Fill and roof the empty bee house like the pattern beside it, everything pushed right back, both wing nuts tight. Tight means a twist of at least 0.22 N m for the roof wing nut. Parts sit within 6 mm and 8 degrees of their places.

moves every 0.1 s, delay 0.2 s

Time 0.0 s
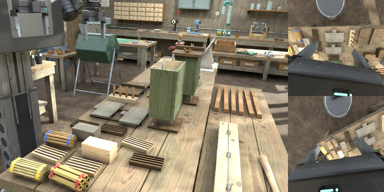C520 R393531492500600500554500584110e375452432 L442539548500600500554500584110e476458599

hold
R500497500 L500497500
R500490500e500491500 L500490500e500491500
R500481500e500482500 L500481500e500481500
R499474500e499474500 L499474500e500474500
R499472500e498473500 L499472500e499473501
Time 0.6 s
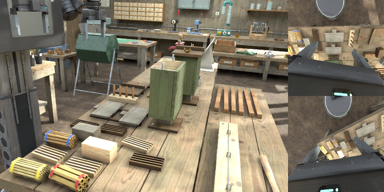C520 R393529492500600500554500584110e374451432 L442537548500600500554500584110e476457599

R499473500e498474500 L499472500e499474501
R500477500e501477500 L500477500e500477500
R500485500e504483500 L500486500e502483498
Re504491500
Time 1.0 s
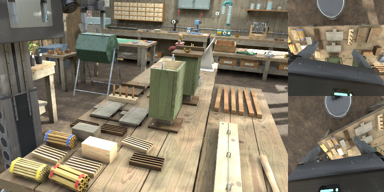C520 R392518492500600500554500584110e374441432 L442526548500600500554500584110e476447599

hold
hold
L500499500
hold
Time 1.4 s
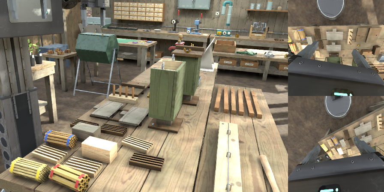C520 R393516492500600500554500584110e375437432 L442524548500600500554500584110e477442598

L500500500
L508511495498500497500e499499496
L517524490496500493500e498498490
L526536484493500489500e501504482
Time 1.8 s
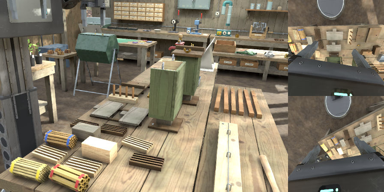C520 R392515492500600500554500584110e375437432 L442524548500600500554500584110e477442598

L530542481492500487500e505512476
L533545479491500486500e507518472
L534546479491500486500e510528470
L534545479491500486500e514537471
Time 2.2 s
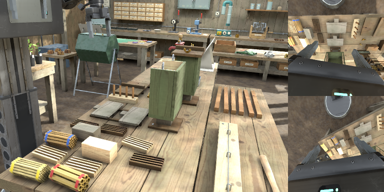C520 R393515492500600500554500584110e375437432 L452538542514599491554500584110e477444592

L533544481491500486500e514543474
L527537484492500488500
L520527488494500491500
L511515493
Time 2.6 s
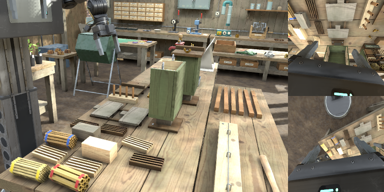C520 R393515492500600500554500584110e375437432 L465556534531593480554500584110e482457581

hold
hold
hold
hold
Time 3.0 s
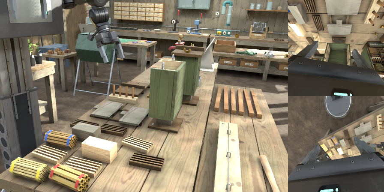C520 R393515492500600500554500584110e375437432 L469561531536590477554500584110e484465578

R507511495501509501460e500501498
R514522489501520502460e499502497
R521532484502529502460e502509493
R524536482503533502466e507522488
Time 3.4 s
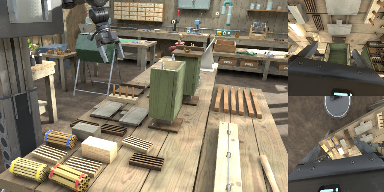C520 R394518491499600501560500580108e375437432 L469561531536590477554500584110e484465578

R525539480503535502500e511532483
R526539480503536502500
R526539480504536501500
R526539481504535500500 L500500500
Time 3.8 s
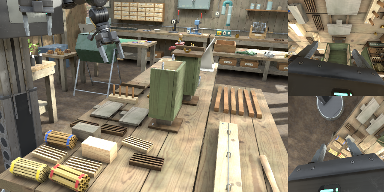C520 R403532484497600505588500547067e377444428 L469561531536590477554500584110e484465578

R526539481504536500500
R526539481504536499500
R527539481504536499500
R528539481503535498500e500535488
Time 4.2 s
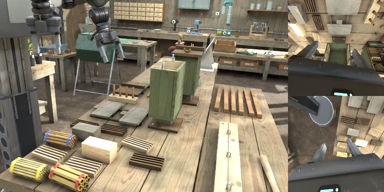C520 R413547476500599512600500500067e380460421 L469561531536590477554500584110e484465578

R528539480503536498500e500532491
R529539480503536498500
R528538480504536497500e498538493
R528538480503535496500e498541494
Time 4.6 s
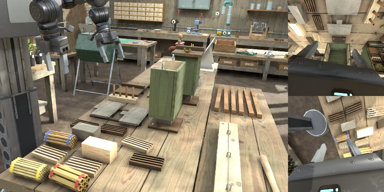C520 R424563468507599514589500454067e380474416 L469561531536590477554500584110e484465578

R528538480503535496500
R528538480503535496500
R528538479502536496500
R528538479501536495500
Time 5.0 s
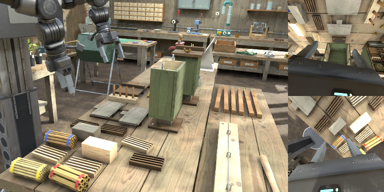C520 R434578460517598513558500419067e379488413 L469561531536590477554500584110e484465578

R529538479501536495500
R528538479501536495500
R528537478500535495500
R526536479499534495500
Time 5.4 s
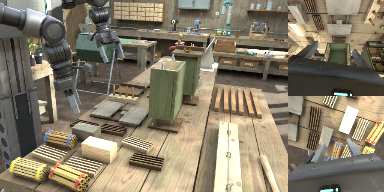C520 R445593452527596504513500401067e381501415 L469561531536590477554500584110e484465578

R522530483499529496500
R516521488500521497500
R509511494500511498500
hold
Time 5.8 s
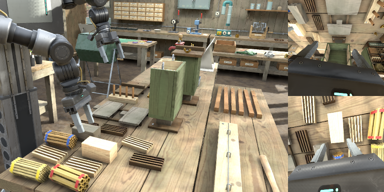C520 R454606444530595491472500404067e385513421 L469561531536590477554500584110e484465578

hold
hold
hold
hold
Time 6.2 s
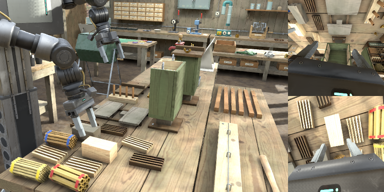C520 R455608443531595489466500406067e386516422 L469561531536590477554500584110e484465578

hold
R495511502500501500500
R490523504
R490535504
R495537502e499521509
R498534501e501518510
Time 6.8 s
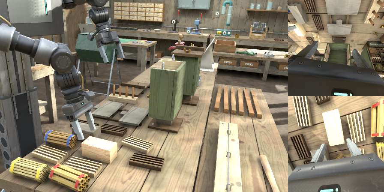C520 R453614444530595489465500406067e385519423 L469561531536590477554500584110e484465578

R500525500
R500515500
hold
hold
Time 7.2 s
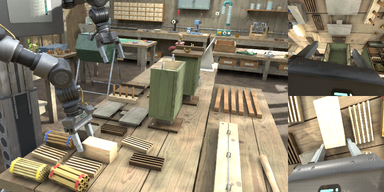C520 R452626444530595489465500406067e385526426 L469561531536590477554500584110e484465578

hold
R500500500500500500460
R500500500500500500460
R500500500500500500460
R500499500500500500460
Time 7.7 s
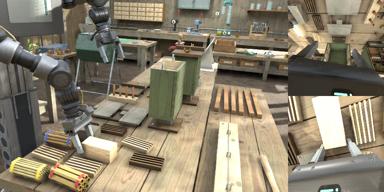C520 R452627444531595489465500406067e385527427 L469561531536590477554500584110e484465578

R500499500500500500490
R500499500500500500490
R500499500500500500490
hold
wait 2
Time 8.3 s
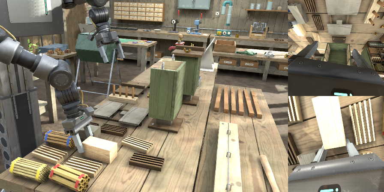C520 R452627444530595489465500406057e385527427 L469561531536590477554500584110e484465578

hold
R500482500 L506495508501490501500e497490500
R498464502 L512490517502480504500e493475505
R494448508500501499500 L517485526502472506500e492469514
R486446517 L519483530502468507500
R477453529 L519483532502466508500
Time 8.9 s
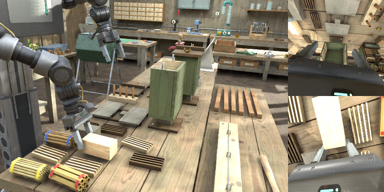C520 R452621444530595489465500406057e385523425 L471560534537591482543500590110e483461579

R470465539 L520483531501465508500
R464476546 L521483530500465508500
R463481549500501500500e518487512 L521482530499465508500
R461483550e530474522 L520482529498465508500
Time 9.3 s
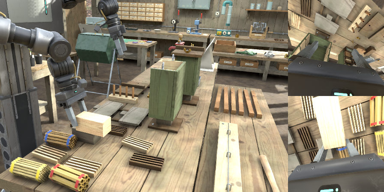C520 R444603454531594488464500407057e384514420 L479553546531595500500500600110e482453589

R461484550e540462533 L519482529497465507500
R460484550e545457545 L519482529496465507500
R460485550500501501500e547461557 L519483529495465507500e495497538
R460485550e547463571 L520482528494465506500e495499537
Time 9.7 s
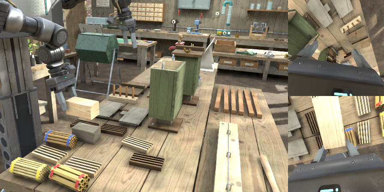C520 R430596472531594488463501407057e394506427 L487546556519598509454500589110e481451604

R461485548e544466581 L520482526494465505500
R467487539e534471578 L520483526494465504500
R475490528e521480562 L519483525493467503500e490497530
R486494515500501500500 L516485520494473502500e490494525
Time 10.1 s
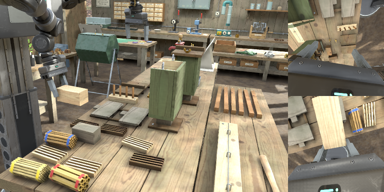C520 R416590491530595488462501407057e412491452 L495539567505600508419500558110e479451619

L512489512496480501500
R498500499 L506494505498489500500
hold
hold
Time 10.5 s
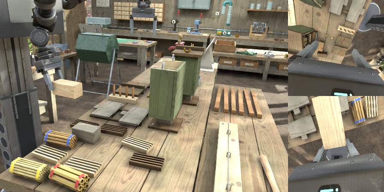C520 R409588499530595488461500408057e417486468 L501534576500600500403500523110e476450629

L500500501500500500500
hold
hold
hold
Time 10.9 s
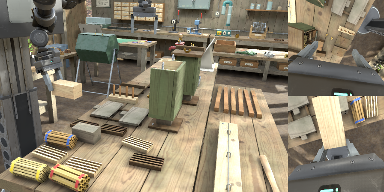C520 R409588499530595488461500408057e417486468 L502533576500600500402500520110e476451630

B500500505
B500500513
B500500523
B500500533
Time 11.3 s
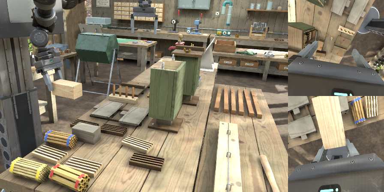C520 R409588499530595488462500408057e418486468 L502533576500600500402500519110e476451631

R500499502499499499500 L500500503 B500500542
B500500550
R500499501 L499499502 B500500557
B500500565
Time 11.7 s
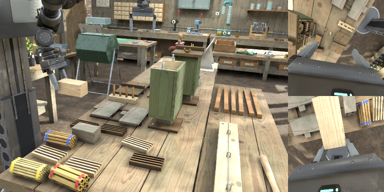C520 R414588505531595491471500404057e425486475 L499533590500600500401500510110e468451642

B500500571
L499500501 B500500575
B500500577
R500499501 B500500581
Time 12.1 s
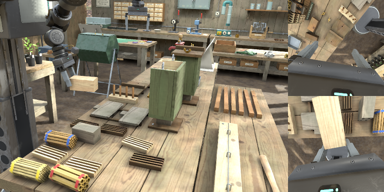C520 R422588519532595497489500401057e439486492 L490533618500600500400500492110e450451664

B500500583
B500500583
B500500583
B500500581
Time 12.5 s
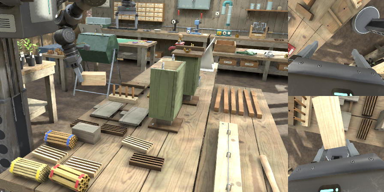C520 R429588538532595504513500401057e451486516 L471533651500600500405500469110e422451685

B500500578
R500499499 B500500574
B500500569
B500500563
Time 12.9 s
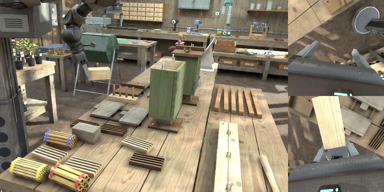C520 R431588559530595512536500407057e457486542 L445533678500600500415500447110e389451700

B500500555
B500500548
B500500540
L501499498 B500500531
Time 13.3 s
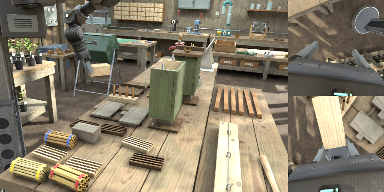C520 R428588574528595517553500415057e458486563 L420533695500600500427500432110e361451705

B500500522
R501499498 B500500512
R501499498500501500500 L502500499 B502500504
B510500500
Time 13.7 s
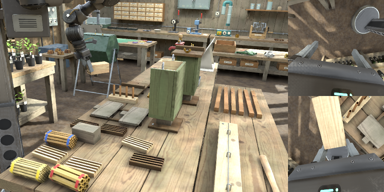C520 R426588582526594520561500421057e457486574 L406533701500600500434500425110e346451706

B522500499
B535500499
B546500499
B554500499
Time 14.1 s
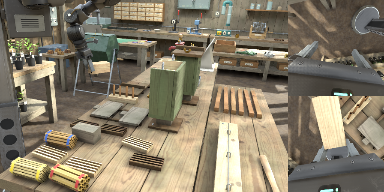C520 R429587584526594520561500421057e460486577 L408533702501600500434501425110e349451708

B561500500
B565500500
B566500500
B565500500
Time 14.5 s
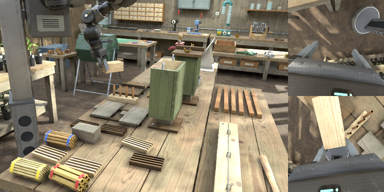C520 R450588595526595520561500421057e480486587 L429533714500600500434500425110e369451718

B561500500
B554500500
B545500500
B536500500
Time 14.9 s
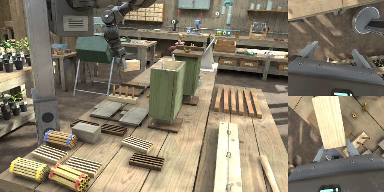C520 R474588608526595520561500421057e504486600 L454533726500600500434500425110e393451731

B524500500
B511500499
B502500496
B499500488
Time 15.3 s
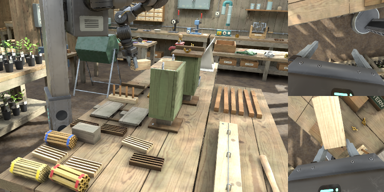C520 R489588615525595519561500421057e518486607 L468534734500600500434500425110e408451738

B500500477
R501500499 L502499498 B500500466
R504501499 B500500457
B500500448
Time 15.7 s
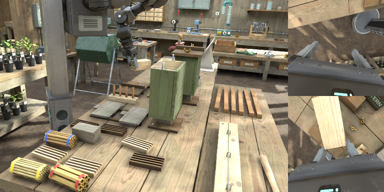C520 R488588612527595519558500419057e519486603 L471533732501600500432500427110e413451738

R501499498 L501500498 B500500440
L499499498 B500500435
B500500428
L500499499 B500500424
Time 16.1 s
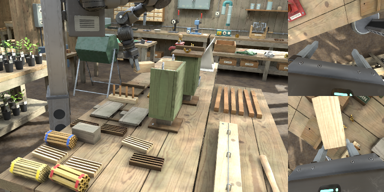C520 R492588600529595515546500411057e521486587 L494533721500600500422500438110e435451736

B500500419
B500500419
B500500418
B500500417
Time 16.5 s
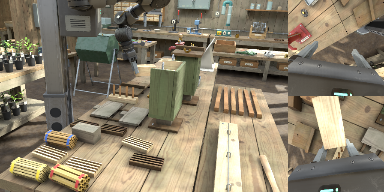C520 R492588581531595508525500403057e517486562 L521533698500600500410500457110e468451726

B500500420
B500500425
B500500430
B500500435
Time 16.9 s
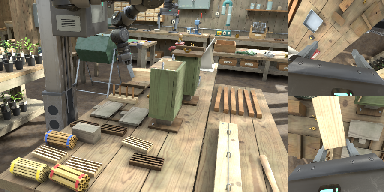C520 R488588561532595500501500400057e508486536 L544533668500600500402500480110e499451707

B500500442
B500500451
B500500460
L499500502 B500500470
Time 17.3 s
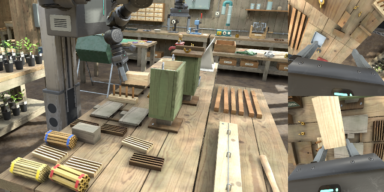C520 R482588546532595494482500402057e496486518 L557533640500600500400500499110e520451688

B500500479
B500500490
R501499502 L499500502
hold
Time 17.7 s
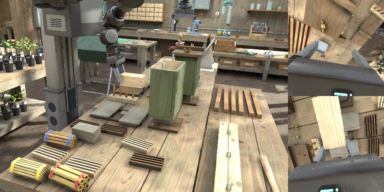C520 R477588539531595491472500404057e489486510 L561533625500600500400500508110e529451676

R500499501
L500499500
hold
hold
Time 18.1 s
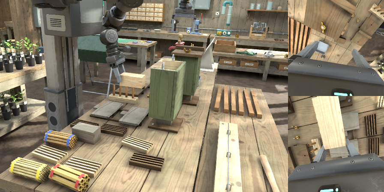C520 R477588539531595491472500404057e489486509 L561533625500600500400500509110e529451676

hold
hold
R512514497500501500500
R524529494500502500500
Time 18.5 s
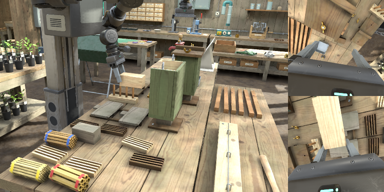C520 R477588539531595491472500404057e489486509 L561533625500600500400500509110e529451676

R530534491500503499500
R527527491
R517515494500501499500
R507506498
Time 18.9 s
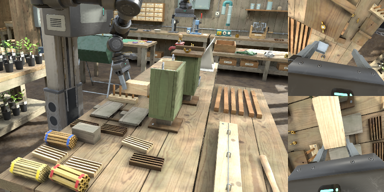C520 R485598537530595490470500405057e487494501 L561533625500600500400500509110e529451676

hold
hold
hold
hold
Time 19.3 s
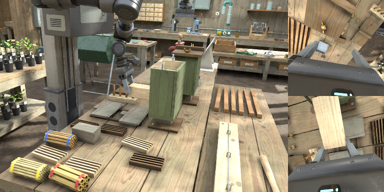C520 R488601536531595490469500405057e486498498 L561533625500600500400500509110e529451676

R516500496
R532500492
R548501488500500499500e495494479
R554502486e495496482
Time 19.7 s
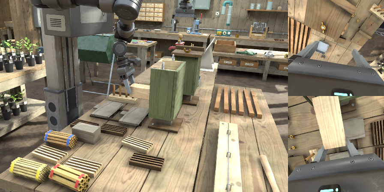C520 R492601535530595490469500405057e486498497 L561533625500600500400500509110e529451676

R553504487e497499489
R548505490e499502496
R536504494e500504501
R524503497e501502501
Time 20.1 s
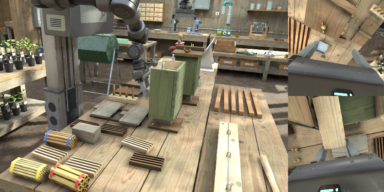C520 R512602530530595490469500405057e484496490 L561533625500600500400500509110e529451676

R512501498500500499500e500502501
R504501500500499500510e500501500
R501500501500500500509e501498501
hold
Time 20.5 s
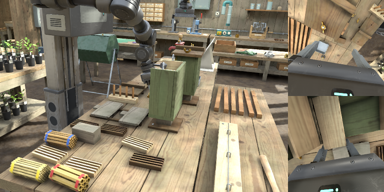C520 R520604528531595490469500405057e484498491 L561533625500600500400500509110e529451676

hold
hold
hold
hold
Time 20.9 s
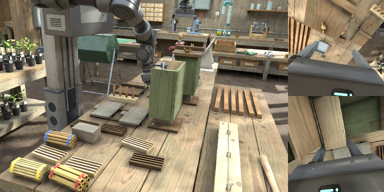C520 R520604528530595490469500405066e484497491 L561533625500600500400500509110e529451676

hold
hold
hold
R485498505 L489506510501505500460
R468496507 L477513519502511500460
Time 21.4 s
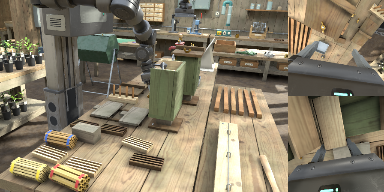C520 R520604528531595490469500405066e484497491 L561533625500600500400500509110e529451676

R453494499 L467520529502516500460
R450494488 L463525532501517499471
R456496482 L463534530500517500500
R468498483 L468542523498515501500
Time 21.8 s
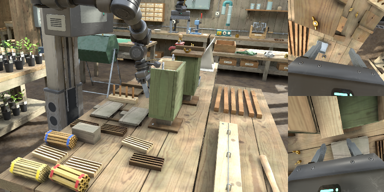C520 R510603530531595490469500405066e484497490 L554538631500600502402500521082e527453683

R484499489e494504486 L478549513495511503500
Re497503493 L486555505492507504500
L495557497490503505500e500547515
L501556491489500505500e502550511
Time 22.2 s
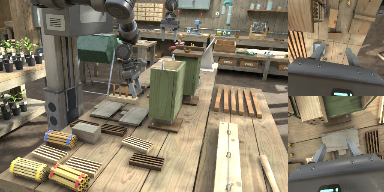C520 R497601523531595490469500405066e481497482 L542553641500600499408500540067e523466696

L504556488488498505500e502547506
L506555486488497505500e503537502
L507556484488496505500
L508555484487496504500
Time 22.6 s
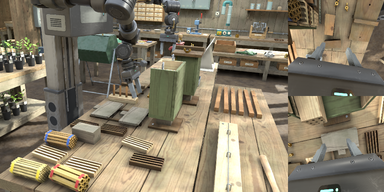C520 R497601524530595490469500405066e480497482 L541575638493599485409499542067e524484700

L507555484487497504500
L507553485488497504500
L506543488490497503500
L505531491492498502500
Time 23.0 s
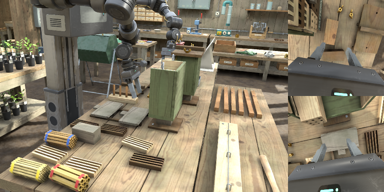C520 R497601523530595490469500405066e481497482 L543597633487594469407500538067e526495698

L503516494495499501500
hold
L500500498
R499500500
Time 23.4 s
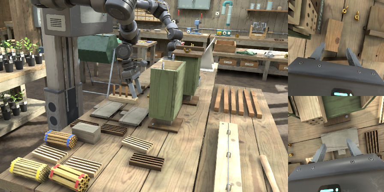C520 R497601524530595490469500405066e481497482 L545610629484590459407500536067e529504694

hold
hold
hold
L508507504
L515517508
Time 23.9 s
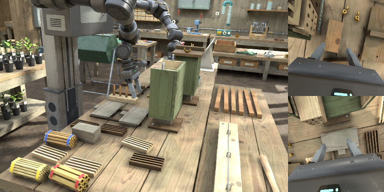C520 R497601524530595490469500405066e481497482 L545610629485590459406500535067e529504694

L514528508
L508534504
L502532501
L500525500e505514487
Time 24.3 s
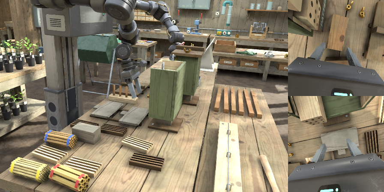C520 R497601524530595490469500405066e481497482 L549616631485590459406500535067e530507691

L500513500
hold
hold
hold
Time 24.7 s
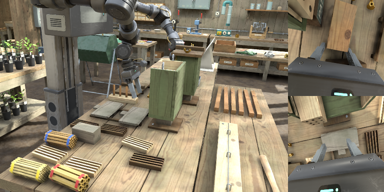C520 R497601524530595490469500405066e481497482 L550626631484590459407500536067e532513686

L500500500500500500460
L500500500500500500460
L499500500500500500460
hold
L499499500500500500490
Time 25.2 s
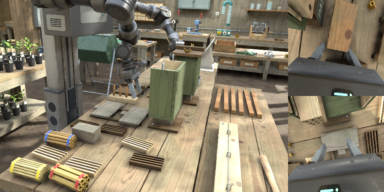C520 R497601524530595490469500405066e481497482 L550626631484590459406500535059e532513686

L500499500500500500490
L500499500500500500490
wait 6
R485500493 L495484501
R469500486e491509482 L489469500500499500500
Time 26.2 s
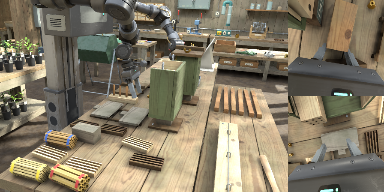C520 R497601524530595490469500405066e481497482 L550626632485590459406500535057e532513686

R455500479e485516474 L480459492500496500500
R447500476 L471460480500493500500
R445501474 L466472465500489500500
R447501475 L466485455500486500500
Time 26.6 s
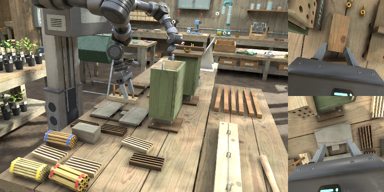C520 R485601518530595490469500405066e477500476 L545615630486590459405500532058e529507692

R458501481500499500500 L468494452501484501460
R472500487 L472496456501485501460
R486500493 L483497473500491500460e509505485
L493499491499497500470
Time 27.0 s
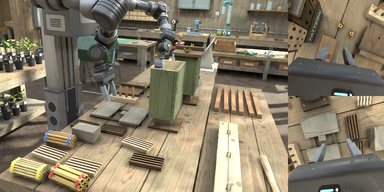C520 R466601510531595491470501405066e472505469 L532609613494591458401500514037e529506692

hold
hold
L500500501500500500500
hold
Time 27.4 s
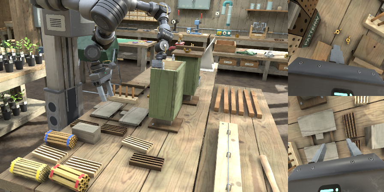C520 R463601509531595491470500405066e472506468 L529609609496590457400500508000e531508689

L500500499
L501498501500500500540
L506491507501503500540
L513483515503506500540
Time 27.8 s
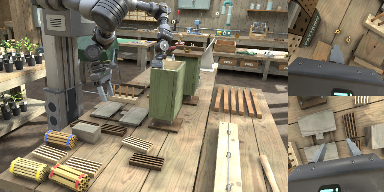C520 R464601508531595491470500405066e472506469 L529609609496590457400500508000e531508689

L520474522504508499540
L524471527505510499540
L527475532506511499534
L527488533506511499500
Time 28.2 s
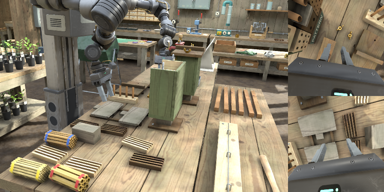C520 R464601509531595490470500405066e472506469 L534601615494592461401500516040e530503691

L522510530505509499500
L515529522
L508533513501502500500e505511492
L503526507
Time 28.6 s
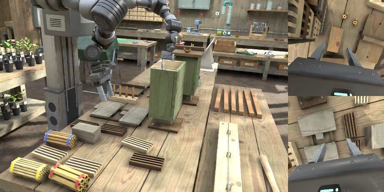C520 R464601509531595490470500405066e472506469 L544600627490594468404500529067e529497695

L501514503
hold
hold
hold
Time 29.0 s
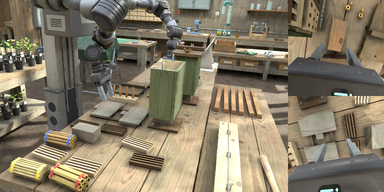C520 R464601509531595490470500405066e472506469 L545609630490594469405500530067e530501692

hold
L503511507
L504522513
L503533512
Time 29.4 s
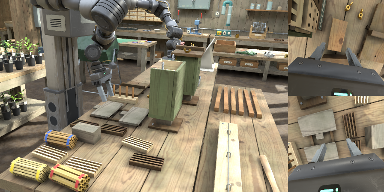C520 R464601509531595490470500405066e472506469 L545609630490594469405500530067e530501692

L502536506
L501534502
L500526500
L499514500
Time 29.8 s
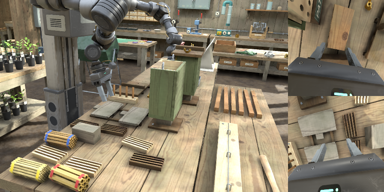C520 R464601509531595490470500405066e472506469 L547621634490594469405500530067e531507690

L499505500
hold
hold
L500500500501500500460
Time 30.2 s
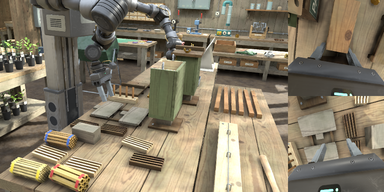C520 R464601509531595490470500405066e472506469 L547627634490594469405500530067e531512688

L500500500501500500460
L500499499500500500460
L500499500500500500460
L500499500500500500490
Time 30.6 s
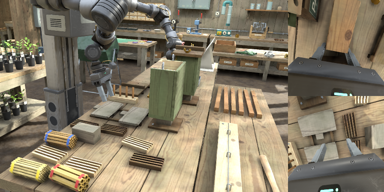C520 R464601509531595490470500405066e472506469 L547627634490595469405500530057e531512687

L500499500500500500490
L500499500499500500490
hold
hold
hold
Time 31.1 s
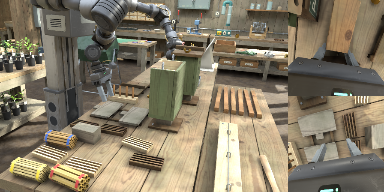C520 R464601509531595490470500405066e472506469 L547627634490595469405500530057e531512687

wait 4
L499499499
hold
L499499500500500500500
L500499500
hold
hold
R507500488 L499483499
R513500476 L496468496500498500500
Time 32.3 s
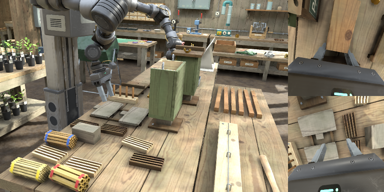C520 R464601509531595490470500405066e472506469 L547627634490595469405500530057e531512687

R516500470e448502443 L487462483500493500500
R512500473e453506456 L474467468500488500500
R507499483e470505475 L467475459499485500500
R504499494 L465480457499483500500
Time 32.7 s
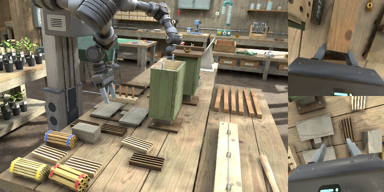C520 R468602502531595490470500405066e460506455 L545618632492595469404500526057e530507691

L466482457499482500500e512501481
L465483457499482501500
L465482457499483501500
L464482456499483500500
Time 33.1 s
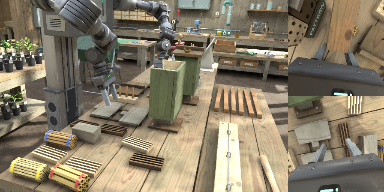C520 R470601498531595490470500405066e452507448 L532609615499595468400501504057e532506688

L464481454499483500500
L464482456500483500500e526499423
L465482457500482501500e524491404
L465482457500482501500e515484384
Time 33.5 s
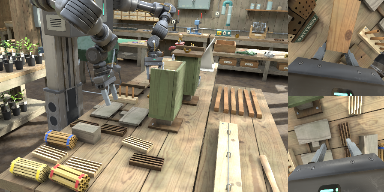C520 R470601498531595490470500405066e453507448 L518602599507595468402501481057e540508671

L464482455500482501500e500475368
L464481455500482500500
L464481457500482499500
L466483460500483499500
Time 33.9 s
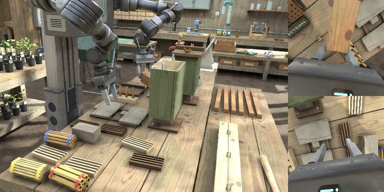C520 R470601498531595490470500405066e453507448 L504596582513595471409500458057e546503628

L472486468500486500500
L480489477500489500500
L490494489
L496498496
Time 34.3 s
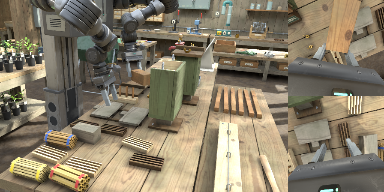C520 R470602497531595491470500405066e453507448 L491589566520595475420500440057e530491584

hold
hold
L500499500
B500500496
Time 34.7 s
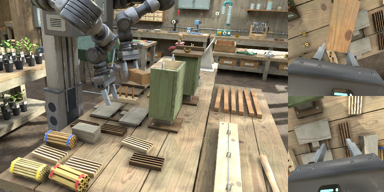C520 R470601498531595490470500405066e453507448 L489588563521595476424500436057e525488578

B500500486
L500499500499499499500 B500500470
R499500499 B500500454
L498499498500500499500 B500500441
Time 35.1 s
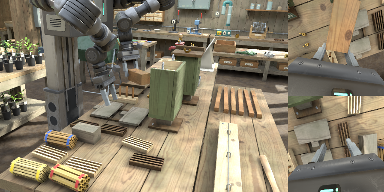C520 R469601497531595490469500405066e450507448 L488588562520595476423500437057e525488576

R497500498 L498499497 B500500433
B500500428
B500500428
B500500430
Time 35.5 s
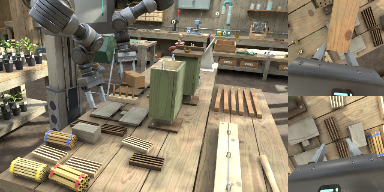C520 R453601488529595485454500411066e427507443 L483588549517595473414501450057e521488557

B500500437
B500500447
B500500461
B500500476
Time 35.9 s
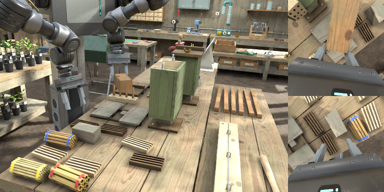C520 R431601481525595480437500423066e397507442 L473588535511595470405501468057e512488534

R502500501
L503500502
hold
L501499501
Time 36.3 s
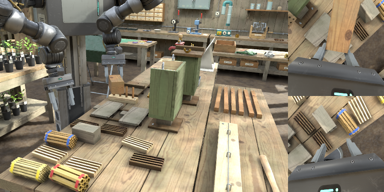C520 R422601479524595478431500428066e385507443 L468588529508595469403501476057e507488526

hold
hold
hold
hold
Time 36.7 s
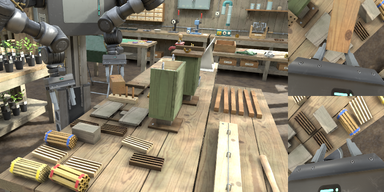C520 R423602480523595478431500428066e386507443 L469588530508595469403501476057e508488526

L504504495499490500500
L508508488499480500500
L511512482500471500500
L512514479500468500500
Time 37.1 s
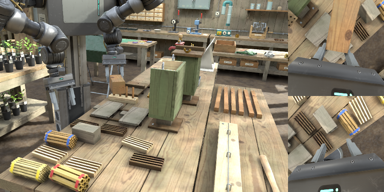C520 R423601480523595478431500428066e386507443 L470588529509595469404500472057e507488526

L513515479499465500500
L514515480499465500500
L514514480499465500500
L512514480499466500500
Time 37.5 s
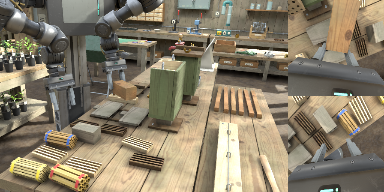C520 R423602479523595478431500428066e386507443 L474594522521595476424501435057e506491526

L509511484499472500500
L507508488499480499500
L504504494500489499500
hold
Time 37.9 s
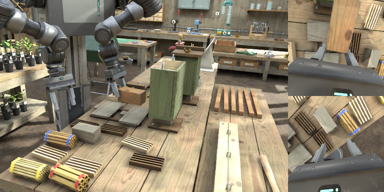C520 R423601480523595478431500428066e386507443 L479599514529595487460500408057e505496525

hold
hold
hold
hold
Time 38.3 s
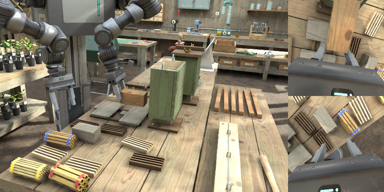C520 R423601480523595478431500428066e386507443 L480601513531595490469500405057e505497525

L515500493e511496504
L532501487499501500500e524493510
L549502482e536492516
L555503480e535494518
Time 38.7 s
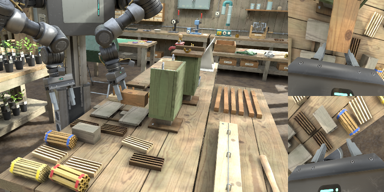C520 R423602479524595478431500428066e386507443 L483601511531595490469500405057e506497526

L554504479e532499518
L546504479e526509517
L533505484e519511513
L522504489
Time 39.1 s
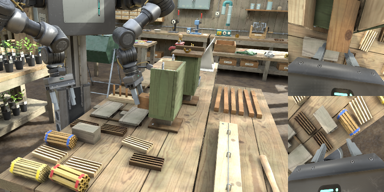C520 R423602480523595478431500428066e386507443 L503602503530595489468500405057e519495532

L511502495
L504500498500500500510
L501500498500500500509
hold
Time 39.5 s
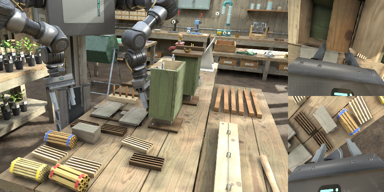C520 R423601480523595478431500428066e386507443 L511604500530595490468500405057e525498536

hold
L500500501
hold
hold
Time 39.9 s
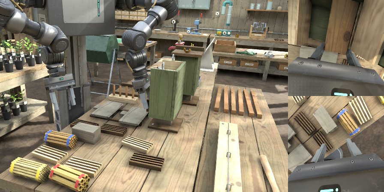C520 R423602479523595478431500428066e386507443 L511604499530595490468500405066e525498536

hold
hold
hold
hold
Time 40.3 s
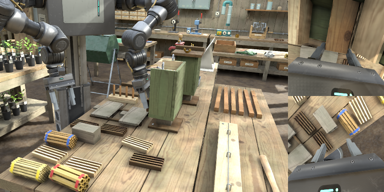C520 R423601480523595478431500428066e386507443 L511604499530595489468500405066e525498536

hold
L484498505
L470494510500499500500
L464485515500494500500
L470476516500487500500
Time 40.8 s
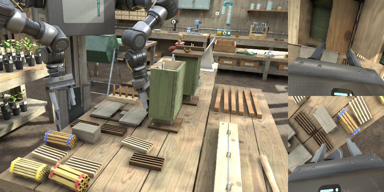C520 R423601480523595478431500428066e386507443 L510604500530595490468500405066e524498536

Re500500501 L477469517501482501500e485473490
L484466516501480502500e486466492
L488465516501479502500e486459494
L487466516500479502500e488461497
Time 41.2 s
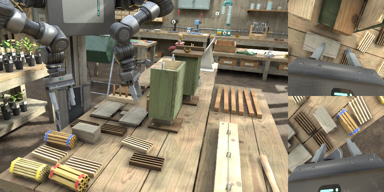C520 R423602479523595478431500428066e386507443 L497596506531595494482499402066e519493532

L487466515500479501500e489460499
L487467515500480501500e491465501
L489473512501483501500e494474502
L492480509501488501500
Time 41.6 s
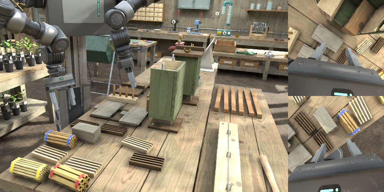C520 R423601480523595478431500428066e386507443 L492583512529596502509499400066e514478531

L496489505501493501500
hold
hold
hold
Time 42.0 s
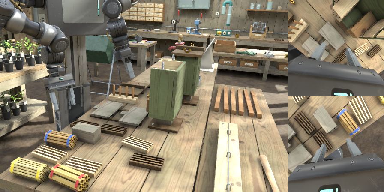C520 R423601480523595478431500428066e386507443 L489574516527596507527500404066e513470531

hold
hold
hold
L501501500
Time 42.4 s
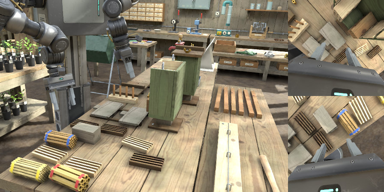C520 R423601480523595478431500428066e386507443 L489574516527596508528500404066e513470531

hold
L500501500
hold
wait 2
B500500505
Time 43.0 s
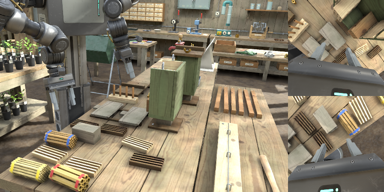C520 R423601480523595478431500428066e386507443 L489574516527596508527500404066e513471531

B500500519
B500500537
R502500501 L502500502 B500500548
B500500548
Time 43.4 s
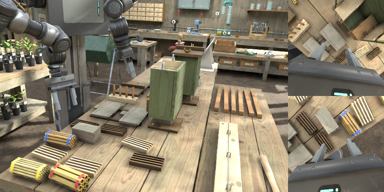C520 R426602480524595479433500425066e388507443 L491574518527596509531500405066e514471534

B500500535
hold
L497499498
R496500498
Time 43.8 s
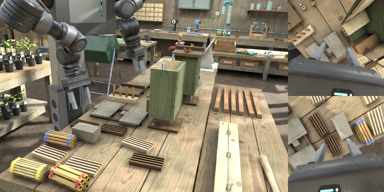C520 R441601484526595481443500418066e408507441 L500575530525596512542500409066e520471548

hold
L501500500
hold
hold
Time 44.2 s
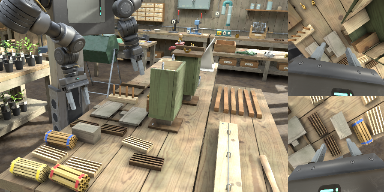C520 R439602483527595482442500418066e408507441 L498574528526596512542500409066e520471548

hold
hold
L503503515500491500500e503494504
L508506533500482500500e512494511
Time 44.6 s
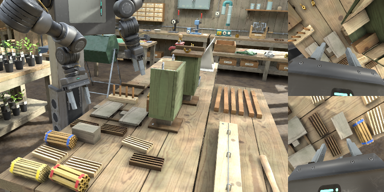C520 R439601483526595481442500418066e408507441 L499574529526596512542500409066e520471548

L513508549500474500500e524501519
L514510557500470500500e533508526
L513511560500467500500e539513532
L513511559500467500500e541518538
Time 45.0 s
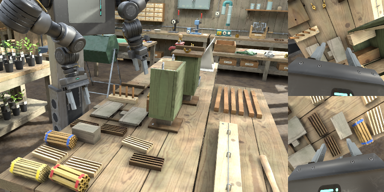C520 R439601483527595482442500418066e408507441 L502577541522596518563500422066e524470551

L512510558500467500500
L513510558500467500500
L513511559500467500500
L513511558500467500500
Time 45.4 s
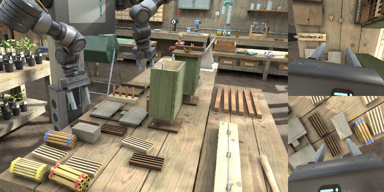C520 R439602483527595482442500418066e408507441 L507581564512596525590500457066e540476565

L512511558500467501500
L512510558500467500500
L512510557500468500500e523515582
L512510557500468500500e516522594
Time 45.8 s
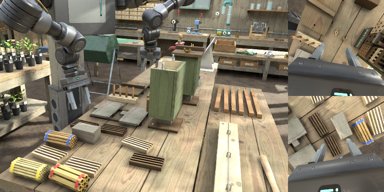C520 R439601483527595482443500418066e408507441 L512585587500596527600500500066e553482588

L512511556500468500500e508520601
L513511556500467500500e496515602
L513511556500467500500e483515604
L513510556500467499500e472514604
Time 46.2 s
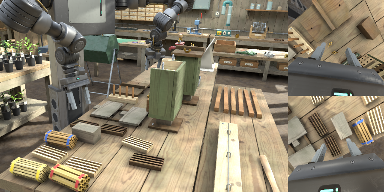C520 R439601483527595482443500418066e408507441 L517589609488596524590500543066e561489623

L513510556500467499500e460515600
L515511555500467499500
L521513551500469499500
L528516546500470499500
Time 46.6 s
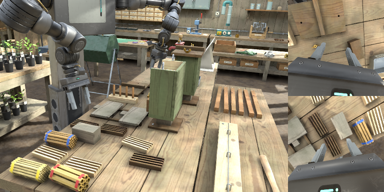C520 R439601483527595482443500418066e408507441 L523593630479596517563500578066e551494664

L538518536500474499500
L546520525500479499500
L552521512500485498500
L554521503500490498500
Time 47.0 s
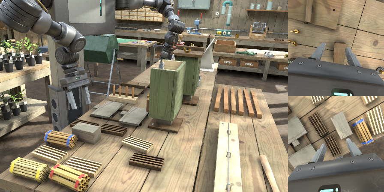C520 R439601483527595481442500418066e408507441 L535600647475597507529500596066e536496686

L545517497500495498500
L532512495500497499500
L517506496
hold
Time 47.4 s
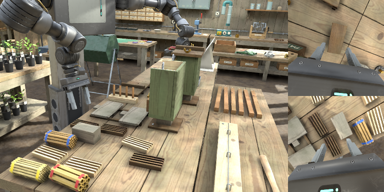C520 R439602483526595481442500418066e408507441 L553607648476597504517500599066e541497680

hold
hold
hold
L500500500
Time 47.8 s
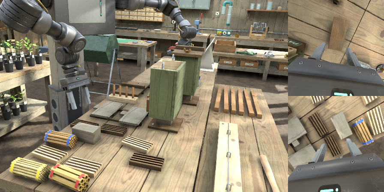C520 R439601483527595481443500418066e408507441 L556608648476597504516500599066e543498677

hold
hold
L506511500e503506493
L512524500
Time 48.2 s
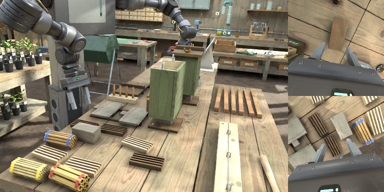C520 R439601483527595481442500418066e408507441 L556608648476597504516500599066e543498677

L511535500
L507538499
L502533500
L500525500
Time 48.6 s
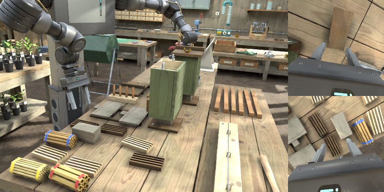C520 R439601483527595481442500418066e408507441 L560618648476597504516500599066e546502671

L499514500
hold
hold
hold
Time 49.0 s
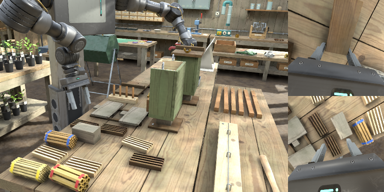C520 R439601483527595481442500418066e408507441 L560627648476597504516500599066e549507666

L500499500500500499460
L499499500500500499460
L499500500500500500460
L500500500500501500460
L500500500500501500490
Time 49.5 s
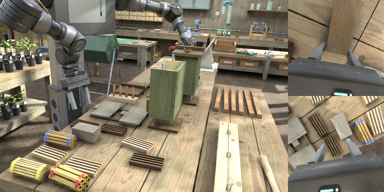C520 R439602483526595481442500418066e408507441 L560627648477597504516500599064e549507666

L500500500500500500490
L500500501500500500490
hold
hold
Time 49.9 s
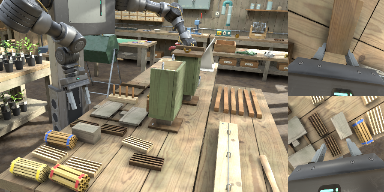C520 R439602483527595481442500418066e408507441 L560627647477597504516500599057e549507666

L500500500
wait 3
L500483500
L498466501500501500500
L491454506500508500500
L481454513500516501500
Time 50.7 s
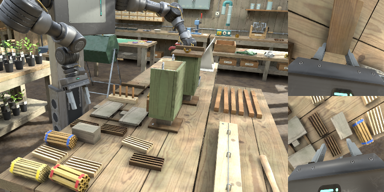C520 R439602483526595481442500418066e408507441 L560625648477597504517500599057e548506667

L471472520500525501500
L466493524500532501500
L463509527501535500500
L463513526500536500500
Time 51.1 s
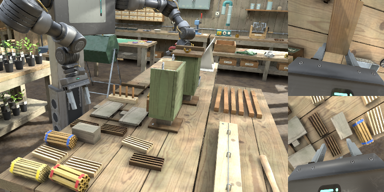C520 R439601483527595481443500418066e408507441 L554609652479597508535500594057e541498679

L463513520500535501500
L464511513500535501500
L466506500500535501500
L467502488500535501500
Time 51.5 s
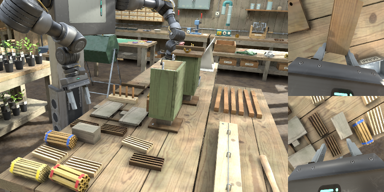C520 R439601483526595481443500418066e408507441 L540614662485597517575500567057e536498686

L471496471501534500500
L474492458501533500500
L478488448500530501500
L480487444500528501500
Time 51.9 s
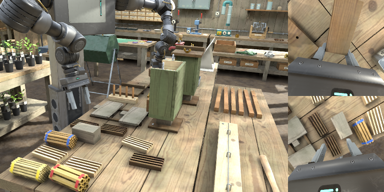C520 R439601483527595481442500418066e408507441 L527615658495597522597500525057e539501683

L481486442501526500500
L482486442501526500500e534523403
L482486442501525500500e528517389
L482485442500526500500e517504373
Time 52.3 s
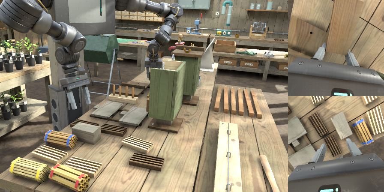C520 R439601483526595481442500418066e408507441 L519611638503597523599500486057e551510661

L482485442501525500500e502494365
L482485443501526500500e487485368
L482485442501526500500e474481381
L481486443500526500500e466480401
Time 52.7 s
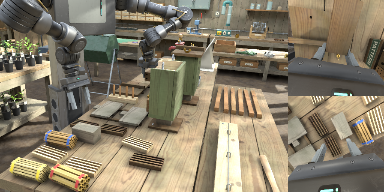C520 R439601483526595481442500418066e408507441 L512605615511597520588500453057e558513615

L481486442500526500500e459473412
L481486443500526500500e459472429
L481485442500526500500
L481485442500525500500
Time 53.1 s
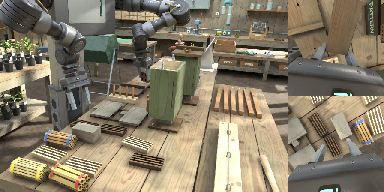C520 R439601483527595481442500418066e408507441 L505600593517597516567500426057e546505574

L482486442500525499500
L481486442500525499500e465472465
L481486443500526500500e464468469
L481485442500526500500e467469475
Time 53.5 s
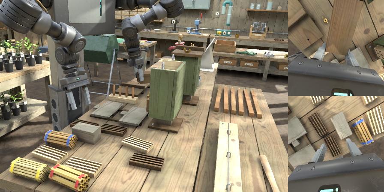C520 R439602483526595481442500418066e408507441 L498595570522597509538500407057e533495556

L480485441500526500500
L481485442500525500500
L483486442499525500500
L490487443499524500500
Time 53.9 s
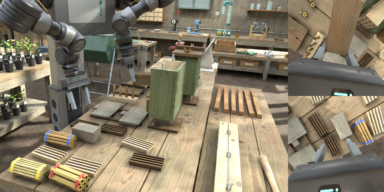C520 R439601483527595481443500418066e408507441 L490589548524597502504501400057e521484546

L511492451499518499500
L534498462500511499500
L551503473
L557506481499501500500
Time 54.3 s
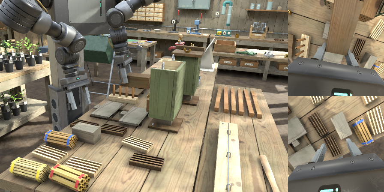C520 R439602483527595481442500418066e408507441 L486585526523597494473501404057e516479543

L550506487
L536504491
L519501495
hold
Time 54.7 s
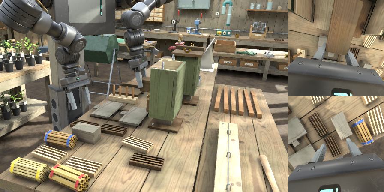C520 R440602483526595481442500418066e408507441 L506587517522597493469500405057e527481551

hold
hold
hold
hold
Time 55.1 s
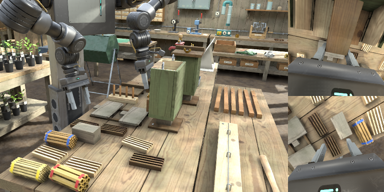C520 R439602483527595482442500418066e408507441 L510587515522597493469500405057e529481553

L500499500500500499500
L500502500
L501509501
L502518501499500499500
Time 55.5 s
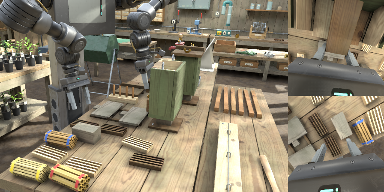C520 R439602483526595481442500418066e408507441 L511587515522597493469500405057e529481553

L502527500
L501533500
L500534500e501533500
L500526501e502532503
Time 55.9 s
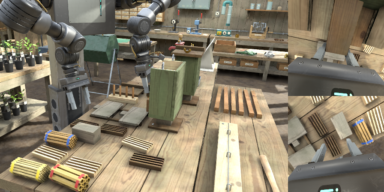C520 R439601483527595481442500418066e408507441 L511594515523597492469500405057e529487552

L500513501
L500504501500500500510
L500500500500500500508
hold
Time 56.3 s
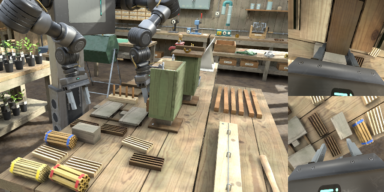C520 R439602483526595482443500418066e407507441 L511604516523597493469500405057e529498553

hold
L495500502
L487500504
L485500505
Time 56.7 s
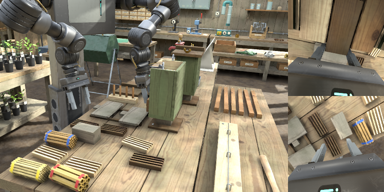C520 R439602483527595481442500418066e407507441 L511604516523597493469500405065e529498553

L490499503
hold
hold
hold
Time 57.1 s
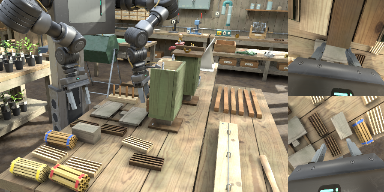C520 R439601483527595481442500418066e407507441 L507604517523597492469500405065e528498551

L501500501500500500461
L500500501
hold
hold
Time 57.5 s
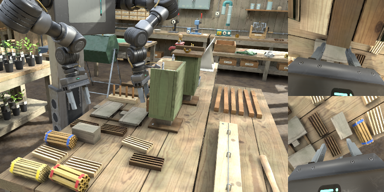C520 R439602483526595481442500418066e407507441 L507604517523597493469500405065e528498551

hold
hold
L500500500
hold
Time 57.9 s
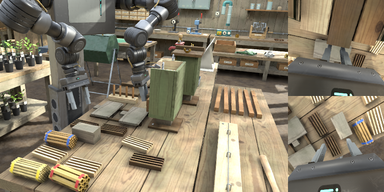C520 R439601483527595481442500418066e407507441 L507604517523597492469500405026e528498551

L503500499
L510500497
L515500495
L517499495
L513499496
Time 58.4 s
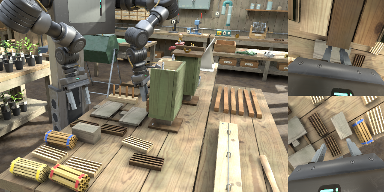C520 R439601483527595481442500418066e407507441 L508604517523597493469500405026e528498552

hold
hold
hold
hold
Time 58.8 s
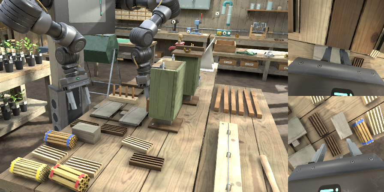C520 R439601483527595481442500418066e407507441 L512604515522597493469500405026e530498553

R513502511500498500490 L490496505
R525504524500496500500 L479488511
R537506536500493500500 L483474519
R541507540499492500500e557507533 L499461526500500501500e512466513
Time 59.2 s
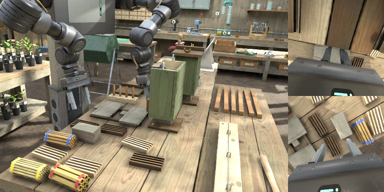C520 R440602484527595482443500418065e409508442 L512604515523597493469500405026e530498553

R544508543499492499500e554509537 L510454529
R544508544500492499500e547508538 L513452530501500502500
R543507543500492499500 L513453529
R543507541500492499500 L513452528501500502500
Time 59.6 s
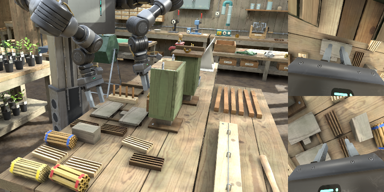C520 R456605498529594484451500413056e431511455 L509591524522597492469499405026e534487557

R543508541500492499500 L512452528
R541507540500492499500 L513451529501500501500
R534505534500493499500 L513452529501500501500
R525504525500495500500 L513452529501500502500e509459544
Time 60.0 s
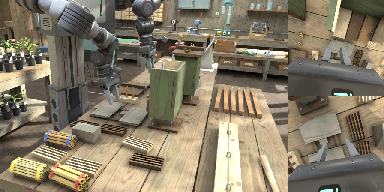C520 R473608515531594487461500408056e445515469 L514572535520598493469499405026e541471569

R513502513 L513453529
R505500504 L512452528501500501500
L512453528502500501500e498460550
L512455526e493459549
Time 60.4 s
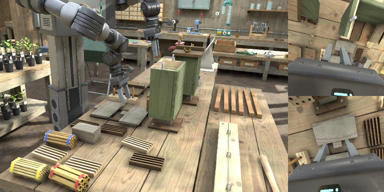C520 R484610525532594489468500405056e451517478 L519553546518598493469499405026e545455586

L510463522501500501500e492468543
L507473516e495481532
L504486509
L502495502
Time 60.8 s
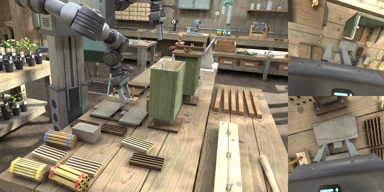C520 R484609525532594489468500405056e451517478 L524536556517598494468500405026e544441605

hold
hold
R499500500
hold
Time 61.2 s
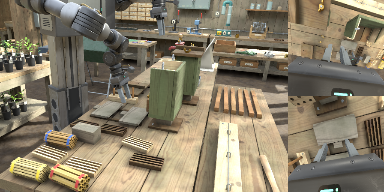C520 R484610525532594489468500405056e451517478 L525533559517598494468500405026e543439609

L500500501500500501500
R499500501
hold
hold
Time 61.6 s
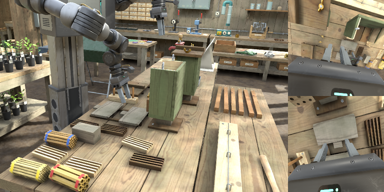C520 R484610525532594489468500405056e451517478 L525533559517598495468500405026e543439609

hold
R497511501
R494524502
R491536503e492526504
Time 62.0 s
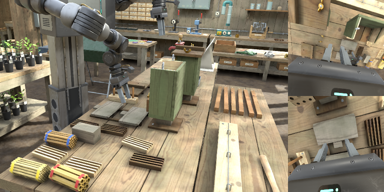C520 R483610525532594489468500405056e451517478 L525533559516599495468500405026e544439610

R492538502500499499500e491526504
R495533502
R497525501
R499513500
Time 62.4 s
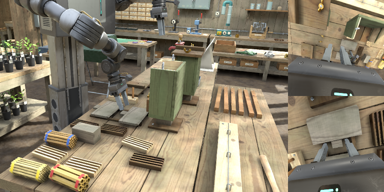C520 R481621526532594489468500405056e449525480 L525533559516599495468500405026e544439609

hold
hold
hold
R500500500500500500460
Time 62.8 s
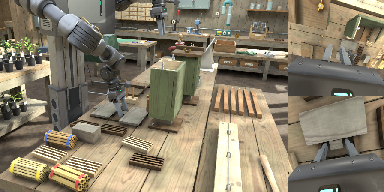C520 R480628526533594489468500405056e447530480 L525533559516599495468500405026e544439610

R500500500500500500460
R500500500500500500460
R500500501500500500460
R500500500500500500490
R500500500500500500490
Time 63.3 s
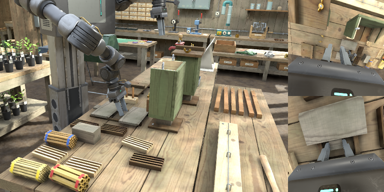C520 R480628526533594489469500405040e447530480 L525533559516599495468500405026e544439610

R500500500500500500490
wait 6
R500500499
hold
hold
R500487500
R500472500
R502457499
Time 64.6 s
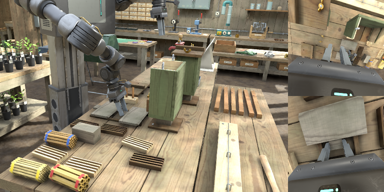C520 R480628526533594489468500405039e447530480 L525533559516599495468500405026e544439610

R502451498
R504447498e514458499
R506447497e514453500
R510450495e514444502
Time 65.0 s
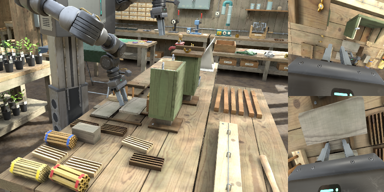C520 R481611526533594490468501405039e450521478 L525533559516599495468500405026e544439610

R514454494e510446501
R517470493
R517486494
R512497495
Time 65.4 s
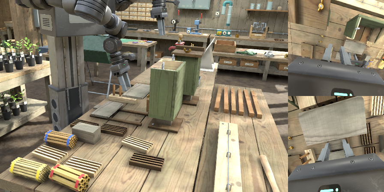C520 R485593524533594489468500405039e455501478 L525533559516599495468500405026e544439610

hold
R501500500500500499500
hold
hold
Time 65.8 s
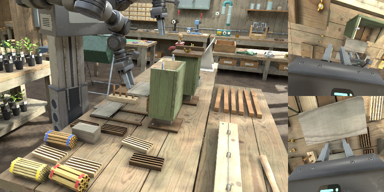C520 R489591522533594490468500405039e454497477 L525533559516599495468500405026e544439610

R499499500
hold
hold
hold
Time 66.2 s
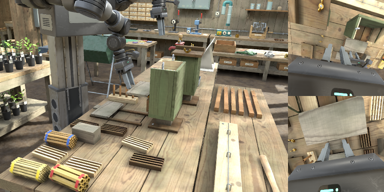C520 R489591523533594489469500405039e454497477 L525533559516599495468500405026e544439610

R501501500
R502503500499499500500
R503504499
R503505499
R504504498
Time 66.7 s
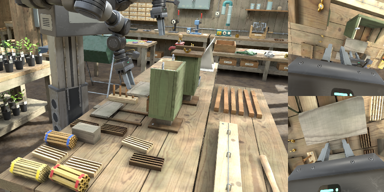C520 R489591522533594489469500405039e454498477 L525533559516599495468500405026e544439610

R505502498
R506500498
R506499498
R506499499
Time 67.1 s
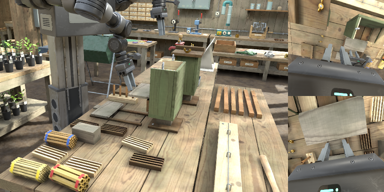C520 R491593522533594489469500405039e454499477 L525533559516599495468500405026e544439610

R506499498
R506500498
R506500498
R505500498
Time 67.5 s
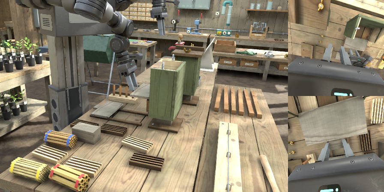C520 R493593521533594489469500405039e454499477 L525533559516599495468500405026e544439610

hold
hold
R499499500
hold
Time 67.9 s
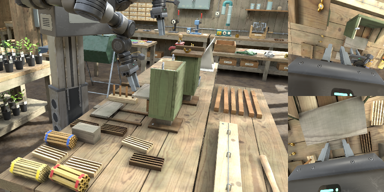C520 R495593520533594489469500405039e454499477 L525533559516599495468500405026e544439610

R501499500
R512499496
R524499493
R533500490
R535500489 L500500500
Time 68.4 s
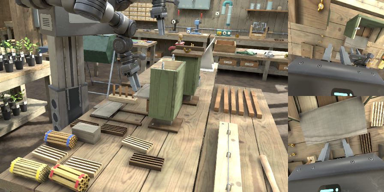C520 R498593519533594489469500405039e454499477 L525533559516599495468500405026e544439610

R532500490
R526499492
R519499494
R513499496
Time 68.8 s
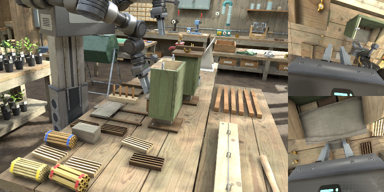C520 R511593515533594489469499405039e456499479 L525533559516599495468500405026e544439609

R507500498
R503500499500500500513
hold
hold
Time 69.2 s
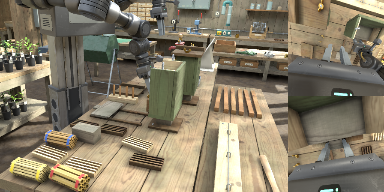C520 R515593514533594489469499405039e457500481 L525533559516599495468500405026e544439609

hold
hold
hold
R485497505
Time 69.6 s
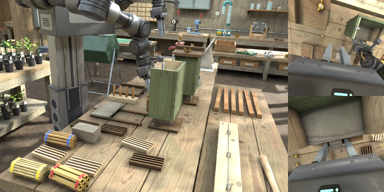C520 R516593514533594489469500405052e457500481 L525533559516599495468500405026e544439609

R469494510
R455491514e494491489
R451490512500500500515e494491490
R453493498e489492482
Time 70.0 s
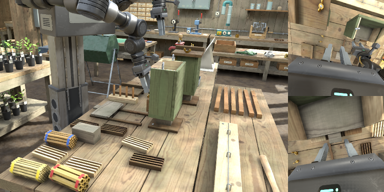C520 R508592516533594489469500405052e456499479 L525533559516599495468500405026e544439610

R463499480500500500500e481497473
R480506460
R495512449
R503516443500500500500
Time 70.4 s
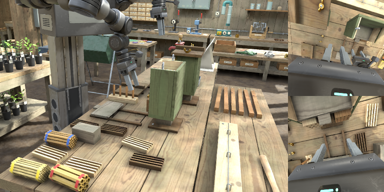C520 R492590514534594489470500405067e451496472 L525533559516599494468500405026e544439610

R506516443
R507515444500499499500
R507515444
R506515444e475504481
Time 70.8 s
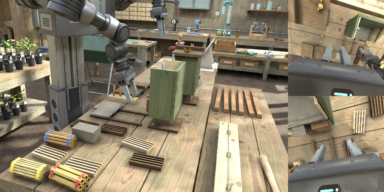C520 R493596492534594489470500405067e439499459 L525533558516599495468500405026e544439609

R506515444
R507515443
R507515443500499499500
R507515444
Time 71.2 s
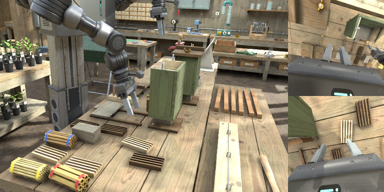C520 R495602471534593489471500404067e429502451 L525533559516599495468500405026e544439609

R506515444
R506515446499500499500
R506513447
R505512457499500499500
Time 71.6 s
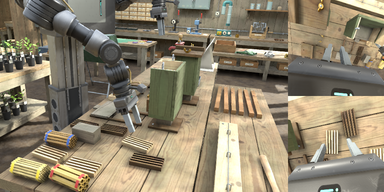C520 R498608449535593490472500404067e424506449 L525533559516599495468500405026e544439609

R504508469
R502504483
hold
hold
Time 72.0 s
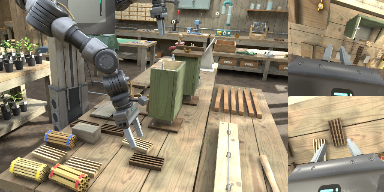C520 R499612433535593489472500404067e425511451 L525533559516599495468500405026e544439609

hold
R500500500
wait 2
R496512502
R492524503500499500500
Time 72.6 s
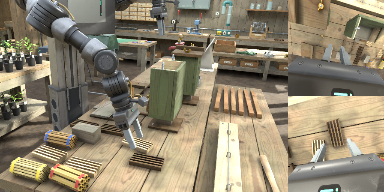C520 R499612432536593489472499404067e425511451 L525533559516599495468500405026e544439609

R490536503501499500500
R491537502
R494534502
R498525501
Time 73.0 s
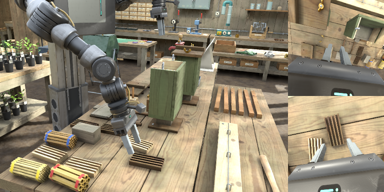C520 R497620433536593490472500404067e425517452 L525533559516599495468500405026e544439609

R500514501
hold
hold
hold
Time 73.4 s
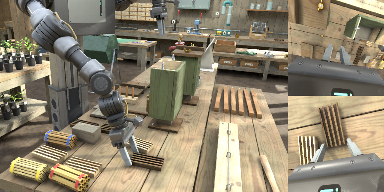C520 R496630433536593490472500404067e426525456 L525533559516599495468500405026e544439609

R500499500500500499460
R500500500500500499460
R500500500500500500460
R500500500500500500460
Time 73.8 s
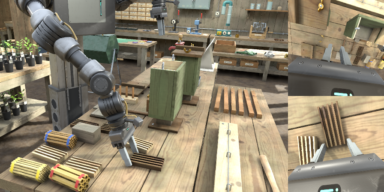C520 R496630434536593490472500404067e425525456 L525533559516599495468500405026e544439609

R500500500500500500490
R500500500500500500490
R499500500500500500490
hold
hold
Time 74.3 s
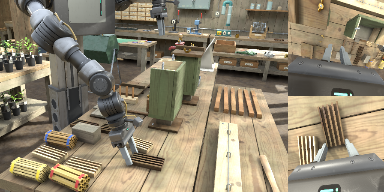C520 R496631434537593490472501404056e425525456 L525533559516599495468500405026e544439609

hold
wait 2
R500483501
R498467505
R494458519500501500500e485462477
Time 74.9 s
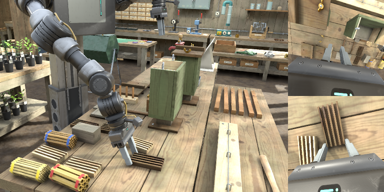C520 R496631434537593490472501404056e425525456 L525533559516599495468500405026e544439609

R487463537e485465480
R484467549500501500500
R483469553500502500500
R483471555
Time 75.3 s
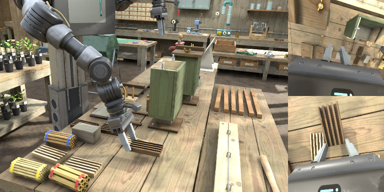C520 R494618440536593489471500404056e420513448 L525533558516599495468500405026e544439610

R483472555501502501500
R483473554
R483473554500502500500e512483503
R483473554500502500500e519483508
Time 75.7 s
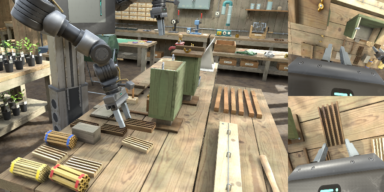C520 R487606461536592488469500405056e417505445 L525533559516599495469500405026e544439609

R483472555500502500500e526482513
R483473555500502501500e533482519
R483473555e540479525
R483475556500501500500e546479533
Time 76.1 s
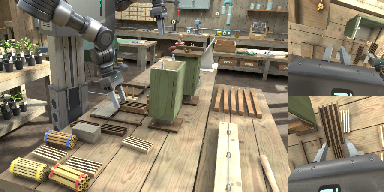C520 R480595481536592488467500406056e423499447 L525533559516599495468500405026e544439610

R484479555e549481540
R493489550500499500500e544490542
R503501543500496501500e536500537
R515509524
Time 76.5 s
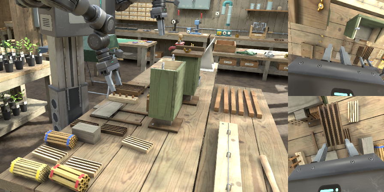C520 R474585502536592487465501406056e439491459 L525533559516599495468500405026e543439610

R521508504
R517505495
hold
hold
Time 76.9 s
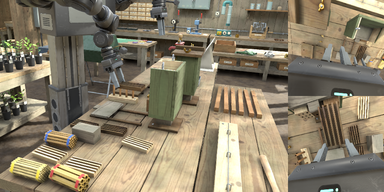C520 R478587513536593488469500405056e448492468 L525533559516599494468500405026e544439609

hold
hold
hold
hold
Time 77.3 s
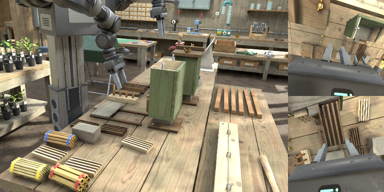C520 R480587512536593488469500405056e447493467 L525533559516599495468500405026e544439609

hold
hold
R515500495
R532501490500499499500
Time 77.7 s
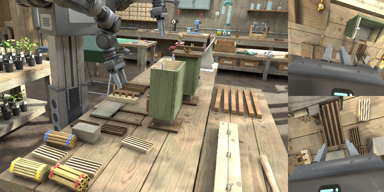C520 R480587512536593488469500405056e447493467 L525533559516599495468500405026e544439609

R548502484
R553504480
R552505478
R545505479
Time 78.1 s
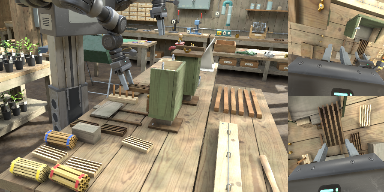C520 R490588509536592489469500405056e446494466 L525533559516599494468500405026e544439609

R534504484e505502506
R522503490
R511502496
R504501498499500500510
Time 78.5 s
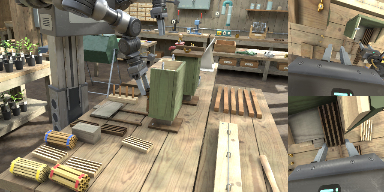C520 R508590500536593489469501405056e447496468 L525533559516599495468500405026e544439609

hold
hold
hold
hold
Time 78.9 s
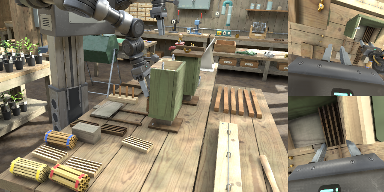C520 R511590499536592488470500405066e448496469 L525533559516599495468500405026e544439609

hold
R484498505
R469497507
R458500495501500500500
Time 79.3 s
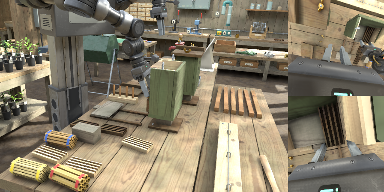C520 R511590499536592488469500405066e448496469 L525533559516599495468500405026e544439609

R457506476501500501500
R459512460501501502500
R463514453501500503500e459502465
R465515450501500503500
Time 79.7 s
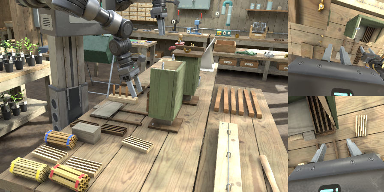C520 R495591495536593489469500405066e441496461 L525533559516599494469500405026e544439610

R467515450501500503500
R466515451501500503500
R466514451501500503500
R465514450
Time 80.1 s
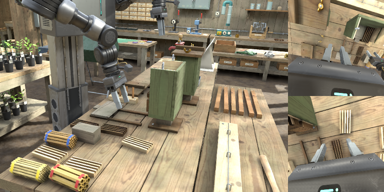C520 R482597476532594490469500405066e424498448 L525533559516599495468500405026e544439609

R466514450500501502500e457503483
R466515450501501502500e459501486
R467514451501500503500
R467514451
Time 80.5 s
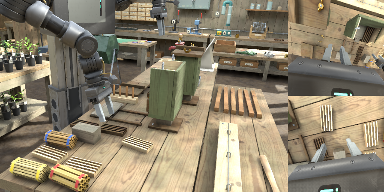C520 R468603457529595490469500405066e406500440 L525533559516599495468500405026e544439609

R467514452500500502500e462510493
R465515451501501503500e464511495
R467514452
R473511460500500502500
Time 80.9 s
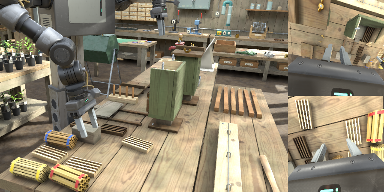C520 R455608438526596492469500405066e391501436 L525533559516599495468500405026e544439609

R480508471
R489504485500500501500
hold
R501500500
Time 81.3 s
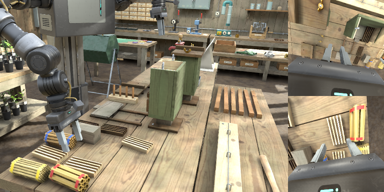C520 R445613424524597492469500405066e383504435 L525533558516599495468500405026e544439610

hold
R500500500
hold
hold
hold
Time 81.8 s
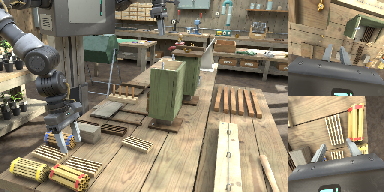C520 R445613423523597492468500405066e382504435 L525533559516599495468500405026e544439610

R496511501
R492523502
R490535503500500501500
R492537502
R495533502
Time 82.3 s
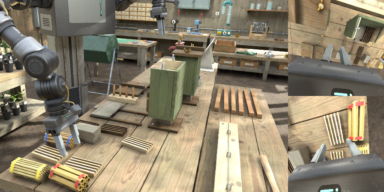C520 R443617423523597492468500405066e382507436 L525533559516599495468500405026e544439609

R498524501e502521505
R500512501e498514504
R499505500e498507502
hold
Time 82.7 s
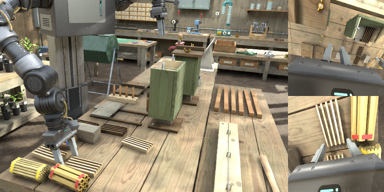C520 R441629424523597493468500405066e384516438 L525533558516599495468500405026e544439610

hold
hold
R501500500500500500460
R500500500500500500460
R500499500500500500460
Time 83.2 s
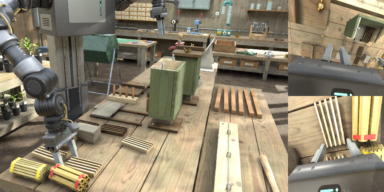C520 R441631424523597492468500405066e383517438 L525533559516599495468500405026e544439609

R500499500500500500460
R500499500500500500490
R500500500500500500490
R500500500500500500490
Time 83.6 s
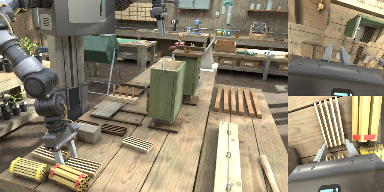C520 R441631424523597492468500405056e383517438 L525533559516599495468500405026e544439609

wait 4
R500483502
R502467506
R510459521
R516466538
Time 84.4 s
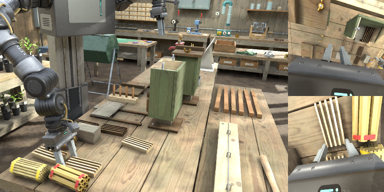C520 R441629424522597493468500405056e383517438 L525533559516599495468500405026e544439609

R521472550
R523475553
R524476554e526489501
R523478554
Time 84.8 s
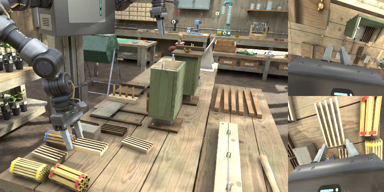C520 R446615436523597492468500405056e382509436 L525533559516599495468500405026e544439609

R523477554
R523477555
R523477553
R523478554e550489515
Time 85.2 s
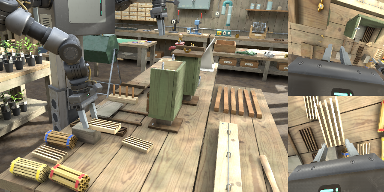C520 R456606457523597492468500405056e394506437 L525533559516599495468500405026e544439609

R523477554e553487519
R523476554e555486524
R523477554e555486529
R523477554
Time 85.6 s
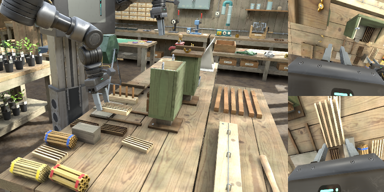C520 R465597478523597492468500405056e413502443 L525533559516599495468500405026e544439609

R523477554
R522478552e551477540
R518482543e542474538
R513486531e530478530
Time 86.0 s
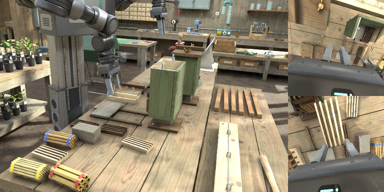C520 R474588499523597493468500405056e434496455 L525533559516599495468500405026e544439609

R507492517e516489517
hold
R499500500
R499500499
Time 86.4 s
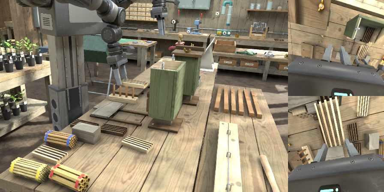C520 R480582512522597492468500405056e446488466 L525533559516599494468500405026e544439609

hold
hold
hold
hold
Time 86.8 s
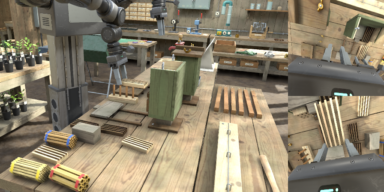C520 R480583512523597493468500405056e446488466 L525533558516599495468500405026e544439609

hold
R516501494
R533502489500499500500
R548502484
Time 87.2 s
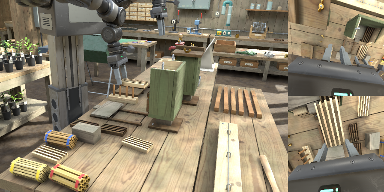C520 R480583512523597493468500405056e446488466 L525533559516599495468500405026e544439609

R554503481
R553504479
R546505479
R533505484
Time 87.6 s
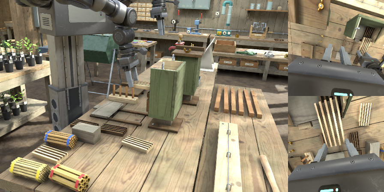C520 R496584507522597493469500405056e448490468 L525533559516599495468500405026e544439609

R522504488
R511502495
R504500498499500500510
hold
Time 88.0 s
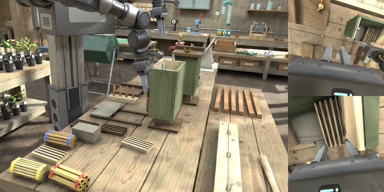C520 R510586500522597493469500405056e451492472 L525533559516599495468500405026e544439609

hold
R501500499500500499500
hold
hold
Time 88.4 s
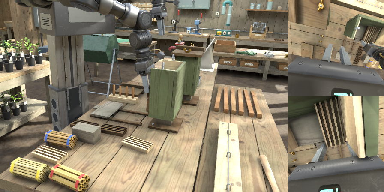C520 R511586500522597492469499405066e451492473 L525533559516599495468500405026e544439609

R484498504
R469497507500502500500e491494488
R460500499500512500500e487496484
R461504487500523500500
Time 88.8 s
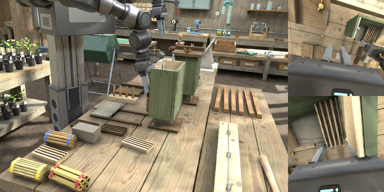C520 R510586500523597492469500405066e451492472 L525533559516599495468500405026e544439609

R465508477500532500500
R470510472500535500500
R473512470500536500500e489508488
R474511470500536500500e492498491
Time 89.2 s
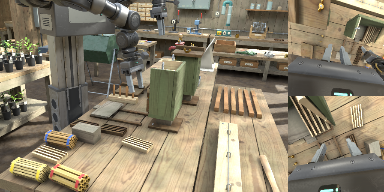C520 R495587497521597487446500416066e445492465 L525533559516599494468500405026e544439609

R473511470500536501500e492499492
R472509471500536500500e489500489
R471511471500536500500e490498490
R471511471500536500500e490499491
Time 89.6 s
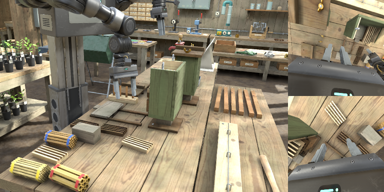C520 R484591485512597479413500451066e441493461 L525533559516599495468500405026e544439610

R473511471500536500500
R472510472500536500500
R473510472500536500500
R472511472500536500500
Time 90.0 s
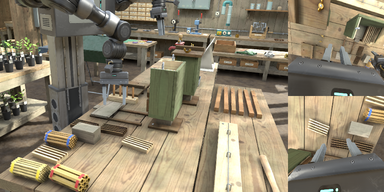C520 R473595474501597476400500497066e437494457 L525533559516599495468500405026e544439610

R472511473500536500500
R472510473500536500500
R472510473500536500500e479506487
R472510473500536501500e482500489
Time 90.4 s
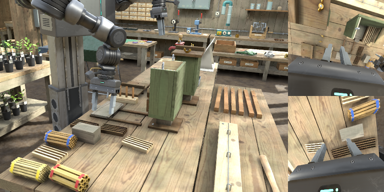C520 R463599463490597478410500544066e428499451 L525533559516599495468500405026e544439610

R473510473500536500500e481500489
R474510474500535500500e479504489
R474511474500535500500
R474511474500535500500
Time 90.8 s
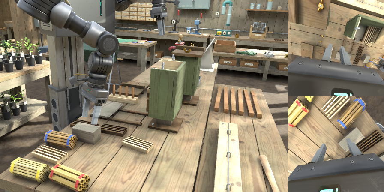C520 R452603453480597486442500581066e420500446 L525533559516599495468500405026e544439610

R473511474500536500500
R474510474500536500500
R475510475500535500500
R476510475500534500500
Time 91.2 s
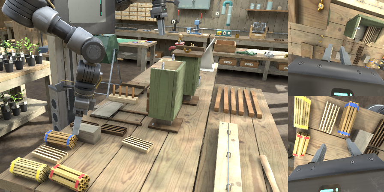C520 R441608443476597497486500599066e410504442 L525533559516599495468500405026e544439609

R480509480500528500500
R486506485499521500500
R493503492499511500500
hold
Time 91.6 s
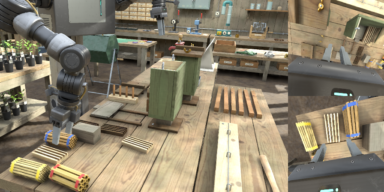C520 R432612433477597508531500595066e401509439 L525533559516599495468500405026e544439609

hold
hold
hold
hold
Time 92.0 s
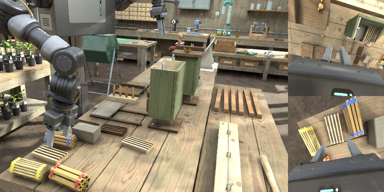C520 R430613431477597509540501592066e399510439 L525533559516599495468500405026e544439609

R503512498
R506524497501500499500
R507535498
R507537497e520524513
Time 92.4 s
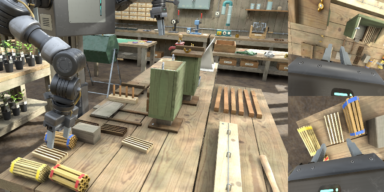C520 R431615431477597509540500592066e400510440 L525533559516599495468500405026e544439609

R504533499
R502524499
R500513500
hold
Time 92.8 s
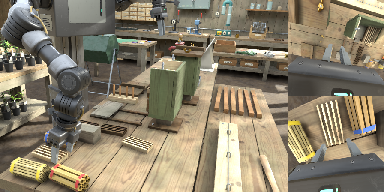C520 R433628430478597510540499592066e407520444 L525533559516599495468500405026e544439610

hold
R500500500500500500460
R500500500500500500460
R500500500500500500460
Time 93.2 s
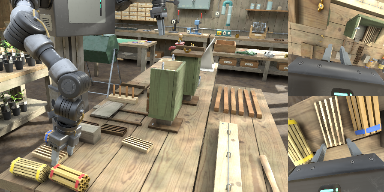C520 R433631430478597510540500592066e409522446 L525533559516599495468500405026e544439610

R500500501500500500490
R500500500500500500490
R500500500500500500490
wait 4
R500482501500499500500
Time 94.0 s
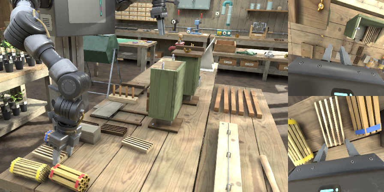C520 R433631430478597510540499592056e409522446 L525533559516599495468500405026e544439610

R502465502500495500500
R509455507499484500500
R516458514500473500500
R521461518500465500500
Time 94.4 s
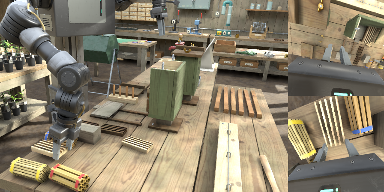C520 R434622430478597509536500593056e406518443 L525533558516599495468500405026e544439610

R523464518500463501500e518469501
R523466518500462501500e519469503
R523467517500462501500e519470505
R523466518500462500500e518470505
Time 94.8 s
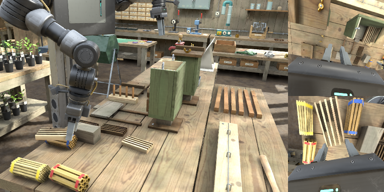C520 R442608437477597497491500600056e409505441 L525533559516599495468500405026e544439610

R523466518500462500500e517470505
R523466518500463500500e515470507
R525466518500462500500
R525467519500463500500
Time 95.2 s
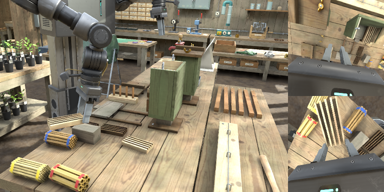C520 R451595444481597486443500582056e416494443 L525533559516599495468500405026e544439610

R525467519500463500500
R524466519500463500500
R524466519500462500500
R524467520500462500500e509470512
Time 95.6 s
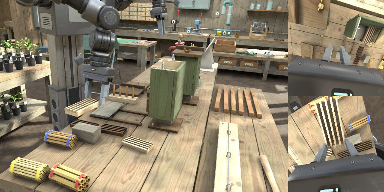C520 R461581451490597478410501543056e421482446 L525533559516599495468500405026e544439609

R524468519500464500500e506471511
R520473516500471500500
R515479512500478500500
R508489506500487500500
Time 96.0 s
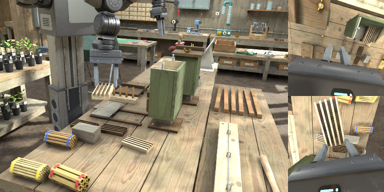C520 R470569458502597476400501495056e424471450 L525533559516599495468500405026e544439609

R503496502
hold
hold
hold
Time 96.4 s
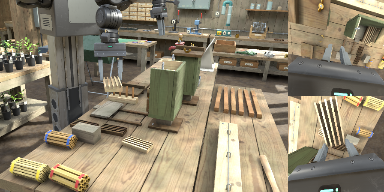C520 R473565460506597477402501479056e424467451 L525533559516599495468500405026e544439609

B497500500
B486500500
B472500500
B458500500
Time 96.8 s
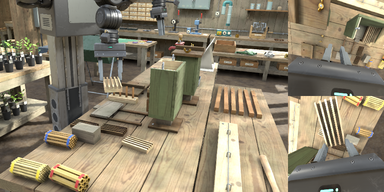C520 R473565461505597477402500479056e423467452 L525533559516599495468500405026e543439610

B447500500
B440500500
B440500500
R499499501499500500500 B443500500
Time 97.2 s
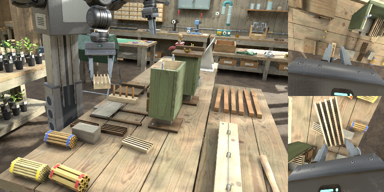C520 R460566474505597477402500479056e412467463 L511533572516599495468500405026e532439621

B448500500
B459500500
B473500500
B488500501
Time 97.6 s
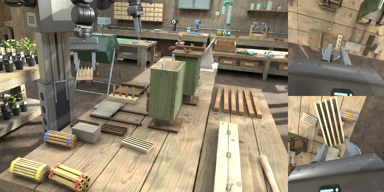C520 R442565491506597476402500479056e395467480 L494532589516598494468500405026e514439638

B497500509
B501500524
R504502498 L504502498 B501500542
B500500556
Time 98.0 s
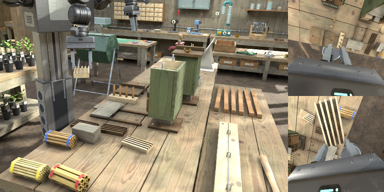C520 R440565495506597476402501478056e390467485 L490532594517598495470500405026e509439644

R501497506 L500499507 B500500564
B500500566
B500500561
B499500550
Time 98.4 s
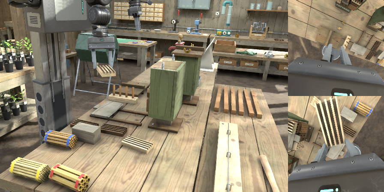C520 R462565508509597478408500462056e411467489 L494533614517599498486500401026e504439664

L499500495 B500500536
R498500497 B500500517
R498499498
R498499498 L499499498
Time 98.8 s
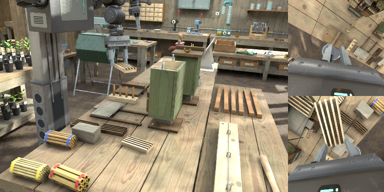C520 R476565521512597479413500450056e431467497 L494533631517599500500500400026e496439684

hold
hold
hold
hold
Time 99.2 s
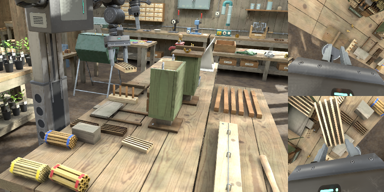C520 R475565521513597479414500450056e431467497 L493532630517599500500500400026e496439684

hold
hold
R504509506500491500500
R510520513500481500500
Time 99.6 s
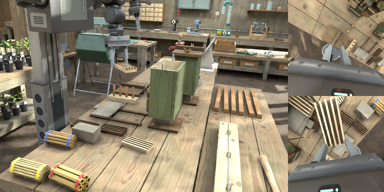C520 R475565521512597479414500450056e431467497 L494533630517599500500500400026e496439684

R516530520500472500500
R519534523500469500500
R519535525500467499500
R517534524500467499500
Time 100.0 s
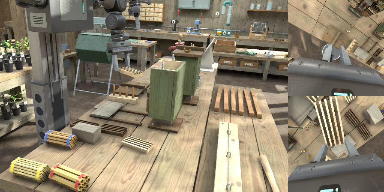C520 R480573526517597483430500429056e434472498 L494533630517599500500500400026e496439684

R513528519500473499500e509517509
R510521514500480500500e507512508
R506510508500489499500
hold
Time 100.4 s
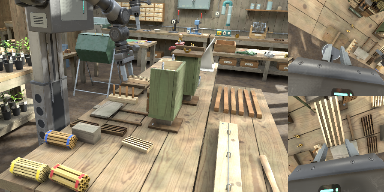C520 R486585534522597491463500407056e439481502 L494533630517599500500500400026e496439684

R500500500
R499500499
hold
hold
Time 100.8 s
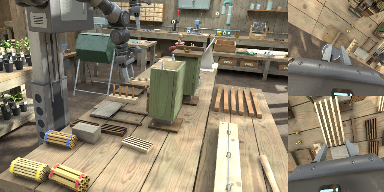C520 R487587536524597493469500405056e439483503 L494533630517599500500500400026e496439684

hold
R516501496500500501500
R533502492
R550503487
R555504486
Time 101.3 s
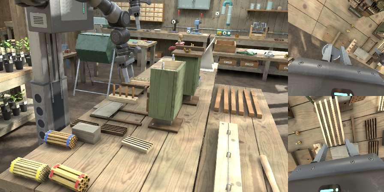C520 R488587535523597493469500405056e440483503 L494533630517599500500500400026e496439684

R556505487
R550505491
R538505494
R525504496
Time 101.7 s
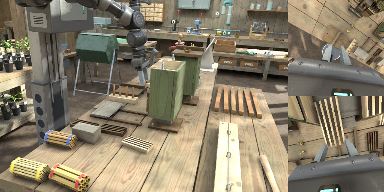C520 R508589530522597493469500405056e446489513 L494533630517599500500500400026e495439684

R512502497
R504500499500501499510
hold
R501500500500500500500
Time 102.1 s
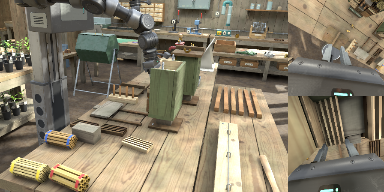C520 R520591528522597493469500405056e450494522 L494533630517599500500500400026e495439684

hold
hold
hold
hold
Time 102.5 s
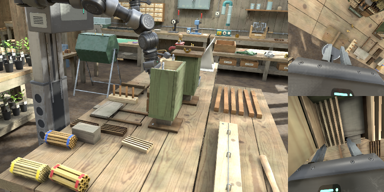C520 R520591528522597493469500405066e450495523 L494533630517599500500500400026e496439684

hold
R485498504
R471497507
R459501500
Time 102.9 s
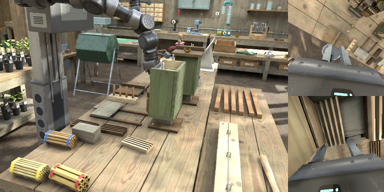C520 R520591528523597493469500405066e450495523 L494533630517599500500500400026e496439684

R455508488
R455514475
R458517468e471511455
R460520464500499501500
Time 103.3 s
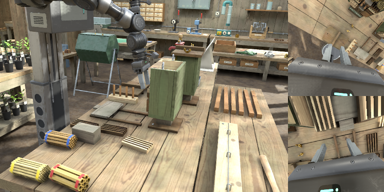C520 R504592527523597492469500405066e444491510 L494533630517599500500500400026e496439684

R460520463
R461520464
R461519464
R460519465e461517465
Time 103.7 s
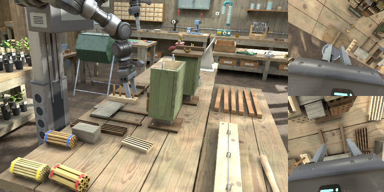C520 R489600513522597492470500405066e433494494 L494533630517599500500500400026e496439684

R460519464e459518467
R461519464e459513470
R464518466500499499500e464507476
R470515473e468509481
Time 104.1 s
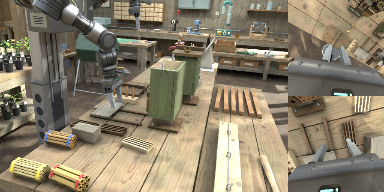C520 R473607499522597492470500405066e418500480 L494533630517599500500500400026e496439684

R478510480e473512486
R488505490e483509492
hold
R500500500
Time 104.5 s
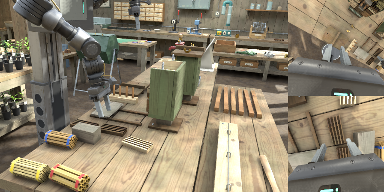C520 R462612489523597493470500405066e405504472 L494532630517599500500500400026e496439684

R501500500
hold
hold
hold
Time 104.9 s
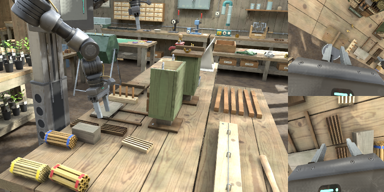C520 R462613489523597493470500404066e404505472 L494533630517599500500500400026e496439684

R496512501
R493524502
R490535503
R492537502
R495533502
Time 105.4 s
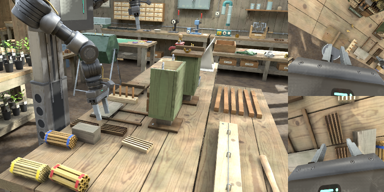C520 R460617489523597493470500405066e403508472 L494533630517599500500500400026e496439684

R498524501
R500513501
hold
hold
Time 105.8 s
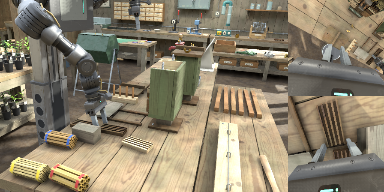C520 R458630490523597493470500405066e404517475 L494533630517599500500500400026e496439684

hold
R499500500500500500460
R500500500500500500460
R500500500500500500460
R500500500500500500490
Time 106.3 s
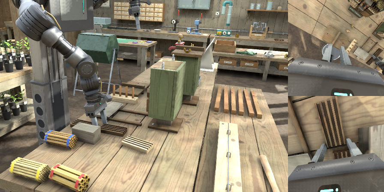C520 R458631490523597493470500404066e404518475 L494533630517599500500500400026e496439684

R500500500500500500490
R500499500500500500490
hold
hold
R500500500
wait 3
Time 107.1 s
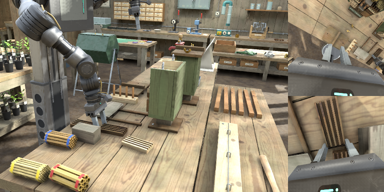C520 R458631490523597493470500404056e404518475 L494533630517599500500500400026e496439684

R500483501
R502465502
R509451509e503467493
R516449518e513468500
R523448524500501501500e520468505
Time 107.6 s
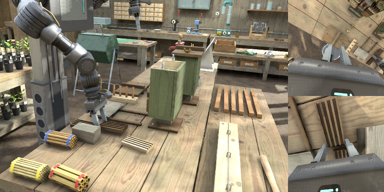C520 R458625490523597493470500404056e403514473 L494533630517599500500500400026e496439684

R526448526e523470509
R526449527e524468511
R525450527e524468513
R525450526500501500500e524468516 Le500500500
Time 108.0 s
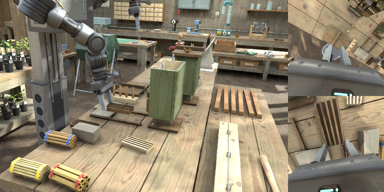C520 R466605498523597493470500405056e409501474 L494533630517599500500500400026e496439684

R524452525e523470517
R520459521e518473515
R515470516
R508484509
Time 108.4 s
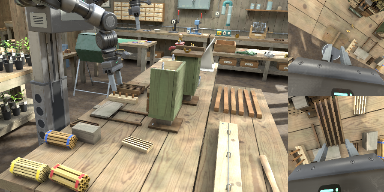C520 R476586508523597493469500405056e418489480 L494533630517599500500500400026e496439684

hold
hold
hold
hold
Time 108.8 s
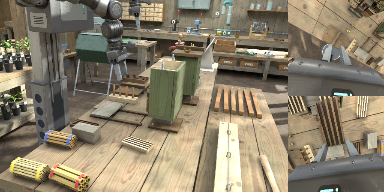C520 R480578512522597492469500405056e422484483 L494533630517599500500500400026e495439684

hold
hold
R516500495
R532501489
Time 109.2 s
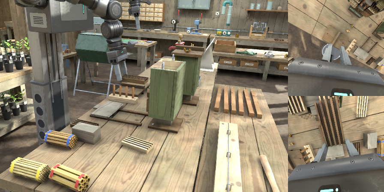C520 R480578512522597493469500405056e422484483 L494533630517599500500500400026e495439684

R548503483
R553504480
R552504479
R545505480
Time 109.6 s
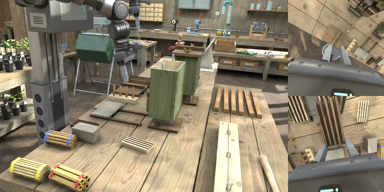C520 R490579508522597493469500405056e426485487 L493532630517599500500500400026e495439684

R534504484499500498500
R523504489
R511502494
R504501498500500500510
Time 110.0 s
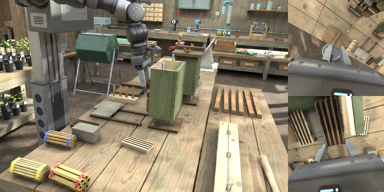C520 R508581501522597493469500405056e436490498 L494533630517599500500500400026e495439684

hold
hold
hold
hold
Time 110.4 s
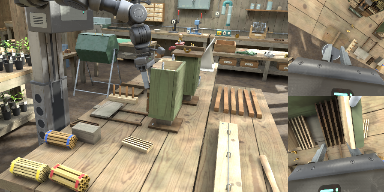C520 R511581499523597493469500405066e438491500 L493532630517599500500500400026e495439684

hold
hold
hold
R483498505
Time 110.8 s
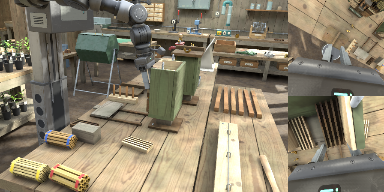C520 R511581499523597493469500405066e438491500 L494533630517599500500500400026e495439684

R466498510
R450504508e467491461
R443513503
R439521498500501500500
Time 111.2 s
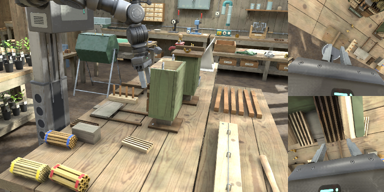C520 R505581501523597492469500405066e434489495 L494533630517599500500500400026e495439684

R441526496
R443528496
R443527496501501501500
R441527496
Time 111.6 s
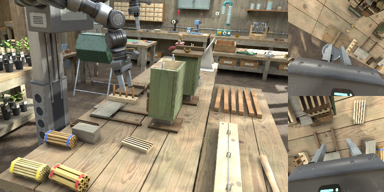C520 R483588502523597492468500405066e420491481 L493532630517599500500500400026e496439684

R441527495500502500500e463515479
R441527495e462514480
R443527495e461516483
R443527495500501500500e457519484
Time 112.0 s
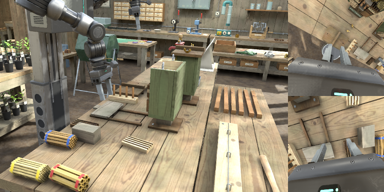C520 R460598500523597492467500406066e405497472 L494533630517599500500500400026e496439684

R445526495e457517486
R454521497500501500500
R465516498
R481509499
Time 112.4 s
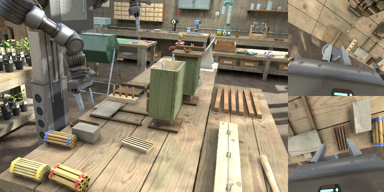C520 R438609498523597491465500406066e389504466 L494533630517599500500500400026e496439684

hold
hold
hold
hold
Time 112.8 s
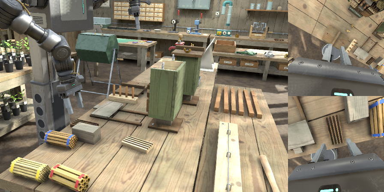C520 R429613498523597491465500406066e382507464 L493532630517599500500500400026e495439684

hold
hold
R496511501
R493523503501500500500e492521503
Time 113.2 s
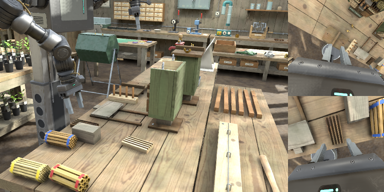C520 R429613498523597491465500406066e382507464 L494533630517599500500500400026e495439684

R490534504e489529504
R491537502e494528506
R494532501
R498524501
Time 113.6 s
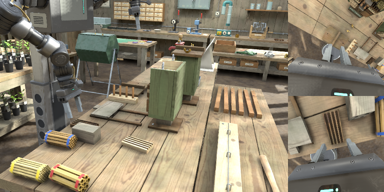C520 R427620499523597492465500406066e380513465 L494533630517599500500500400026e496439684

R500512501
R500505501500501500500
R500500500
hold
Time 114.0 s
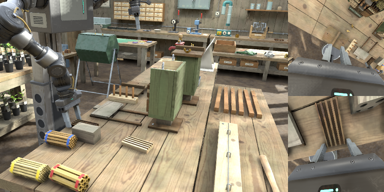C520 R425631499523597492465500406066e380520467 L494533630517599500500500400026e496439684

hold
R500500500500500500460
R500500500500500500460
R500500500500500500460
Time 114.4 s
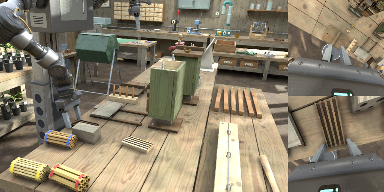C520 R425631499523597492464500407066e380520467 L494533630517599500500500400026e496439684

R500500500500500500460
R500500500500500500490
R500500500500500500490
R500500500500500500490
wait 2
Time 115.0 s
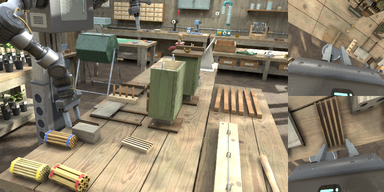C520 R425631499523597492464500407056e380520467 L494533630517599500500500400026e496439684

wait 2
R500485501
R503470502
R515461508
R528463517500499500500
R539467524
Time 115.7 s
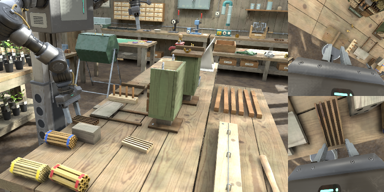C520 R426624499523597492464501407056e379517466 L494533630517599500500500400026e496439684

R544470526e554484516
R545473527500499501500
R544473526
R543473526500499500500
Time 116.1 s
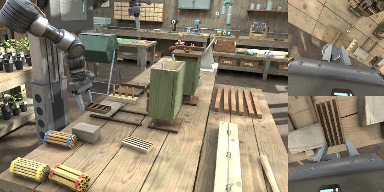C520 R441611508523597492465501406056e393511468 L494533630517599500500500400026e495439684

R543472527
R543472527499499500500
R543473527
R544473526500499500500e536480527
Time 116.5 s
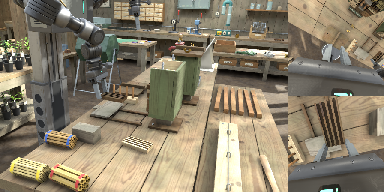C520 R458601518523597492466501406056e412504476 L494532630517599500500500400026e496439684

R544473526500499499500e533480528
R542473525e531480530
R540474525500499499500
R533479521
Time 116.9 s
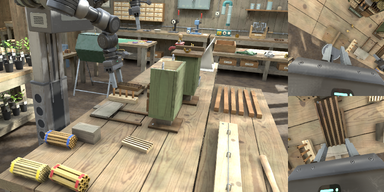C520 R475590528523597492467500405056e427497487 L494533630517599500500500400026e495439684

R524485515500499500500
R514492508
hold
hold
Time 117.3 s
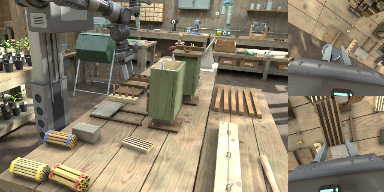C520 R487583536523597492468500405056e436491497 L494533630517599500500500400026e495439684

hold
hold
hold
hold
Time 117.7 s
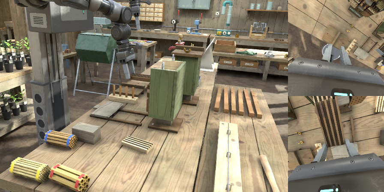C520 R488583536523597493468500405056e437491498 L494533630517599500500500400026e495439684

R516501496
R533502491
R548503487
R555503486
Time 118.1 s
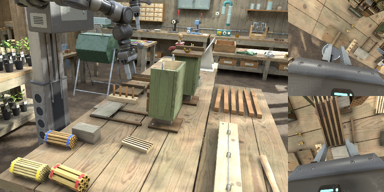C520 R491583535523597492468500405056e437491499 L494533630517599500500500400026e495439684

R554504487
R550505491
R537505494
R525503496
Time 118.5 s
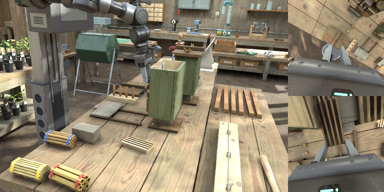C520 R511585529522597493468500405056e444494509 L494533630517599500500500400026e495439684

R513501497
R504501499500500499510
R501500500
hold
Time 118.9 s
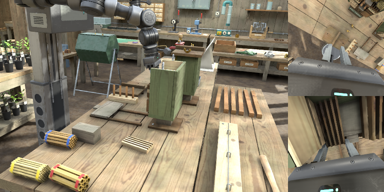C520 R520586528523597492468500405056e449497520 L494533630517599500500500400026e495439684

hold
hold
hold
hold
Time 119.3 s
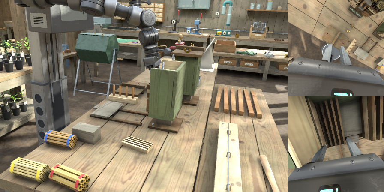C520 R520586528523597493468500405066e449497520 L494533630517599500500500400026e495439684

R484498505
R468496509
R453495511e481487460
R449497505e480491462
R456505485500502499500
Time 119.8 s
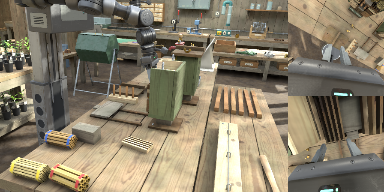C520 R515585530523597492468500405066e446496514 L494533630517599500500500400026e495439684

R471515464499503498500
R484522449499504498500
R491524444499504498500
R494523443499504497500
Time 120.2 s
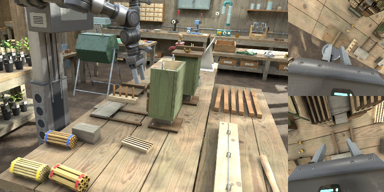C520 R499587526525596491466500406066e437495499 L493532630517599500500500400026e496439684

R493523444499504497500
R493522445499504497500
R493522444499505497500
R494522444499505497500
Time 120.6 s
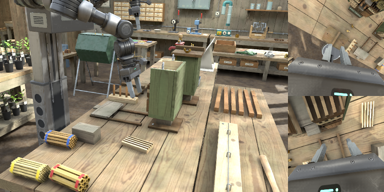C520 R496596504528595488461500408066e428500489 L494533630517599500500500400026e496439684

R494523444498504497500e484514489
R494522444498504497500e487513492
R494521447498504497500e490514495
R495517456499503497500
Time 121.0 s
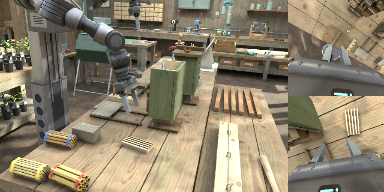C520 R493605482530594485456500410066e421506483 L494533630517599500500500400026e496439684

R496512469499502498500
R498506482
hold
hold
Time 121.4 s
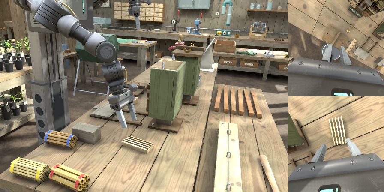C520 R491612464533593483452500412066e418511482 L494533630517599500500500400026e495439684

hold
hold
hold
R497512502
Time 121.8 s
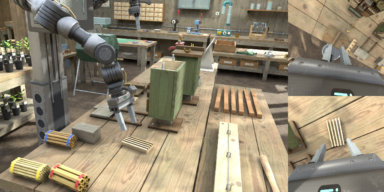C520 R491613463533593482452500412066e417512482 L494533630517599500500500400026e495439684

R493524504
R491536505
R492538504
R495533503
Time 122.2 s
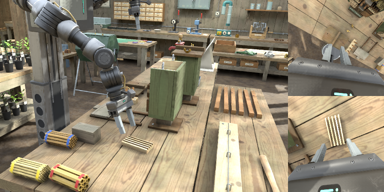C520 R489618464533593482452500412066e417515483 L494533630517599500500500400026e495439684

R497524502
R499513500
hold
hold
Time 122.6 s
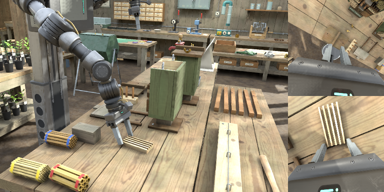C520 R487630465533593482452500412066e418524487 L494533630517599500500500400026e495439684

R500499500
R500499500500501500460
R500499500500501500460
R500500500500500500460
R500500500500500500460
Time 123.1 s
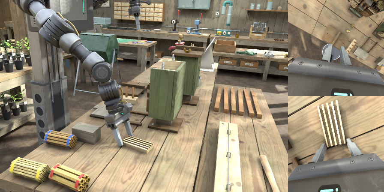C520 R487631465533593482451500413065e418526488 L494533630517599500500500400026e495439684

R500500500500500500490
R500500500500500500490
R499500500500500500490
hold
hold
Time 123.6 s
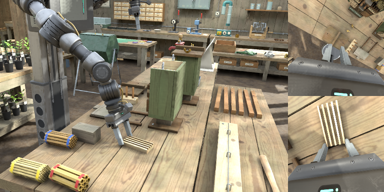C520 R487631465533593482451500413056e418526488 L494533630517599500500500400026e495439684

R500500500
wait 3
R500483500
R498467502500499499500
R493453510500495499500
R484453521500491500500
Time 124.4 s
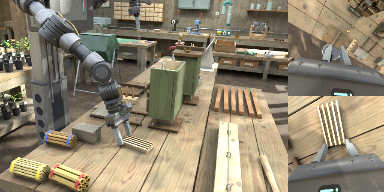C520 R487629465532593482451500413056e418524487 L494533630517599500500500400026e495439684

R477457533500488499500e475462473
R473465542500486499500
R474471548500486499500
R479472551500488500500
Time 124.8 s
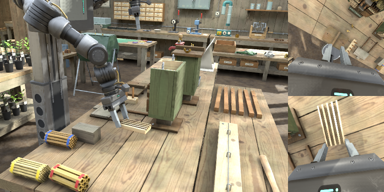C520 R483612472535592484460500408056e409509476 L494533630517599500500500400026e495439684

R485471553500491500500
R491471554500494500500
R497472555500498501500
R502472555500501501500e533482519
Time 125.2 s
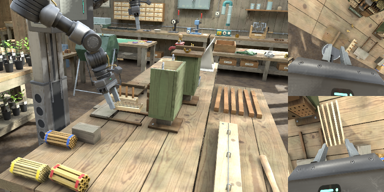C520 R474600491538592490475500403056e403501471 L494533630517599500500500400026e496439684

R505472555500503501500e540480523
R506472556501503501500e541479529
R507473555501504501500
R509474553500504501500
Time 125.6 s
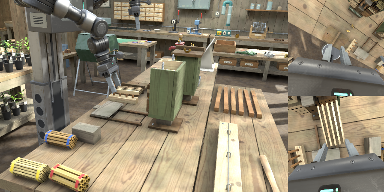C520 R474589511538592490475500403056e414494477 L494533630517599500500500400026e495439684

R516477548500504501500
R524482539500503501500
R528491520
R527499504500501500500
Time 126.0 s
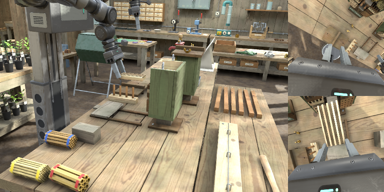C520 R478579532536592489470500405056e430487490 L494533630517599500500500400026e496439684

R517503495
hold
hold
hold
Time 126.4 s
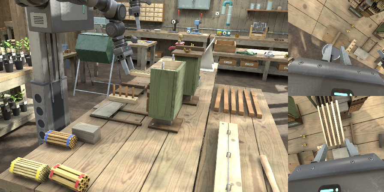C520 R488578536535593488468500405056e436486497 L494533630517599500500500400026e496439684

hold
hold
hold
hold
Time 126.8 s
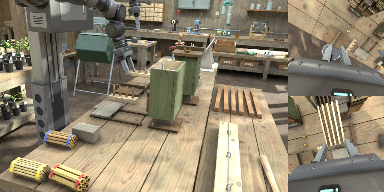C520 R488578536536593488468500405056e436487497 L494533630517599500500500400026e495439684

hold
R516501496
R533502491500499500500
R549503487e509503513
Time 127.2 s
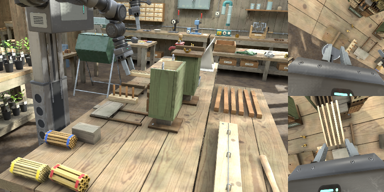C520 R488578536536593488468500405056e436487497 L494533630517599500500500400026e496439684

R555503485e513503519
R554504487
R548505490
R536505494
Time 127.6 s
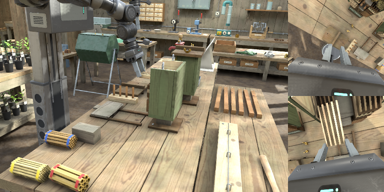C520 R504579531535593489469500405056e439488502 L494533630517599500500500400026e495439684

R525504496
R512502498
R504501499500500500510
hold
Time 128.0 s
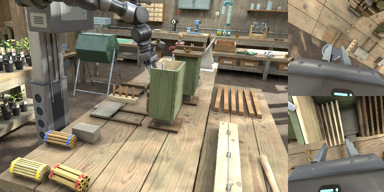C520 R519581528535593488469500405056e445492511 L494533630517599500500500400026e496439684

hold
hold
hold
R499500500
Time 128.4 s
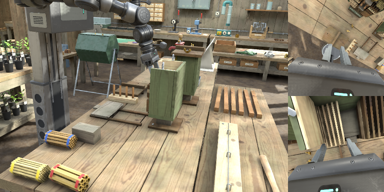C520 R520581528535593488469500405066e445492512 L494533630517599500500500400026e495439684

hold
hold
hold
R485498505
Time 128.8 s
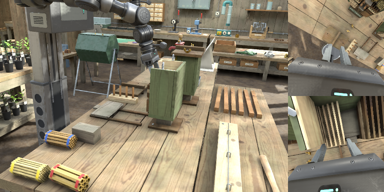C520 R520581528535593488469500405066e445492512 L494533630517599500500500400026e496439684

R469497507
R455500498
R451507485501500501500
R451514471501501502500
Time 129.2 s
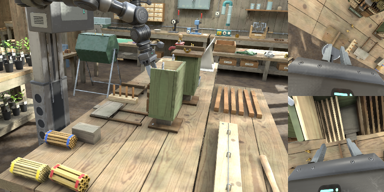C520 R515581530535593488469500405066e443491508 L494533630517599500500500400026e496439684

R454518464501501503500e470504461
R456519461501501503500e467504462
R457519462501500503500
R456519462501500503500
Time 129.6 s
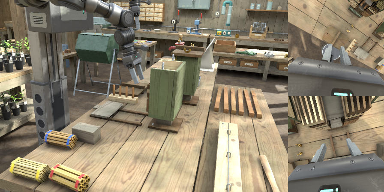C520 R497585521534593489468500405066e432492493 L493533630517599500500500400026e496439684

R456518462
R456518461501501502500
R456518462501501502500
R457519462501501503500e459504475
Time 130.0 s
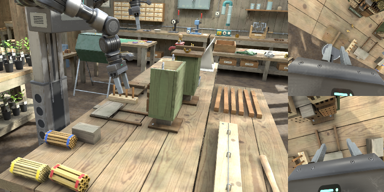C520 R480592506530595490468500405066e418495480 L494533630517599500500500400026e496439684

R457518462501501503500
R457518462
R457518462501500502500
R456519462501500503500
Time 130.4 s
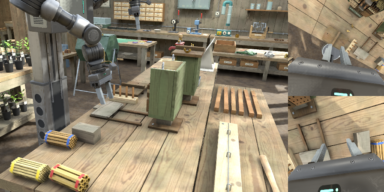C520 R463599491527596491467500406066e402497470 L494533630517599500500500400026e495439684

R458517463
R466514470500501502500
R475510478
R488505489
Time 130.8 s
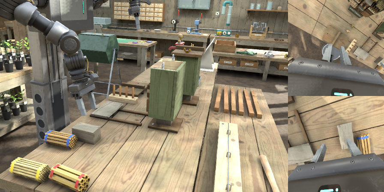C520 R446606477524597492467500406066e384500464 L494532630517599500500500400026e495439684

R495502496
hold
hold
hold
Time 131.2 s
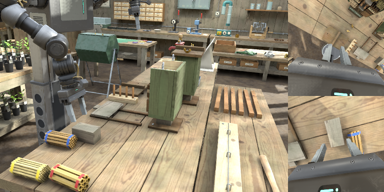C520 R439609471523597491466500406066e378501462 L494533630517599500500500400026e495439684

R494511503501500501500
R489523505
R489533504
R495535502
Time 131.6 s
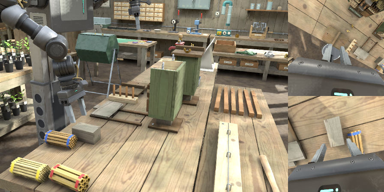C520 R438612471522597492466500406066e378502463 L494533630517599500500500400026e495439684

R498533500
R500526500
R500514500
hold
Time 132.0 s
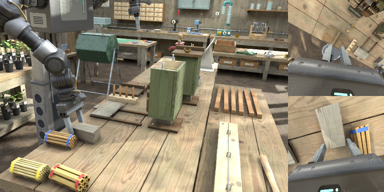C520 R436625472522597492466500406066e380510464 L494533630517599500500500400026e495439684

hold
hold
R500500500500500500460
R500500500500500500460
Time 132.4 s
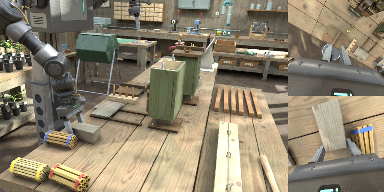C520 R436627472522597492466500406066e381512465 L494533630517599500500500400026e495439684

R500500500500500500460
R500500500500500500460
R500500500500500500490
R500500500500500500490
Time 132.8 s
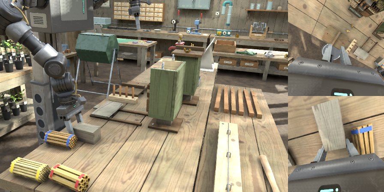C520 R436627472522597492466500406057e381512465 L494533630517599500500500400026e495439684

R500500500500500500490
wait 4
R501484501
R503468503
R513457512
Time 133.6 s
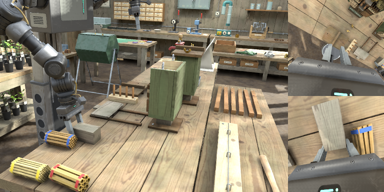C520 R436627472522597492466500406057e381512465 L494533630517599500500500400026e495439684

R521457523e515477500
R530460532e527480504
R535462535500499500500e535481508
R536465537e536482509
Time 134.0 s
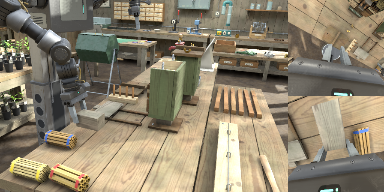C520 R441612478522597492466500406057e381505464 L493532630517599500500500400026e495439684

R535465536e538482512
R533465535500499500500e538482515
R534464536e539480516
R534464536e539480519
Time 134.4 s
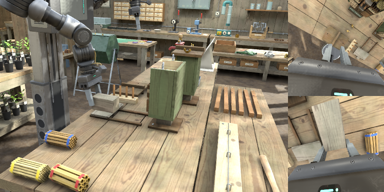C520 R455598491522597492466500406057e395498467 L494533630517599500500500400026e495439684

R534465536e538477522
R535465536500499500500
R535466535
R537466534
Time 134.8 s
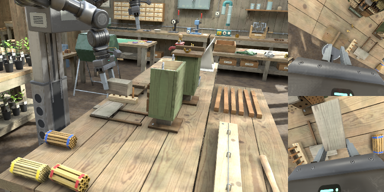C520 R468584505522597493467500406057e410490474 L494533630517599500500500400026e496439684

R540468530
R546474522
R552482512500499499500
R556492501
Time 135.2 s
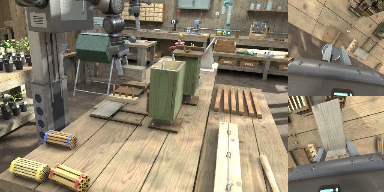C520 R483572517522597493468500405057e424482485 L494533630517599500500500400026e496439684

R555499492
R545503488
R533503489
R517502493
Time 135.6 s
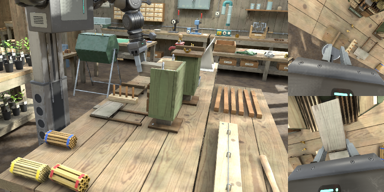C520 R504569517522597493469501405057e435481497 L494533630517599500500500400026e496439684

hold
hold
hold
hold
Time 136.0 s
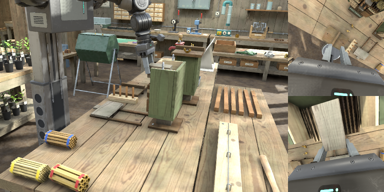C520 R511570515522597493469500405057e440483503 L494533630517599500500500400026e496439684

hold
hold
hold
hold
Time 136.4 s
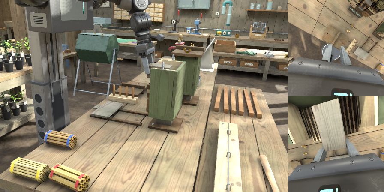C520 R511570515523597493469501405057e439483503 L494533630517599500500500400026e496439684

R500504501
R501510501
R501515501
R501517500
R500524500
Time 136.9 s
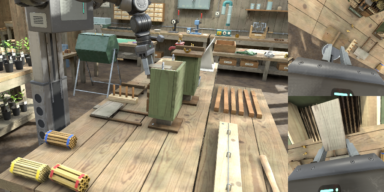C520 R511572515522597493469500405057e440484504 L494533630517599500500500400026e496439684

R499530500
R499529500499500500500
R500523500
R500513501
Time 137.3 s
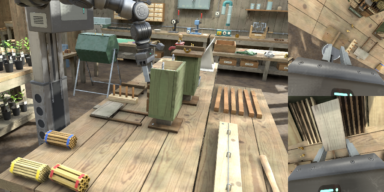C520 R511581515522597493469500405057e441490504 L494533630517599500500500400026e496439684

R500505501500500500510
R500500500500500500508
hold
hold
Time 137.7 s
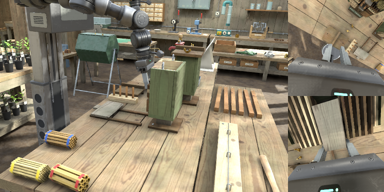C520 R511587515522597492469500405057e442495506 L494533630517599500500500400026e496439684

R498500500
R491500503e495496493
R485500505e492494489
R487499504
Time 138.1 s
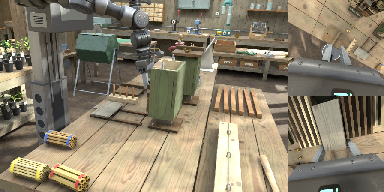C520 R511587515522597492469500405065e442495506 L494533630517599500500500400026e496439684

R493499502
hold
hold
R501500500500500500461
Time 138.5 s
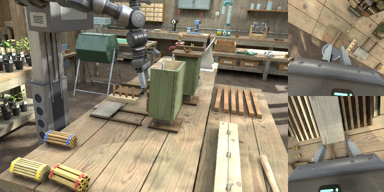C520 R506587517522597492469500405065e440493503 L494533630517599500500500400026e496439684

hold
hold
hold
hold
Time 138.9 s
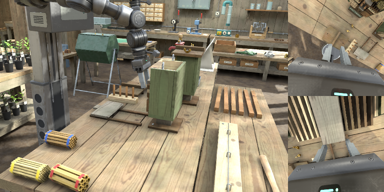C520 R507587517522597492469500405053e440493503 L494533630517599500500500400026e496439684

hold
R502500500
R510500497
R519500494
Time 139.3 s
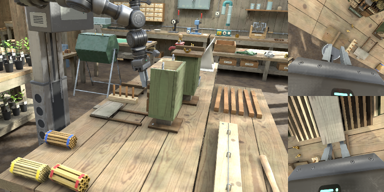C520 R506587517522597492469500405026e440493503 L494533630517599500500500400026e496439684

R524500492
R523500493
R515500496
R507499498
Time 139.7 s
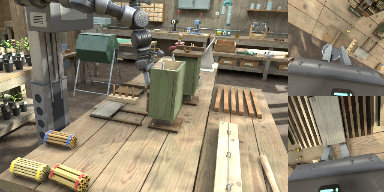C520 R512587515522597493469500405026e443494508 L494532630517599500500500400026e496439684

R501499499500500499500
hold
hold
hold
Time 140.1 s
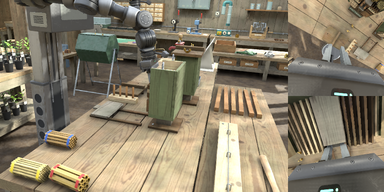C520 R516587514522597493469500405026e445495511 L494533630517599500500500400026e496439684

hold
R487498504
R473497510500501501500
R465499523502507505500
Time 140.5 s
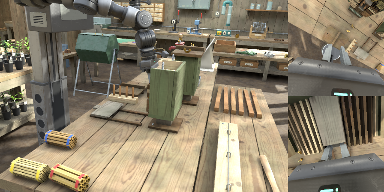C520 R516587514522597493469500405026e445495511 L494533630517599500500500400026e496439684

R467503536504514510500
R473507549506520514500
R480509557508523516500
R483510561511526517500e519508541
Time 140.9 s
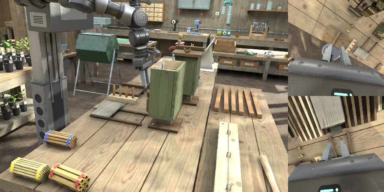C520 R505587521516598493461500408026e442494507 L493532630517599500500500400026e496439684

R484510560512526516500e516509538
R484510558513526514500e510510529
R484511557514525513500e505517522
R485515554514523511500
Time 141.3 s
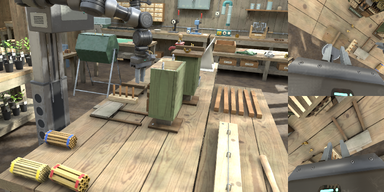C520 R498591544495600505433500426026e449498521 L494533631517599500500500400026e496439684

R487521551513520509500
R491523537508513505500
R494522523504507502500
R497513509
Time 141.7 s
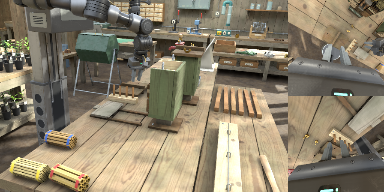C520 R492596565485595526413500450026e450506527 L494532630517599500500500400026e496439684

R498506502501500500500
hold
hold
hold
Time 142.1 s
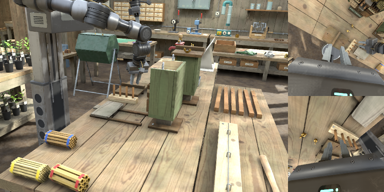C520 R491602571484594530411499455026e450512529 L494533630517599500500500400026e496439684

hold
R498511503
R496522506
R494527508
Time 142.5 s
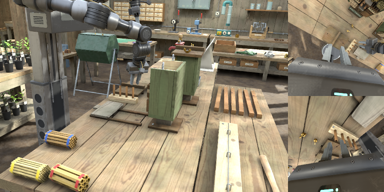C520 R491602571484594530411500455026e450512529 L494533630517599500500500400026e496439684

R496521507
R498513505
hold
hold
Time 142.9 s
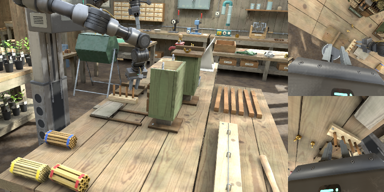C520 R489611574484594530411499455026e449517532 L494533630517599500500500400026e496439684

hold
R500499499500500500495
hold
R500500500500500500495
hold
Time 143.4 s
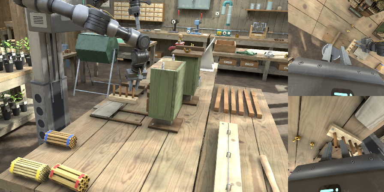C520 R489612574484594530411500455022e449518533 L494533630517599500500500400026e496439684

R500500500500500500495
hold
R500499500500500500497
hold
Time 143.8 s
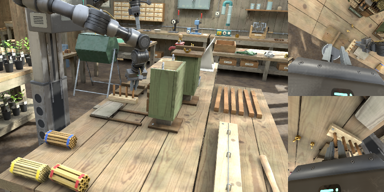C520 R489612574484594530411499455012e449518533 L494533630517599500500500400026e496439684

R500500500500500500497
hold
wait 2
R499483500
R498466499499499499500
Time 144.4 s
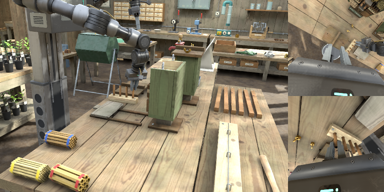C520 R489612574484594530411499455011e449518533 L494533630517599500500500400026e496439684

R494454490496495497500
R486456481492488495500
R478463468488481492500e496458467
R472472460485475489500e492455466
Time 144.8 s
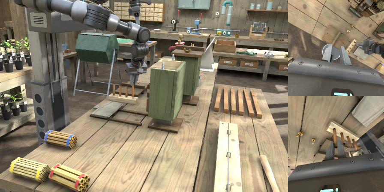C520 R489602573485595528412500453011e449512527 L494533630517599500500500400026e496439684

R469478455484472486500e488457464
R469479456485471484500e483464463
R470479456486471483500e479469462
R471478457488471482500e474472460
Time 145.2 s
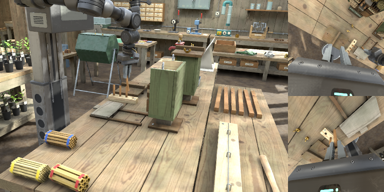C520 R479590559494600506430501429011e446495513 L494533630517599500500500400026e496439684

R472478459490472481500
R472478460492472480500
R475479462494473478500
R479482465496474477500
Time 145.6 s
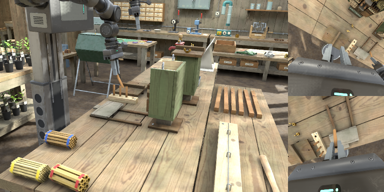C520 R468581542520598492462500407011e436484498 L494533630517599500500500400026e495439684

R491488472498481476500
R502495479499488476500
R511501484500494477500
R521506490499499479500
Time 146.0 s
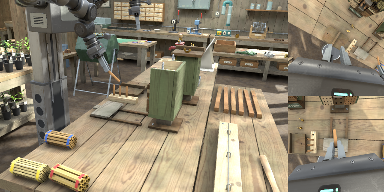C520 R460574529551586498495501400011e411488475 L494533630517599500500500400026e495439684

R528510495499505480500
R532512501500507482500
R533514501500509483500e474577517
R534514501499510484500e483582529
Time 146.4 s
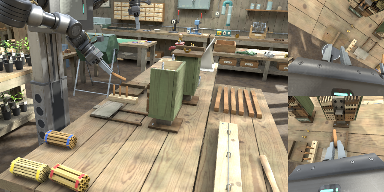C520 R467575524573569498498500400011e389509466 L493532630517599500500500400026e495439684

R533516501498511485500e492584541
R535518501498512485500e504578550
R543520500497513483500
R548519498496513484500
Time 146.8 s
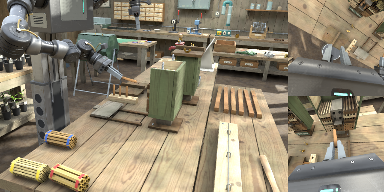C520 R479581524584553487485500401011e382538475 L494533630517599500500500400026e495439684

R545514497497510488500
R535508496
R520503498500502497500
hold
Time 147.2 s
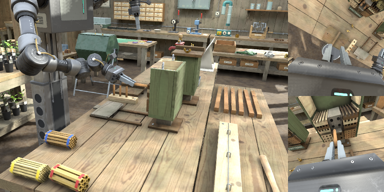C520 R495588523589537472470499405011e391557493 L494533630517599500500500400026e495439684

R501500501
hold
R501500501
hold
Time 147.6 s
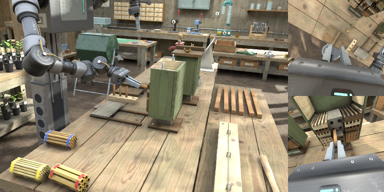C520 R499589522589535470468500405011e394557496 L494533630517599500500500400026e496439684

hold
hold
hold
R501499501500500499500
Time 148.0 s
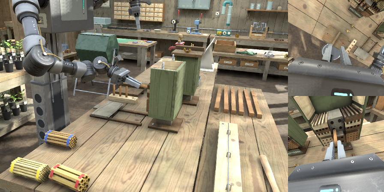C520 R500589522589535470468500405011e394558496 L494533630517599500500500400026e495439684

R503499501500500498500
R505499501
R506500500
R506500499
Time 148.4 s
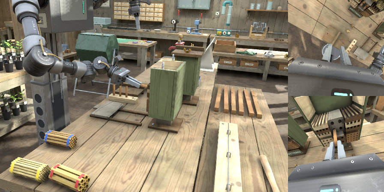C520 R500589522589534470468500405011e394558496 L494533630517599500500500400026e495439684

R505500498
R505499498
hold
hold
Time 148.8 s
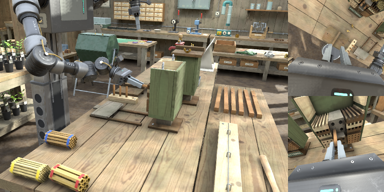C520 R502589522590533470468501405011e395558497 L494533630517599500500500400026e495439684

hold
R511500496
R522500492
R528500491
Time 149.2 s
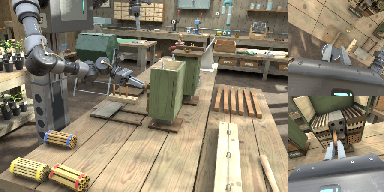C520 R503589522589533470468500405011e396557497 L494533630517599500500500400026e496439684

R525500493
R516500496
R506499497500500500508
hold
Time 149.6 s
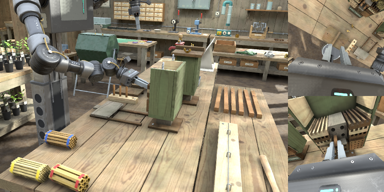C520 R512589519590533470468500405011e400556498 L494533630517599500500500400026e495439684

hold
hold
hold
hold
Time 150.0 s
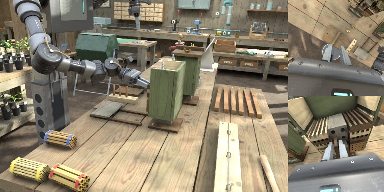C520 R514589518590533470468501405019e401555498 L494533630517599500500500400026e495439684

R483498506
R468496509500499501508
R464498502502496507500e479486473
R472500491504492514500e480468459
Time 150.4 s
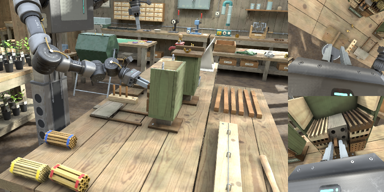C520 R512589519590533470468500405019e400556498 L494533630517599500500500400026e495439684

R479502483505490519500e485455454
R482506484505491521500e494455463
R485506486504493522500e507457474
R486506490504495523500e518460484
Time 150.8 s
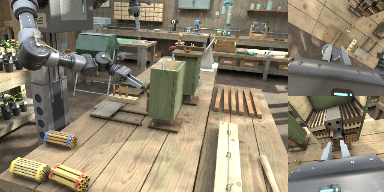C520 R501589518586547480477500403027e393547485 L493532630517599500500500400026e496439684

R485507497505498526500e535459495
R484509505505503529500e551460507
R484510514506509531500e562467522
R485511527507515531500e569474538
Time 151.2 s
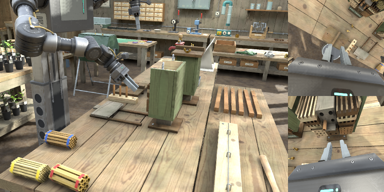C520 R495591514570571489484501401027e398531478 L494533630517599500500500400026e496439684

R487511539509520531500e571473548
R488510547510523530500e567471554
R488508551511525528500e557471554
R488508554513526527500e546477553
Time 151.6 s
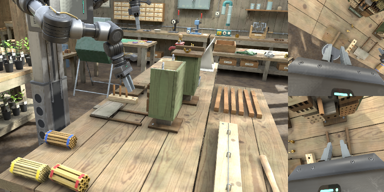C520 R489596524536593490468502405027e422520489 L494533630517599500500500400026e495439684

R488508555515526525500e535484548
R490507554518525522500e526492540
R492507555520524520500e519499534
R493506556522524519500e510507526
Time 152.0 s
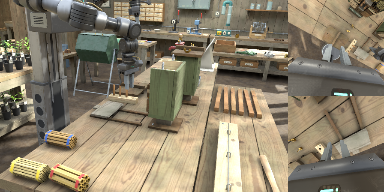C520 R485600544499600501438501422027e441512509 L494533630517599500500500400026e495439684

R494506552521522516500e505516519
R495504542517518512500
R497502528512512507500
R499501513
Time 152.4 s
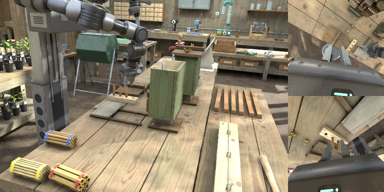C520 R482602565479593532416500446027e446513519 L494533630517599500500500400026e496439684

hold
hold
hold
hold
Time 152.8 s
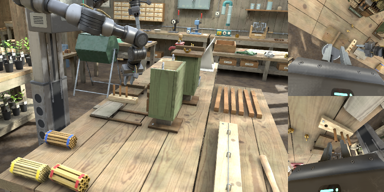C520 R482603573478587544411500455027e445518521 L494533630517599500500500400026e496439684

R497510506501500500500
R494520511
R493525513
R495520510
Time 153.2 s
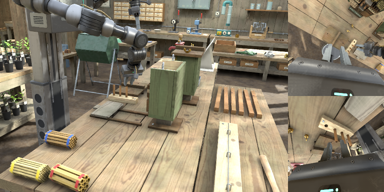C520 R481605574478587544411500455027e445518521 L494533630517599500500500400026e496439684

R497512506
hold
R500501500
R500500500500500500495
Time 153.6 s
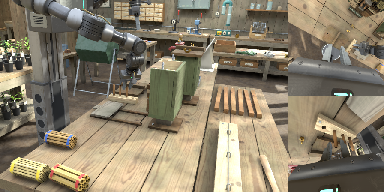C520 R480612577478587544411500455027e444524524 L494533630517599500500500400026e496439684

hold
hold
hold
R500500500500500500495
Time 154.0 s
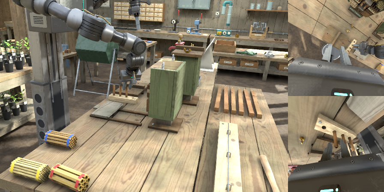C520 R480612577478587544411500455022e445524525 L494533630517599500500500400026e496439684

hold
R499500500500500500495
hold
R500500500500500500497
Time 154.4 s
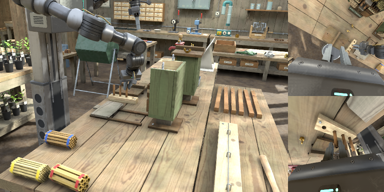C520 R480612577478587544411500455012e445524525 L494533630517599500500500400026e496439684

hold
R500500500500500500497
hold
hold
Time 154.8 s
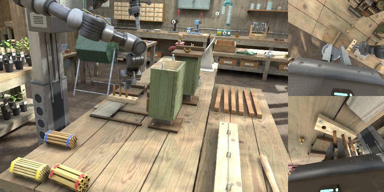C520 R480612578478587544411500455011e445524525 L494533630517599500500500400026e496439684

R500483499
R499466498499499499500
R498456491496493497500
R494461483493486496500e507459488
R492471474490478493500e508456492
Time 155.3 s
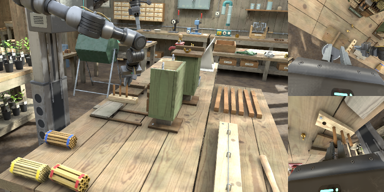C520 R480604577478587543411501454011e444521522 L494533630517599500500500400026e496439684

R491484467488472490500
R492491464487469488500
R493492462487470486500
R495492461487472482500
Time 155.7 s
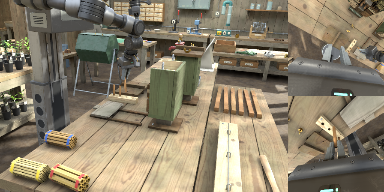C520 R477594567478595524429501429011e446506517 L494533630517599500500500400026e496439684

R497493461487475478500
R501494461488480474500
R504495461488485471500
R507496462489491468500e474502463
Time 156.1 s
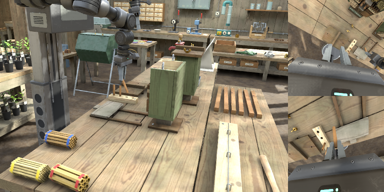C520 R475591552499600501460501408011e444496509 L494533630517599500500500400026e496439684

R509497463489495466500e473511466
R511497465489499466500
R511495468490501466500
R508496475492501473500e477519479
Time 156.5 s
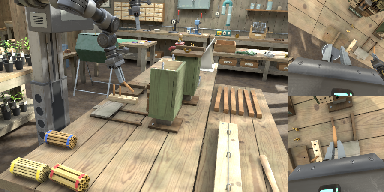C520 R478590537540591488471500404011e434496495 L494533630517599500500500400026e496439684

R505497483495501482500e483510485
R505497488496501488500
R504498490497501489500
R504499491497500489500e487502489
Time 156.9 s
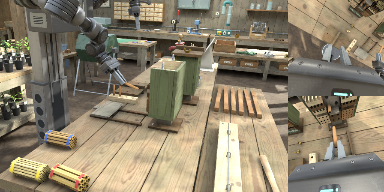C520 R480589528567572480470501405011e426502487 L494533630517599500500500400026e495439684

R502499491497500489500
R510499486496501489500e511486508
R529500479496501488500e516490514
R542502477497501489500e509506509
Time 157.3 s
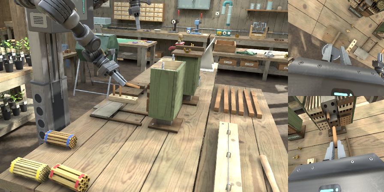C520 R482588524576561476469500405011e422503484 L494533630517599500500500400026e495439684

R541502483498500493500e496518499
R528503490e491518495
R514501495e493510496
hold
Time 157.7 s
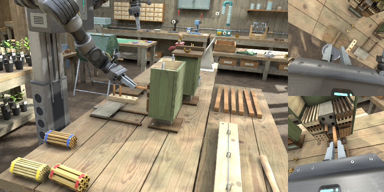C520 R495589516582551472468499405011e425504486 L494533630517599500500500400026e495439684

hold
hold
hold
hold
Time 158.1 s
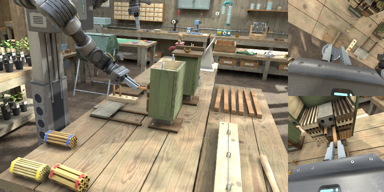C520 R497590515582550473468500405011e423506485 L493532630517599500500500400026e496439684

hold
hold
hold
hold
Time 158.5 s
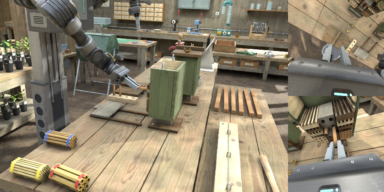C520 R497590516582551473468500405011e423506485 L494533630517599500500500400026e496439684

hold
R502499500500500499500
R504499500e498504499
R506499500e496507498
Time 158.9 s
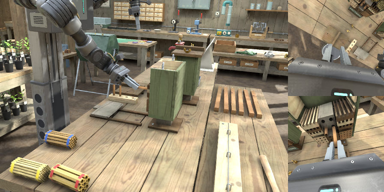C520 R497590516582550473468500405011e423506485 L494533630517599500500500400026e496439684

R506500499e493509496
R506499498e493507496
R505500497e493507496
hold
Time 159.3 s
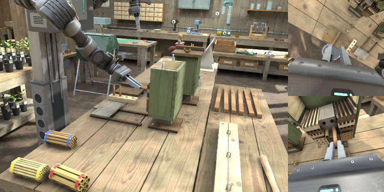C520 R500589516582550473468500405011e422508485 L494533630517599500500500400026e495439684

hold
hold
R511500497e498507500
R522500494e496512500
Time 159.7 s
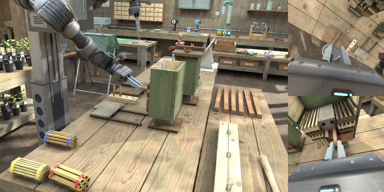C520 R501589515582550473468500405011e420510484 L494533630517599500500500400026e496439684

R527500491e498512502
R524499492e502506504
R514499495
R506500499500500500508
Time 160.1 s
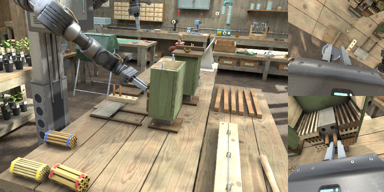C520 R509589512582550473468500405011e420514484 L494532630517599500500500400026e495439684

hold
hold
R499499500
R498500501
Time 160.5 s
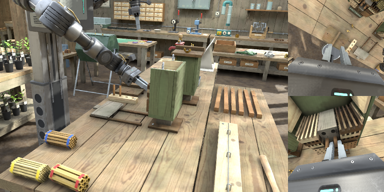C520 R511589512582550473468500405019e420514485 L494533630517599500500500400026e496439684

R489501506
R481503512
R487504512
R501504508
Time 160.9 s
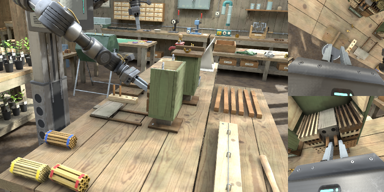C520 R509590513582550473468500405019e420514485 L494533630517599500500500400026e496439684

R512503503
R515501499
R510500497
hold
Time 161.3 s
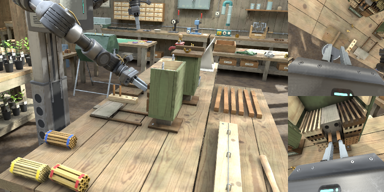C520 R509591516582550473468500405019e421516486 L494533630517599500500500400026e496439684

hold
hold
hold
R486498505
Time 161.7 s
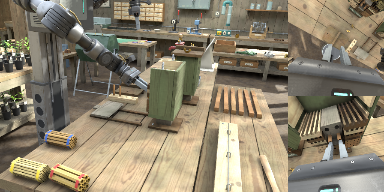C520 R511591515582550473468500405019e422516487 L494533630517599500500500400026e496439684

R472498510500499501508
R469505515502494508500
R477513517505491515500e490498491
R484515520506496519500e501500500
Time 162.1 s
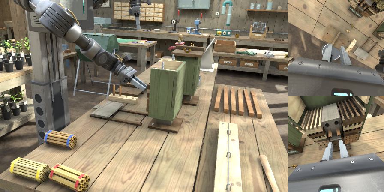C520 R504591518582551474469500405027e420515485 L494533630517599500500500400026e496439684

R486512523506504520500e519498514
R487509526506509520500e533495529
R484508530507513522500e542492540
R480508536509518524500e545494549
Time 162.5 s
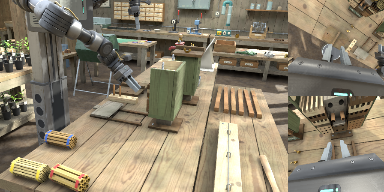C520 R497596526568571481472501404027e420515485 L493532630517599500500500400026e495439684

R476507540511521526500e542493551
R474506542513522526500e537485548
R474505544515522525500e531480543
R475505545516522524500e524477535
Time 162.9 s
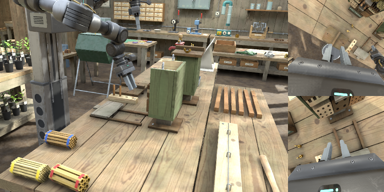C520 R490599540538590480451502413027e436513501 L494533630517599500500500400026e495439684

R476505547519521523500e516486526
R477504548520521521500e508502517
R478503548522520519500e501515507
R478503548523520518500
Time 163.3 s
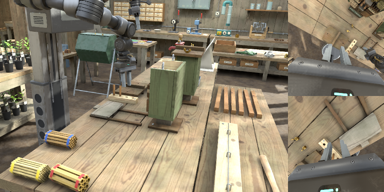C520 R480601557505600496428501430027e445506514 L494533630517599500500500400026e495439684

R483502540520517514500
R488501530516513510500
R493500518510508505500
R497500508
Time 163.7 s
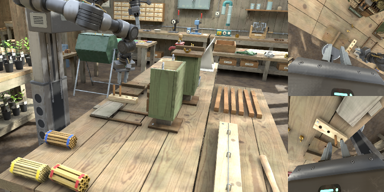C520 R473602574486596524413500451027e444513516 L494533630517599500500500400026e495439684

hold
hold
hold
R498512503
R496523507499500501500
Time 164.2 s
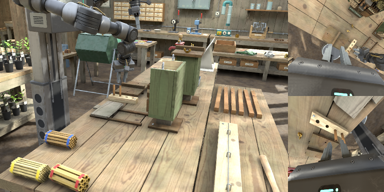C520 R472602577485594531411501455027e443516514 L494533630517599500500500400026e495439684

R495528509
R497521507
R498513504
R499505501500500499500
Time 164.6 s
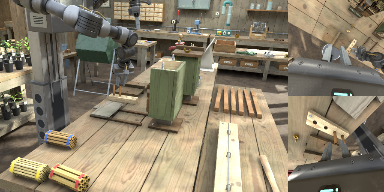C520 R471609579484594530411499455027e443520518 L494533630517599500500500400026e495439684

hold
hold
hold
R500500500500500500495
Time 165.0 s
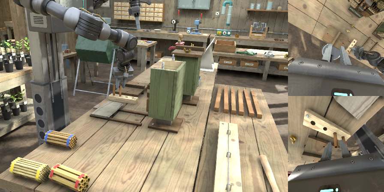C520 R470612580485594530411500455027e443523519 L494533630517599500500500400026e495439684

hold
R500500500
R500500500500500500495
hold
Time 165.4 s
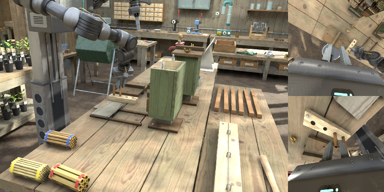C520 R470612580485594530411500455022e443523519 L494533630517599500500500400026e495439684

R500500500500500500495
hold
R500500500500500500497
hold
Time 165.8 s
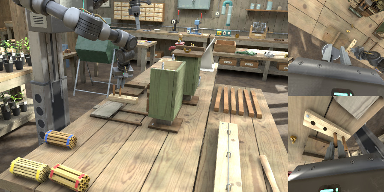C520 R470612580485594530411500455012e443523519 L494533630517599500500500400026e495439684

R500500500500500500497
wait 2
R499483500
R500464500
R501447497499499499500
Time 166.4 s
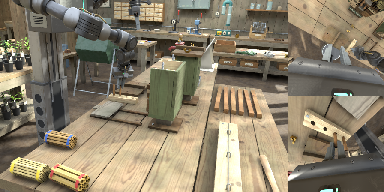C520 R470612580485594530411500455011e443523519 L494533630517599500500500400026e495439684

R502443492496497498500e507454490
R505447477490494495500e509439493
R509457462483489491500e508430499
R513475448478485486500e505442499
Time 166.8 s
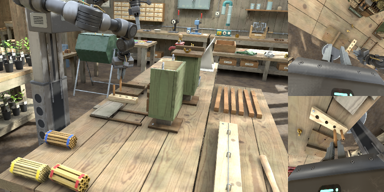C520 R471595579486595528411501454011e444511515 L494533630517599500500500400026e496439684

R516491442476483483500e501460501
R517502437475482480500e498479497
R519507438476482479500e495489491
R519509440478482477500
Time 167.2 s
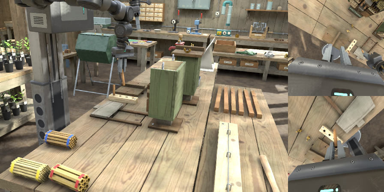C520 R475584561500600501421500439011e446489514 L494533630517599500500500400026e495439684

R519508443480481476500e487510476
R518507446482478475500
R517508452485477476500
R513507462490478479500
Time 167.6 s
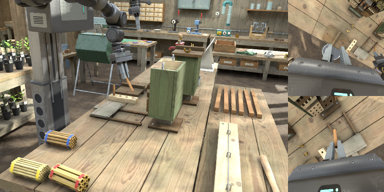C520 R482586538532592476438500421011e443488508 L494533630517599500500500400026e495439684

R509507472493480483500
R507506478495481486500
R506502486496483485500e456520461
R507497493497486483500e459528468
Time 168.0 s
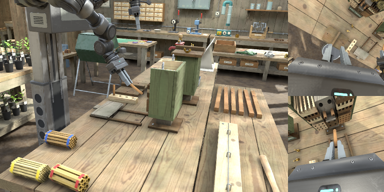C520 R488589523562575476464500407011e430494491 L494533630517599500500500400026e495439684

R506495497497488482500e465534477
R507492500496494482500e479537491
R508488505496502484500e491540502
R510486511497508485500e504542514
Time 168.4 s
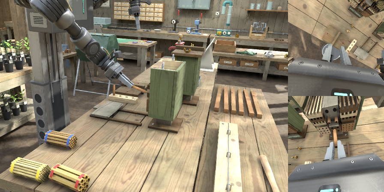C520 R490589519579560487483501401011e416503479 L494533630517599500500500400026e495439684

R510485514497511486500e514545525
R511488511498511488500e517543530
R517494504498508491500e510534523
R521498498499505494500e503522513
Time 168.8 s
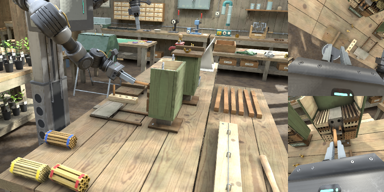C520 R493583522588543479477499403011e416517482 L494533630517599500500500400026e495439684

R515500496e500512506
R505500498500501499500
hold
hold
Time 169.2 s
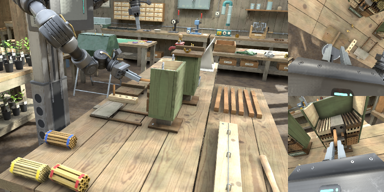C520 R500582523589535471469500405011e418527488 L494533630517599500500500400026e495439684

R500500501
hold
hold
hold
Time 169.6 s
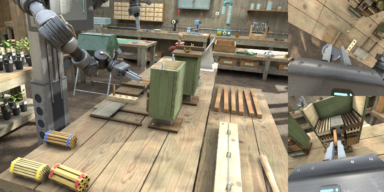C520 R500582523589535471469500405011e418527488 L494533630517599500500500400026e495439684

R500500500
R501500500500500499500e498506502
R503500500e497508502
R504500500500500499500e495509501
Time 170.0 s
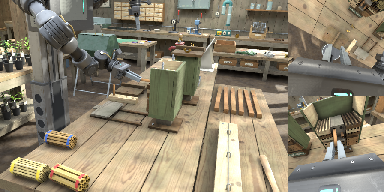C520 R500582523589535471469500405011e418527488 L494533630517599500500500400026e495439684

R504500499500500499500e496507500
R504500498
R504500498
R505499498
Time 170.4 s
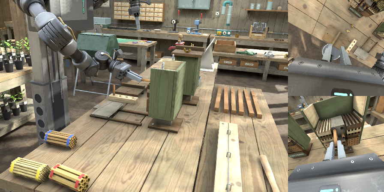C520 R501582523590533471469500405011e416530489 L494533630517599500500500400026e495439684

R504499499
hold
R501500500
hold
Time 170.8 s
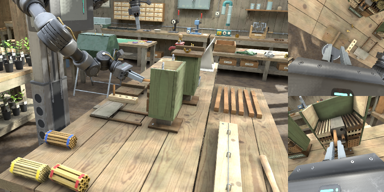C520 R503582522590533470469500405011e416530488 L494533630517599500500500400026e495439684

hold
R511500497
R522500493
R527499491
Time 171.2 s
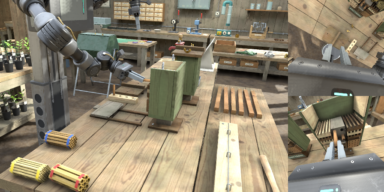C520 R503582522590533470469500405011e416530488 L494533630517599500500500400026e495439684

R524500492
R515500495
R505500498500500500508
hold
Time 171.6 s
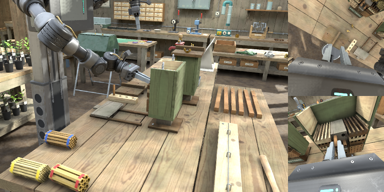C520 R512582519590533470468500405011e416530488 L494533630517599500500500400026e495439684

R499500500
hold
hold
hold
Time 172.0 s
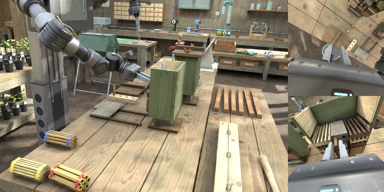C520 R514582518590533470468500405019e416530489 L494533630517599500500500400026e495439684

R486497505
R470497510500499502508
R458504516503496509500
R457512520505492516500
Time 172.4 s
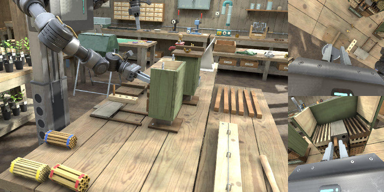C520 R513582519590533470468500405019e416530488 L494533630517599500500500400026e495439684

R463516520505490519500e472494478
R470516518504490519500
R476516516504491519500e489496491
R477517517504492520500e505491499
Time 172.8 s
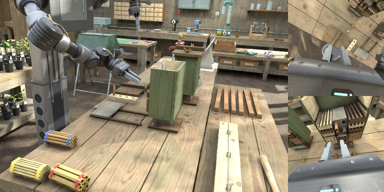C520 R497585526585549480477500403027e408528481 L494532630517599500500500400026e495439684

R477516519503493522500e524481507
R476515521502495523500e536478514
R474516526502496526500e545479525
R471518533503498531500
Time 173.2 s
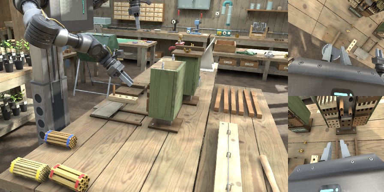C520 R488591533572569492488501401027e409524480 L494533630517599500500500400026e495439684

R471516541503502534500
R473513547503505535500e560477559
R476510552503508535500e559468566
R478508554503510535500e551466567
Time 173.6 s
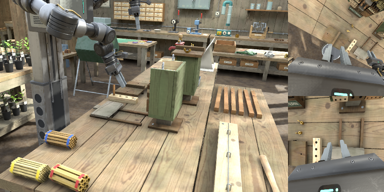C520 R478598545542591498491501400027e426518492 L494533630517599500500500400026e495439684

R479506556505511534500e541475568
R480504556506511532500e530486564
R483502549507509528500e520497554
R487501538506507521500
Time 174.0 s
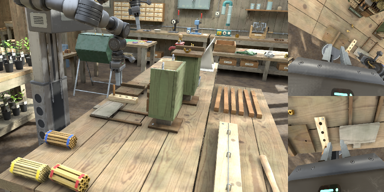C520 R469601566498600500479500402027e446507516 L494533630517599500500500400026e495439684

R492501524504505513500
R496500511
hold
hold
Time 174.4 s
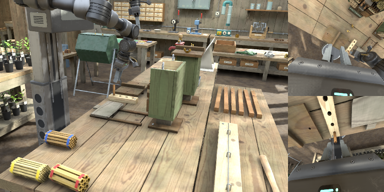C520 R464602582469595510469500405027e451508533 L494533630517599500500500400026e496439684

hold
hold
R495512501
R491523501501499501500
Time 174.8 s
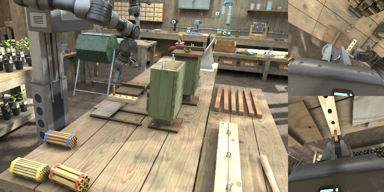C520 R464602582468594510468500405027e452508534 L494533630517599500500500400026e496439684

R489527502
R492521502
R495513501
hold
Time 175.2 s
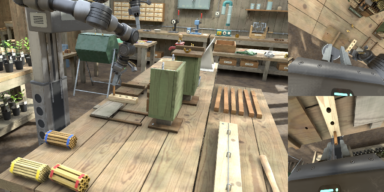C520 R462609583467594511469500405027e451513535 L494533630517599500500500400026e496439684

hold
hold
R500500500500500500495
hold
hold
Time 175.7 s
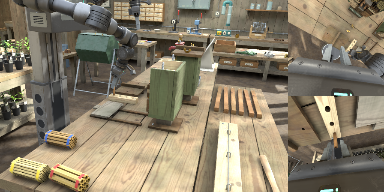C520 R460612583467594511469500405027e450516535 L494533630517599500500500400026e496439684

R500499500500500500495
hold
R500499500500500500495
hold
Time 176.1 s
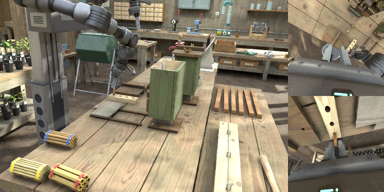C520 R460612583467594511469500405017e450516535 L494533630517599500500500400026e496439684

R499500500500500499497
hold
R500500500500500500497
hold
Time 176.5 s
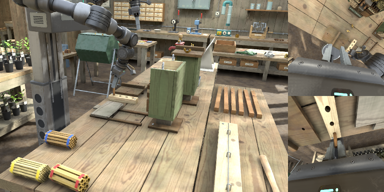C520 R460612583467594511469500405012e450516535 L494533630517599500500500400026e496439684

hold
hold
R499483500
R500467498499500499500
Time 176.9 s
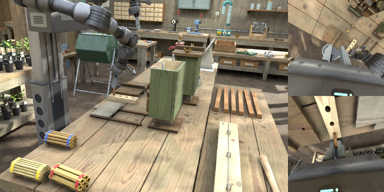C520 R460612583467594511469500405011e450516535 L494533630517599500500500400026e496439684

R502458487498497493500e504458480
R503463474496494486500e499454470
R506473458494491477500
R508485450494488471500
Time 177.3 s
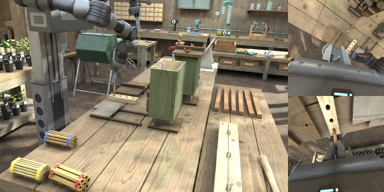C520 R461602582470595509470500405011e451508531 L494533630517599500500500400026e496439684

R509492445495487468500e477487447
R510493445496486467500e470496442
R510492446497486467500
R510491449499486467500
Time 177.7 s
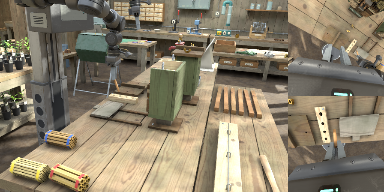C520 R464595564505600500485500401011e446496513 L494533630517599500500500400026e495439684

R508490456500489470500
R507491462501492474500
R508491466501493476500
R512491467502496476500
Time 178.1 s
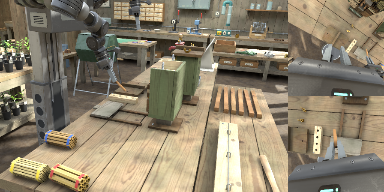C520 R467591545546589502503501400011e427500487 L494533630517599500500500400026e496439684

R516489465502499474500
R522487465502504473500e424555487
R531485467500512472500e452561506
R540486471499521474500
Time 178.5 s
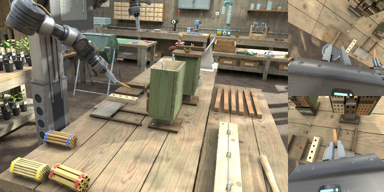C520 R471588532571570507509501400011e395514470 L494533630517599500500500400026e496439684

R549489476498527478500
R551493482498526483500
R544498487498519489500
R532500491499510494500
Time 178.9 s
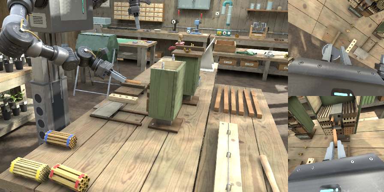C520 R484583520589544487486500401011e386536475 L493532630517599500500500400026e495439684

R517500495
hold
R501499500500500499500
hold
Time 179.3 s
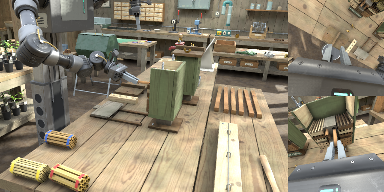C520 R497582515589535471469500405011e395545485 L494533630517599500500500400026e495439684

hold
hold
hold
hold
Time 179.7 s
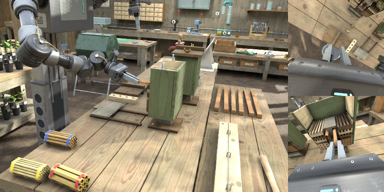C520 R497582515589535471469500405011e395545485 L494533630517599500500500400026e495439684

hold
R501499501
R504499502499501499500
R506499501
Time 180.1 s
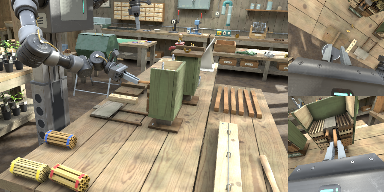C520 R498582515589535471469500405011e395545485 L494533630517599500500500400026e495439684

R506500500
R506499498
R506500498
hold
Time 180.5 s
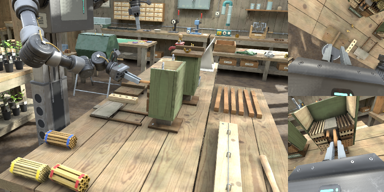C520 R499582516589534470468500405011e397546486 L494533630517599500500500400026e495439684

hold
hold
R512499496
R522499493
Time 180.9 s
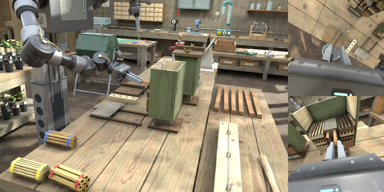C520 R501582515589534470468500405011e397545486 L494533630517599500500500400026e495439684

R528499491
R524501492e512493502
R516500495
R506499498500500501508
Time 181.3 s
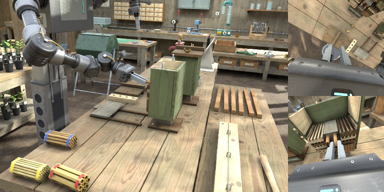C520 R508582513589533470468500405011e400544487 L494533630517599500500500400026e495439684

hold
R499499500500500500500
R499500500
R498501501
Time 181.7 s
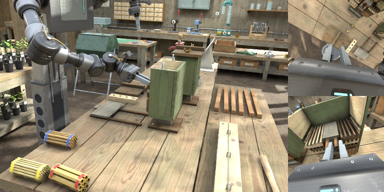C520 R512582511589534470468500405019e403543487 L494533630517599500500500400026e496439684

R489501506
R481503512
R487504513
R501504509
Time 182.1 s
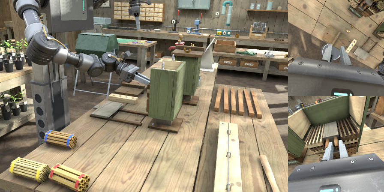C520 R511582512589534470468500405019e402543487 L494533630517599500500500400026e495439684

R513503503
R515502498
R510500497
hold
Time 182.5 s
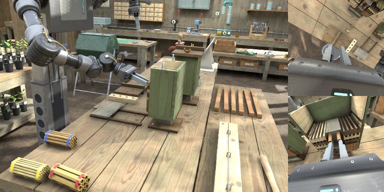C520 R509583516589534470468500405019e403545489 L493532630517599500500500400026e495439684

hold
hold
hold
R501501500
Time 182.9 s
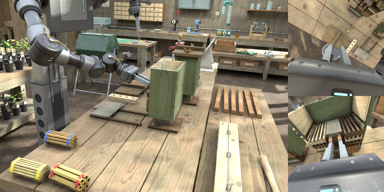C520 R511583515589534470468500405019e404545490 L494533630517599500500500400026e496439684

R498500501
R486498504
R470496509500499500500
R454496514500498501500
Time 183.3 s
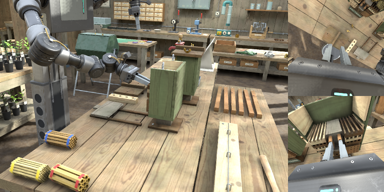C520 R511583515589534470468500405019e404545490 L494533630517599500500500400026e495439684

R449498517501495502537e478500487
R459507517501486506500e480477473
R472518515502477511500e482457463
R476528513502475519500
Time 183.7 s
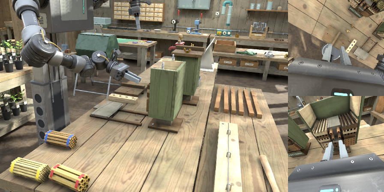C520 R496582520590535473471500404021e397545486 L494533630517599500500500400026e495439684

R470534515502478526500
R462530516502489528500
R456523518501500528500e524468497
R454517519500508525500e542469508
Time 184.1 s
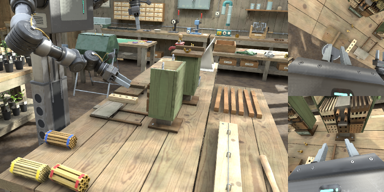C520 R486591526584554500500500400056e392530474 L494533630517599500500500400026e495439684

R458512517500512522500
R461510514501514520500
R462510513502515520500
R457516515502517521500
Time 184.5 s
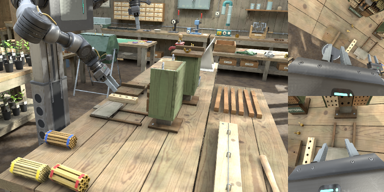C520 R469598534563578498494501400056e404519476 L493533630517599500500500400026e495439684

R455522516502517520500e552493541
R467524511501513514500e534498531
R481522506500507508500e516504517
R492515502500503504500e505506507
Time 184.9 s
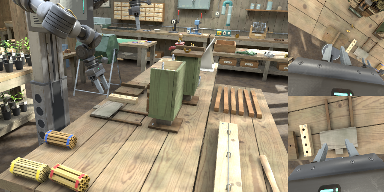C520 R453604540540591491474502403056e424516489 L494533630517599500500500400026e495439684

R497506500
hold
hold
hold
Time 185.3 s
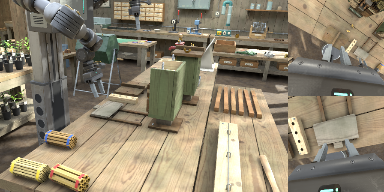C520 R448610542532594489468500405056e428518493 L494533630517599500500500400026e495439684

hold
hold
hold
R496511500
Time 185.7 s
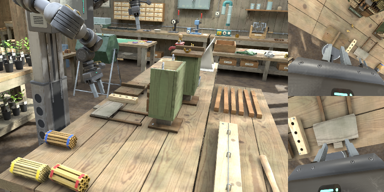C520 R448610542532594489468500405056e428518493 L494533630517599500500500400026e495439684

R493523502
R490534503
R491537503500500499500
R493533502
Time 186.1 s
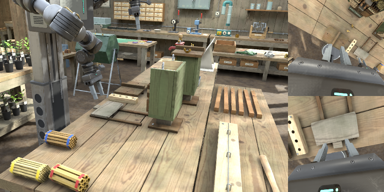C520 R446614542532594489468500405056e426521493 L494533630517599500500500400026e495439684

R497524501
R500512500
hold
hold
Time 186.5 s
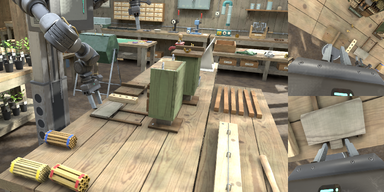C520 R444627543532594489468500405056e420531493 L494533630517599500500500400026e495439684

hold
R500499500500500500460
R500500500500500500460
R500500500500500500460
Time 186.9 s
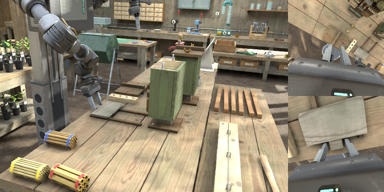C520 R444628543533594489468500405056e419532493 L494533630517599500500500400026e495439684

R500500500500500500460
R500500500500500500490
R500500500500500500490
R500500500500500500490
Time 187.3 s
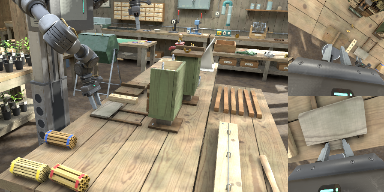C520 R444628543533594489468500405039e420532493 L494533630517599500500500400026e495439684

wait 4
R500485500e507490500
R502470499e513479500
R511458495e517467498
R520455491e515462494
R529455487e512458493
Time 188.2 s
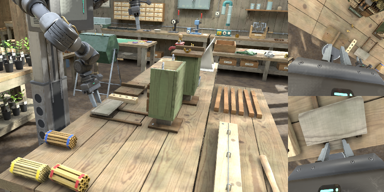C520 R444623543533594489468500405039e422528493 L494533630517599500500500400026e495439684

R533457484e507459491
R535457483e505458492
R535458484e502461490
R535458484e501462494
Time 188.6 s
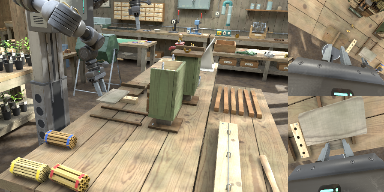C520 R454606538532594489468500405039e426513490 L494533630517599500500500400026e495439684

R534459484500499500500
R535458484
R535459483
R537463483500500499500
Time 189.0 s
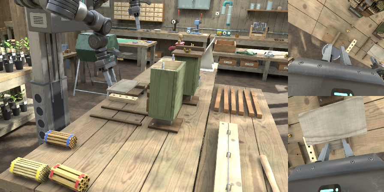C520 R468590532532594489468500405039e426498487 L494533630517599500500500400026e495439684

R539468484
R534481487
R527492490
R515500494
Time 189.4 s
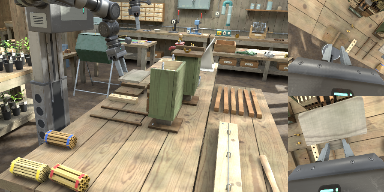C520 R482575525532594490469500405039e426488487 L494533630517599500500500400026e495439684

hold
hold
hold
hold
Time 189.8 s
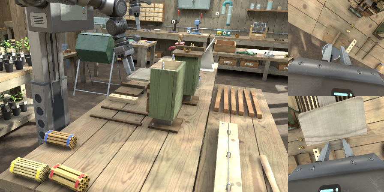C520 R489574522533594490469500405039e428488488 L494533630517599500500500400026e495439684

hold
hold
R501500500
R502502500
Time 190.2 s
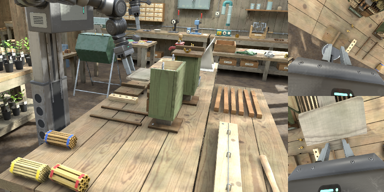C520 R489573522533594490469500405039e427488488 L494533630517599500500500400026e495439684

R503504500
R503505499
R504504499
R505502499
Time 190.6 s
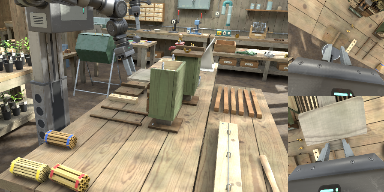C520 R490575522533594490469500405039e428488488 L494533630517599500500500400026e495439684

R506500499
R506499498
R506499498
R506500498
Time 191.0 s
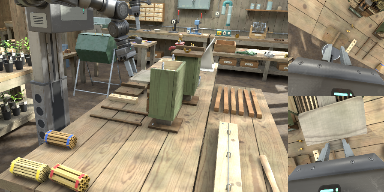C520 R492576522533594490469500405039e429489489 L494533630517599500500500400026e495439684

R506500498
R506500498
R505499498
hold
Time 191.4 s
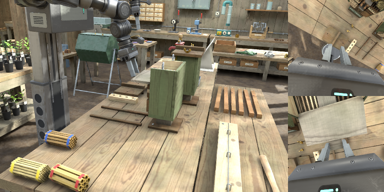C520 R494576521533594490469500405039e429489490 L494533630517599500500500400026e495439684

hold
hold
R511500496e506496506
R523500492e510496511
R534499489e515500516
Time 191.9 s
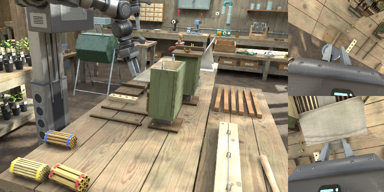C520 R495576520533594490469500405039e430489490 L494533630517599500500500400026e495439684

R536500489
R532500491
R526500492
R519499494
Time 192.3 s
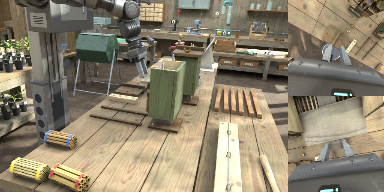C520 R506576517532594490469500405039e434489495 L494532630517599500500500400026e495439684

R514499495
R507500497
R503500499499500500513
R500500500
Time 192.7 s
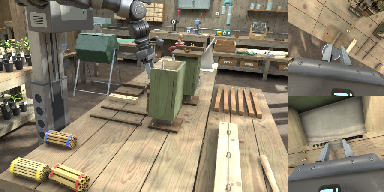C520 R515576514533594490469501405039e438490501 L494533630517599500500500400026e496439684

hold
hold
hold
hold
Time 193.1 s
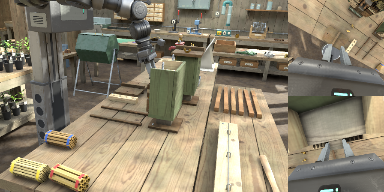C520 R515576514533594489469500405039e439490502 L494533630517599500500500400026e496439684

hold
hold
hold
hold
R484497505
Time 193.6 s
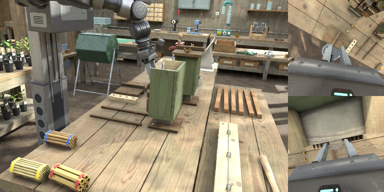C520 R515576514533594489469500405052e439490501 L494533630517599500500500400026e496439684

R467494509500500500513
R451496504
R445502495501500501500
R445511482
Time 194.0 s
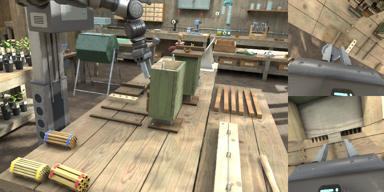C520 R508575516533594489469500405054e436489497 L494533630517599500500500400026e496439684

R448518472501500502500
R450522466e459508464
R451522465501499502500
R450522465501499502500
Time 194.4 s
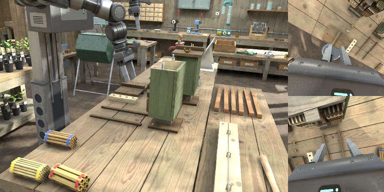C520 R487579509532594489469500405065e422491483 L494533630517599500500500400026e496439684

R450522466501499503500
R449522465
R451521465500500502500
R451521465
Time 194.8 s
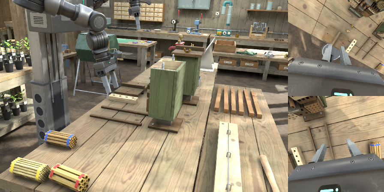C520 R468588495529595491470500405065e405494471 L494533630517599500500500400026e495439684

R451522466501500502500e449506484
R450522466501500502500
R451521466501499502500
R450522466
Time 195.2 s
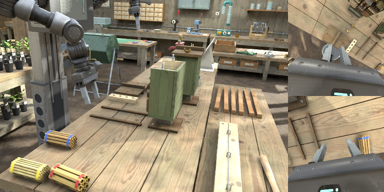C520 R449596482527596491470500405065e385498464 L494533630517599500500500400026e495439684

R451521466500500501500
R450522465500500502500
R453520467
R461517473501500501500
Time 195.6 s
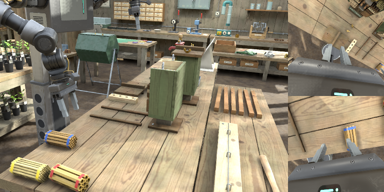C520 R429605469525597492470500404065e365501461 L494533630517599500500500400026e495439684

R471512480500500501500
R484507489
hold
R500500500
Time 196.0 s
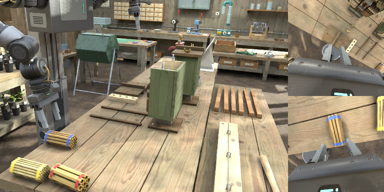C520 R415611459523597493471500404065e352502461 L493532630517599500500500400026e495439684

hold
hold
hold
R493511502
R488523503501500500500e501507501
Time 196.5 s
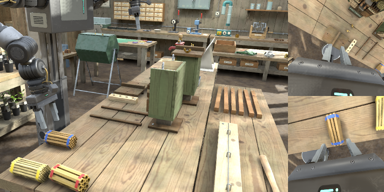C520 R414611459523597492471499404065e352502461 L494533630517599500500500400026e495439684

R489534503e509512501
R495536501
R499533501
R500525500
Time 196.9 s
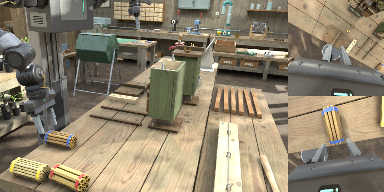C520 R411618459523597493471500404065e353505462 L494532630517599500500500400026e496439684

R501514500
hold
R499500501
hold
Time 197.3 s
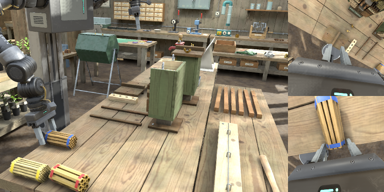C520 R411629459523597493471500404065e358511462 L494533630517599500500500400026e496439684

R500500500500500500494
hold
R500500500
hold
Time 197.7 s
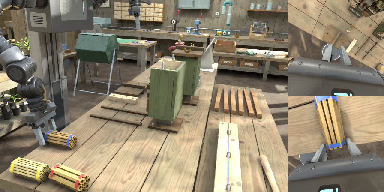C520 R411629460523597493471500404065e358511462 L494533630517599500500500400026e496439684

R499500500500500500494
R500500500
R500500500500500500494
hold
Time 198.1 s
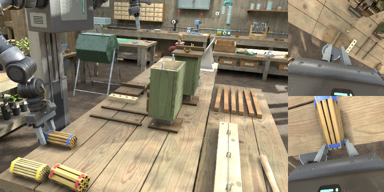C520 R411629459523597493471500404055e358511462 L494533630517599500500500400026e496439684

hold
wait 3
R501484501
R503468503
R514460514
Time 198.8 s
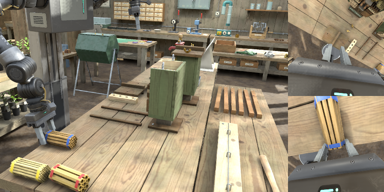C520 R411629459523597493471500404055e358511462 L494533630517599500500500400026e496439684

R524464526
R534468536e523490498
R537471539
R538474539
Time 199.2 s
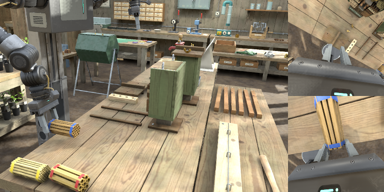C520 R415616464523597493471500404055e355505462 L493532630517599500500500400026e496439684

R538474539500501500500
R537474539
R537473540
R537474540e551488509
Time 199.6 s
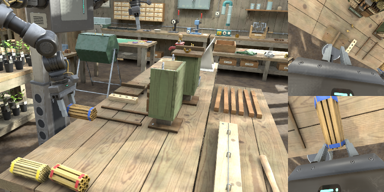C520 R430606479523597493470500405055e368502461 L494533630517599500500500400026e495439684

R537474540e552487512
R537474539e553484516
R537473540
R537474539
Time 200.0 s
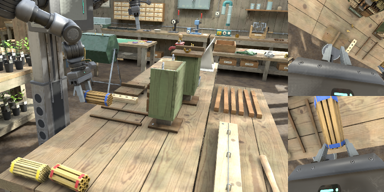C520 R444596494523597493470500405055e387498464 L494533630517599500500500400026e495439684

R537473539
R536474539500501500500
R536473539
R536474539
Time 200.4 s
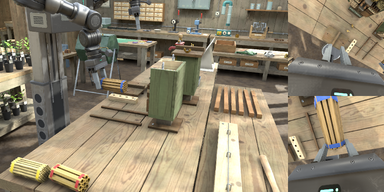C520 R459585509523597493470500405055e407492473 L494533630517599500500500400026e495439684

R537474539e540480535
R538474538
R537475536
R532482528
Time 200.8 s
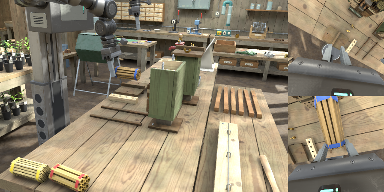C520 R473575524523597493469500405055e424486485 L494533630517599500500500400026e495439684

R525489518
R514495507
hold
hold
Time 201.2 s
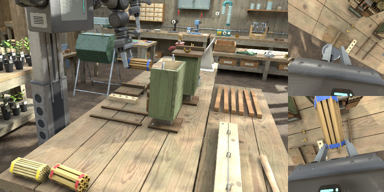C520 R486568536522597493469500405055e435481497 L494533630517599500500500400026e495439684

hold
hold
R501500501
hold
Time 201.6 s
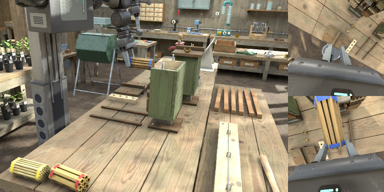C520 R487568536523597493469500405055e435481498 L494533630517599500500500400026e495439684

hold
hold
R515501495
R533502491
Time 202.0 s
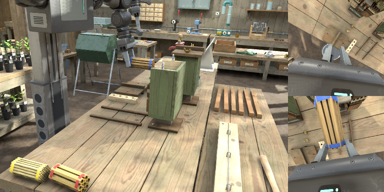C520 R488568536523597493469500405055e435481498 L494533630517599500500500400026e495439684

R549503487
R556504485
R556505487
R550505489
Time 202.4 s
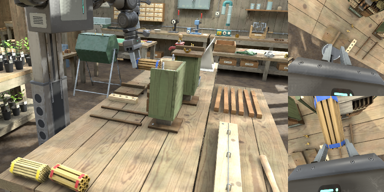C520 R498568533522597493469500405055e439482502 L493532630517599500500500400026e495439684

R537504493
R524504495
R512502498
R504501499500501499510
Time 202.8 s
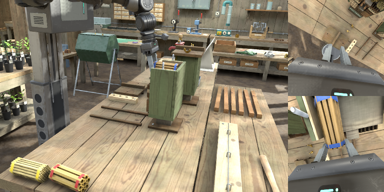C520 R517571529522597493469500405055e446486515 L494533630517599500500500400026e495439684

hold
hold
R501500499499500500500
hold
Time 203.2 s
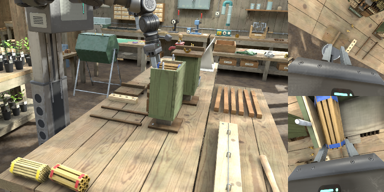C520 R520571528523597493469501405055e448487518 L493532630517599500500500400026e495439684

hold
hold
hold
hold
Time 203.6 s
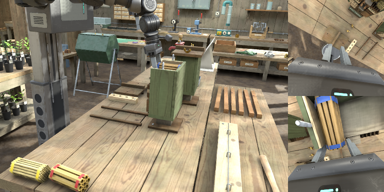C520 R521571528523597492469500405065e448487518 L494533630517599500500500400026e495439684

hold
R484498505
R467496507e485488470
R455499495
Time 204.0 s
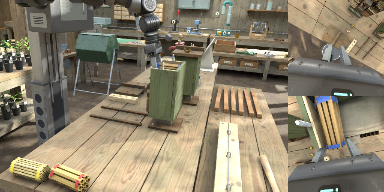C520 R520571528523597492469500405065e448487518 L494533630517599500500500400026e495439684

R452506477
R454513462
R457516455
R460517453
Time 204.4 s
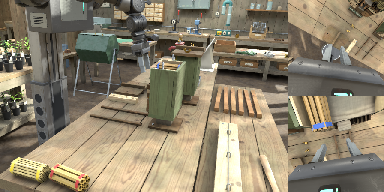C520 R504572525523597492469500405065e440484504 L494533630517599500500500400026e495439684

R460517453
R460516454
R459515454
R460515453
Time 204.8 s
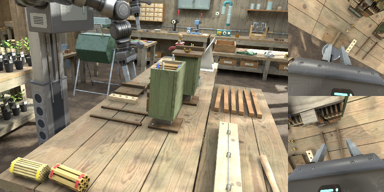C520 R488579506523597492469500405065e425487486 L494533630517599500500500400026e495439684

R460516453e454505471
R460517453e455506474
R461515454e455505478
R460515454e455505480
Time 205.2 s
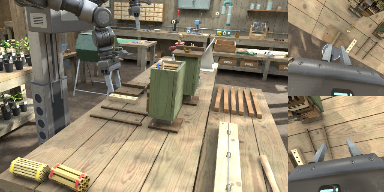C520 R472585488523597492469500405065e408490473 L494533630517599500500500400026e495439684

R460515454
R460516453
R460516454
R459516453
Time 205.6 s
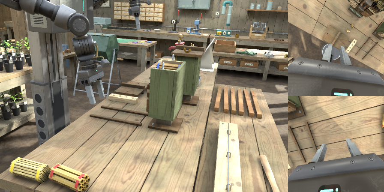C520 R456591471523597492469500405065e390492465 L494533630517599500500500400026e495439684

R461515454500499500500
R460516453
R461516454
R461515454e477504498
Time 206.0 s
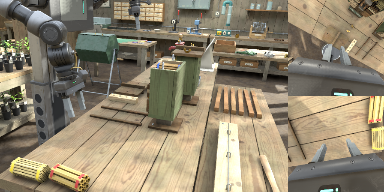C520 R441597452523597493469500405065e375496462 L494533630517599500500500400026e495439684

R460516454
R460515453
R460516454
R460516454
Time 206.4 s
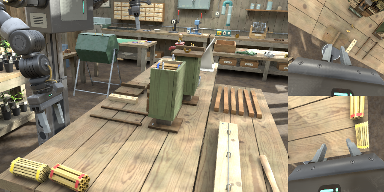C520 R425603434523597493470500405065e365498461 L494533630517599500500500400026e495439684

R462515456
R469511463
R478508473
R488505486
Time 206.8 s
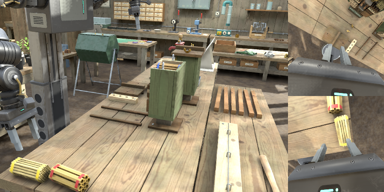C520 R410609417523597493470500405065e362503461 L494533630517599500500500400026e495439684

R495502495
hold
R500499500
hold
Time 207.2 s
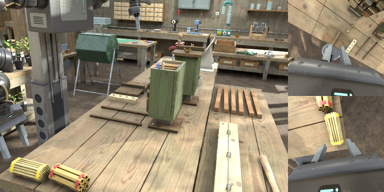C520 R405611411523597493470500405065e363506461 L494533630517599500500500400026e495439684

hold
hold
R495511502
R490523504
R490534504
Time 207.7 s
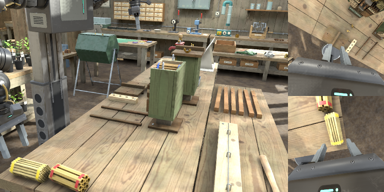C520 R405611411523597492470500405065e363506461 L494533630517599500500500400026e495439684

R495537502
R499534501500500499500
R500526500
R500514500
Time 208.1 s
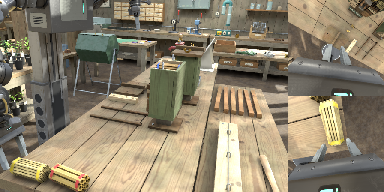C520 R402624413523597493470500405065e365513463 L494532630517599500500500400026e495439684

hold
hold
hold
hold
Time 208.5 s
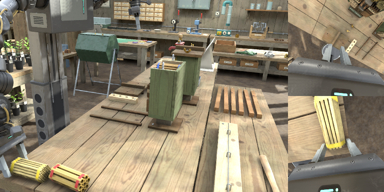C520 R402629413523597493469500405065e368520465 L494533630517599500500500400026e495439684

R500500500500500500494
hold
hold
R500499500500500500494
R500500500500500500494
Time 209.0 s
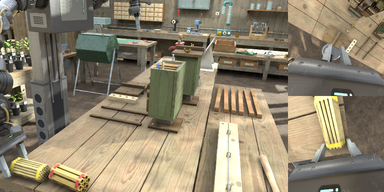C520 R402629413524597493469500405061e367520465 L494533630517599500500500400026e495439684

R500500500500500500494
hold
R500500500500500500494
hold
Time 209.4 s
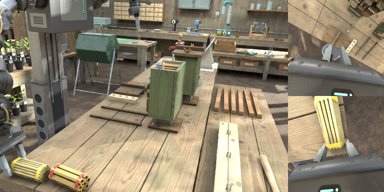C520 R402629413524597493469500405055e368520465 L494533630517599500500500400026e495439684

hold
R501483500
R502466503
R509453511
R517454524
R527461536
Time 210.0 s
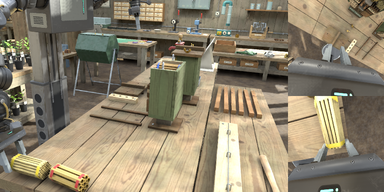C520 R403623413524597492469500405055e365514463 L494533630517599500500500400026e495439684

R533470543
R536477546
R536479546
R536479546
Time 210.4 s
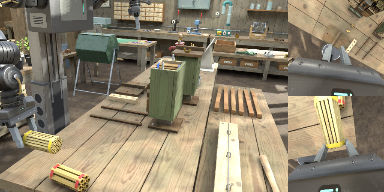C520 R411608425524597492469500405055e357502461 L493533630517599500500500400026e495439684

R535479547
R535478547
R536478547
R537478547e530492501
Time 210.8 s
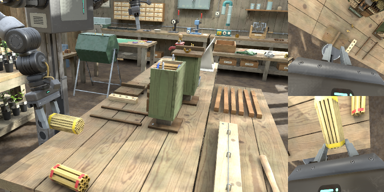C520 R425600442524597492469500405055e359498461 L494533630517599500500500400026e495439684

R536479546e533490502
R535479546e537489504
R534479546
R535479546500501500500
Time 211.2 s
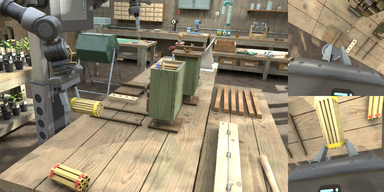C520 R440592461524597492469500405055e369495461 L494532630517599500500500400026e495439684

R536478546
R536478547
R536478547
R535479546
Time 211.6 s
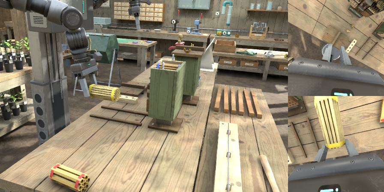C520 R453583478524597492468500405055e385492464 L494533630517599500500500400026e495439684

R535479546e548486523
R535479546e547484526
R534479545e543484527
R528483537
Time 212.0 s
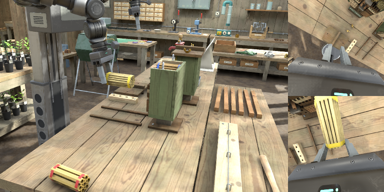C520 R467575496523597492468500405055e403487471 L494533630517599500500500400026e496439684

R521486528
R511492514
R503497505
hold
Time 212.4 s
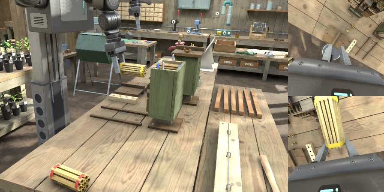C520 R479568511523597492468500405055e418482480 L494533630517599500500500400026e495439684

hold
hold
hold
R516501495
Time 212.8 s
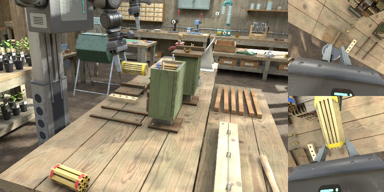C520 R480568512523597492468500405055e419482481 L494533630517599500500500400026e495439684

R533502489
R548504483500499499500
R553504480
R552505479
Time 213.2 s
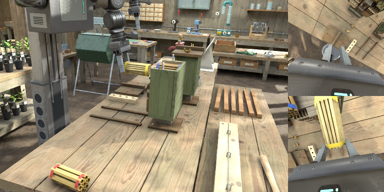C520 R485568510523597492468500405055e422483483 L493532630517599500500500400026e495439684

R547505479
R535505484
R522504489
R511502494
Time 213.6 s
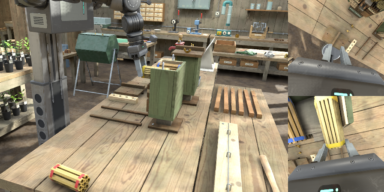C520 R505570502523597493469501405055e432486493 L494533630517599500500500400026e495439684

R504500498500500500510
hold
hold
hold
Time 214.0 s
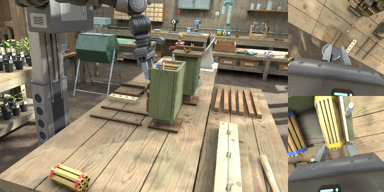C520 R510571500524597493470500405055e436487498 L493532630517599500500500400026e495439684

hold
hold
R484498505
R467498507e477491473
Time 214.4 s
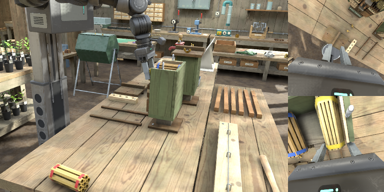C520 R511571499523597493469500405065e436487498 L494533630517599500500500400026e495439684

R453501498500502500500e467493463
R448506483500503500500
R448510471500504500500
R449514464500504500500
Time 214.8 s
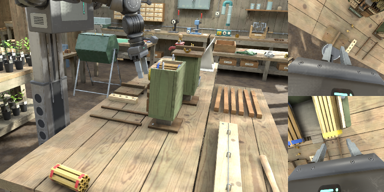C520 R501571501524597492469500405065e429485490 L494533630517599500500500400026e495439684

R452514463500504500500
R452514463501504501500
R452513464501504501500
R451513463500504501500
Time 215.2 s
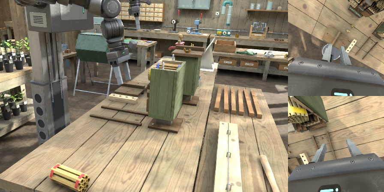C520 R481576488524597491464500407065e411487475 L494533630517599500500500400026e496439684

R451513463500504500500
R452513463500505500500e453504483
R452513463500505500500
R453513464500504500500
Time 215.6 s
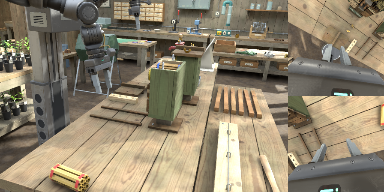C520 R463581474523597490459500409065e393491466 L494533630517599500500500400026e496439684

R452513464500504500500
R451514463500504500500
R451514463500504500500
R451514463500505500500
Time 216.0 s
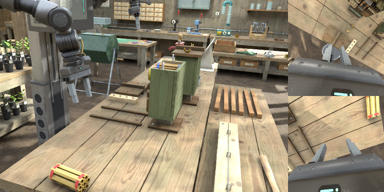C520 R444586460522597489453500412065e374493461 L494533630517599500500500400026e496439684

R452513463500505500500
R452513463500505500500
R453513464500504500500
R453513463500504500500
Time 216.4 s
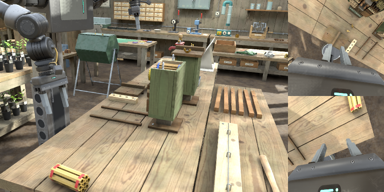C520 R425591446521597487448500415065e356495461 L494533630517599500500500400026e496439684

R452513463500504501500
R452513463500504500500
R452513464499504500500
R451513463499505500500
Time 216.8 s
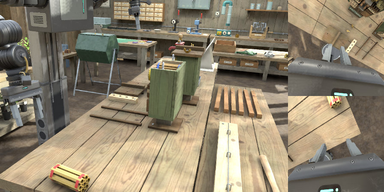C520 R406597431520597487443501418065e344497462 L494533630517599500500500400026e496439684

R453513464500505500500
R452513463500505500500
R452513463500504500500
R454513465500504500500
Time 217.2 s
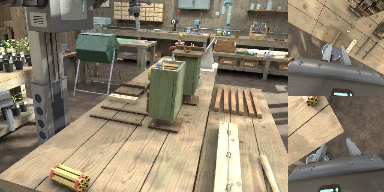C520 R387602417519597485438500421065e338498463 L494533630517599500500500400026e496439684

R462510471499503500500
R473507479499502501500
R485503489
R495501496500501500500
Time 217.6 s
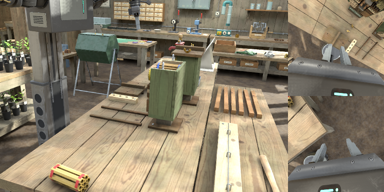C520 R369607404519597485434501425065e339502464 L494533630517599500500500400026e496439684

R500500500
hold
hold
B500500505
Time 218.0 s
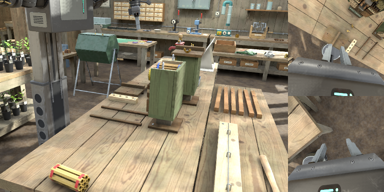C520 R366607401518597484433501425065e340503463 L494533630517599500500500400026e496439684

B500500519
R502500501 L500500501 B500500538
B500500550
R504498502 L502501504 B500500550
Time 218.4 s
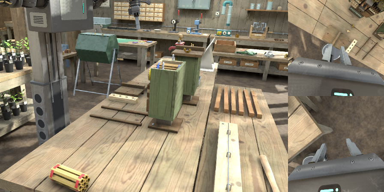C520 R370608401519597485435501424065e343503463 L493532632517599500502500400026e494439686

B500500538
R499499500 B501500519
R496501498 L498499497 B508500513
R496502497500500500500 B521500524
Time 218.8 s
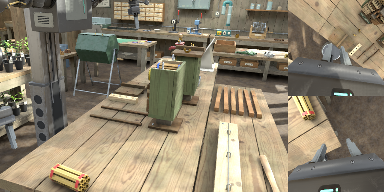C520 R401607403520597487446500416065e366503460 L491533650517599502515500401026e484439703

B532501539
R508501501 B534501543
B525501531
hold
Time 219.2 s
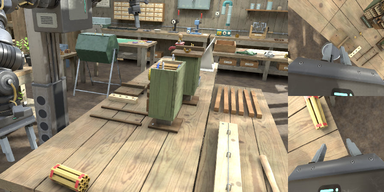C520 R421608402522597489452501412065e384503458 L493531654518598504522500402026e486439708

R489497500
L481493498
L483494497
R496499500
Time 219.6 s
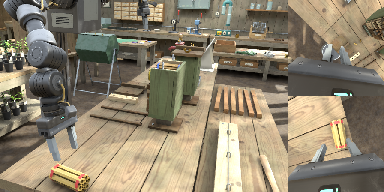C520 R445607405520597489457499410065e399503457 L505534661515599504528500404026e487438713

hold
hold
hold
hold
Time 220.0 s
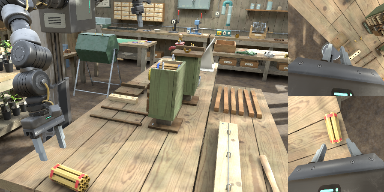C520 R438607404523597490456500410065e398503457 L498532660517598505527500404026e487439712

hold
hold
R497506500 B500500500
R499513500500500500500
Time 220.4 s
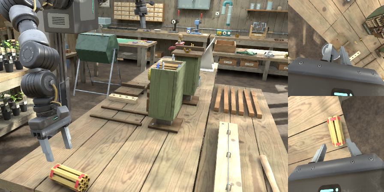C520 R441608404522597490457500410065e399503457 L500533660516599505528500404026e487439712

R499512500
hold
hold
hold
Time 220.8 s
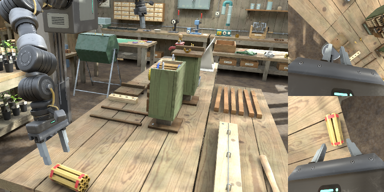C520 R440611404522597490457500410065e400505458 L501533660516599505528500404026e487439712

hold
hold
hold
hold
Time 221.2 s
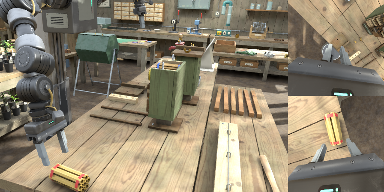C520 R439611404522597490457500410065e399505458 L500532660517599505528500404026e487439712

hold
R495511503
R493524505
R494535505
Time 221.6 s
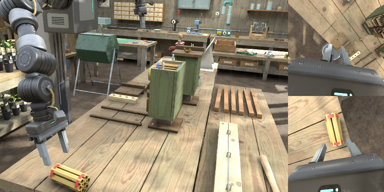C520 R439611404522597490457500410065e400505458 L500533660516599505528500404026e487439712

R498537502
R500533501
R500525501
R499514501
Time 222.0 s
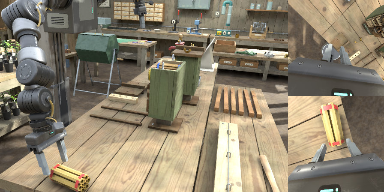C520 R437622405522597490457500410065e403513460 L500533660516599505528500404026e487439712

hold
hold
R500499500
R500499500500500500494
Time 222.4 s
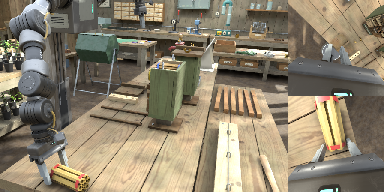C520 R437629406522597490457500410065e406521462 L500533660516599505528500404026e487439712

hold
R500500500
R500500500500500500494
hold
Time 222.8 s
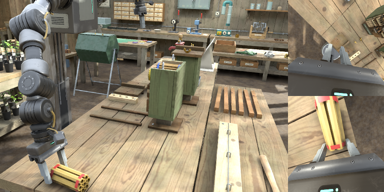C520 R437629406522597490457500410059e405520462 L500533660516599505528500404026e487439712

R500500500500500500494
hold
hold
hold
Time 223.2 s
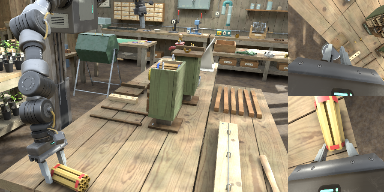C520 R437629406522597490457500410054e406521462 L500533660516599505528500404026e487439712

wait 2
R501482501
R502466505
R507457519
R513461538500499500500
R518464550500498500500
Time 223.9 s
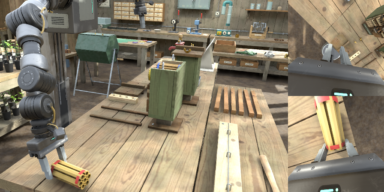C520 R438623406522597489456500410054e403514460 L500533660516599505528500404026e487439712

R520467554
R521469554501498500500
R520470553501498500500
R520470553
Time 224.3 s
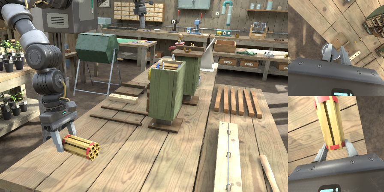C520 R444609423522597489458499409054e391499457 L500533660516599505528500404026e487439712

R520470553500498500500
R521470554
R520470554500498500500
R520471554
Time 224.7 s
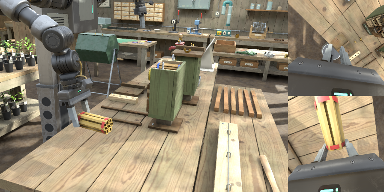C520 R451598443522597490460500408054e385495457 L500533660516599505528500404026e487439712

R520471554501498500500
R520471553
R520470553501498500500e534497500
R520471553e541495502
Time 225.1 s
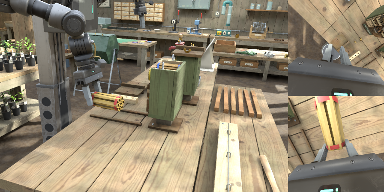C520 R459586464523597490462500407054e389495456 L500533660516599505528500404026e487439712

R520470554500498500500e547493504
R520471554e554489507
R521471554e559478512 Le500499500
R520471554500498501500e564467518
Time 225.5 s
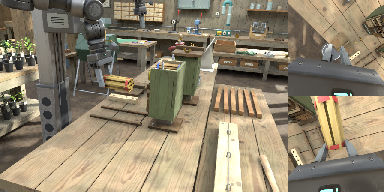C520 R467575484523597491464500407054e403493457 L500533660516599505528500404026e487439712

R520470553e562458523
R523470553500498500500e560451530
R527472549e555447537
R538478537500499500500e545454536
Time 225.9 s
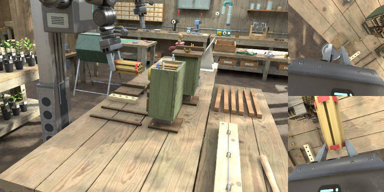C520 R475563505523597491466500406054e427482463 L500533660516599505528500404026e487438712

R550485522e536473531
R558494504501499500500e525494520
R559501491e520505514
R548504485e514505510
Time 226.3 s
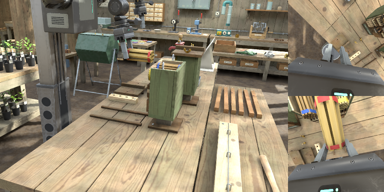C520 R489554520523597491468499405054e446465477 L500533660516599505528500404026e487438712

R536504487e511506507
R519502493e506504504
hold
hold
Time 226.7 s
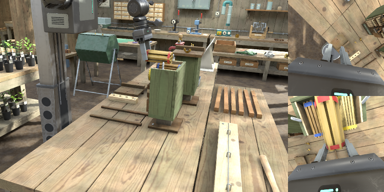C520 R509555516522597493468500405054e453466482 L501533660516599505528500404026e487439712

hold
hold
hold
hold
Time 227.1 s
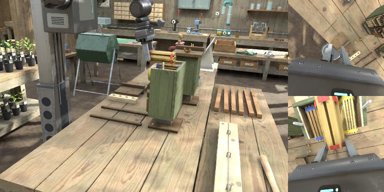C520 R510555516523597492468500405054e453467482 L500533660516599505528500404026e487439712

hold
hold
hold
R501506500
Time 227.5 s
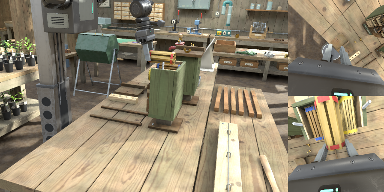C520 R510556515523597492468500405054e453467482 L500533660516599505528500404026e487439712

R502513500500499500500
R502523500
R501528500
R500532500
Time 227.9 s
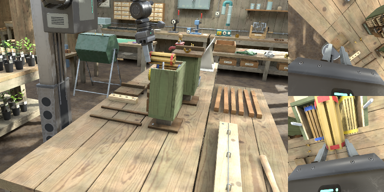C520 R511558516523597492468500405054e454469482 L500533660516599505528500404026e487439712

R499530500
R499520500
R499508500500500500510
R500500501500500500508
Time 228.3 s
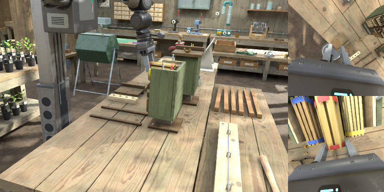C520 R511569515523597493469500405054e456476482 L500533660516599505528500404026e487439712

hold
hold
R498500500
R491500502
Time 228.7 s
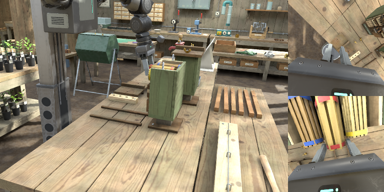C520 R511571516523597493469500405062e457477482 L500533660516599505528500404026e487439712

R485500504
R487499504
hold
hold
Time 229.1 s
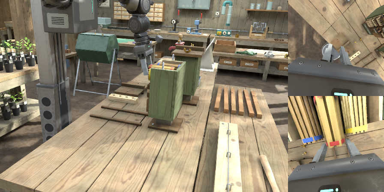C520 R508572517523597493469500405062e456477481 L500533660516599505528500404026e487439712

hold
R500501500500500500494
hold
hold
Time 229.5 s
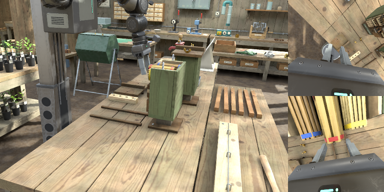C520 R507571517523597493469500405062e455477481 L500533660516599505528500404026e487439712

R500499500500500500494
hold
R500500500500500500494
R500500500
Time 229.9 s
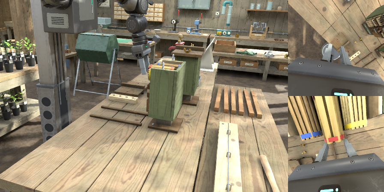C520 R506571517523597493469500405050e455477481 L500533660516599505528500404026e487439712

R500500500500500500494
hold
R500500500500500500494
hold
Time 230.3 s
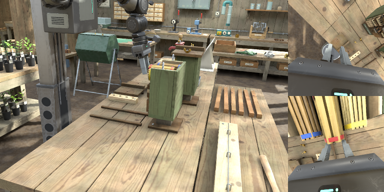C520 R507571517523597493469500405038e455477481 L500533660516599505528500404026e487439712

R500500501500500500494
hold
hold
R503500498
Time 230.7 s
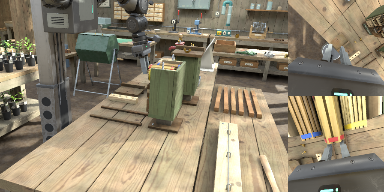C520 R507571517523597493469500405026e455477481 L500533660516599505528500404026e487439712

R509500496
R514500495
R516499495e506498506
R512500496e505498505
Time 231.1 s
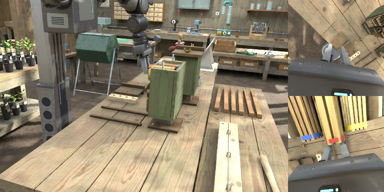C520 R508571516523597493469500405026e456477481 L500533660516599505528500404026e487439712

hold
R502500500
R502499500
hold
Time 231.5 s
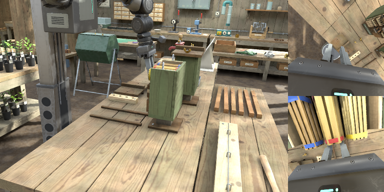C520 R512572515522597492469500405026e457477483 L500533660516599505528500404026e487438712

R499500501 L501501502
R488498507500500500500 L501501516500500501500
R475498517500500501516 L501500533
R474504535500500502500 L500499549499500502500
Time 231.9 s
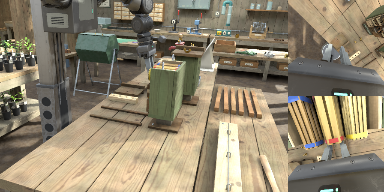C520 R512571515523597493469500405026e457477483 L500533660516599505528500404026e487439712

R480513551500500502500 L499500556499500502500
R487520560501500503500e535509537 L500501550499500502500
R490522560501500504500 L502501537
R491522558502500504500 L502500518
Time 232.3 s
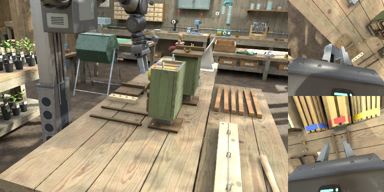C520 R504573526521597493469500405042e461478486 L500532676514599504528500404026e480444730

R490523556502501504500
R489522556502501504500
R489521556501500503500
R490520559501500503500e523518553
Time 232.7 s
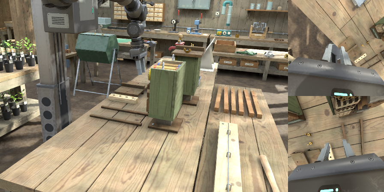C520 R500582550516599494468500405042e475483503 L501533686513599503527499404026e475448739

R490520560501500503500e520517553
R490521559502500504500
R489522558502500504500 L500500500
R490521556502501503500
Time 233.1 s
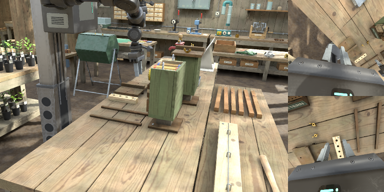C520 R497590572512599496468500405042e484490523 L501533685513599504527500404026e475448739

R489521557501501503500
R490521557501500503500
R490521559501500503500
R490520558502500503500
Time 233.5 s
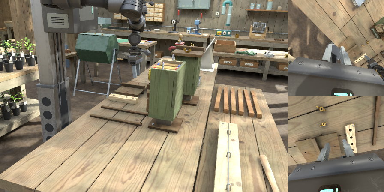C520 R493598594507600498467500406042e487500544 L501533685513599504527500404026e475448739

R490519555502500503500
R491516545502500503500e491513543
R494512534e491510534
R497506518e495504518
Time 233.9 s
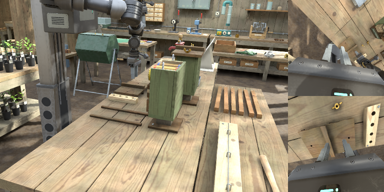C520 R489607617502600499467500406042e486509564 L501533686513599504528500404026e475448739

hold
hold
hold
hold
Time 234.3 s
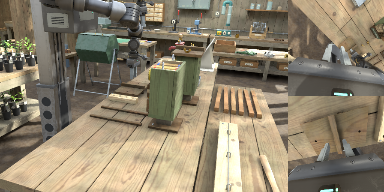C520 R487610627500600500467500406042e483511574 L501533686513599504527500404026e475448739

hold
hold
R500517499
R500532499500500501500e491533501
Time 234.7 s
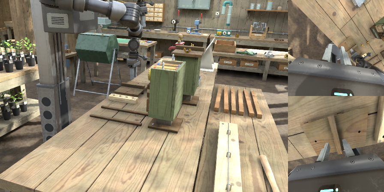C520 R487610626500600500467500406042e483511573 L501533685513599504527500404026e475448739

R499539499e488541501
R499533499e488535500
R500521499e492521501
R500508499
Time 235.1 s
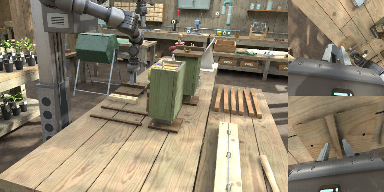C520 R487621626499600500467500406042e481520574 L501533685513599504527500404026e475448739

hold
hold
hold
R500500500500500500460
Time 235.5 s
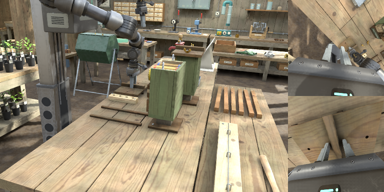C520 R487625626500600500467500406042e479526574 L501533686513599504527500404026e475448739

R500500500500500500460
R499500500500500500460
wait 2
R500500500500500500466
hold
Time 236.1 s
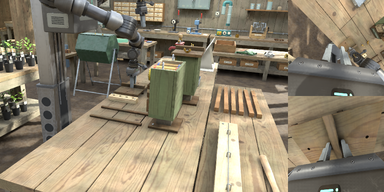C520 R487625626500600500467500406027e479526574 L501533685513599504527500404026e475448739

hold
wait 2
R500483499
R501467495
R502456482
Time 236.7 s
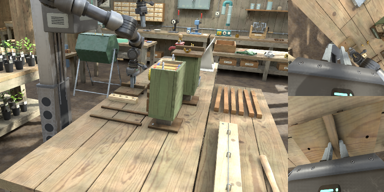C520 R487625626500600500467500406022e479526574 L501533685513599504527500404026e475448739

R503457466
R504459454e516466452
R505462449e514459454
R505463448e510455453
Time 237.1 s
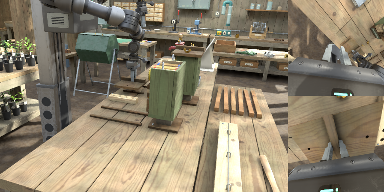C520 R488611620500600500467500406022e483517565 L501533686513599503527500404026e475448739

R504463449e506454454
R504463450e501460452
R504463449e497463450
R505463449
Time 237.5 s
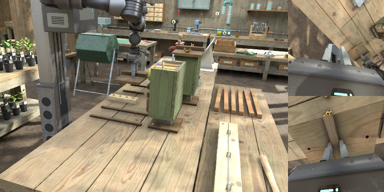C520 R490597600500600500467500406022e487501546 L501533685513599504527500404026e475447739

R504464448
R504464449500499500500
R505463449e481463454
R505464451e478458459
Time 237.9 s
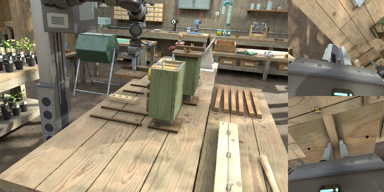C520 R491583581500600500467500406022e485488526 L501533685513599504527500404026e475448739

R505463450e475461461
R504463450e472468460
R504463450e470473461
R504464449e468476464
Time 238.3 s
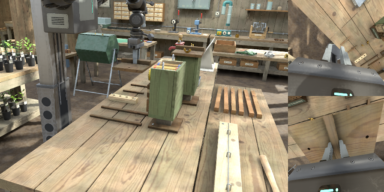C520 R493569561500600500468500405022e476473509 L501533685513599504527500404026e475448739

R504464449e467476468
R506464450e467471475
R508465451e469472480
R517469452499500500500e477480487
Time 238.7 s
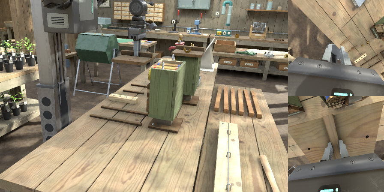C520 R495555542500600501468500405022e464464494 L501533685513599504527500404026e475448739

R527475454e488488494
R540485461e504496506
R550494468e517501517
R556502475e529507528
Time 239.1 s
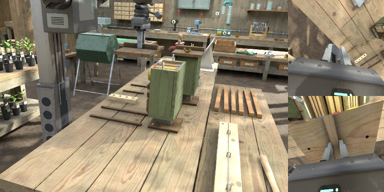C520 R500543523499600500468500405022e454455488 L501533685513599504527500404026e475448739

R556505481e533510534
R547505487e530511533
R534504491e523510527
R519502495e514506517
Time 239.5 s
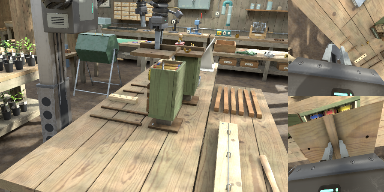C520 R521543511499600500468500405022e463457497 L501533685513599504527500404026e475448739

hold
hold
L499500500
hold
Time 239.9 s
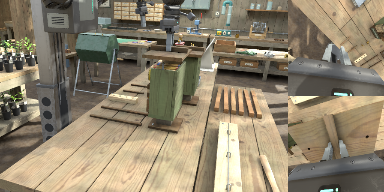C520 R530544509500600500468500405022e469460504 L501533685513599504527500404026e475448739

hold
hold
hold
R499501501
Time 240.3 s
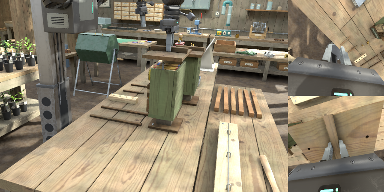C520 R530544509500600500468500405022e469460504 L501533685513599504527500404026e475448739

R500504501
R500506501
R500505501
R500505501501499500500
R500505500
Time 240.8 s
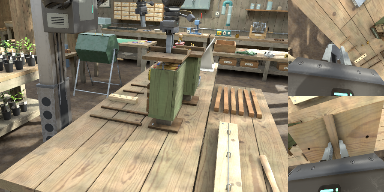C520 R530546509500600500468500405022e470461504 L501533685513599504527500404026e475448739

R499505500500500500500
R499505501
hold
R500501500
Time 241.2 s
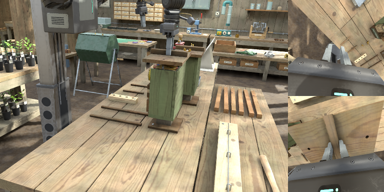C520 R530548509499600500469500405022e470462504 L501533685513599504527500404026e475448739

hold
hold
hold
R499505500
R499510500
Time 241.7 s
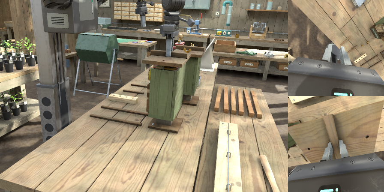C520 R530549509499600500468500405022e470463503 L501533685513599504527500404026e475448739

R499514500
R500512501
hold
R500503501500500500522
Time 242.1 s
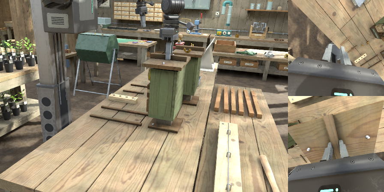C520 R530554509499600500468500405022e471465503 L501533685513599504527500404026e475448739

R500500500
hold
hold
hold
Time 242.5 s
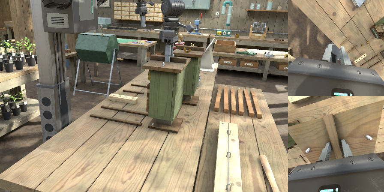C520 R530555509499600500468500405043e471467503 L501533685513599504527500404026e475448739

hold
hold
R499483500
R496467501
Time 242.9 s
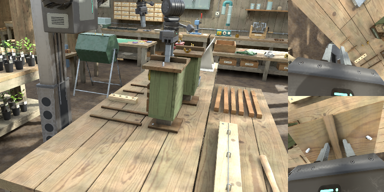C520 R530555509499600500468500405044e471467503 L501533685513599504527500404026e475448739

R482460508500498500500
R465467516500495500488
R459482527500487499500
R462496537500477498500e482486485
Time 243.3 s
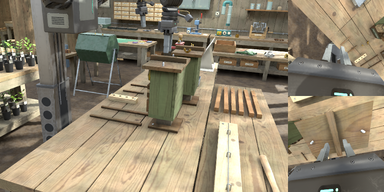C520 R526544511499600500470500405044e468460502 L501533686513599504527500404026e475448739

R474510543500469498500e495494497
R485518545500465498500e504499506
R492522546501463498500
R493522546501463498500
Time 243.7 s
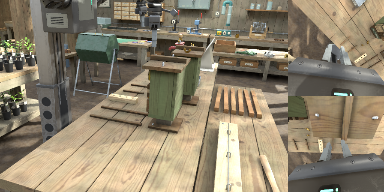C520 R513543525503600500501500400032e461454496 L500532685513599504527500404026e475448739

R492521545502464497500
R490524546502465497500
R493528547503468497500
R498534549504471497500
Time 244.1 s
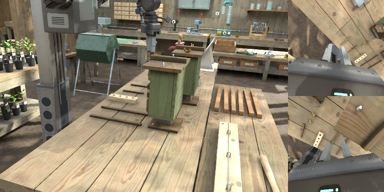C520 R511552543505600503549500413032e466457501 L501533686513599504527500404026e475448739

R504539549504479496500
R509543546504488496500e523530526
R514545541505497496500e521535525
R516548537505504496500e519540525
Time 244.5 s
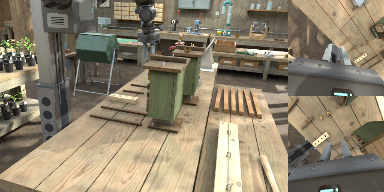C520 R510565562508599509576500435032e474465509 L501533685513599504527500404026e475448739

R519549534505509495500e516543523
R520549532505511495500
R522549532505512495500
R521550531505511495500
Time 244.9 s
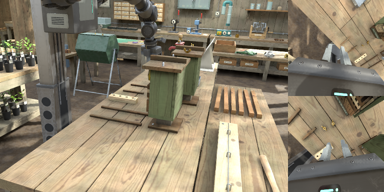C520 R517584576514598515573500431032e482479519 L501533685513599504527500404026e475448739

R519551529504510495500
R516552524503509496500
R511545515502507497500
R506534506
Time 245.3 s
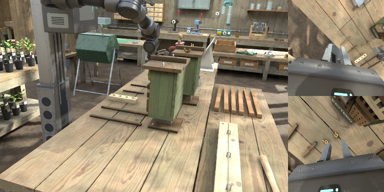C520 R525603588522596518563501422032e485498530 L501533686513599504527500404026e475448739

R503519501501502498500
hold
R500501499
hold
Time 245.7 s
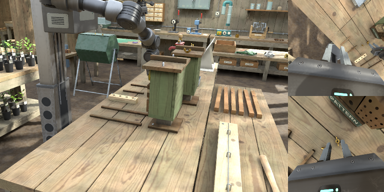C520 R527615591525595519559500419032e485510536 L501533685513599504527500404026e475448739

hold
hold
R500517499
R500533498499499500500
R499541498e492535510
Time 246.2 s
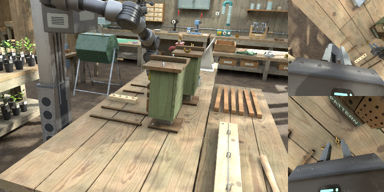C520 R527615591525595519559500419032e485511536 L501533685513599504527500404026e475448739

R501533499500499500500e492530508
R500522499
hold
hold
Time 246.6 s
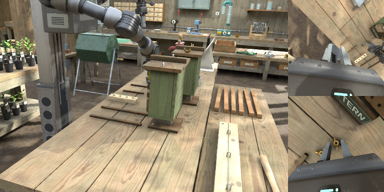C520 R527628590524595518560500420032e482522539 L501533685513599504527500404026e475448739

hold
R500500500500500500468
R500500500
hold
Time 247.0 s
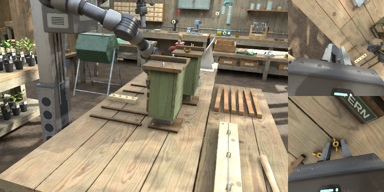C520 R527631591524595519560500420032e482524540 L501533685513599504527500404026e475448739

hold
hold
hold
hold
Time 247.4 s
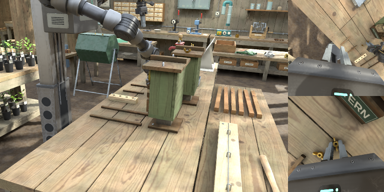C520 R527631591524595519560500420017e482524540 L501533685513599504527500404026e475448739

hold
R500483500
R499465500
R499449498499498500500
R496443494499495502500
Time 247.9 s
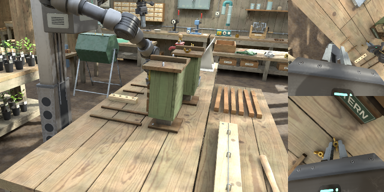C520 R527627591525595518560500420017e482522539 L501533685513599504527500404026e475448739

R494440490498492503500
R491441485497488504500
R488442482496485504500
R487443479496483504500
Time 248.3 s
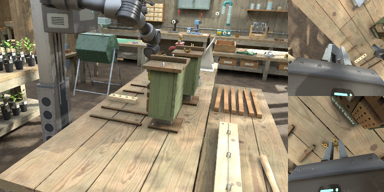C520 R525605588522596519566500425017e485506532 L501533685513599504527500404026e475448739

R488444476496485504500e494448480
R489445473496489504500
R493445469497497503500
R496448466498506502500
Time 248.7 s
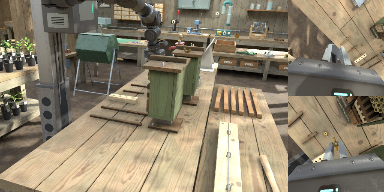C520 R521583580514598517579499439017e484487523 L501533685513599504527500404026e475448739

R502452463500518501500
R506457461501527500500
R509464463502533498500
R511469464502536497500
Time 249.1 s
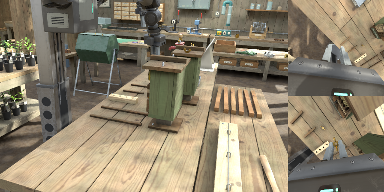C520 R520564567514598514571500430017e478471513 L501533686513599504527500404026e475448739

R511472466501536497500e486484484
R511472466501536497500e487483488
R511472466500536496500
R512474465500536496500
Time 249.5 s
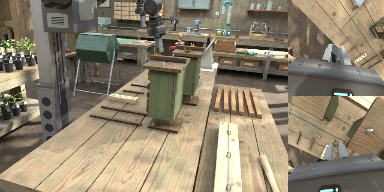C520 R524551553522597508531500405017e471465504 L501533685513599504527500404026e475448739

R518478463500535496500
R523485463500533497500
R526495471499523498500
R524504482499512499500
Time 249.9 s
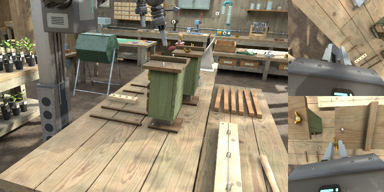C520 R530542539528596496484500401017e468460501 L501533685513599504527500404026e475448739

R516507492499504499500
hold
hold
hold
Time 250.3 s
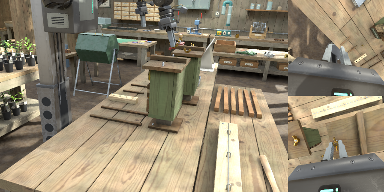C520 R538543532528595490468500405017e470461504 L501533685513599504527500404026e475448739

hold
hold
R501500500
hold
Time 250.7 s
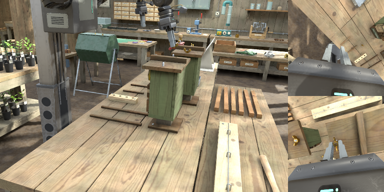C520 R537543532529595490468500405017e470462504 L501533685513599504527500404026e475448739

hold
R499501500
R499503500
R500505500
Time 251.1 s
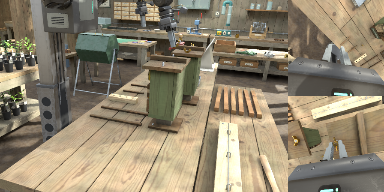C520 R538543532529595490468500405017e470462504 L501533685513599504527500404026e475448739

R501506500
R501506500
R500506500
R500506500
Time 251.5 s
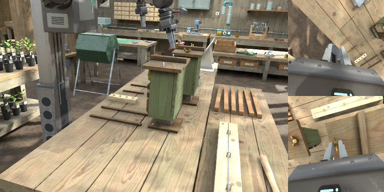C520 R538545532529595490468500405017e471463504 L501533685513599504527500404026e475448739

R499506500
R500506500
R500506500
R500506500
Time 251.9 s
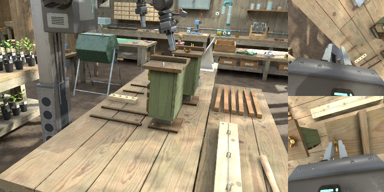C520 R538547532529595490468500405017e471464504 L501533685513599504527500404026e475448739

R500505500
R500505500
R500506500
R499506500
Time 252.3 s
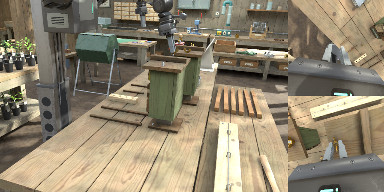C520 R538549532529595490468500405017e472466504 L501533685513599504527500404026e475448739

R500506500
R500500500
R501497500
hold
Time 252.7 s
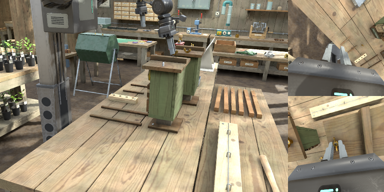C520 R538552532529595490468500405017e472467504 L501533685513599504527500404026e475448739

hold
hold
hold
hold
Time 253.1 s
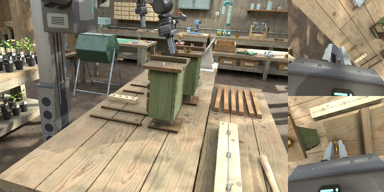C520 R538550532529595490468500405017e472467504 L501533685513599504527500404026e475448739

R500501500
R500502500
hold
hold
R500502500
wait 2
R501502500
R500502499
R499502500
R499502501
R501501500
R502501500
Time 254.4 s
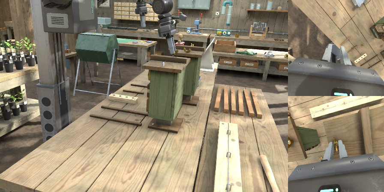C520 R538551532529595490468500405017e472467504 L501533685513599504527500404026e475448739

hold
R501501500
R500502500
hold
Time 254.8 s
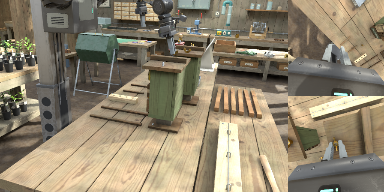C520 R538551532529595490468500405017e472467504 L501533685513599504527500404026e475448739

R500502500
R500502500
hold
R500502500
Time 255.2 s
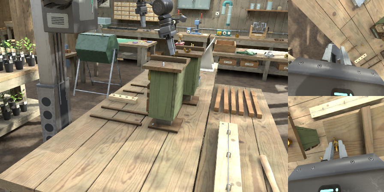C520 R538552532529595490468500405017e472467504 L501533685513599504527500404026e475448739

hold
R500502500
R500502500
R500502500
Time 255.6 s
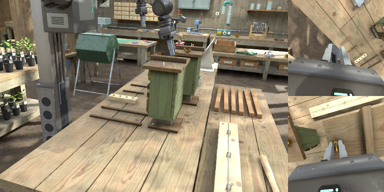C520 R538553532529595490468500405017e472468504 L501533685513599504527500404026e475448739

R500502500
hold
R500503500
hold
hold
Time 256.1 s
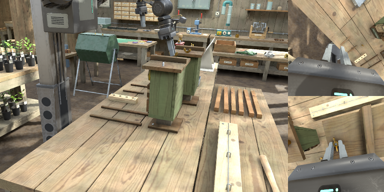C520 R538553532529595490468500405017e472468504 L501533685513599504527500404026e475448739

R500503500500500501500
R500502500
hold
R501500500500500500500
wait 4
R500500500500500500527
hold
hold
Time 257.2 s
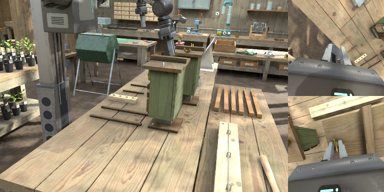C520 R538553532529595490468500405017e472468504 L501533685513599504527500404026e475448739

hold
R500500500
hold
hold
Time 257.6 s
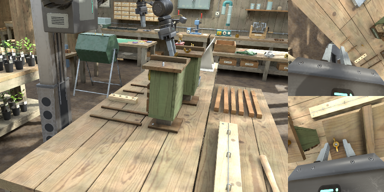C520 R538553532529595490468500405044e472468504 L501533685513599504527500404026e475448739

R500501500501500504500
R500501500503500509500
R500501500504500513500
R500501500505500514500
R500502500505500515500
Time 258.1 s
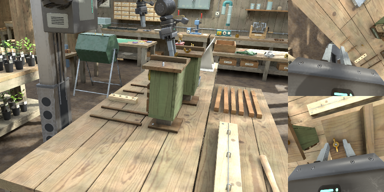C520 R538553532522597492468500405044e473468505 L501533685513599504527500404026e475448739

R500501500505500514500
R494500507503500510500e509497522
R486499517e501491507
R487499526500500501500e500492505
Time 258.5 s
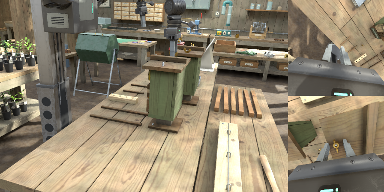C520 R538554532503600499468500405044e478470514 L501533685513599504527500404026e475448739

R497499529
R511500522
R524500513
R530501500
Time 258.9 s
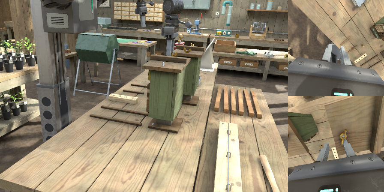C520 R535554541500600499468500405045e479468518 L500533685513599504527500404026e475448739

R530501491
R519500480
R504500472
R488500475500500500500
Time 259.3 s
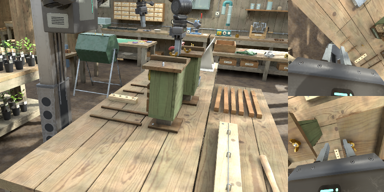C520 R545554541500600500468500405044e484471531 L501533686513599504528500404026e475448739

R476500484
R471500498
R471499509
R481499520
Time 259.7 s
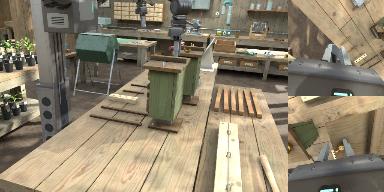C520 R540554534500600500468500405044e482471524 L501533685513599504528500404026e475448739

R494498528
R510499525
R522500516
R529501502
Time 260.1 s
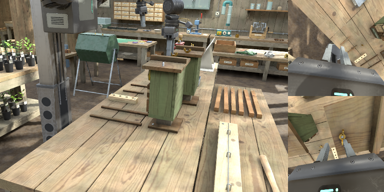C520 R535554540500600499468499405045e479469518 L501533685513599504527500404026e475448739

R530500491
R520500480
R506500473
R489500475
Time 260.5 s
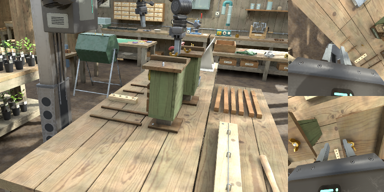C520 R545554541499600500468500405044e484472531 L501533686513599504527500404026e475448739

R478500483
R471499496
R470499507e486487469
R479499519e492487488
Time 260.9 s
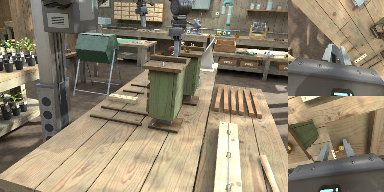C520 R541554534500600500468500405043e482471524 L501533686513599504528500404026e475448739

R493499528e501493508
R509499526e509500524
R522500517e512506532
R529500503
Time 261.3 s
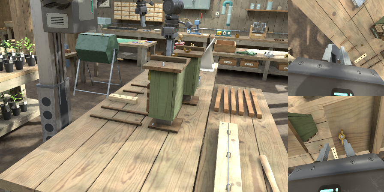C520 R534554540500600500468500405045e479467518 L501532685513599504527500404026e475448739

R530501492
R521500481
R507500473
R490500475
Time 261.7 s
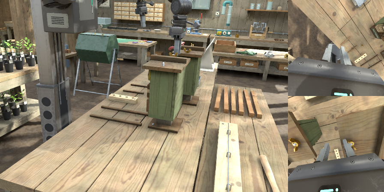C520 R545554541499600500468500405044e484470531 L501533686513599504527500404026e475448739

R478500483
R472499495
R470499506
R478499518
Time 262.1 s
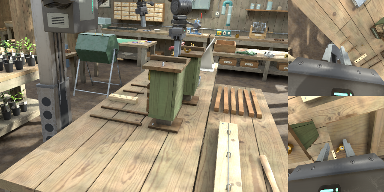C520 R541554534500600500468500405044e482470525 L501533686513599504528500404026e475448739

R490499527
R508499526
R521500518
R529500505
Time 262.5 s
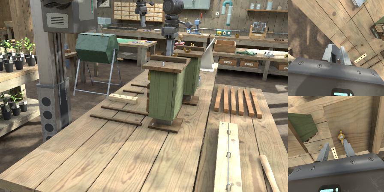C520 R534554540500600499468499405045e479467518 L501532685513599504527500404026e475448739

R530500493
R521500482
R508500474
R492500475
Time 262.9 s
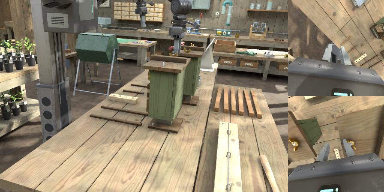C520 R544554541499600500468499405044e484471531 L501533686513599504527500404026e475448739

R480500482
R472500493
R469500505
R477499517
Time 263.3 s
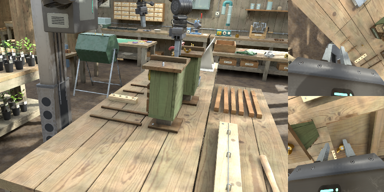C520 R541554534500600500468500405044e482470525 L501533686513599504528500404026e475448739

R489498527
R498499525
R500500516
hold
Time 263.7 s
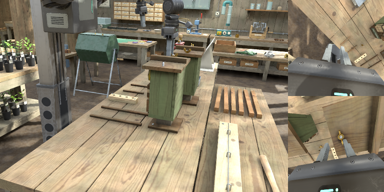C520 R534554539500600499468499405047e479468517 L501532685513599504527500404026e475448739

R501500513 L500501504
hold
R501500513502499500507
R502500514
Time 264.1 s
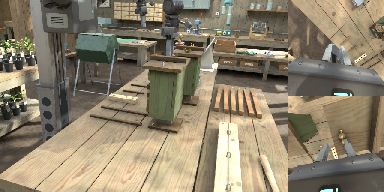C520 R534554539500600498467498406048e479468519 L501532684513599504527500404026e475448739

R504500516 L500501504
R506500518
R506499518
hold
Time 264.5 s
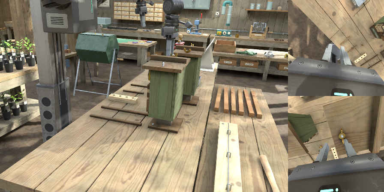C520 R534554539500600498467498406049e480468520 L500532684513599504527500404026e475448739

hold
R501490511
R495483508503501499490e491484488
R487490522503511500484e493486492
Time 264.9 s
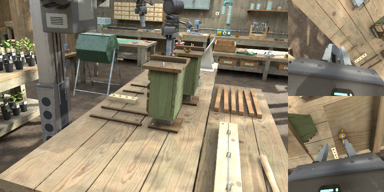C520 R534554539499600498466497406049e480468521 L500532684513599504527500404026e475448739

R479507540502522501500e500497502 L499500504
R475524556502528501500e506513507
R474534550501531502500e508524505 L500501502
R475538546502531502500e509531505 L502501498
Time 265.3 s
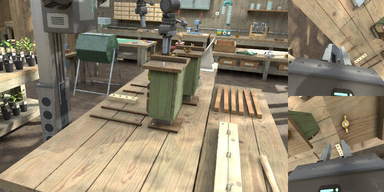C520 R529554549499600500450500414032e479465519 L500533685513599504528500404026e475448739

R476538542503531502500e509533507
R476538543503531501500e509534511
R476537547503531501500
R476536550503530501500
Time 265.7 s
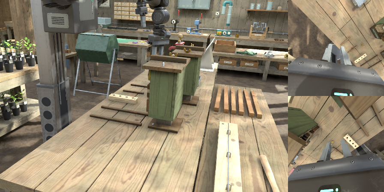C520 R520568567497600503419500441032e482475522 L501533685513599504528500404026e475448739

R476536550502531501500 L499500503
R478537549502531500500 L499500502
R483538546501530500500
R498539536497525500500
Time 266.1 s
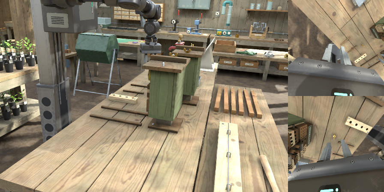C520 R510582586498600507402500479032e485490529 L501533685513599504527500404026e476448739

R513540525494519500500
R518548514493511500500
R514554504495504500500
R507549499
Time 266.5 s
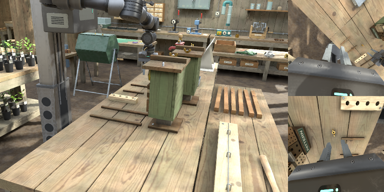C520 R511598599500600503401500510032e487503544 L501533685513599504527500404026e475448739

R503538496
R501521497
hold
hold
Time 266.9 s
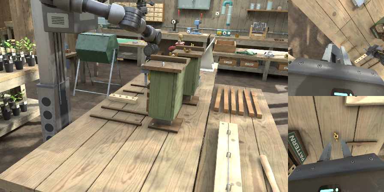C520 R513615599499600500401500512032e485515555 L501533685513599504527500404026e475448739

hold
hold
hold
hold
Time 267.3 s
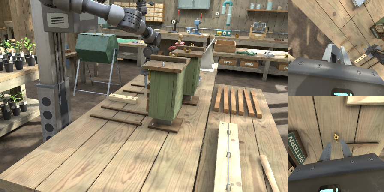C520 R513616599500600500401500512032e484517555 L501533686513599504527500404026e475448739

hold
hold
R499517499500499500500
R499533498
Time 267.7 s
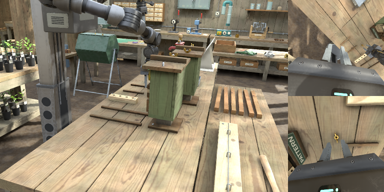C520 R513616599500600500401500512032e484517555 L501533685513599504527500404026e475448739

R498541498
R500534499
R500521500
hold
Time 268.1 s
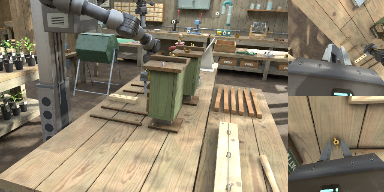C520 R513628598500600500401500511032e482523558 L501533685513599504527500404026e475448739

hold
R499500500 L500500500
R500500500500500500468
hold
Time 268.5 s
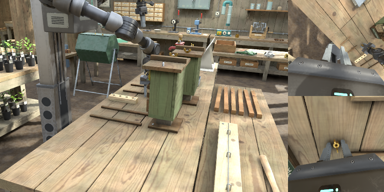C520 R513631599500600500401500511032e480527561 L501533685513599504527500404026e475448739

hold
hold
hold
hold
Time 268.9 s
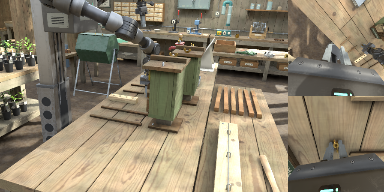C520 R513631599500600500401500511017e480527561 L501533685513599504527500404026e475448739

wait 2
R499482499
R499464497
R499449488501499500500
R497446478501498500500e513461459
R496448466501497500500e509460451
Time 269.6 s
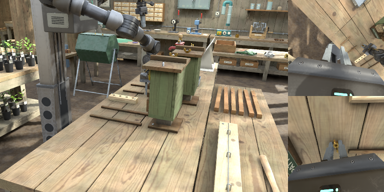C520 R513625598500600500401500511017e482523557 L501533686513599504527500404026e475448739

R494451458501496501500
R493454454502495501500
R494456454502495501500
R494456453502496500500
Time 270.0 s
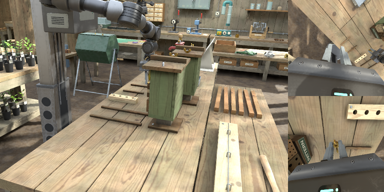C520 R511605587501600501400501507017e486509539 L501533685513599504527500404026e475448739

R494456454502496501500
R494455454502496501500e484459453
R494456454502495501500e481454457
R493456454501495500500e478457461
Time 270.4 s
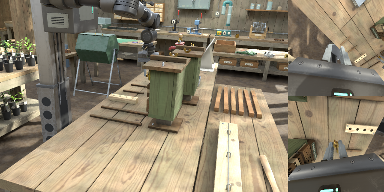C520 R509588570501600504400501501017e482496518 L501533685513599504527500404026e475448739

R493456455501496500500
R494457455502496501500e472464464
R494456454502496501500e470461468
R494455454502495501500e468464470
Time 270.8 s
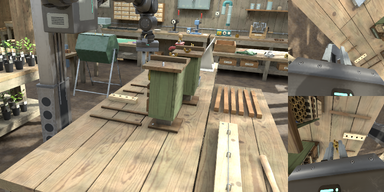C520 R506571552500600506400501495017e473480501 L501533685513599504527500404026e475448739

R494457454501495500500e468472473
R497459452501495500500e469471478
R501463449500496500500e472469485
R506469445498496500500
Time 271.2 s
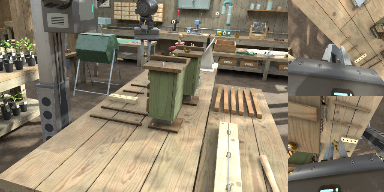C520 R504554534499600509401500488017e461467489 L501533685513599504527500404026e475448739

R510475442497495500500
R516483440495495500500
R521491440494495499500
R528500444494496499500
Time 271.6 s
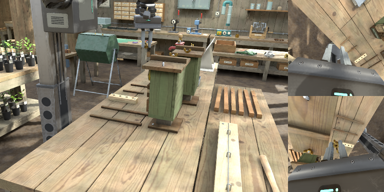C520 R505541513499600508402500482017e451458484 L501533685513599504527500404026e475448739

R533507450494496498500
R533513465
R528515480
R518511493
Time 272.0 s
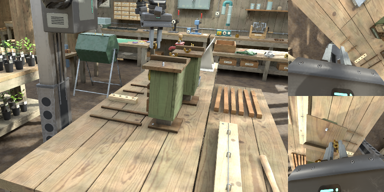C520 R515540491499600502403500476017e455458487 L501533685513599504527500404026e475448739

hold
hold
hold
R499500500
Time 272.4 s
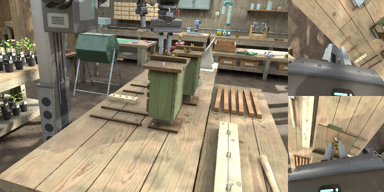C520 R523544486500600500403500475017e462462492 L501533685513599504527500404026e475448739

hold
hold
hold
hold
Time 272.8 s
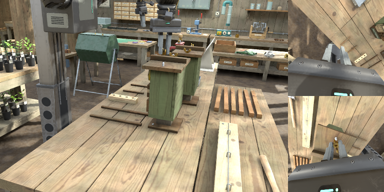C520 R522544486500600500403500475017e462462492 L501533685513599504527500404026e475448739

R499501500
R499503500
R500505499
R501506499
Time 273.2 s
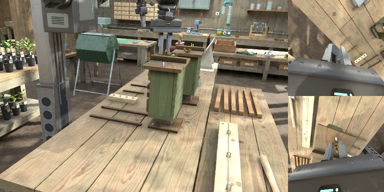C520 R522544486500600500403500475017e462462492 L501533685513599504527500404026e475448739

R501506499
R500506500
R500506500
R499506500e503500502
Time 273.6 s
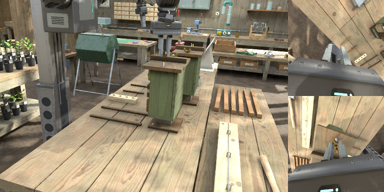C520 R523546486500600500403500475017e462463492 L501533685513599504527500404026e475448739

R499505500
R500505500
R500505500500500500500
R500506500
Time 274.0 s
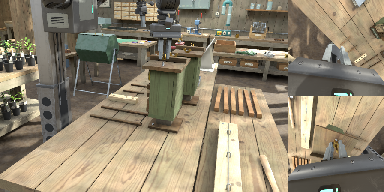C520 R522548486500600500403500475017e462464492 L501533685513599504527500404026e475448739

R500506500
R500506500
R500506500
R500506500
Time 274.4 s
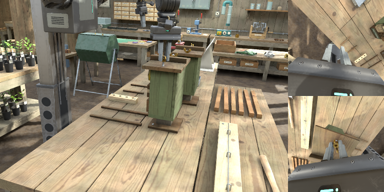C520 R523551486500600500403500475017e462465492 L501533685513599504527500404026e475448739

R500500500
hold
R500495500
hold
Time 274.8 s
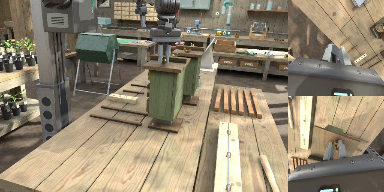C520 R523552486500600500403500475017e463466492 L501533685513599504527500404026e475448739

hold
hold
hold
R500501500
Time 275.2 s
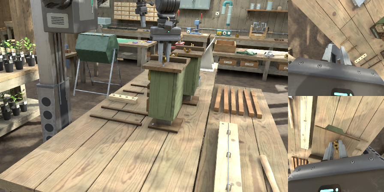C520 R523551486500600500403500475017e463465492 L501533685513599504527500404026e475448739

hold
R500502500
R500502500
hold
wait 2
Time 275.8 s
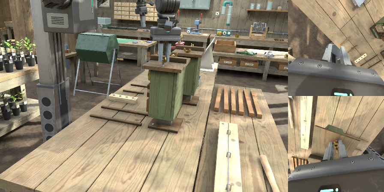C520 R523551486500600500403500475017e463465492 L501533685513599504527500404026e475448739

R500501500
hold
R500502500
hold
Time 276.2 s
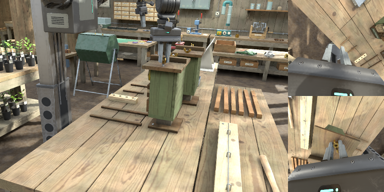C520 R523552486500600500403500475017e463466492 L501533685513599504527500404026e475448739

R500502500
R500502500
hold
R500502500
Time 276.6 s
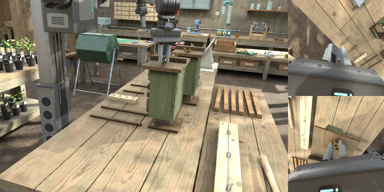C520 R523553486500600500403500475017e463466492 L501533685513599504527500404026e475448739

hold
R500502500
hold
R500502500
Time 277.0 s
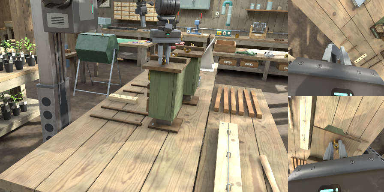C520 R522553486500600500403500475017e463467491 L501533685513599504527500404026e475448739

hold
R500502500
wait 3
R501502500
hold
R500502499
R499502500
hold
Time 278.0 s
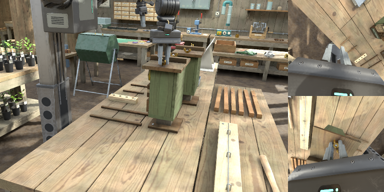C520 R522554486500600500403500475017e463467491 L501533685513599504527500404026e475448739

R500502501
hold
R500501501
hold
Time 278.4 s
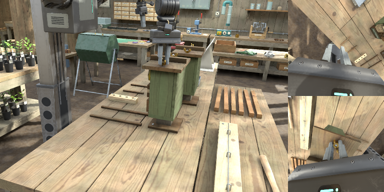C520 R522554486500600500403500475017e463467491 L501533685513599504527500404026e475448739

R501502502
R502502501
R502501500
R501501500
R502502499
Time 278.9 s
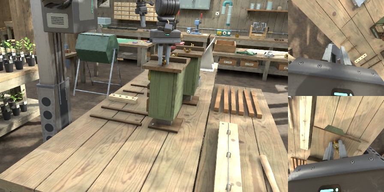C520 R522554486500600500403500475017e463467491 L501533685513599504527500404026e475448739

hold
R501502498
hold
R500502498
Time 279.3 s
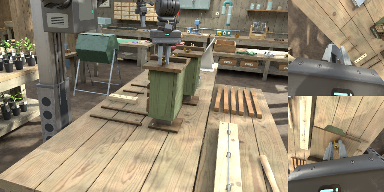C520 R522554486500600500403500475017e463467492 L501533686513599504527500404026e475448739

hold
R499502497
R499502498
R498502499
hold
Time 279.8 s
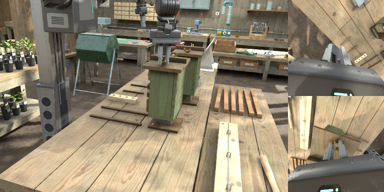C520 R522554486500600500403500475017e463467491 L501533686513599504528500404026e475448739

R497502500
hold
R498502501
R498502502
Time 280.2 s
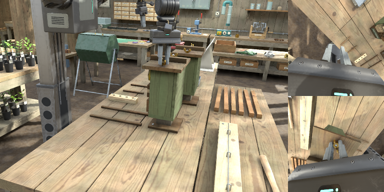C520 R522554486500600500403500475017e462467491 L501533685513599504528500404026e475448739

hold
R499502501
R499501501
R500501500
hold
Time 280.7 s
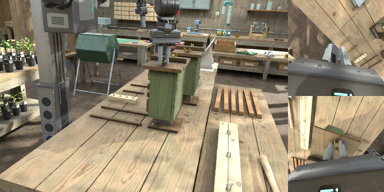C520 R522554486501600500403500475017e462467491 L501533685513599504527500404026e475448739

R501502499
hold
hold
hold
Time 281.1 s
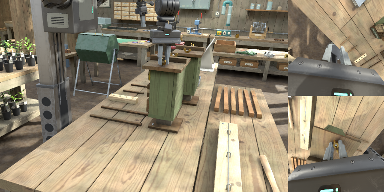C520 R522554486500600500403500475017e463467491 L501533685513599504527500404026e475448739

hold
R502502499
R503502499
R504502499
hold
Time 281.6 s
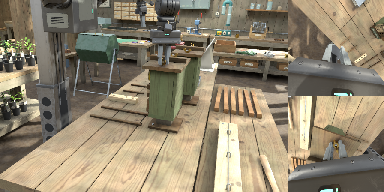C520 R522554486500600500403500475017e463467491 L501533686513599504527500404026e475448739

hold
R502502499500500500500
R501503499
R501502499
R500501499
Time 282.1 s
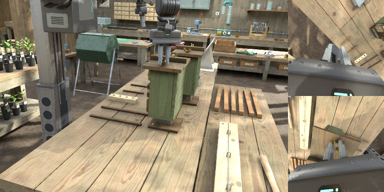C520 R522554486500600500403500475017e463467492 L500533686513599504527500404026e475448739

R499499500
hold
R498500500
R498501500
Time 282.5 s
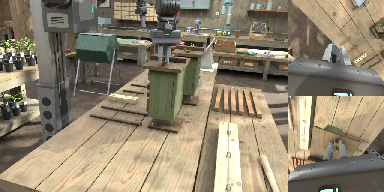C520 R522554486500600500403500475017e463467491 L501533685513599504528500404026e475448739

R498502500
R499503500500501501500
hold
R497502500
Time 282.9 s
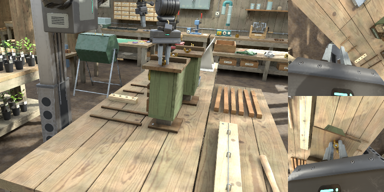C520 R522554486500600500403500475017e463467491 L501533686513599504528500404026e475448739

R495502501
R496502501
R497502501
R498502501500500500500
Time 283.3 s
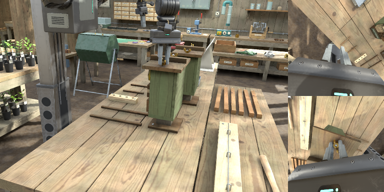C520 R522554486500600500403500476017e462467491 L501533685513599504527500404026e475448739

hold
R498501500
R499500500
R500499500
R500498499
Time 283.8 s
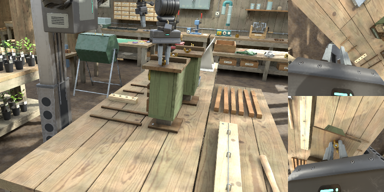C520 R522554486500600500403500476017e462467491 L501533685513599504527500404026e475448739

hold
R501499499
R501500499
R501502499
R501503499
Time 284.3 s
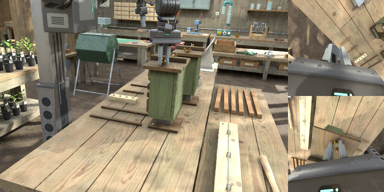C520 R522554486500600500403500476017e463467491 L501533685513599504527500404026e475448739

R501504499
R500504499
hold
R500503500
R502502497
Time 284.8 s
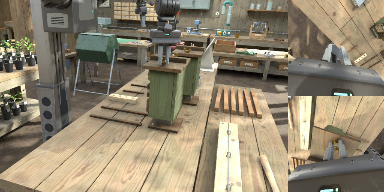C520 R522554486500600500403500476017e463467491 L501533686513599504527500404026e475448739

R503502496
R503502495
hold
R502501495
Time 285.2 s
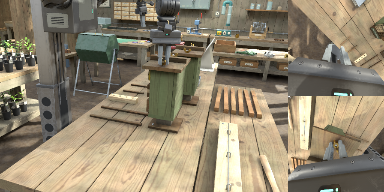C520 R522554486500600500403500476017e463468492 L501533686513599504527500404026e475448739

R502499496
R501499497
R500500498
R500501498
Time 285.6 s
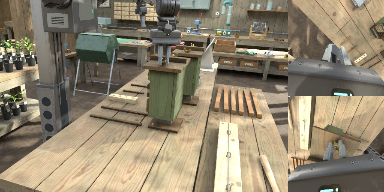C520 R522554486499600501403500476017e463468492 L501533686513599503528500404026e475448739

R500502498
R500503498
hold
R500503499
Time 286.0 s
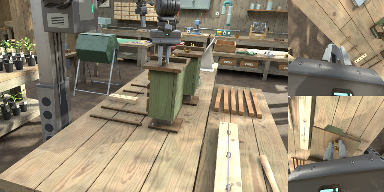C520 R522554486500600500403500476017e463467491 L501533686513599504528500404026e475448739

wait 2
R500502499
hold
R499502498
hold
R498502497
R497502497
R496502497
R495502496
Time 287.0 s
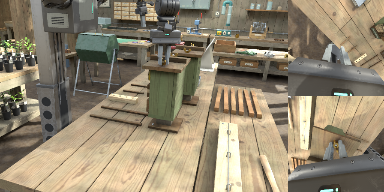C520 R522554486500600500403500476017e463467491 L501533686513599504527500404026e475448739

hold
R495501497
R496499498
R497498498
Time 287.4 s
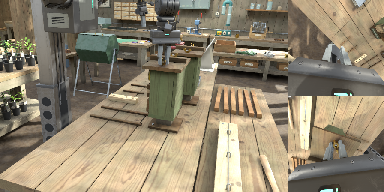C520 R522554486500600500403501476017e462467490 L501533686513599504528500404026e475448739

R499499499
R499500499
R499502499
R498503498
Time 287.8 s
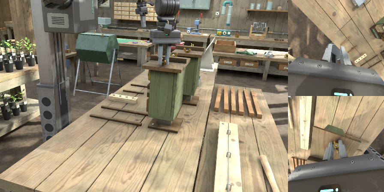C520 R522554486500600500403500476017e462467490 L501533685513599504527500404026e475448739

R498504498
hold
R499503499
hold
R500503499
R500502499
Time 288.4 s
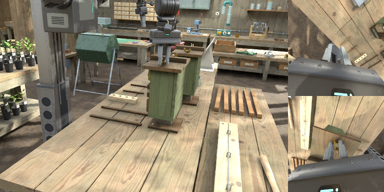C520 R522554486500600500403500476017e462467491 L501533686513599504527500404026e475448739

R500502500
R499502500
R498502500
R498502501
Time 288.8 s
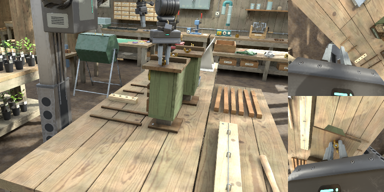C520 R522554486500600500403500476017e463467491 L501533685513599504527500404026e475448739

R498502502
R497502503500499500500
R496502504
hold
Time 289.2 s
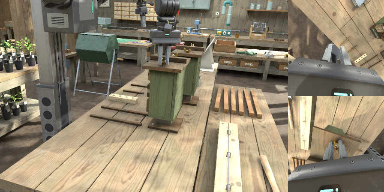C520 R522554486500600500403500476017e462467491 L501533685513599504527500404026e475448739

R497501504
R498501503501500501500
R499501502
R500501501501501501500
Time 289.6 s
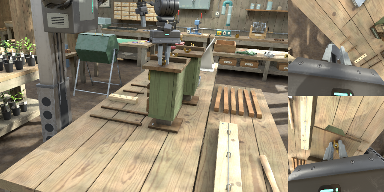C520 R522554486501600499403501476017e462467490 L501533685513599504527500404026e475448739

R501501500
R502501499
hold
R502502499
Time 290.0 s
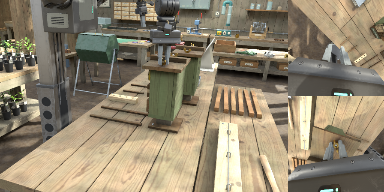C520 R522554486500600500403500477017e463467491 L501533685513599504527500404026e475448739

R501502499
R501502499499499500500
hold
R502502500
R502502501
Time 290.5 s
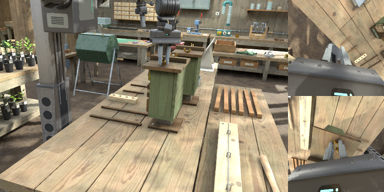C520 R522554486500600500403500476017e463468491 L501533686513599504527500404026e475448739

hold
R503502502
R504502502
R505502503
R505501504
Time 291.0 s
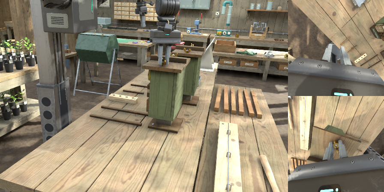C520 R522554486500600499403500476017e463468492 L501533685513599504527500404026e475448739

R504500503
R503498502501499499500
R502498502
R501499501
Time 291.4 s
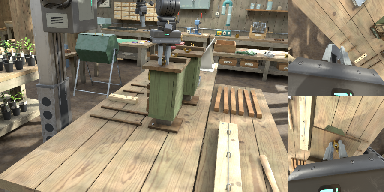C520 R522554486499600499403499476017e464468492 L500533685513599504527500404026e475448739

R501500501
R501501501
hold
R502502501
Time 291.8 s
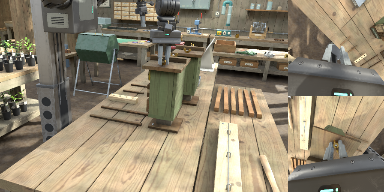C520 R522554486500600499403500475017e463467491 L501533685513599504528500404026e475448739

R501502501
R501502501500501500500
R501502500
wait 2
R501501500
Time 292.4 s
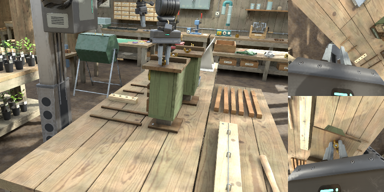C520 R522554486500600499403500476017e463468491 L501533685513599504528500404026e475448739

R502501500
R503502499
R504502499
hold
hold
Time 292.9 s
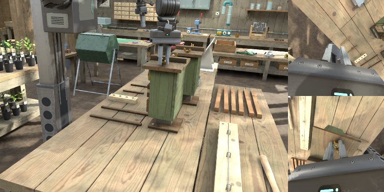C520 R522554486500600500403499476017e463468492 L500533685513599504527500404026e475448739

hold
R503502499
R502502499
R501502499
R500502499
R499502500
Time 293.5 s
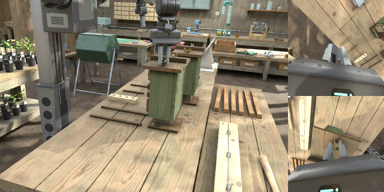C520 R522554486499600500403499476017e464468492 L500533686513599504527500404026e475448739

hold
hold
hold
R500500500
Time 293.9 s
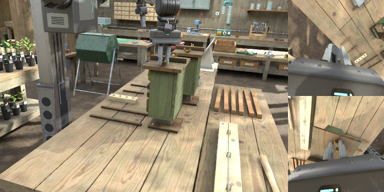C520 R522554486500600499403500476017e463468491 L501533685513599504528500404026e475448739

hold
hold
hold
R500500500500500500527
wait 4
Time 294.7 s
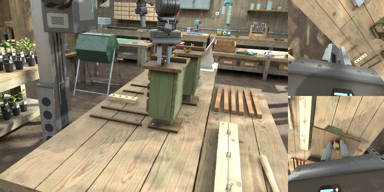C520 R522554486500600500403500476032e463468491 L501533685513599504527500404026e475448739

hold
R498500495
R494500484
R487501477501500499500
R478501479
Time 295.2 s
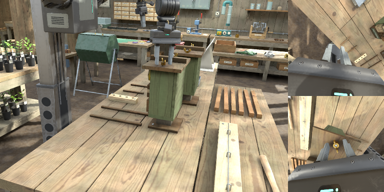C520 R522554485500600500403500476044e463468491 L501533685513599504527500404026e475448739

R474501491
R475499506
R481499520
R489499529
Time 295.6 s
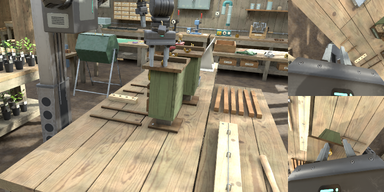C520 R516554479501600500403501476045e456467484 L501533685513599504528500404026e475448739

R501499530
R515499523
R525500511
R526500494
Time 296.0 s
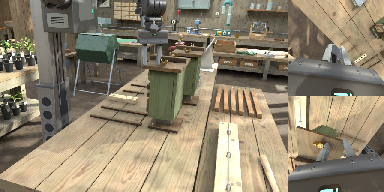C520 R511554487501600500403501477044e452466481 L501533685513599504527500404026e475448739

R520500481
R511500471
R499500470
R485501476
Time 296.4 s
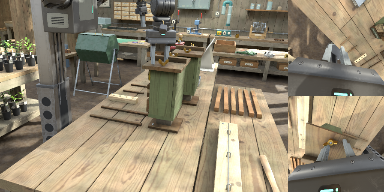C520 R519554487500600501403500476044e460468488 L501533686513599504527500404026e475448739

R476500489e478493481
R474500505
R479499519
R488499528
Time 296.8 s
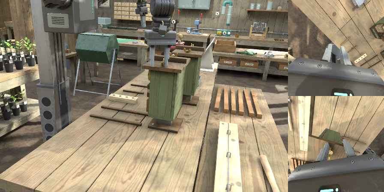C520 R516554479501600501403501476045e456468484 L501533685513599504528500404026e475448739

R500499529
R515499523
R524500511
R525500495
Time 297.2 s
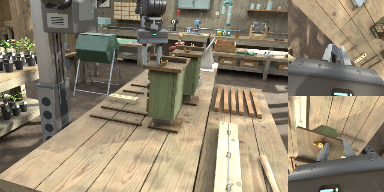C520 R511554487501600500403501477044e452466481 L501533685513599504527500404026e475448739

R520500483
R512500472
R501500470
R486501475
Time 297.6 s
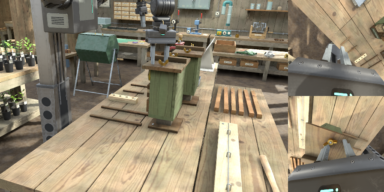C520 R519554487500600501403500476044e460467488 L501533686513599504527500404026e475448739

R476501487
R474499504
R478498518
R487499528
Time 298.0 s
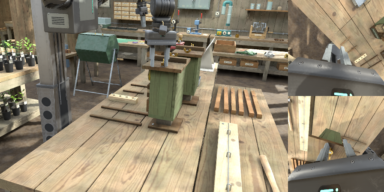C520 R516555479501600501403501476045e456468484 L501533685513599504528500404026e475448739

R499499529e504494505
R514499525e516496515
R524499513
R526500497
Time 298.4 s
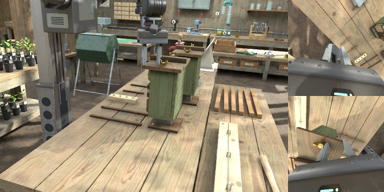C520 R511554487501600500403501477044e452466481 L501533685513599504527500404026e475448739

R521500483
R513501473
R502500470
R487501475
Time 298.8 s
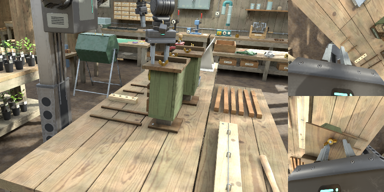C520 R519554487500600501403500476043e460467488 L501533686513599504527500404026e475448739

R477501486
R474500502
R478499516
R485499527
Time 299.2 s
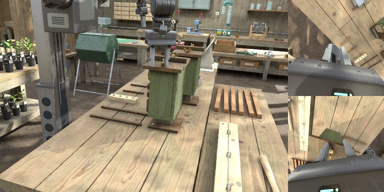C520 R517554479501600501403501476045e457468484 L501533685513599504528500404026e475448739

R498499529
R513499525
R523499514
R526500498
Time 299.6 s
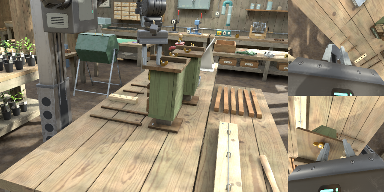C520 R511554486501600500403501477044e452467481 L501533685513599504527500404026e475448739

R522500485
R515500473
R503500469
R488501472
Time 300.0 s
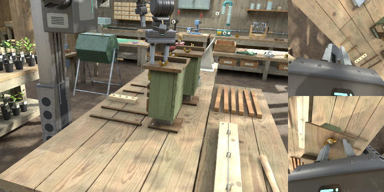C520 R519554488500600501403500476044e459468487 L501533686513599504527500404026e475448739

R480501480e483495484
R484500490
hold
R489500494
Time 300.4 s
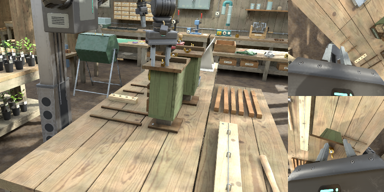C520 R518554479501600501403502476047e457468485 L501533685513599504528500404026e475448739

L496498497
R488500494499500502507
R484500495
R478500498
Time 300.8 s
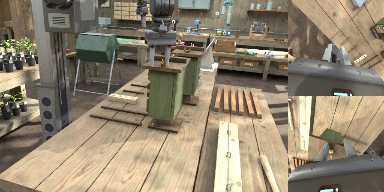C520 R518554479502600501403502476048e456467484 L502533686513599503528500404026e475448739

R477500499 L495497499
hold
R480500499 L492496501
hold
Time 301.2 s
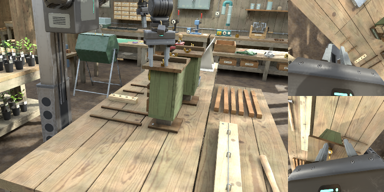C520 R517554479503600500403503477050e453467482 L503534685513599504528500404026e475448739

hold
hold
hold
hold
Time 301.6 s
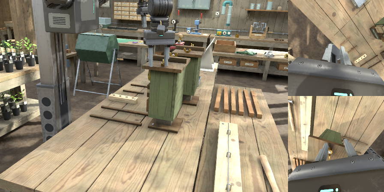C520 R517554479503600500403503477050e453467482 L503533685513599504528500404026e475448739

hold
hold
hold
hold
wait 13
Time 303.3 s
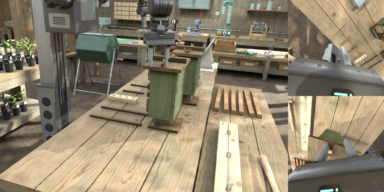C520 R517554479503600500403503477050e453467482 L503533685513599504528500404026e475448739

hold
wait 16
R488492497
R491484496500498503520
R476478497499497502500
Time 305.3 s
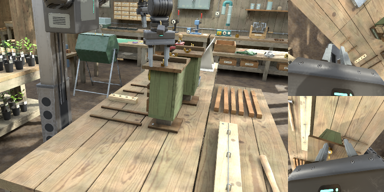C520 R517554479503600500403503477050e453467482 L503533685513599504528500404026e475448739

R456478500499495501500
R441485504499493501500 L494498500
R438494505499492500500 L495499501
R442501506499491500500e451499472 L498500501
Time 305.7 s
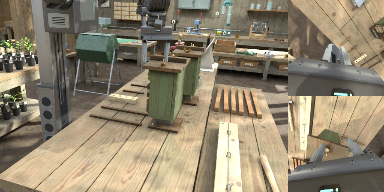C520 R511549478501600499403501475070e449463480 L502533685513599504527500404026e475448739

R446503506499492501500
R446503506499492501500 L503501501
R446502505498493500500
R453501504499495500500
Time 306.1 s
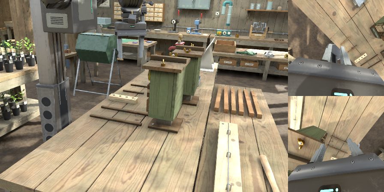C520 R488548480502600497407501464070e430462468 L500533685513599504527500404026e475448739

R464500502499496500500 L498499499
R479500501
R493501500
L503501500
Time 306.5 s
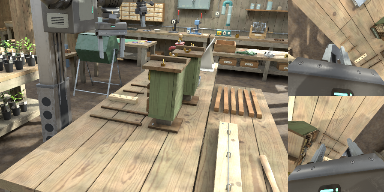C520 R470548482503600496410501457070e415467462 L500533686513599504528500404026e475448739

hold
hold
L498499500500500500540
L498499500500500500540
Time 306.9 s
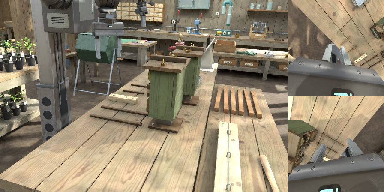C520 R469548482502600496410500457070e413468461 L501533685513599504528500404026e475448739

L500500500500500500540
hold
hold
L500500500
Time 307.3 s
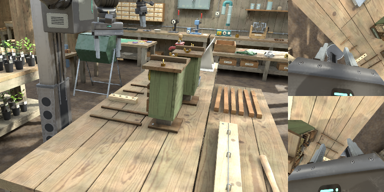C520 R468548482502600496410500457070e413468461 L501533685513599504527500404058e475448739

hold
hold
hold
hold
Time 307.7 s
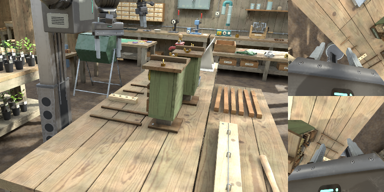C520 R468548482502600496410500457070e413468461 L501533685513599504528500404069e475448739

hold
hold
hold
hold
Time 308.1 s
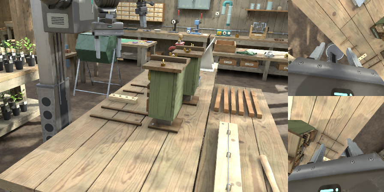C520 R468548482502600496410500457070e413468461 L501533685513599504527500404069e475448739

hold
hold
hold
hold
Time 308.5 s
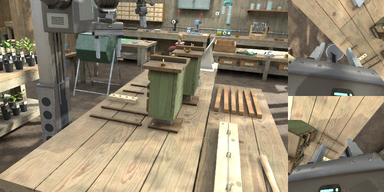C520 R468548482502600496410500457070e413468461 L501533685513599504527500404069e475448739

hold
hold
hold
hold
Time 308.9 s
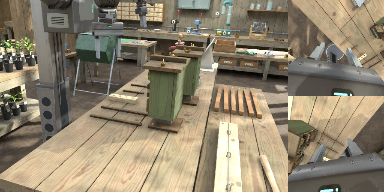C520 R468548482502600496410500457070e413468461 L501533685513599504527500404069e475448739

done
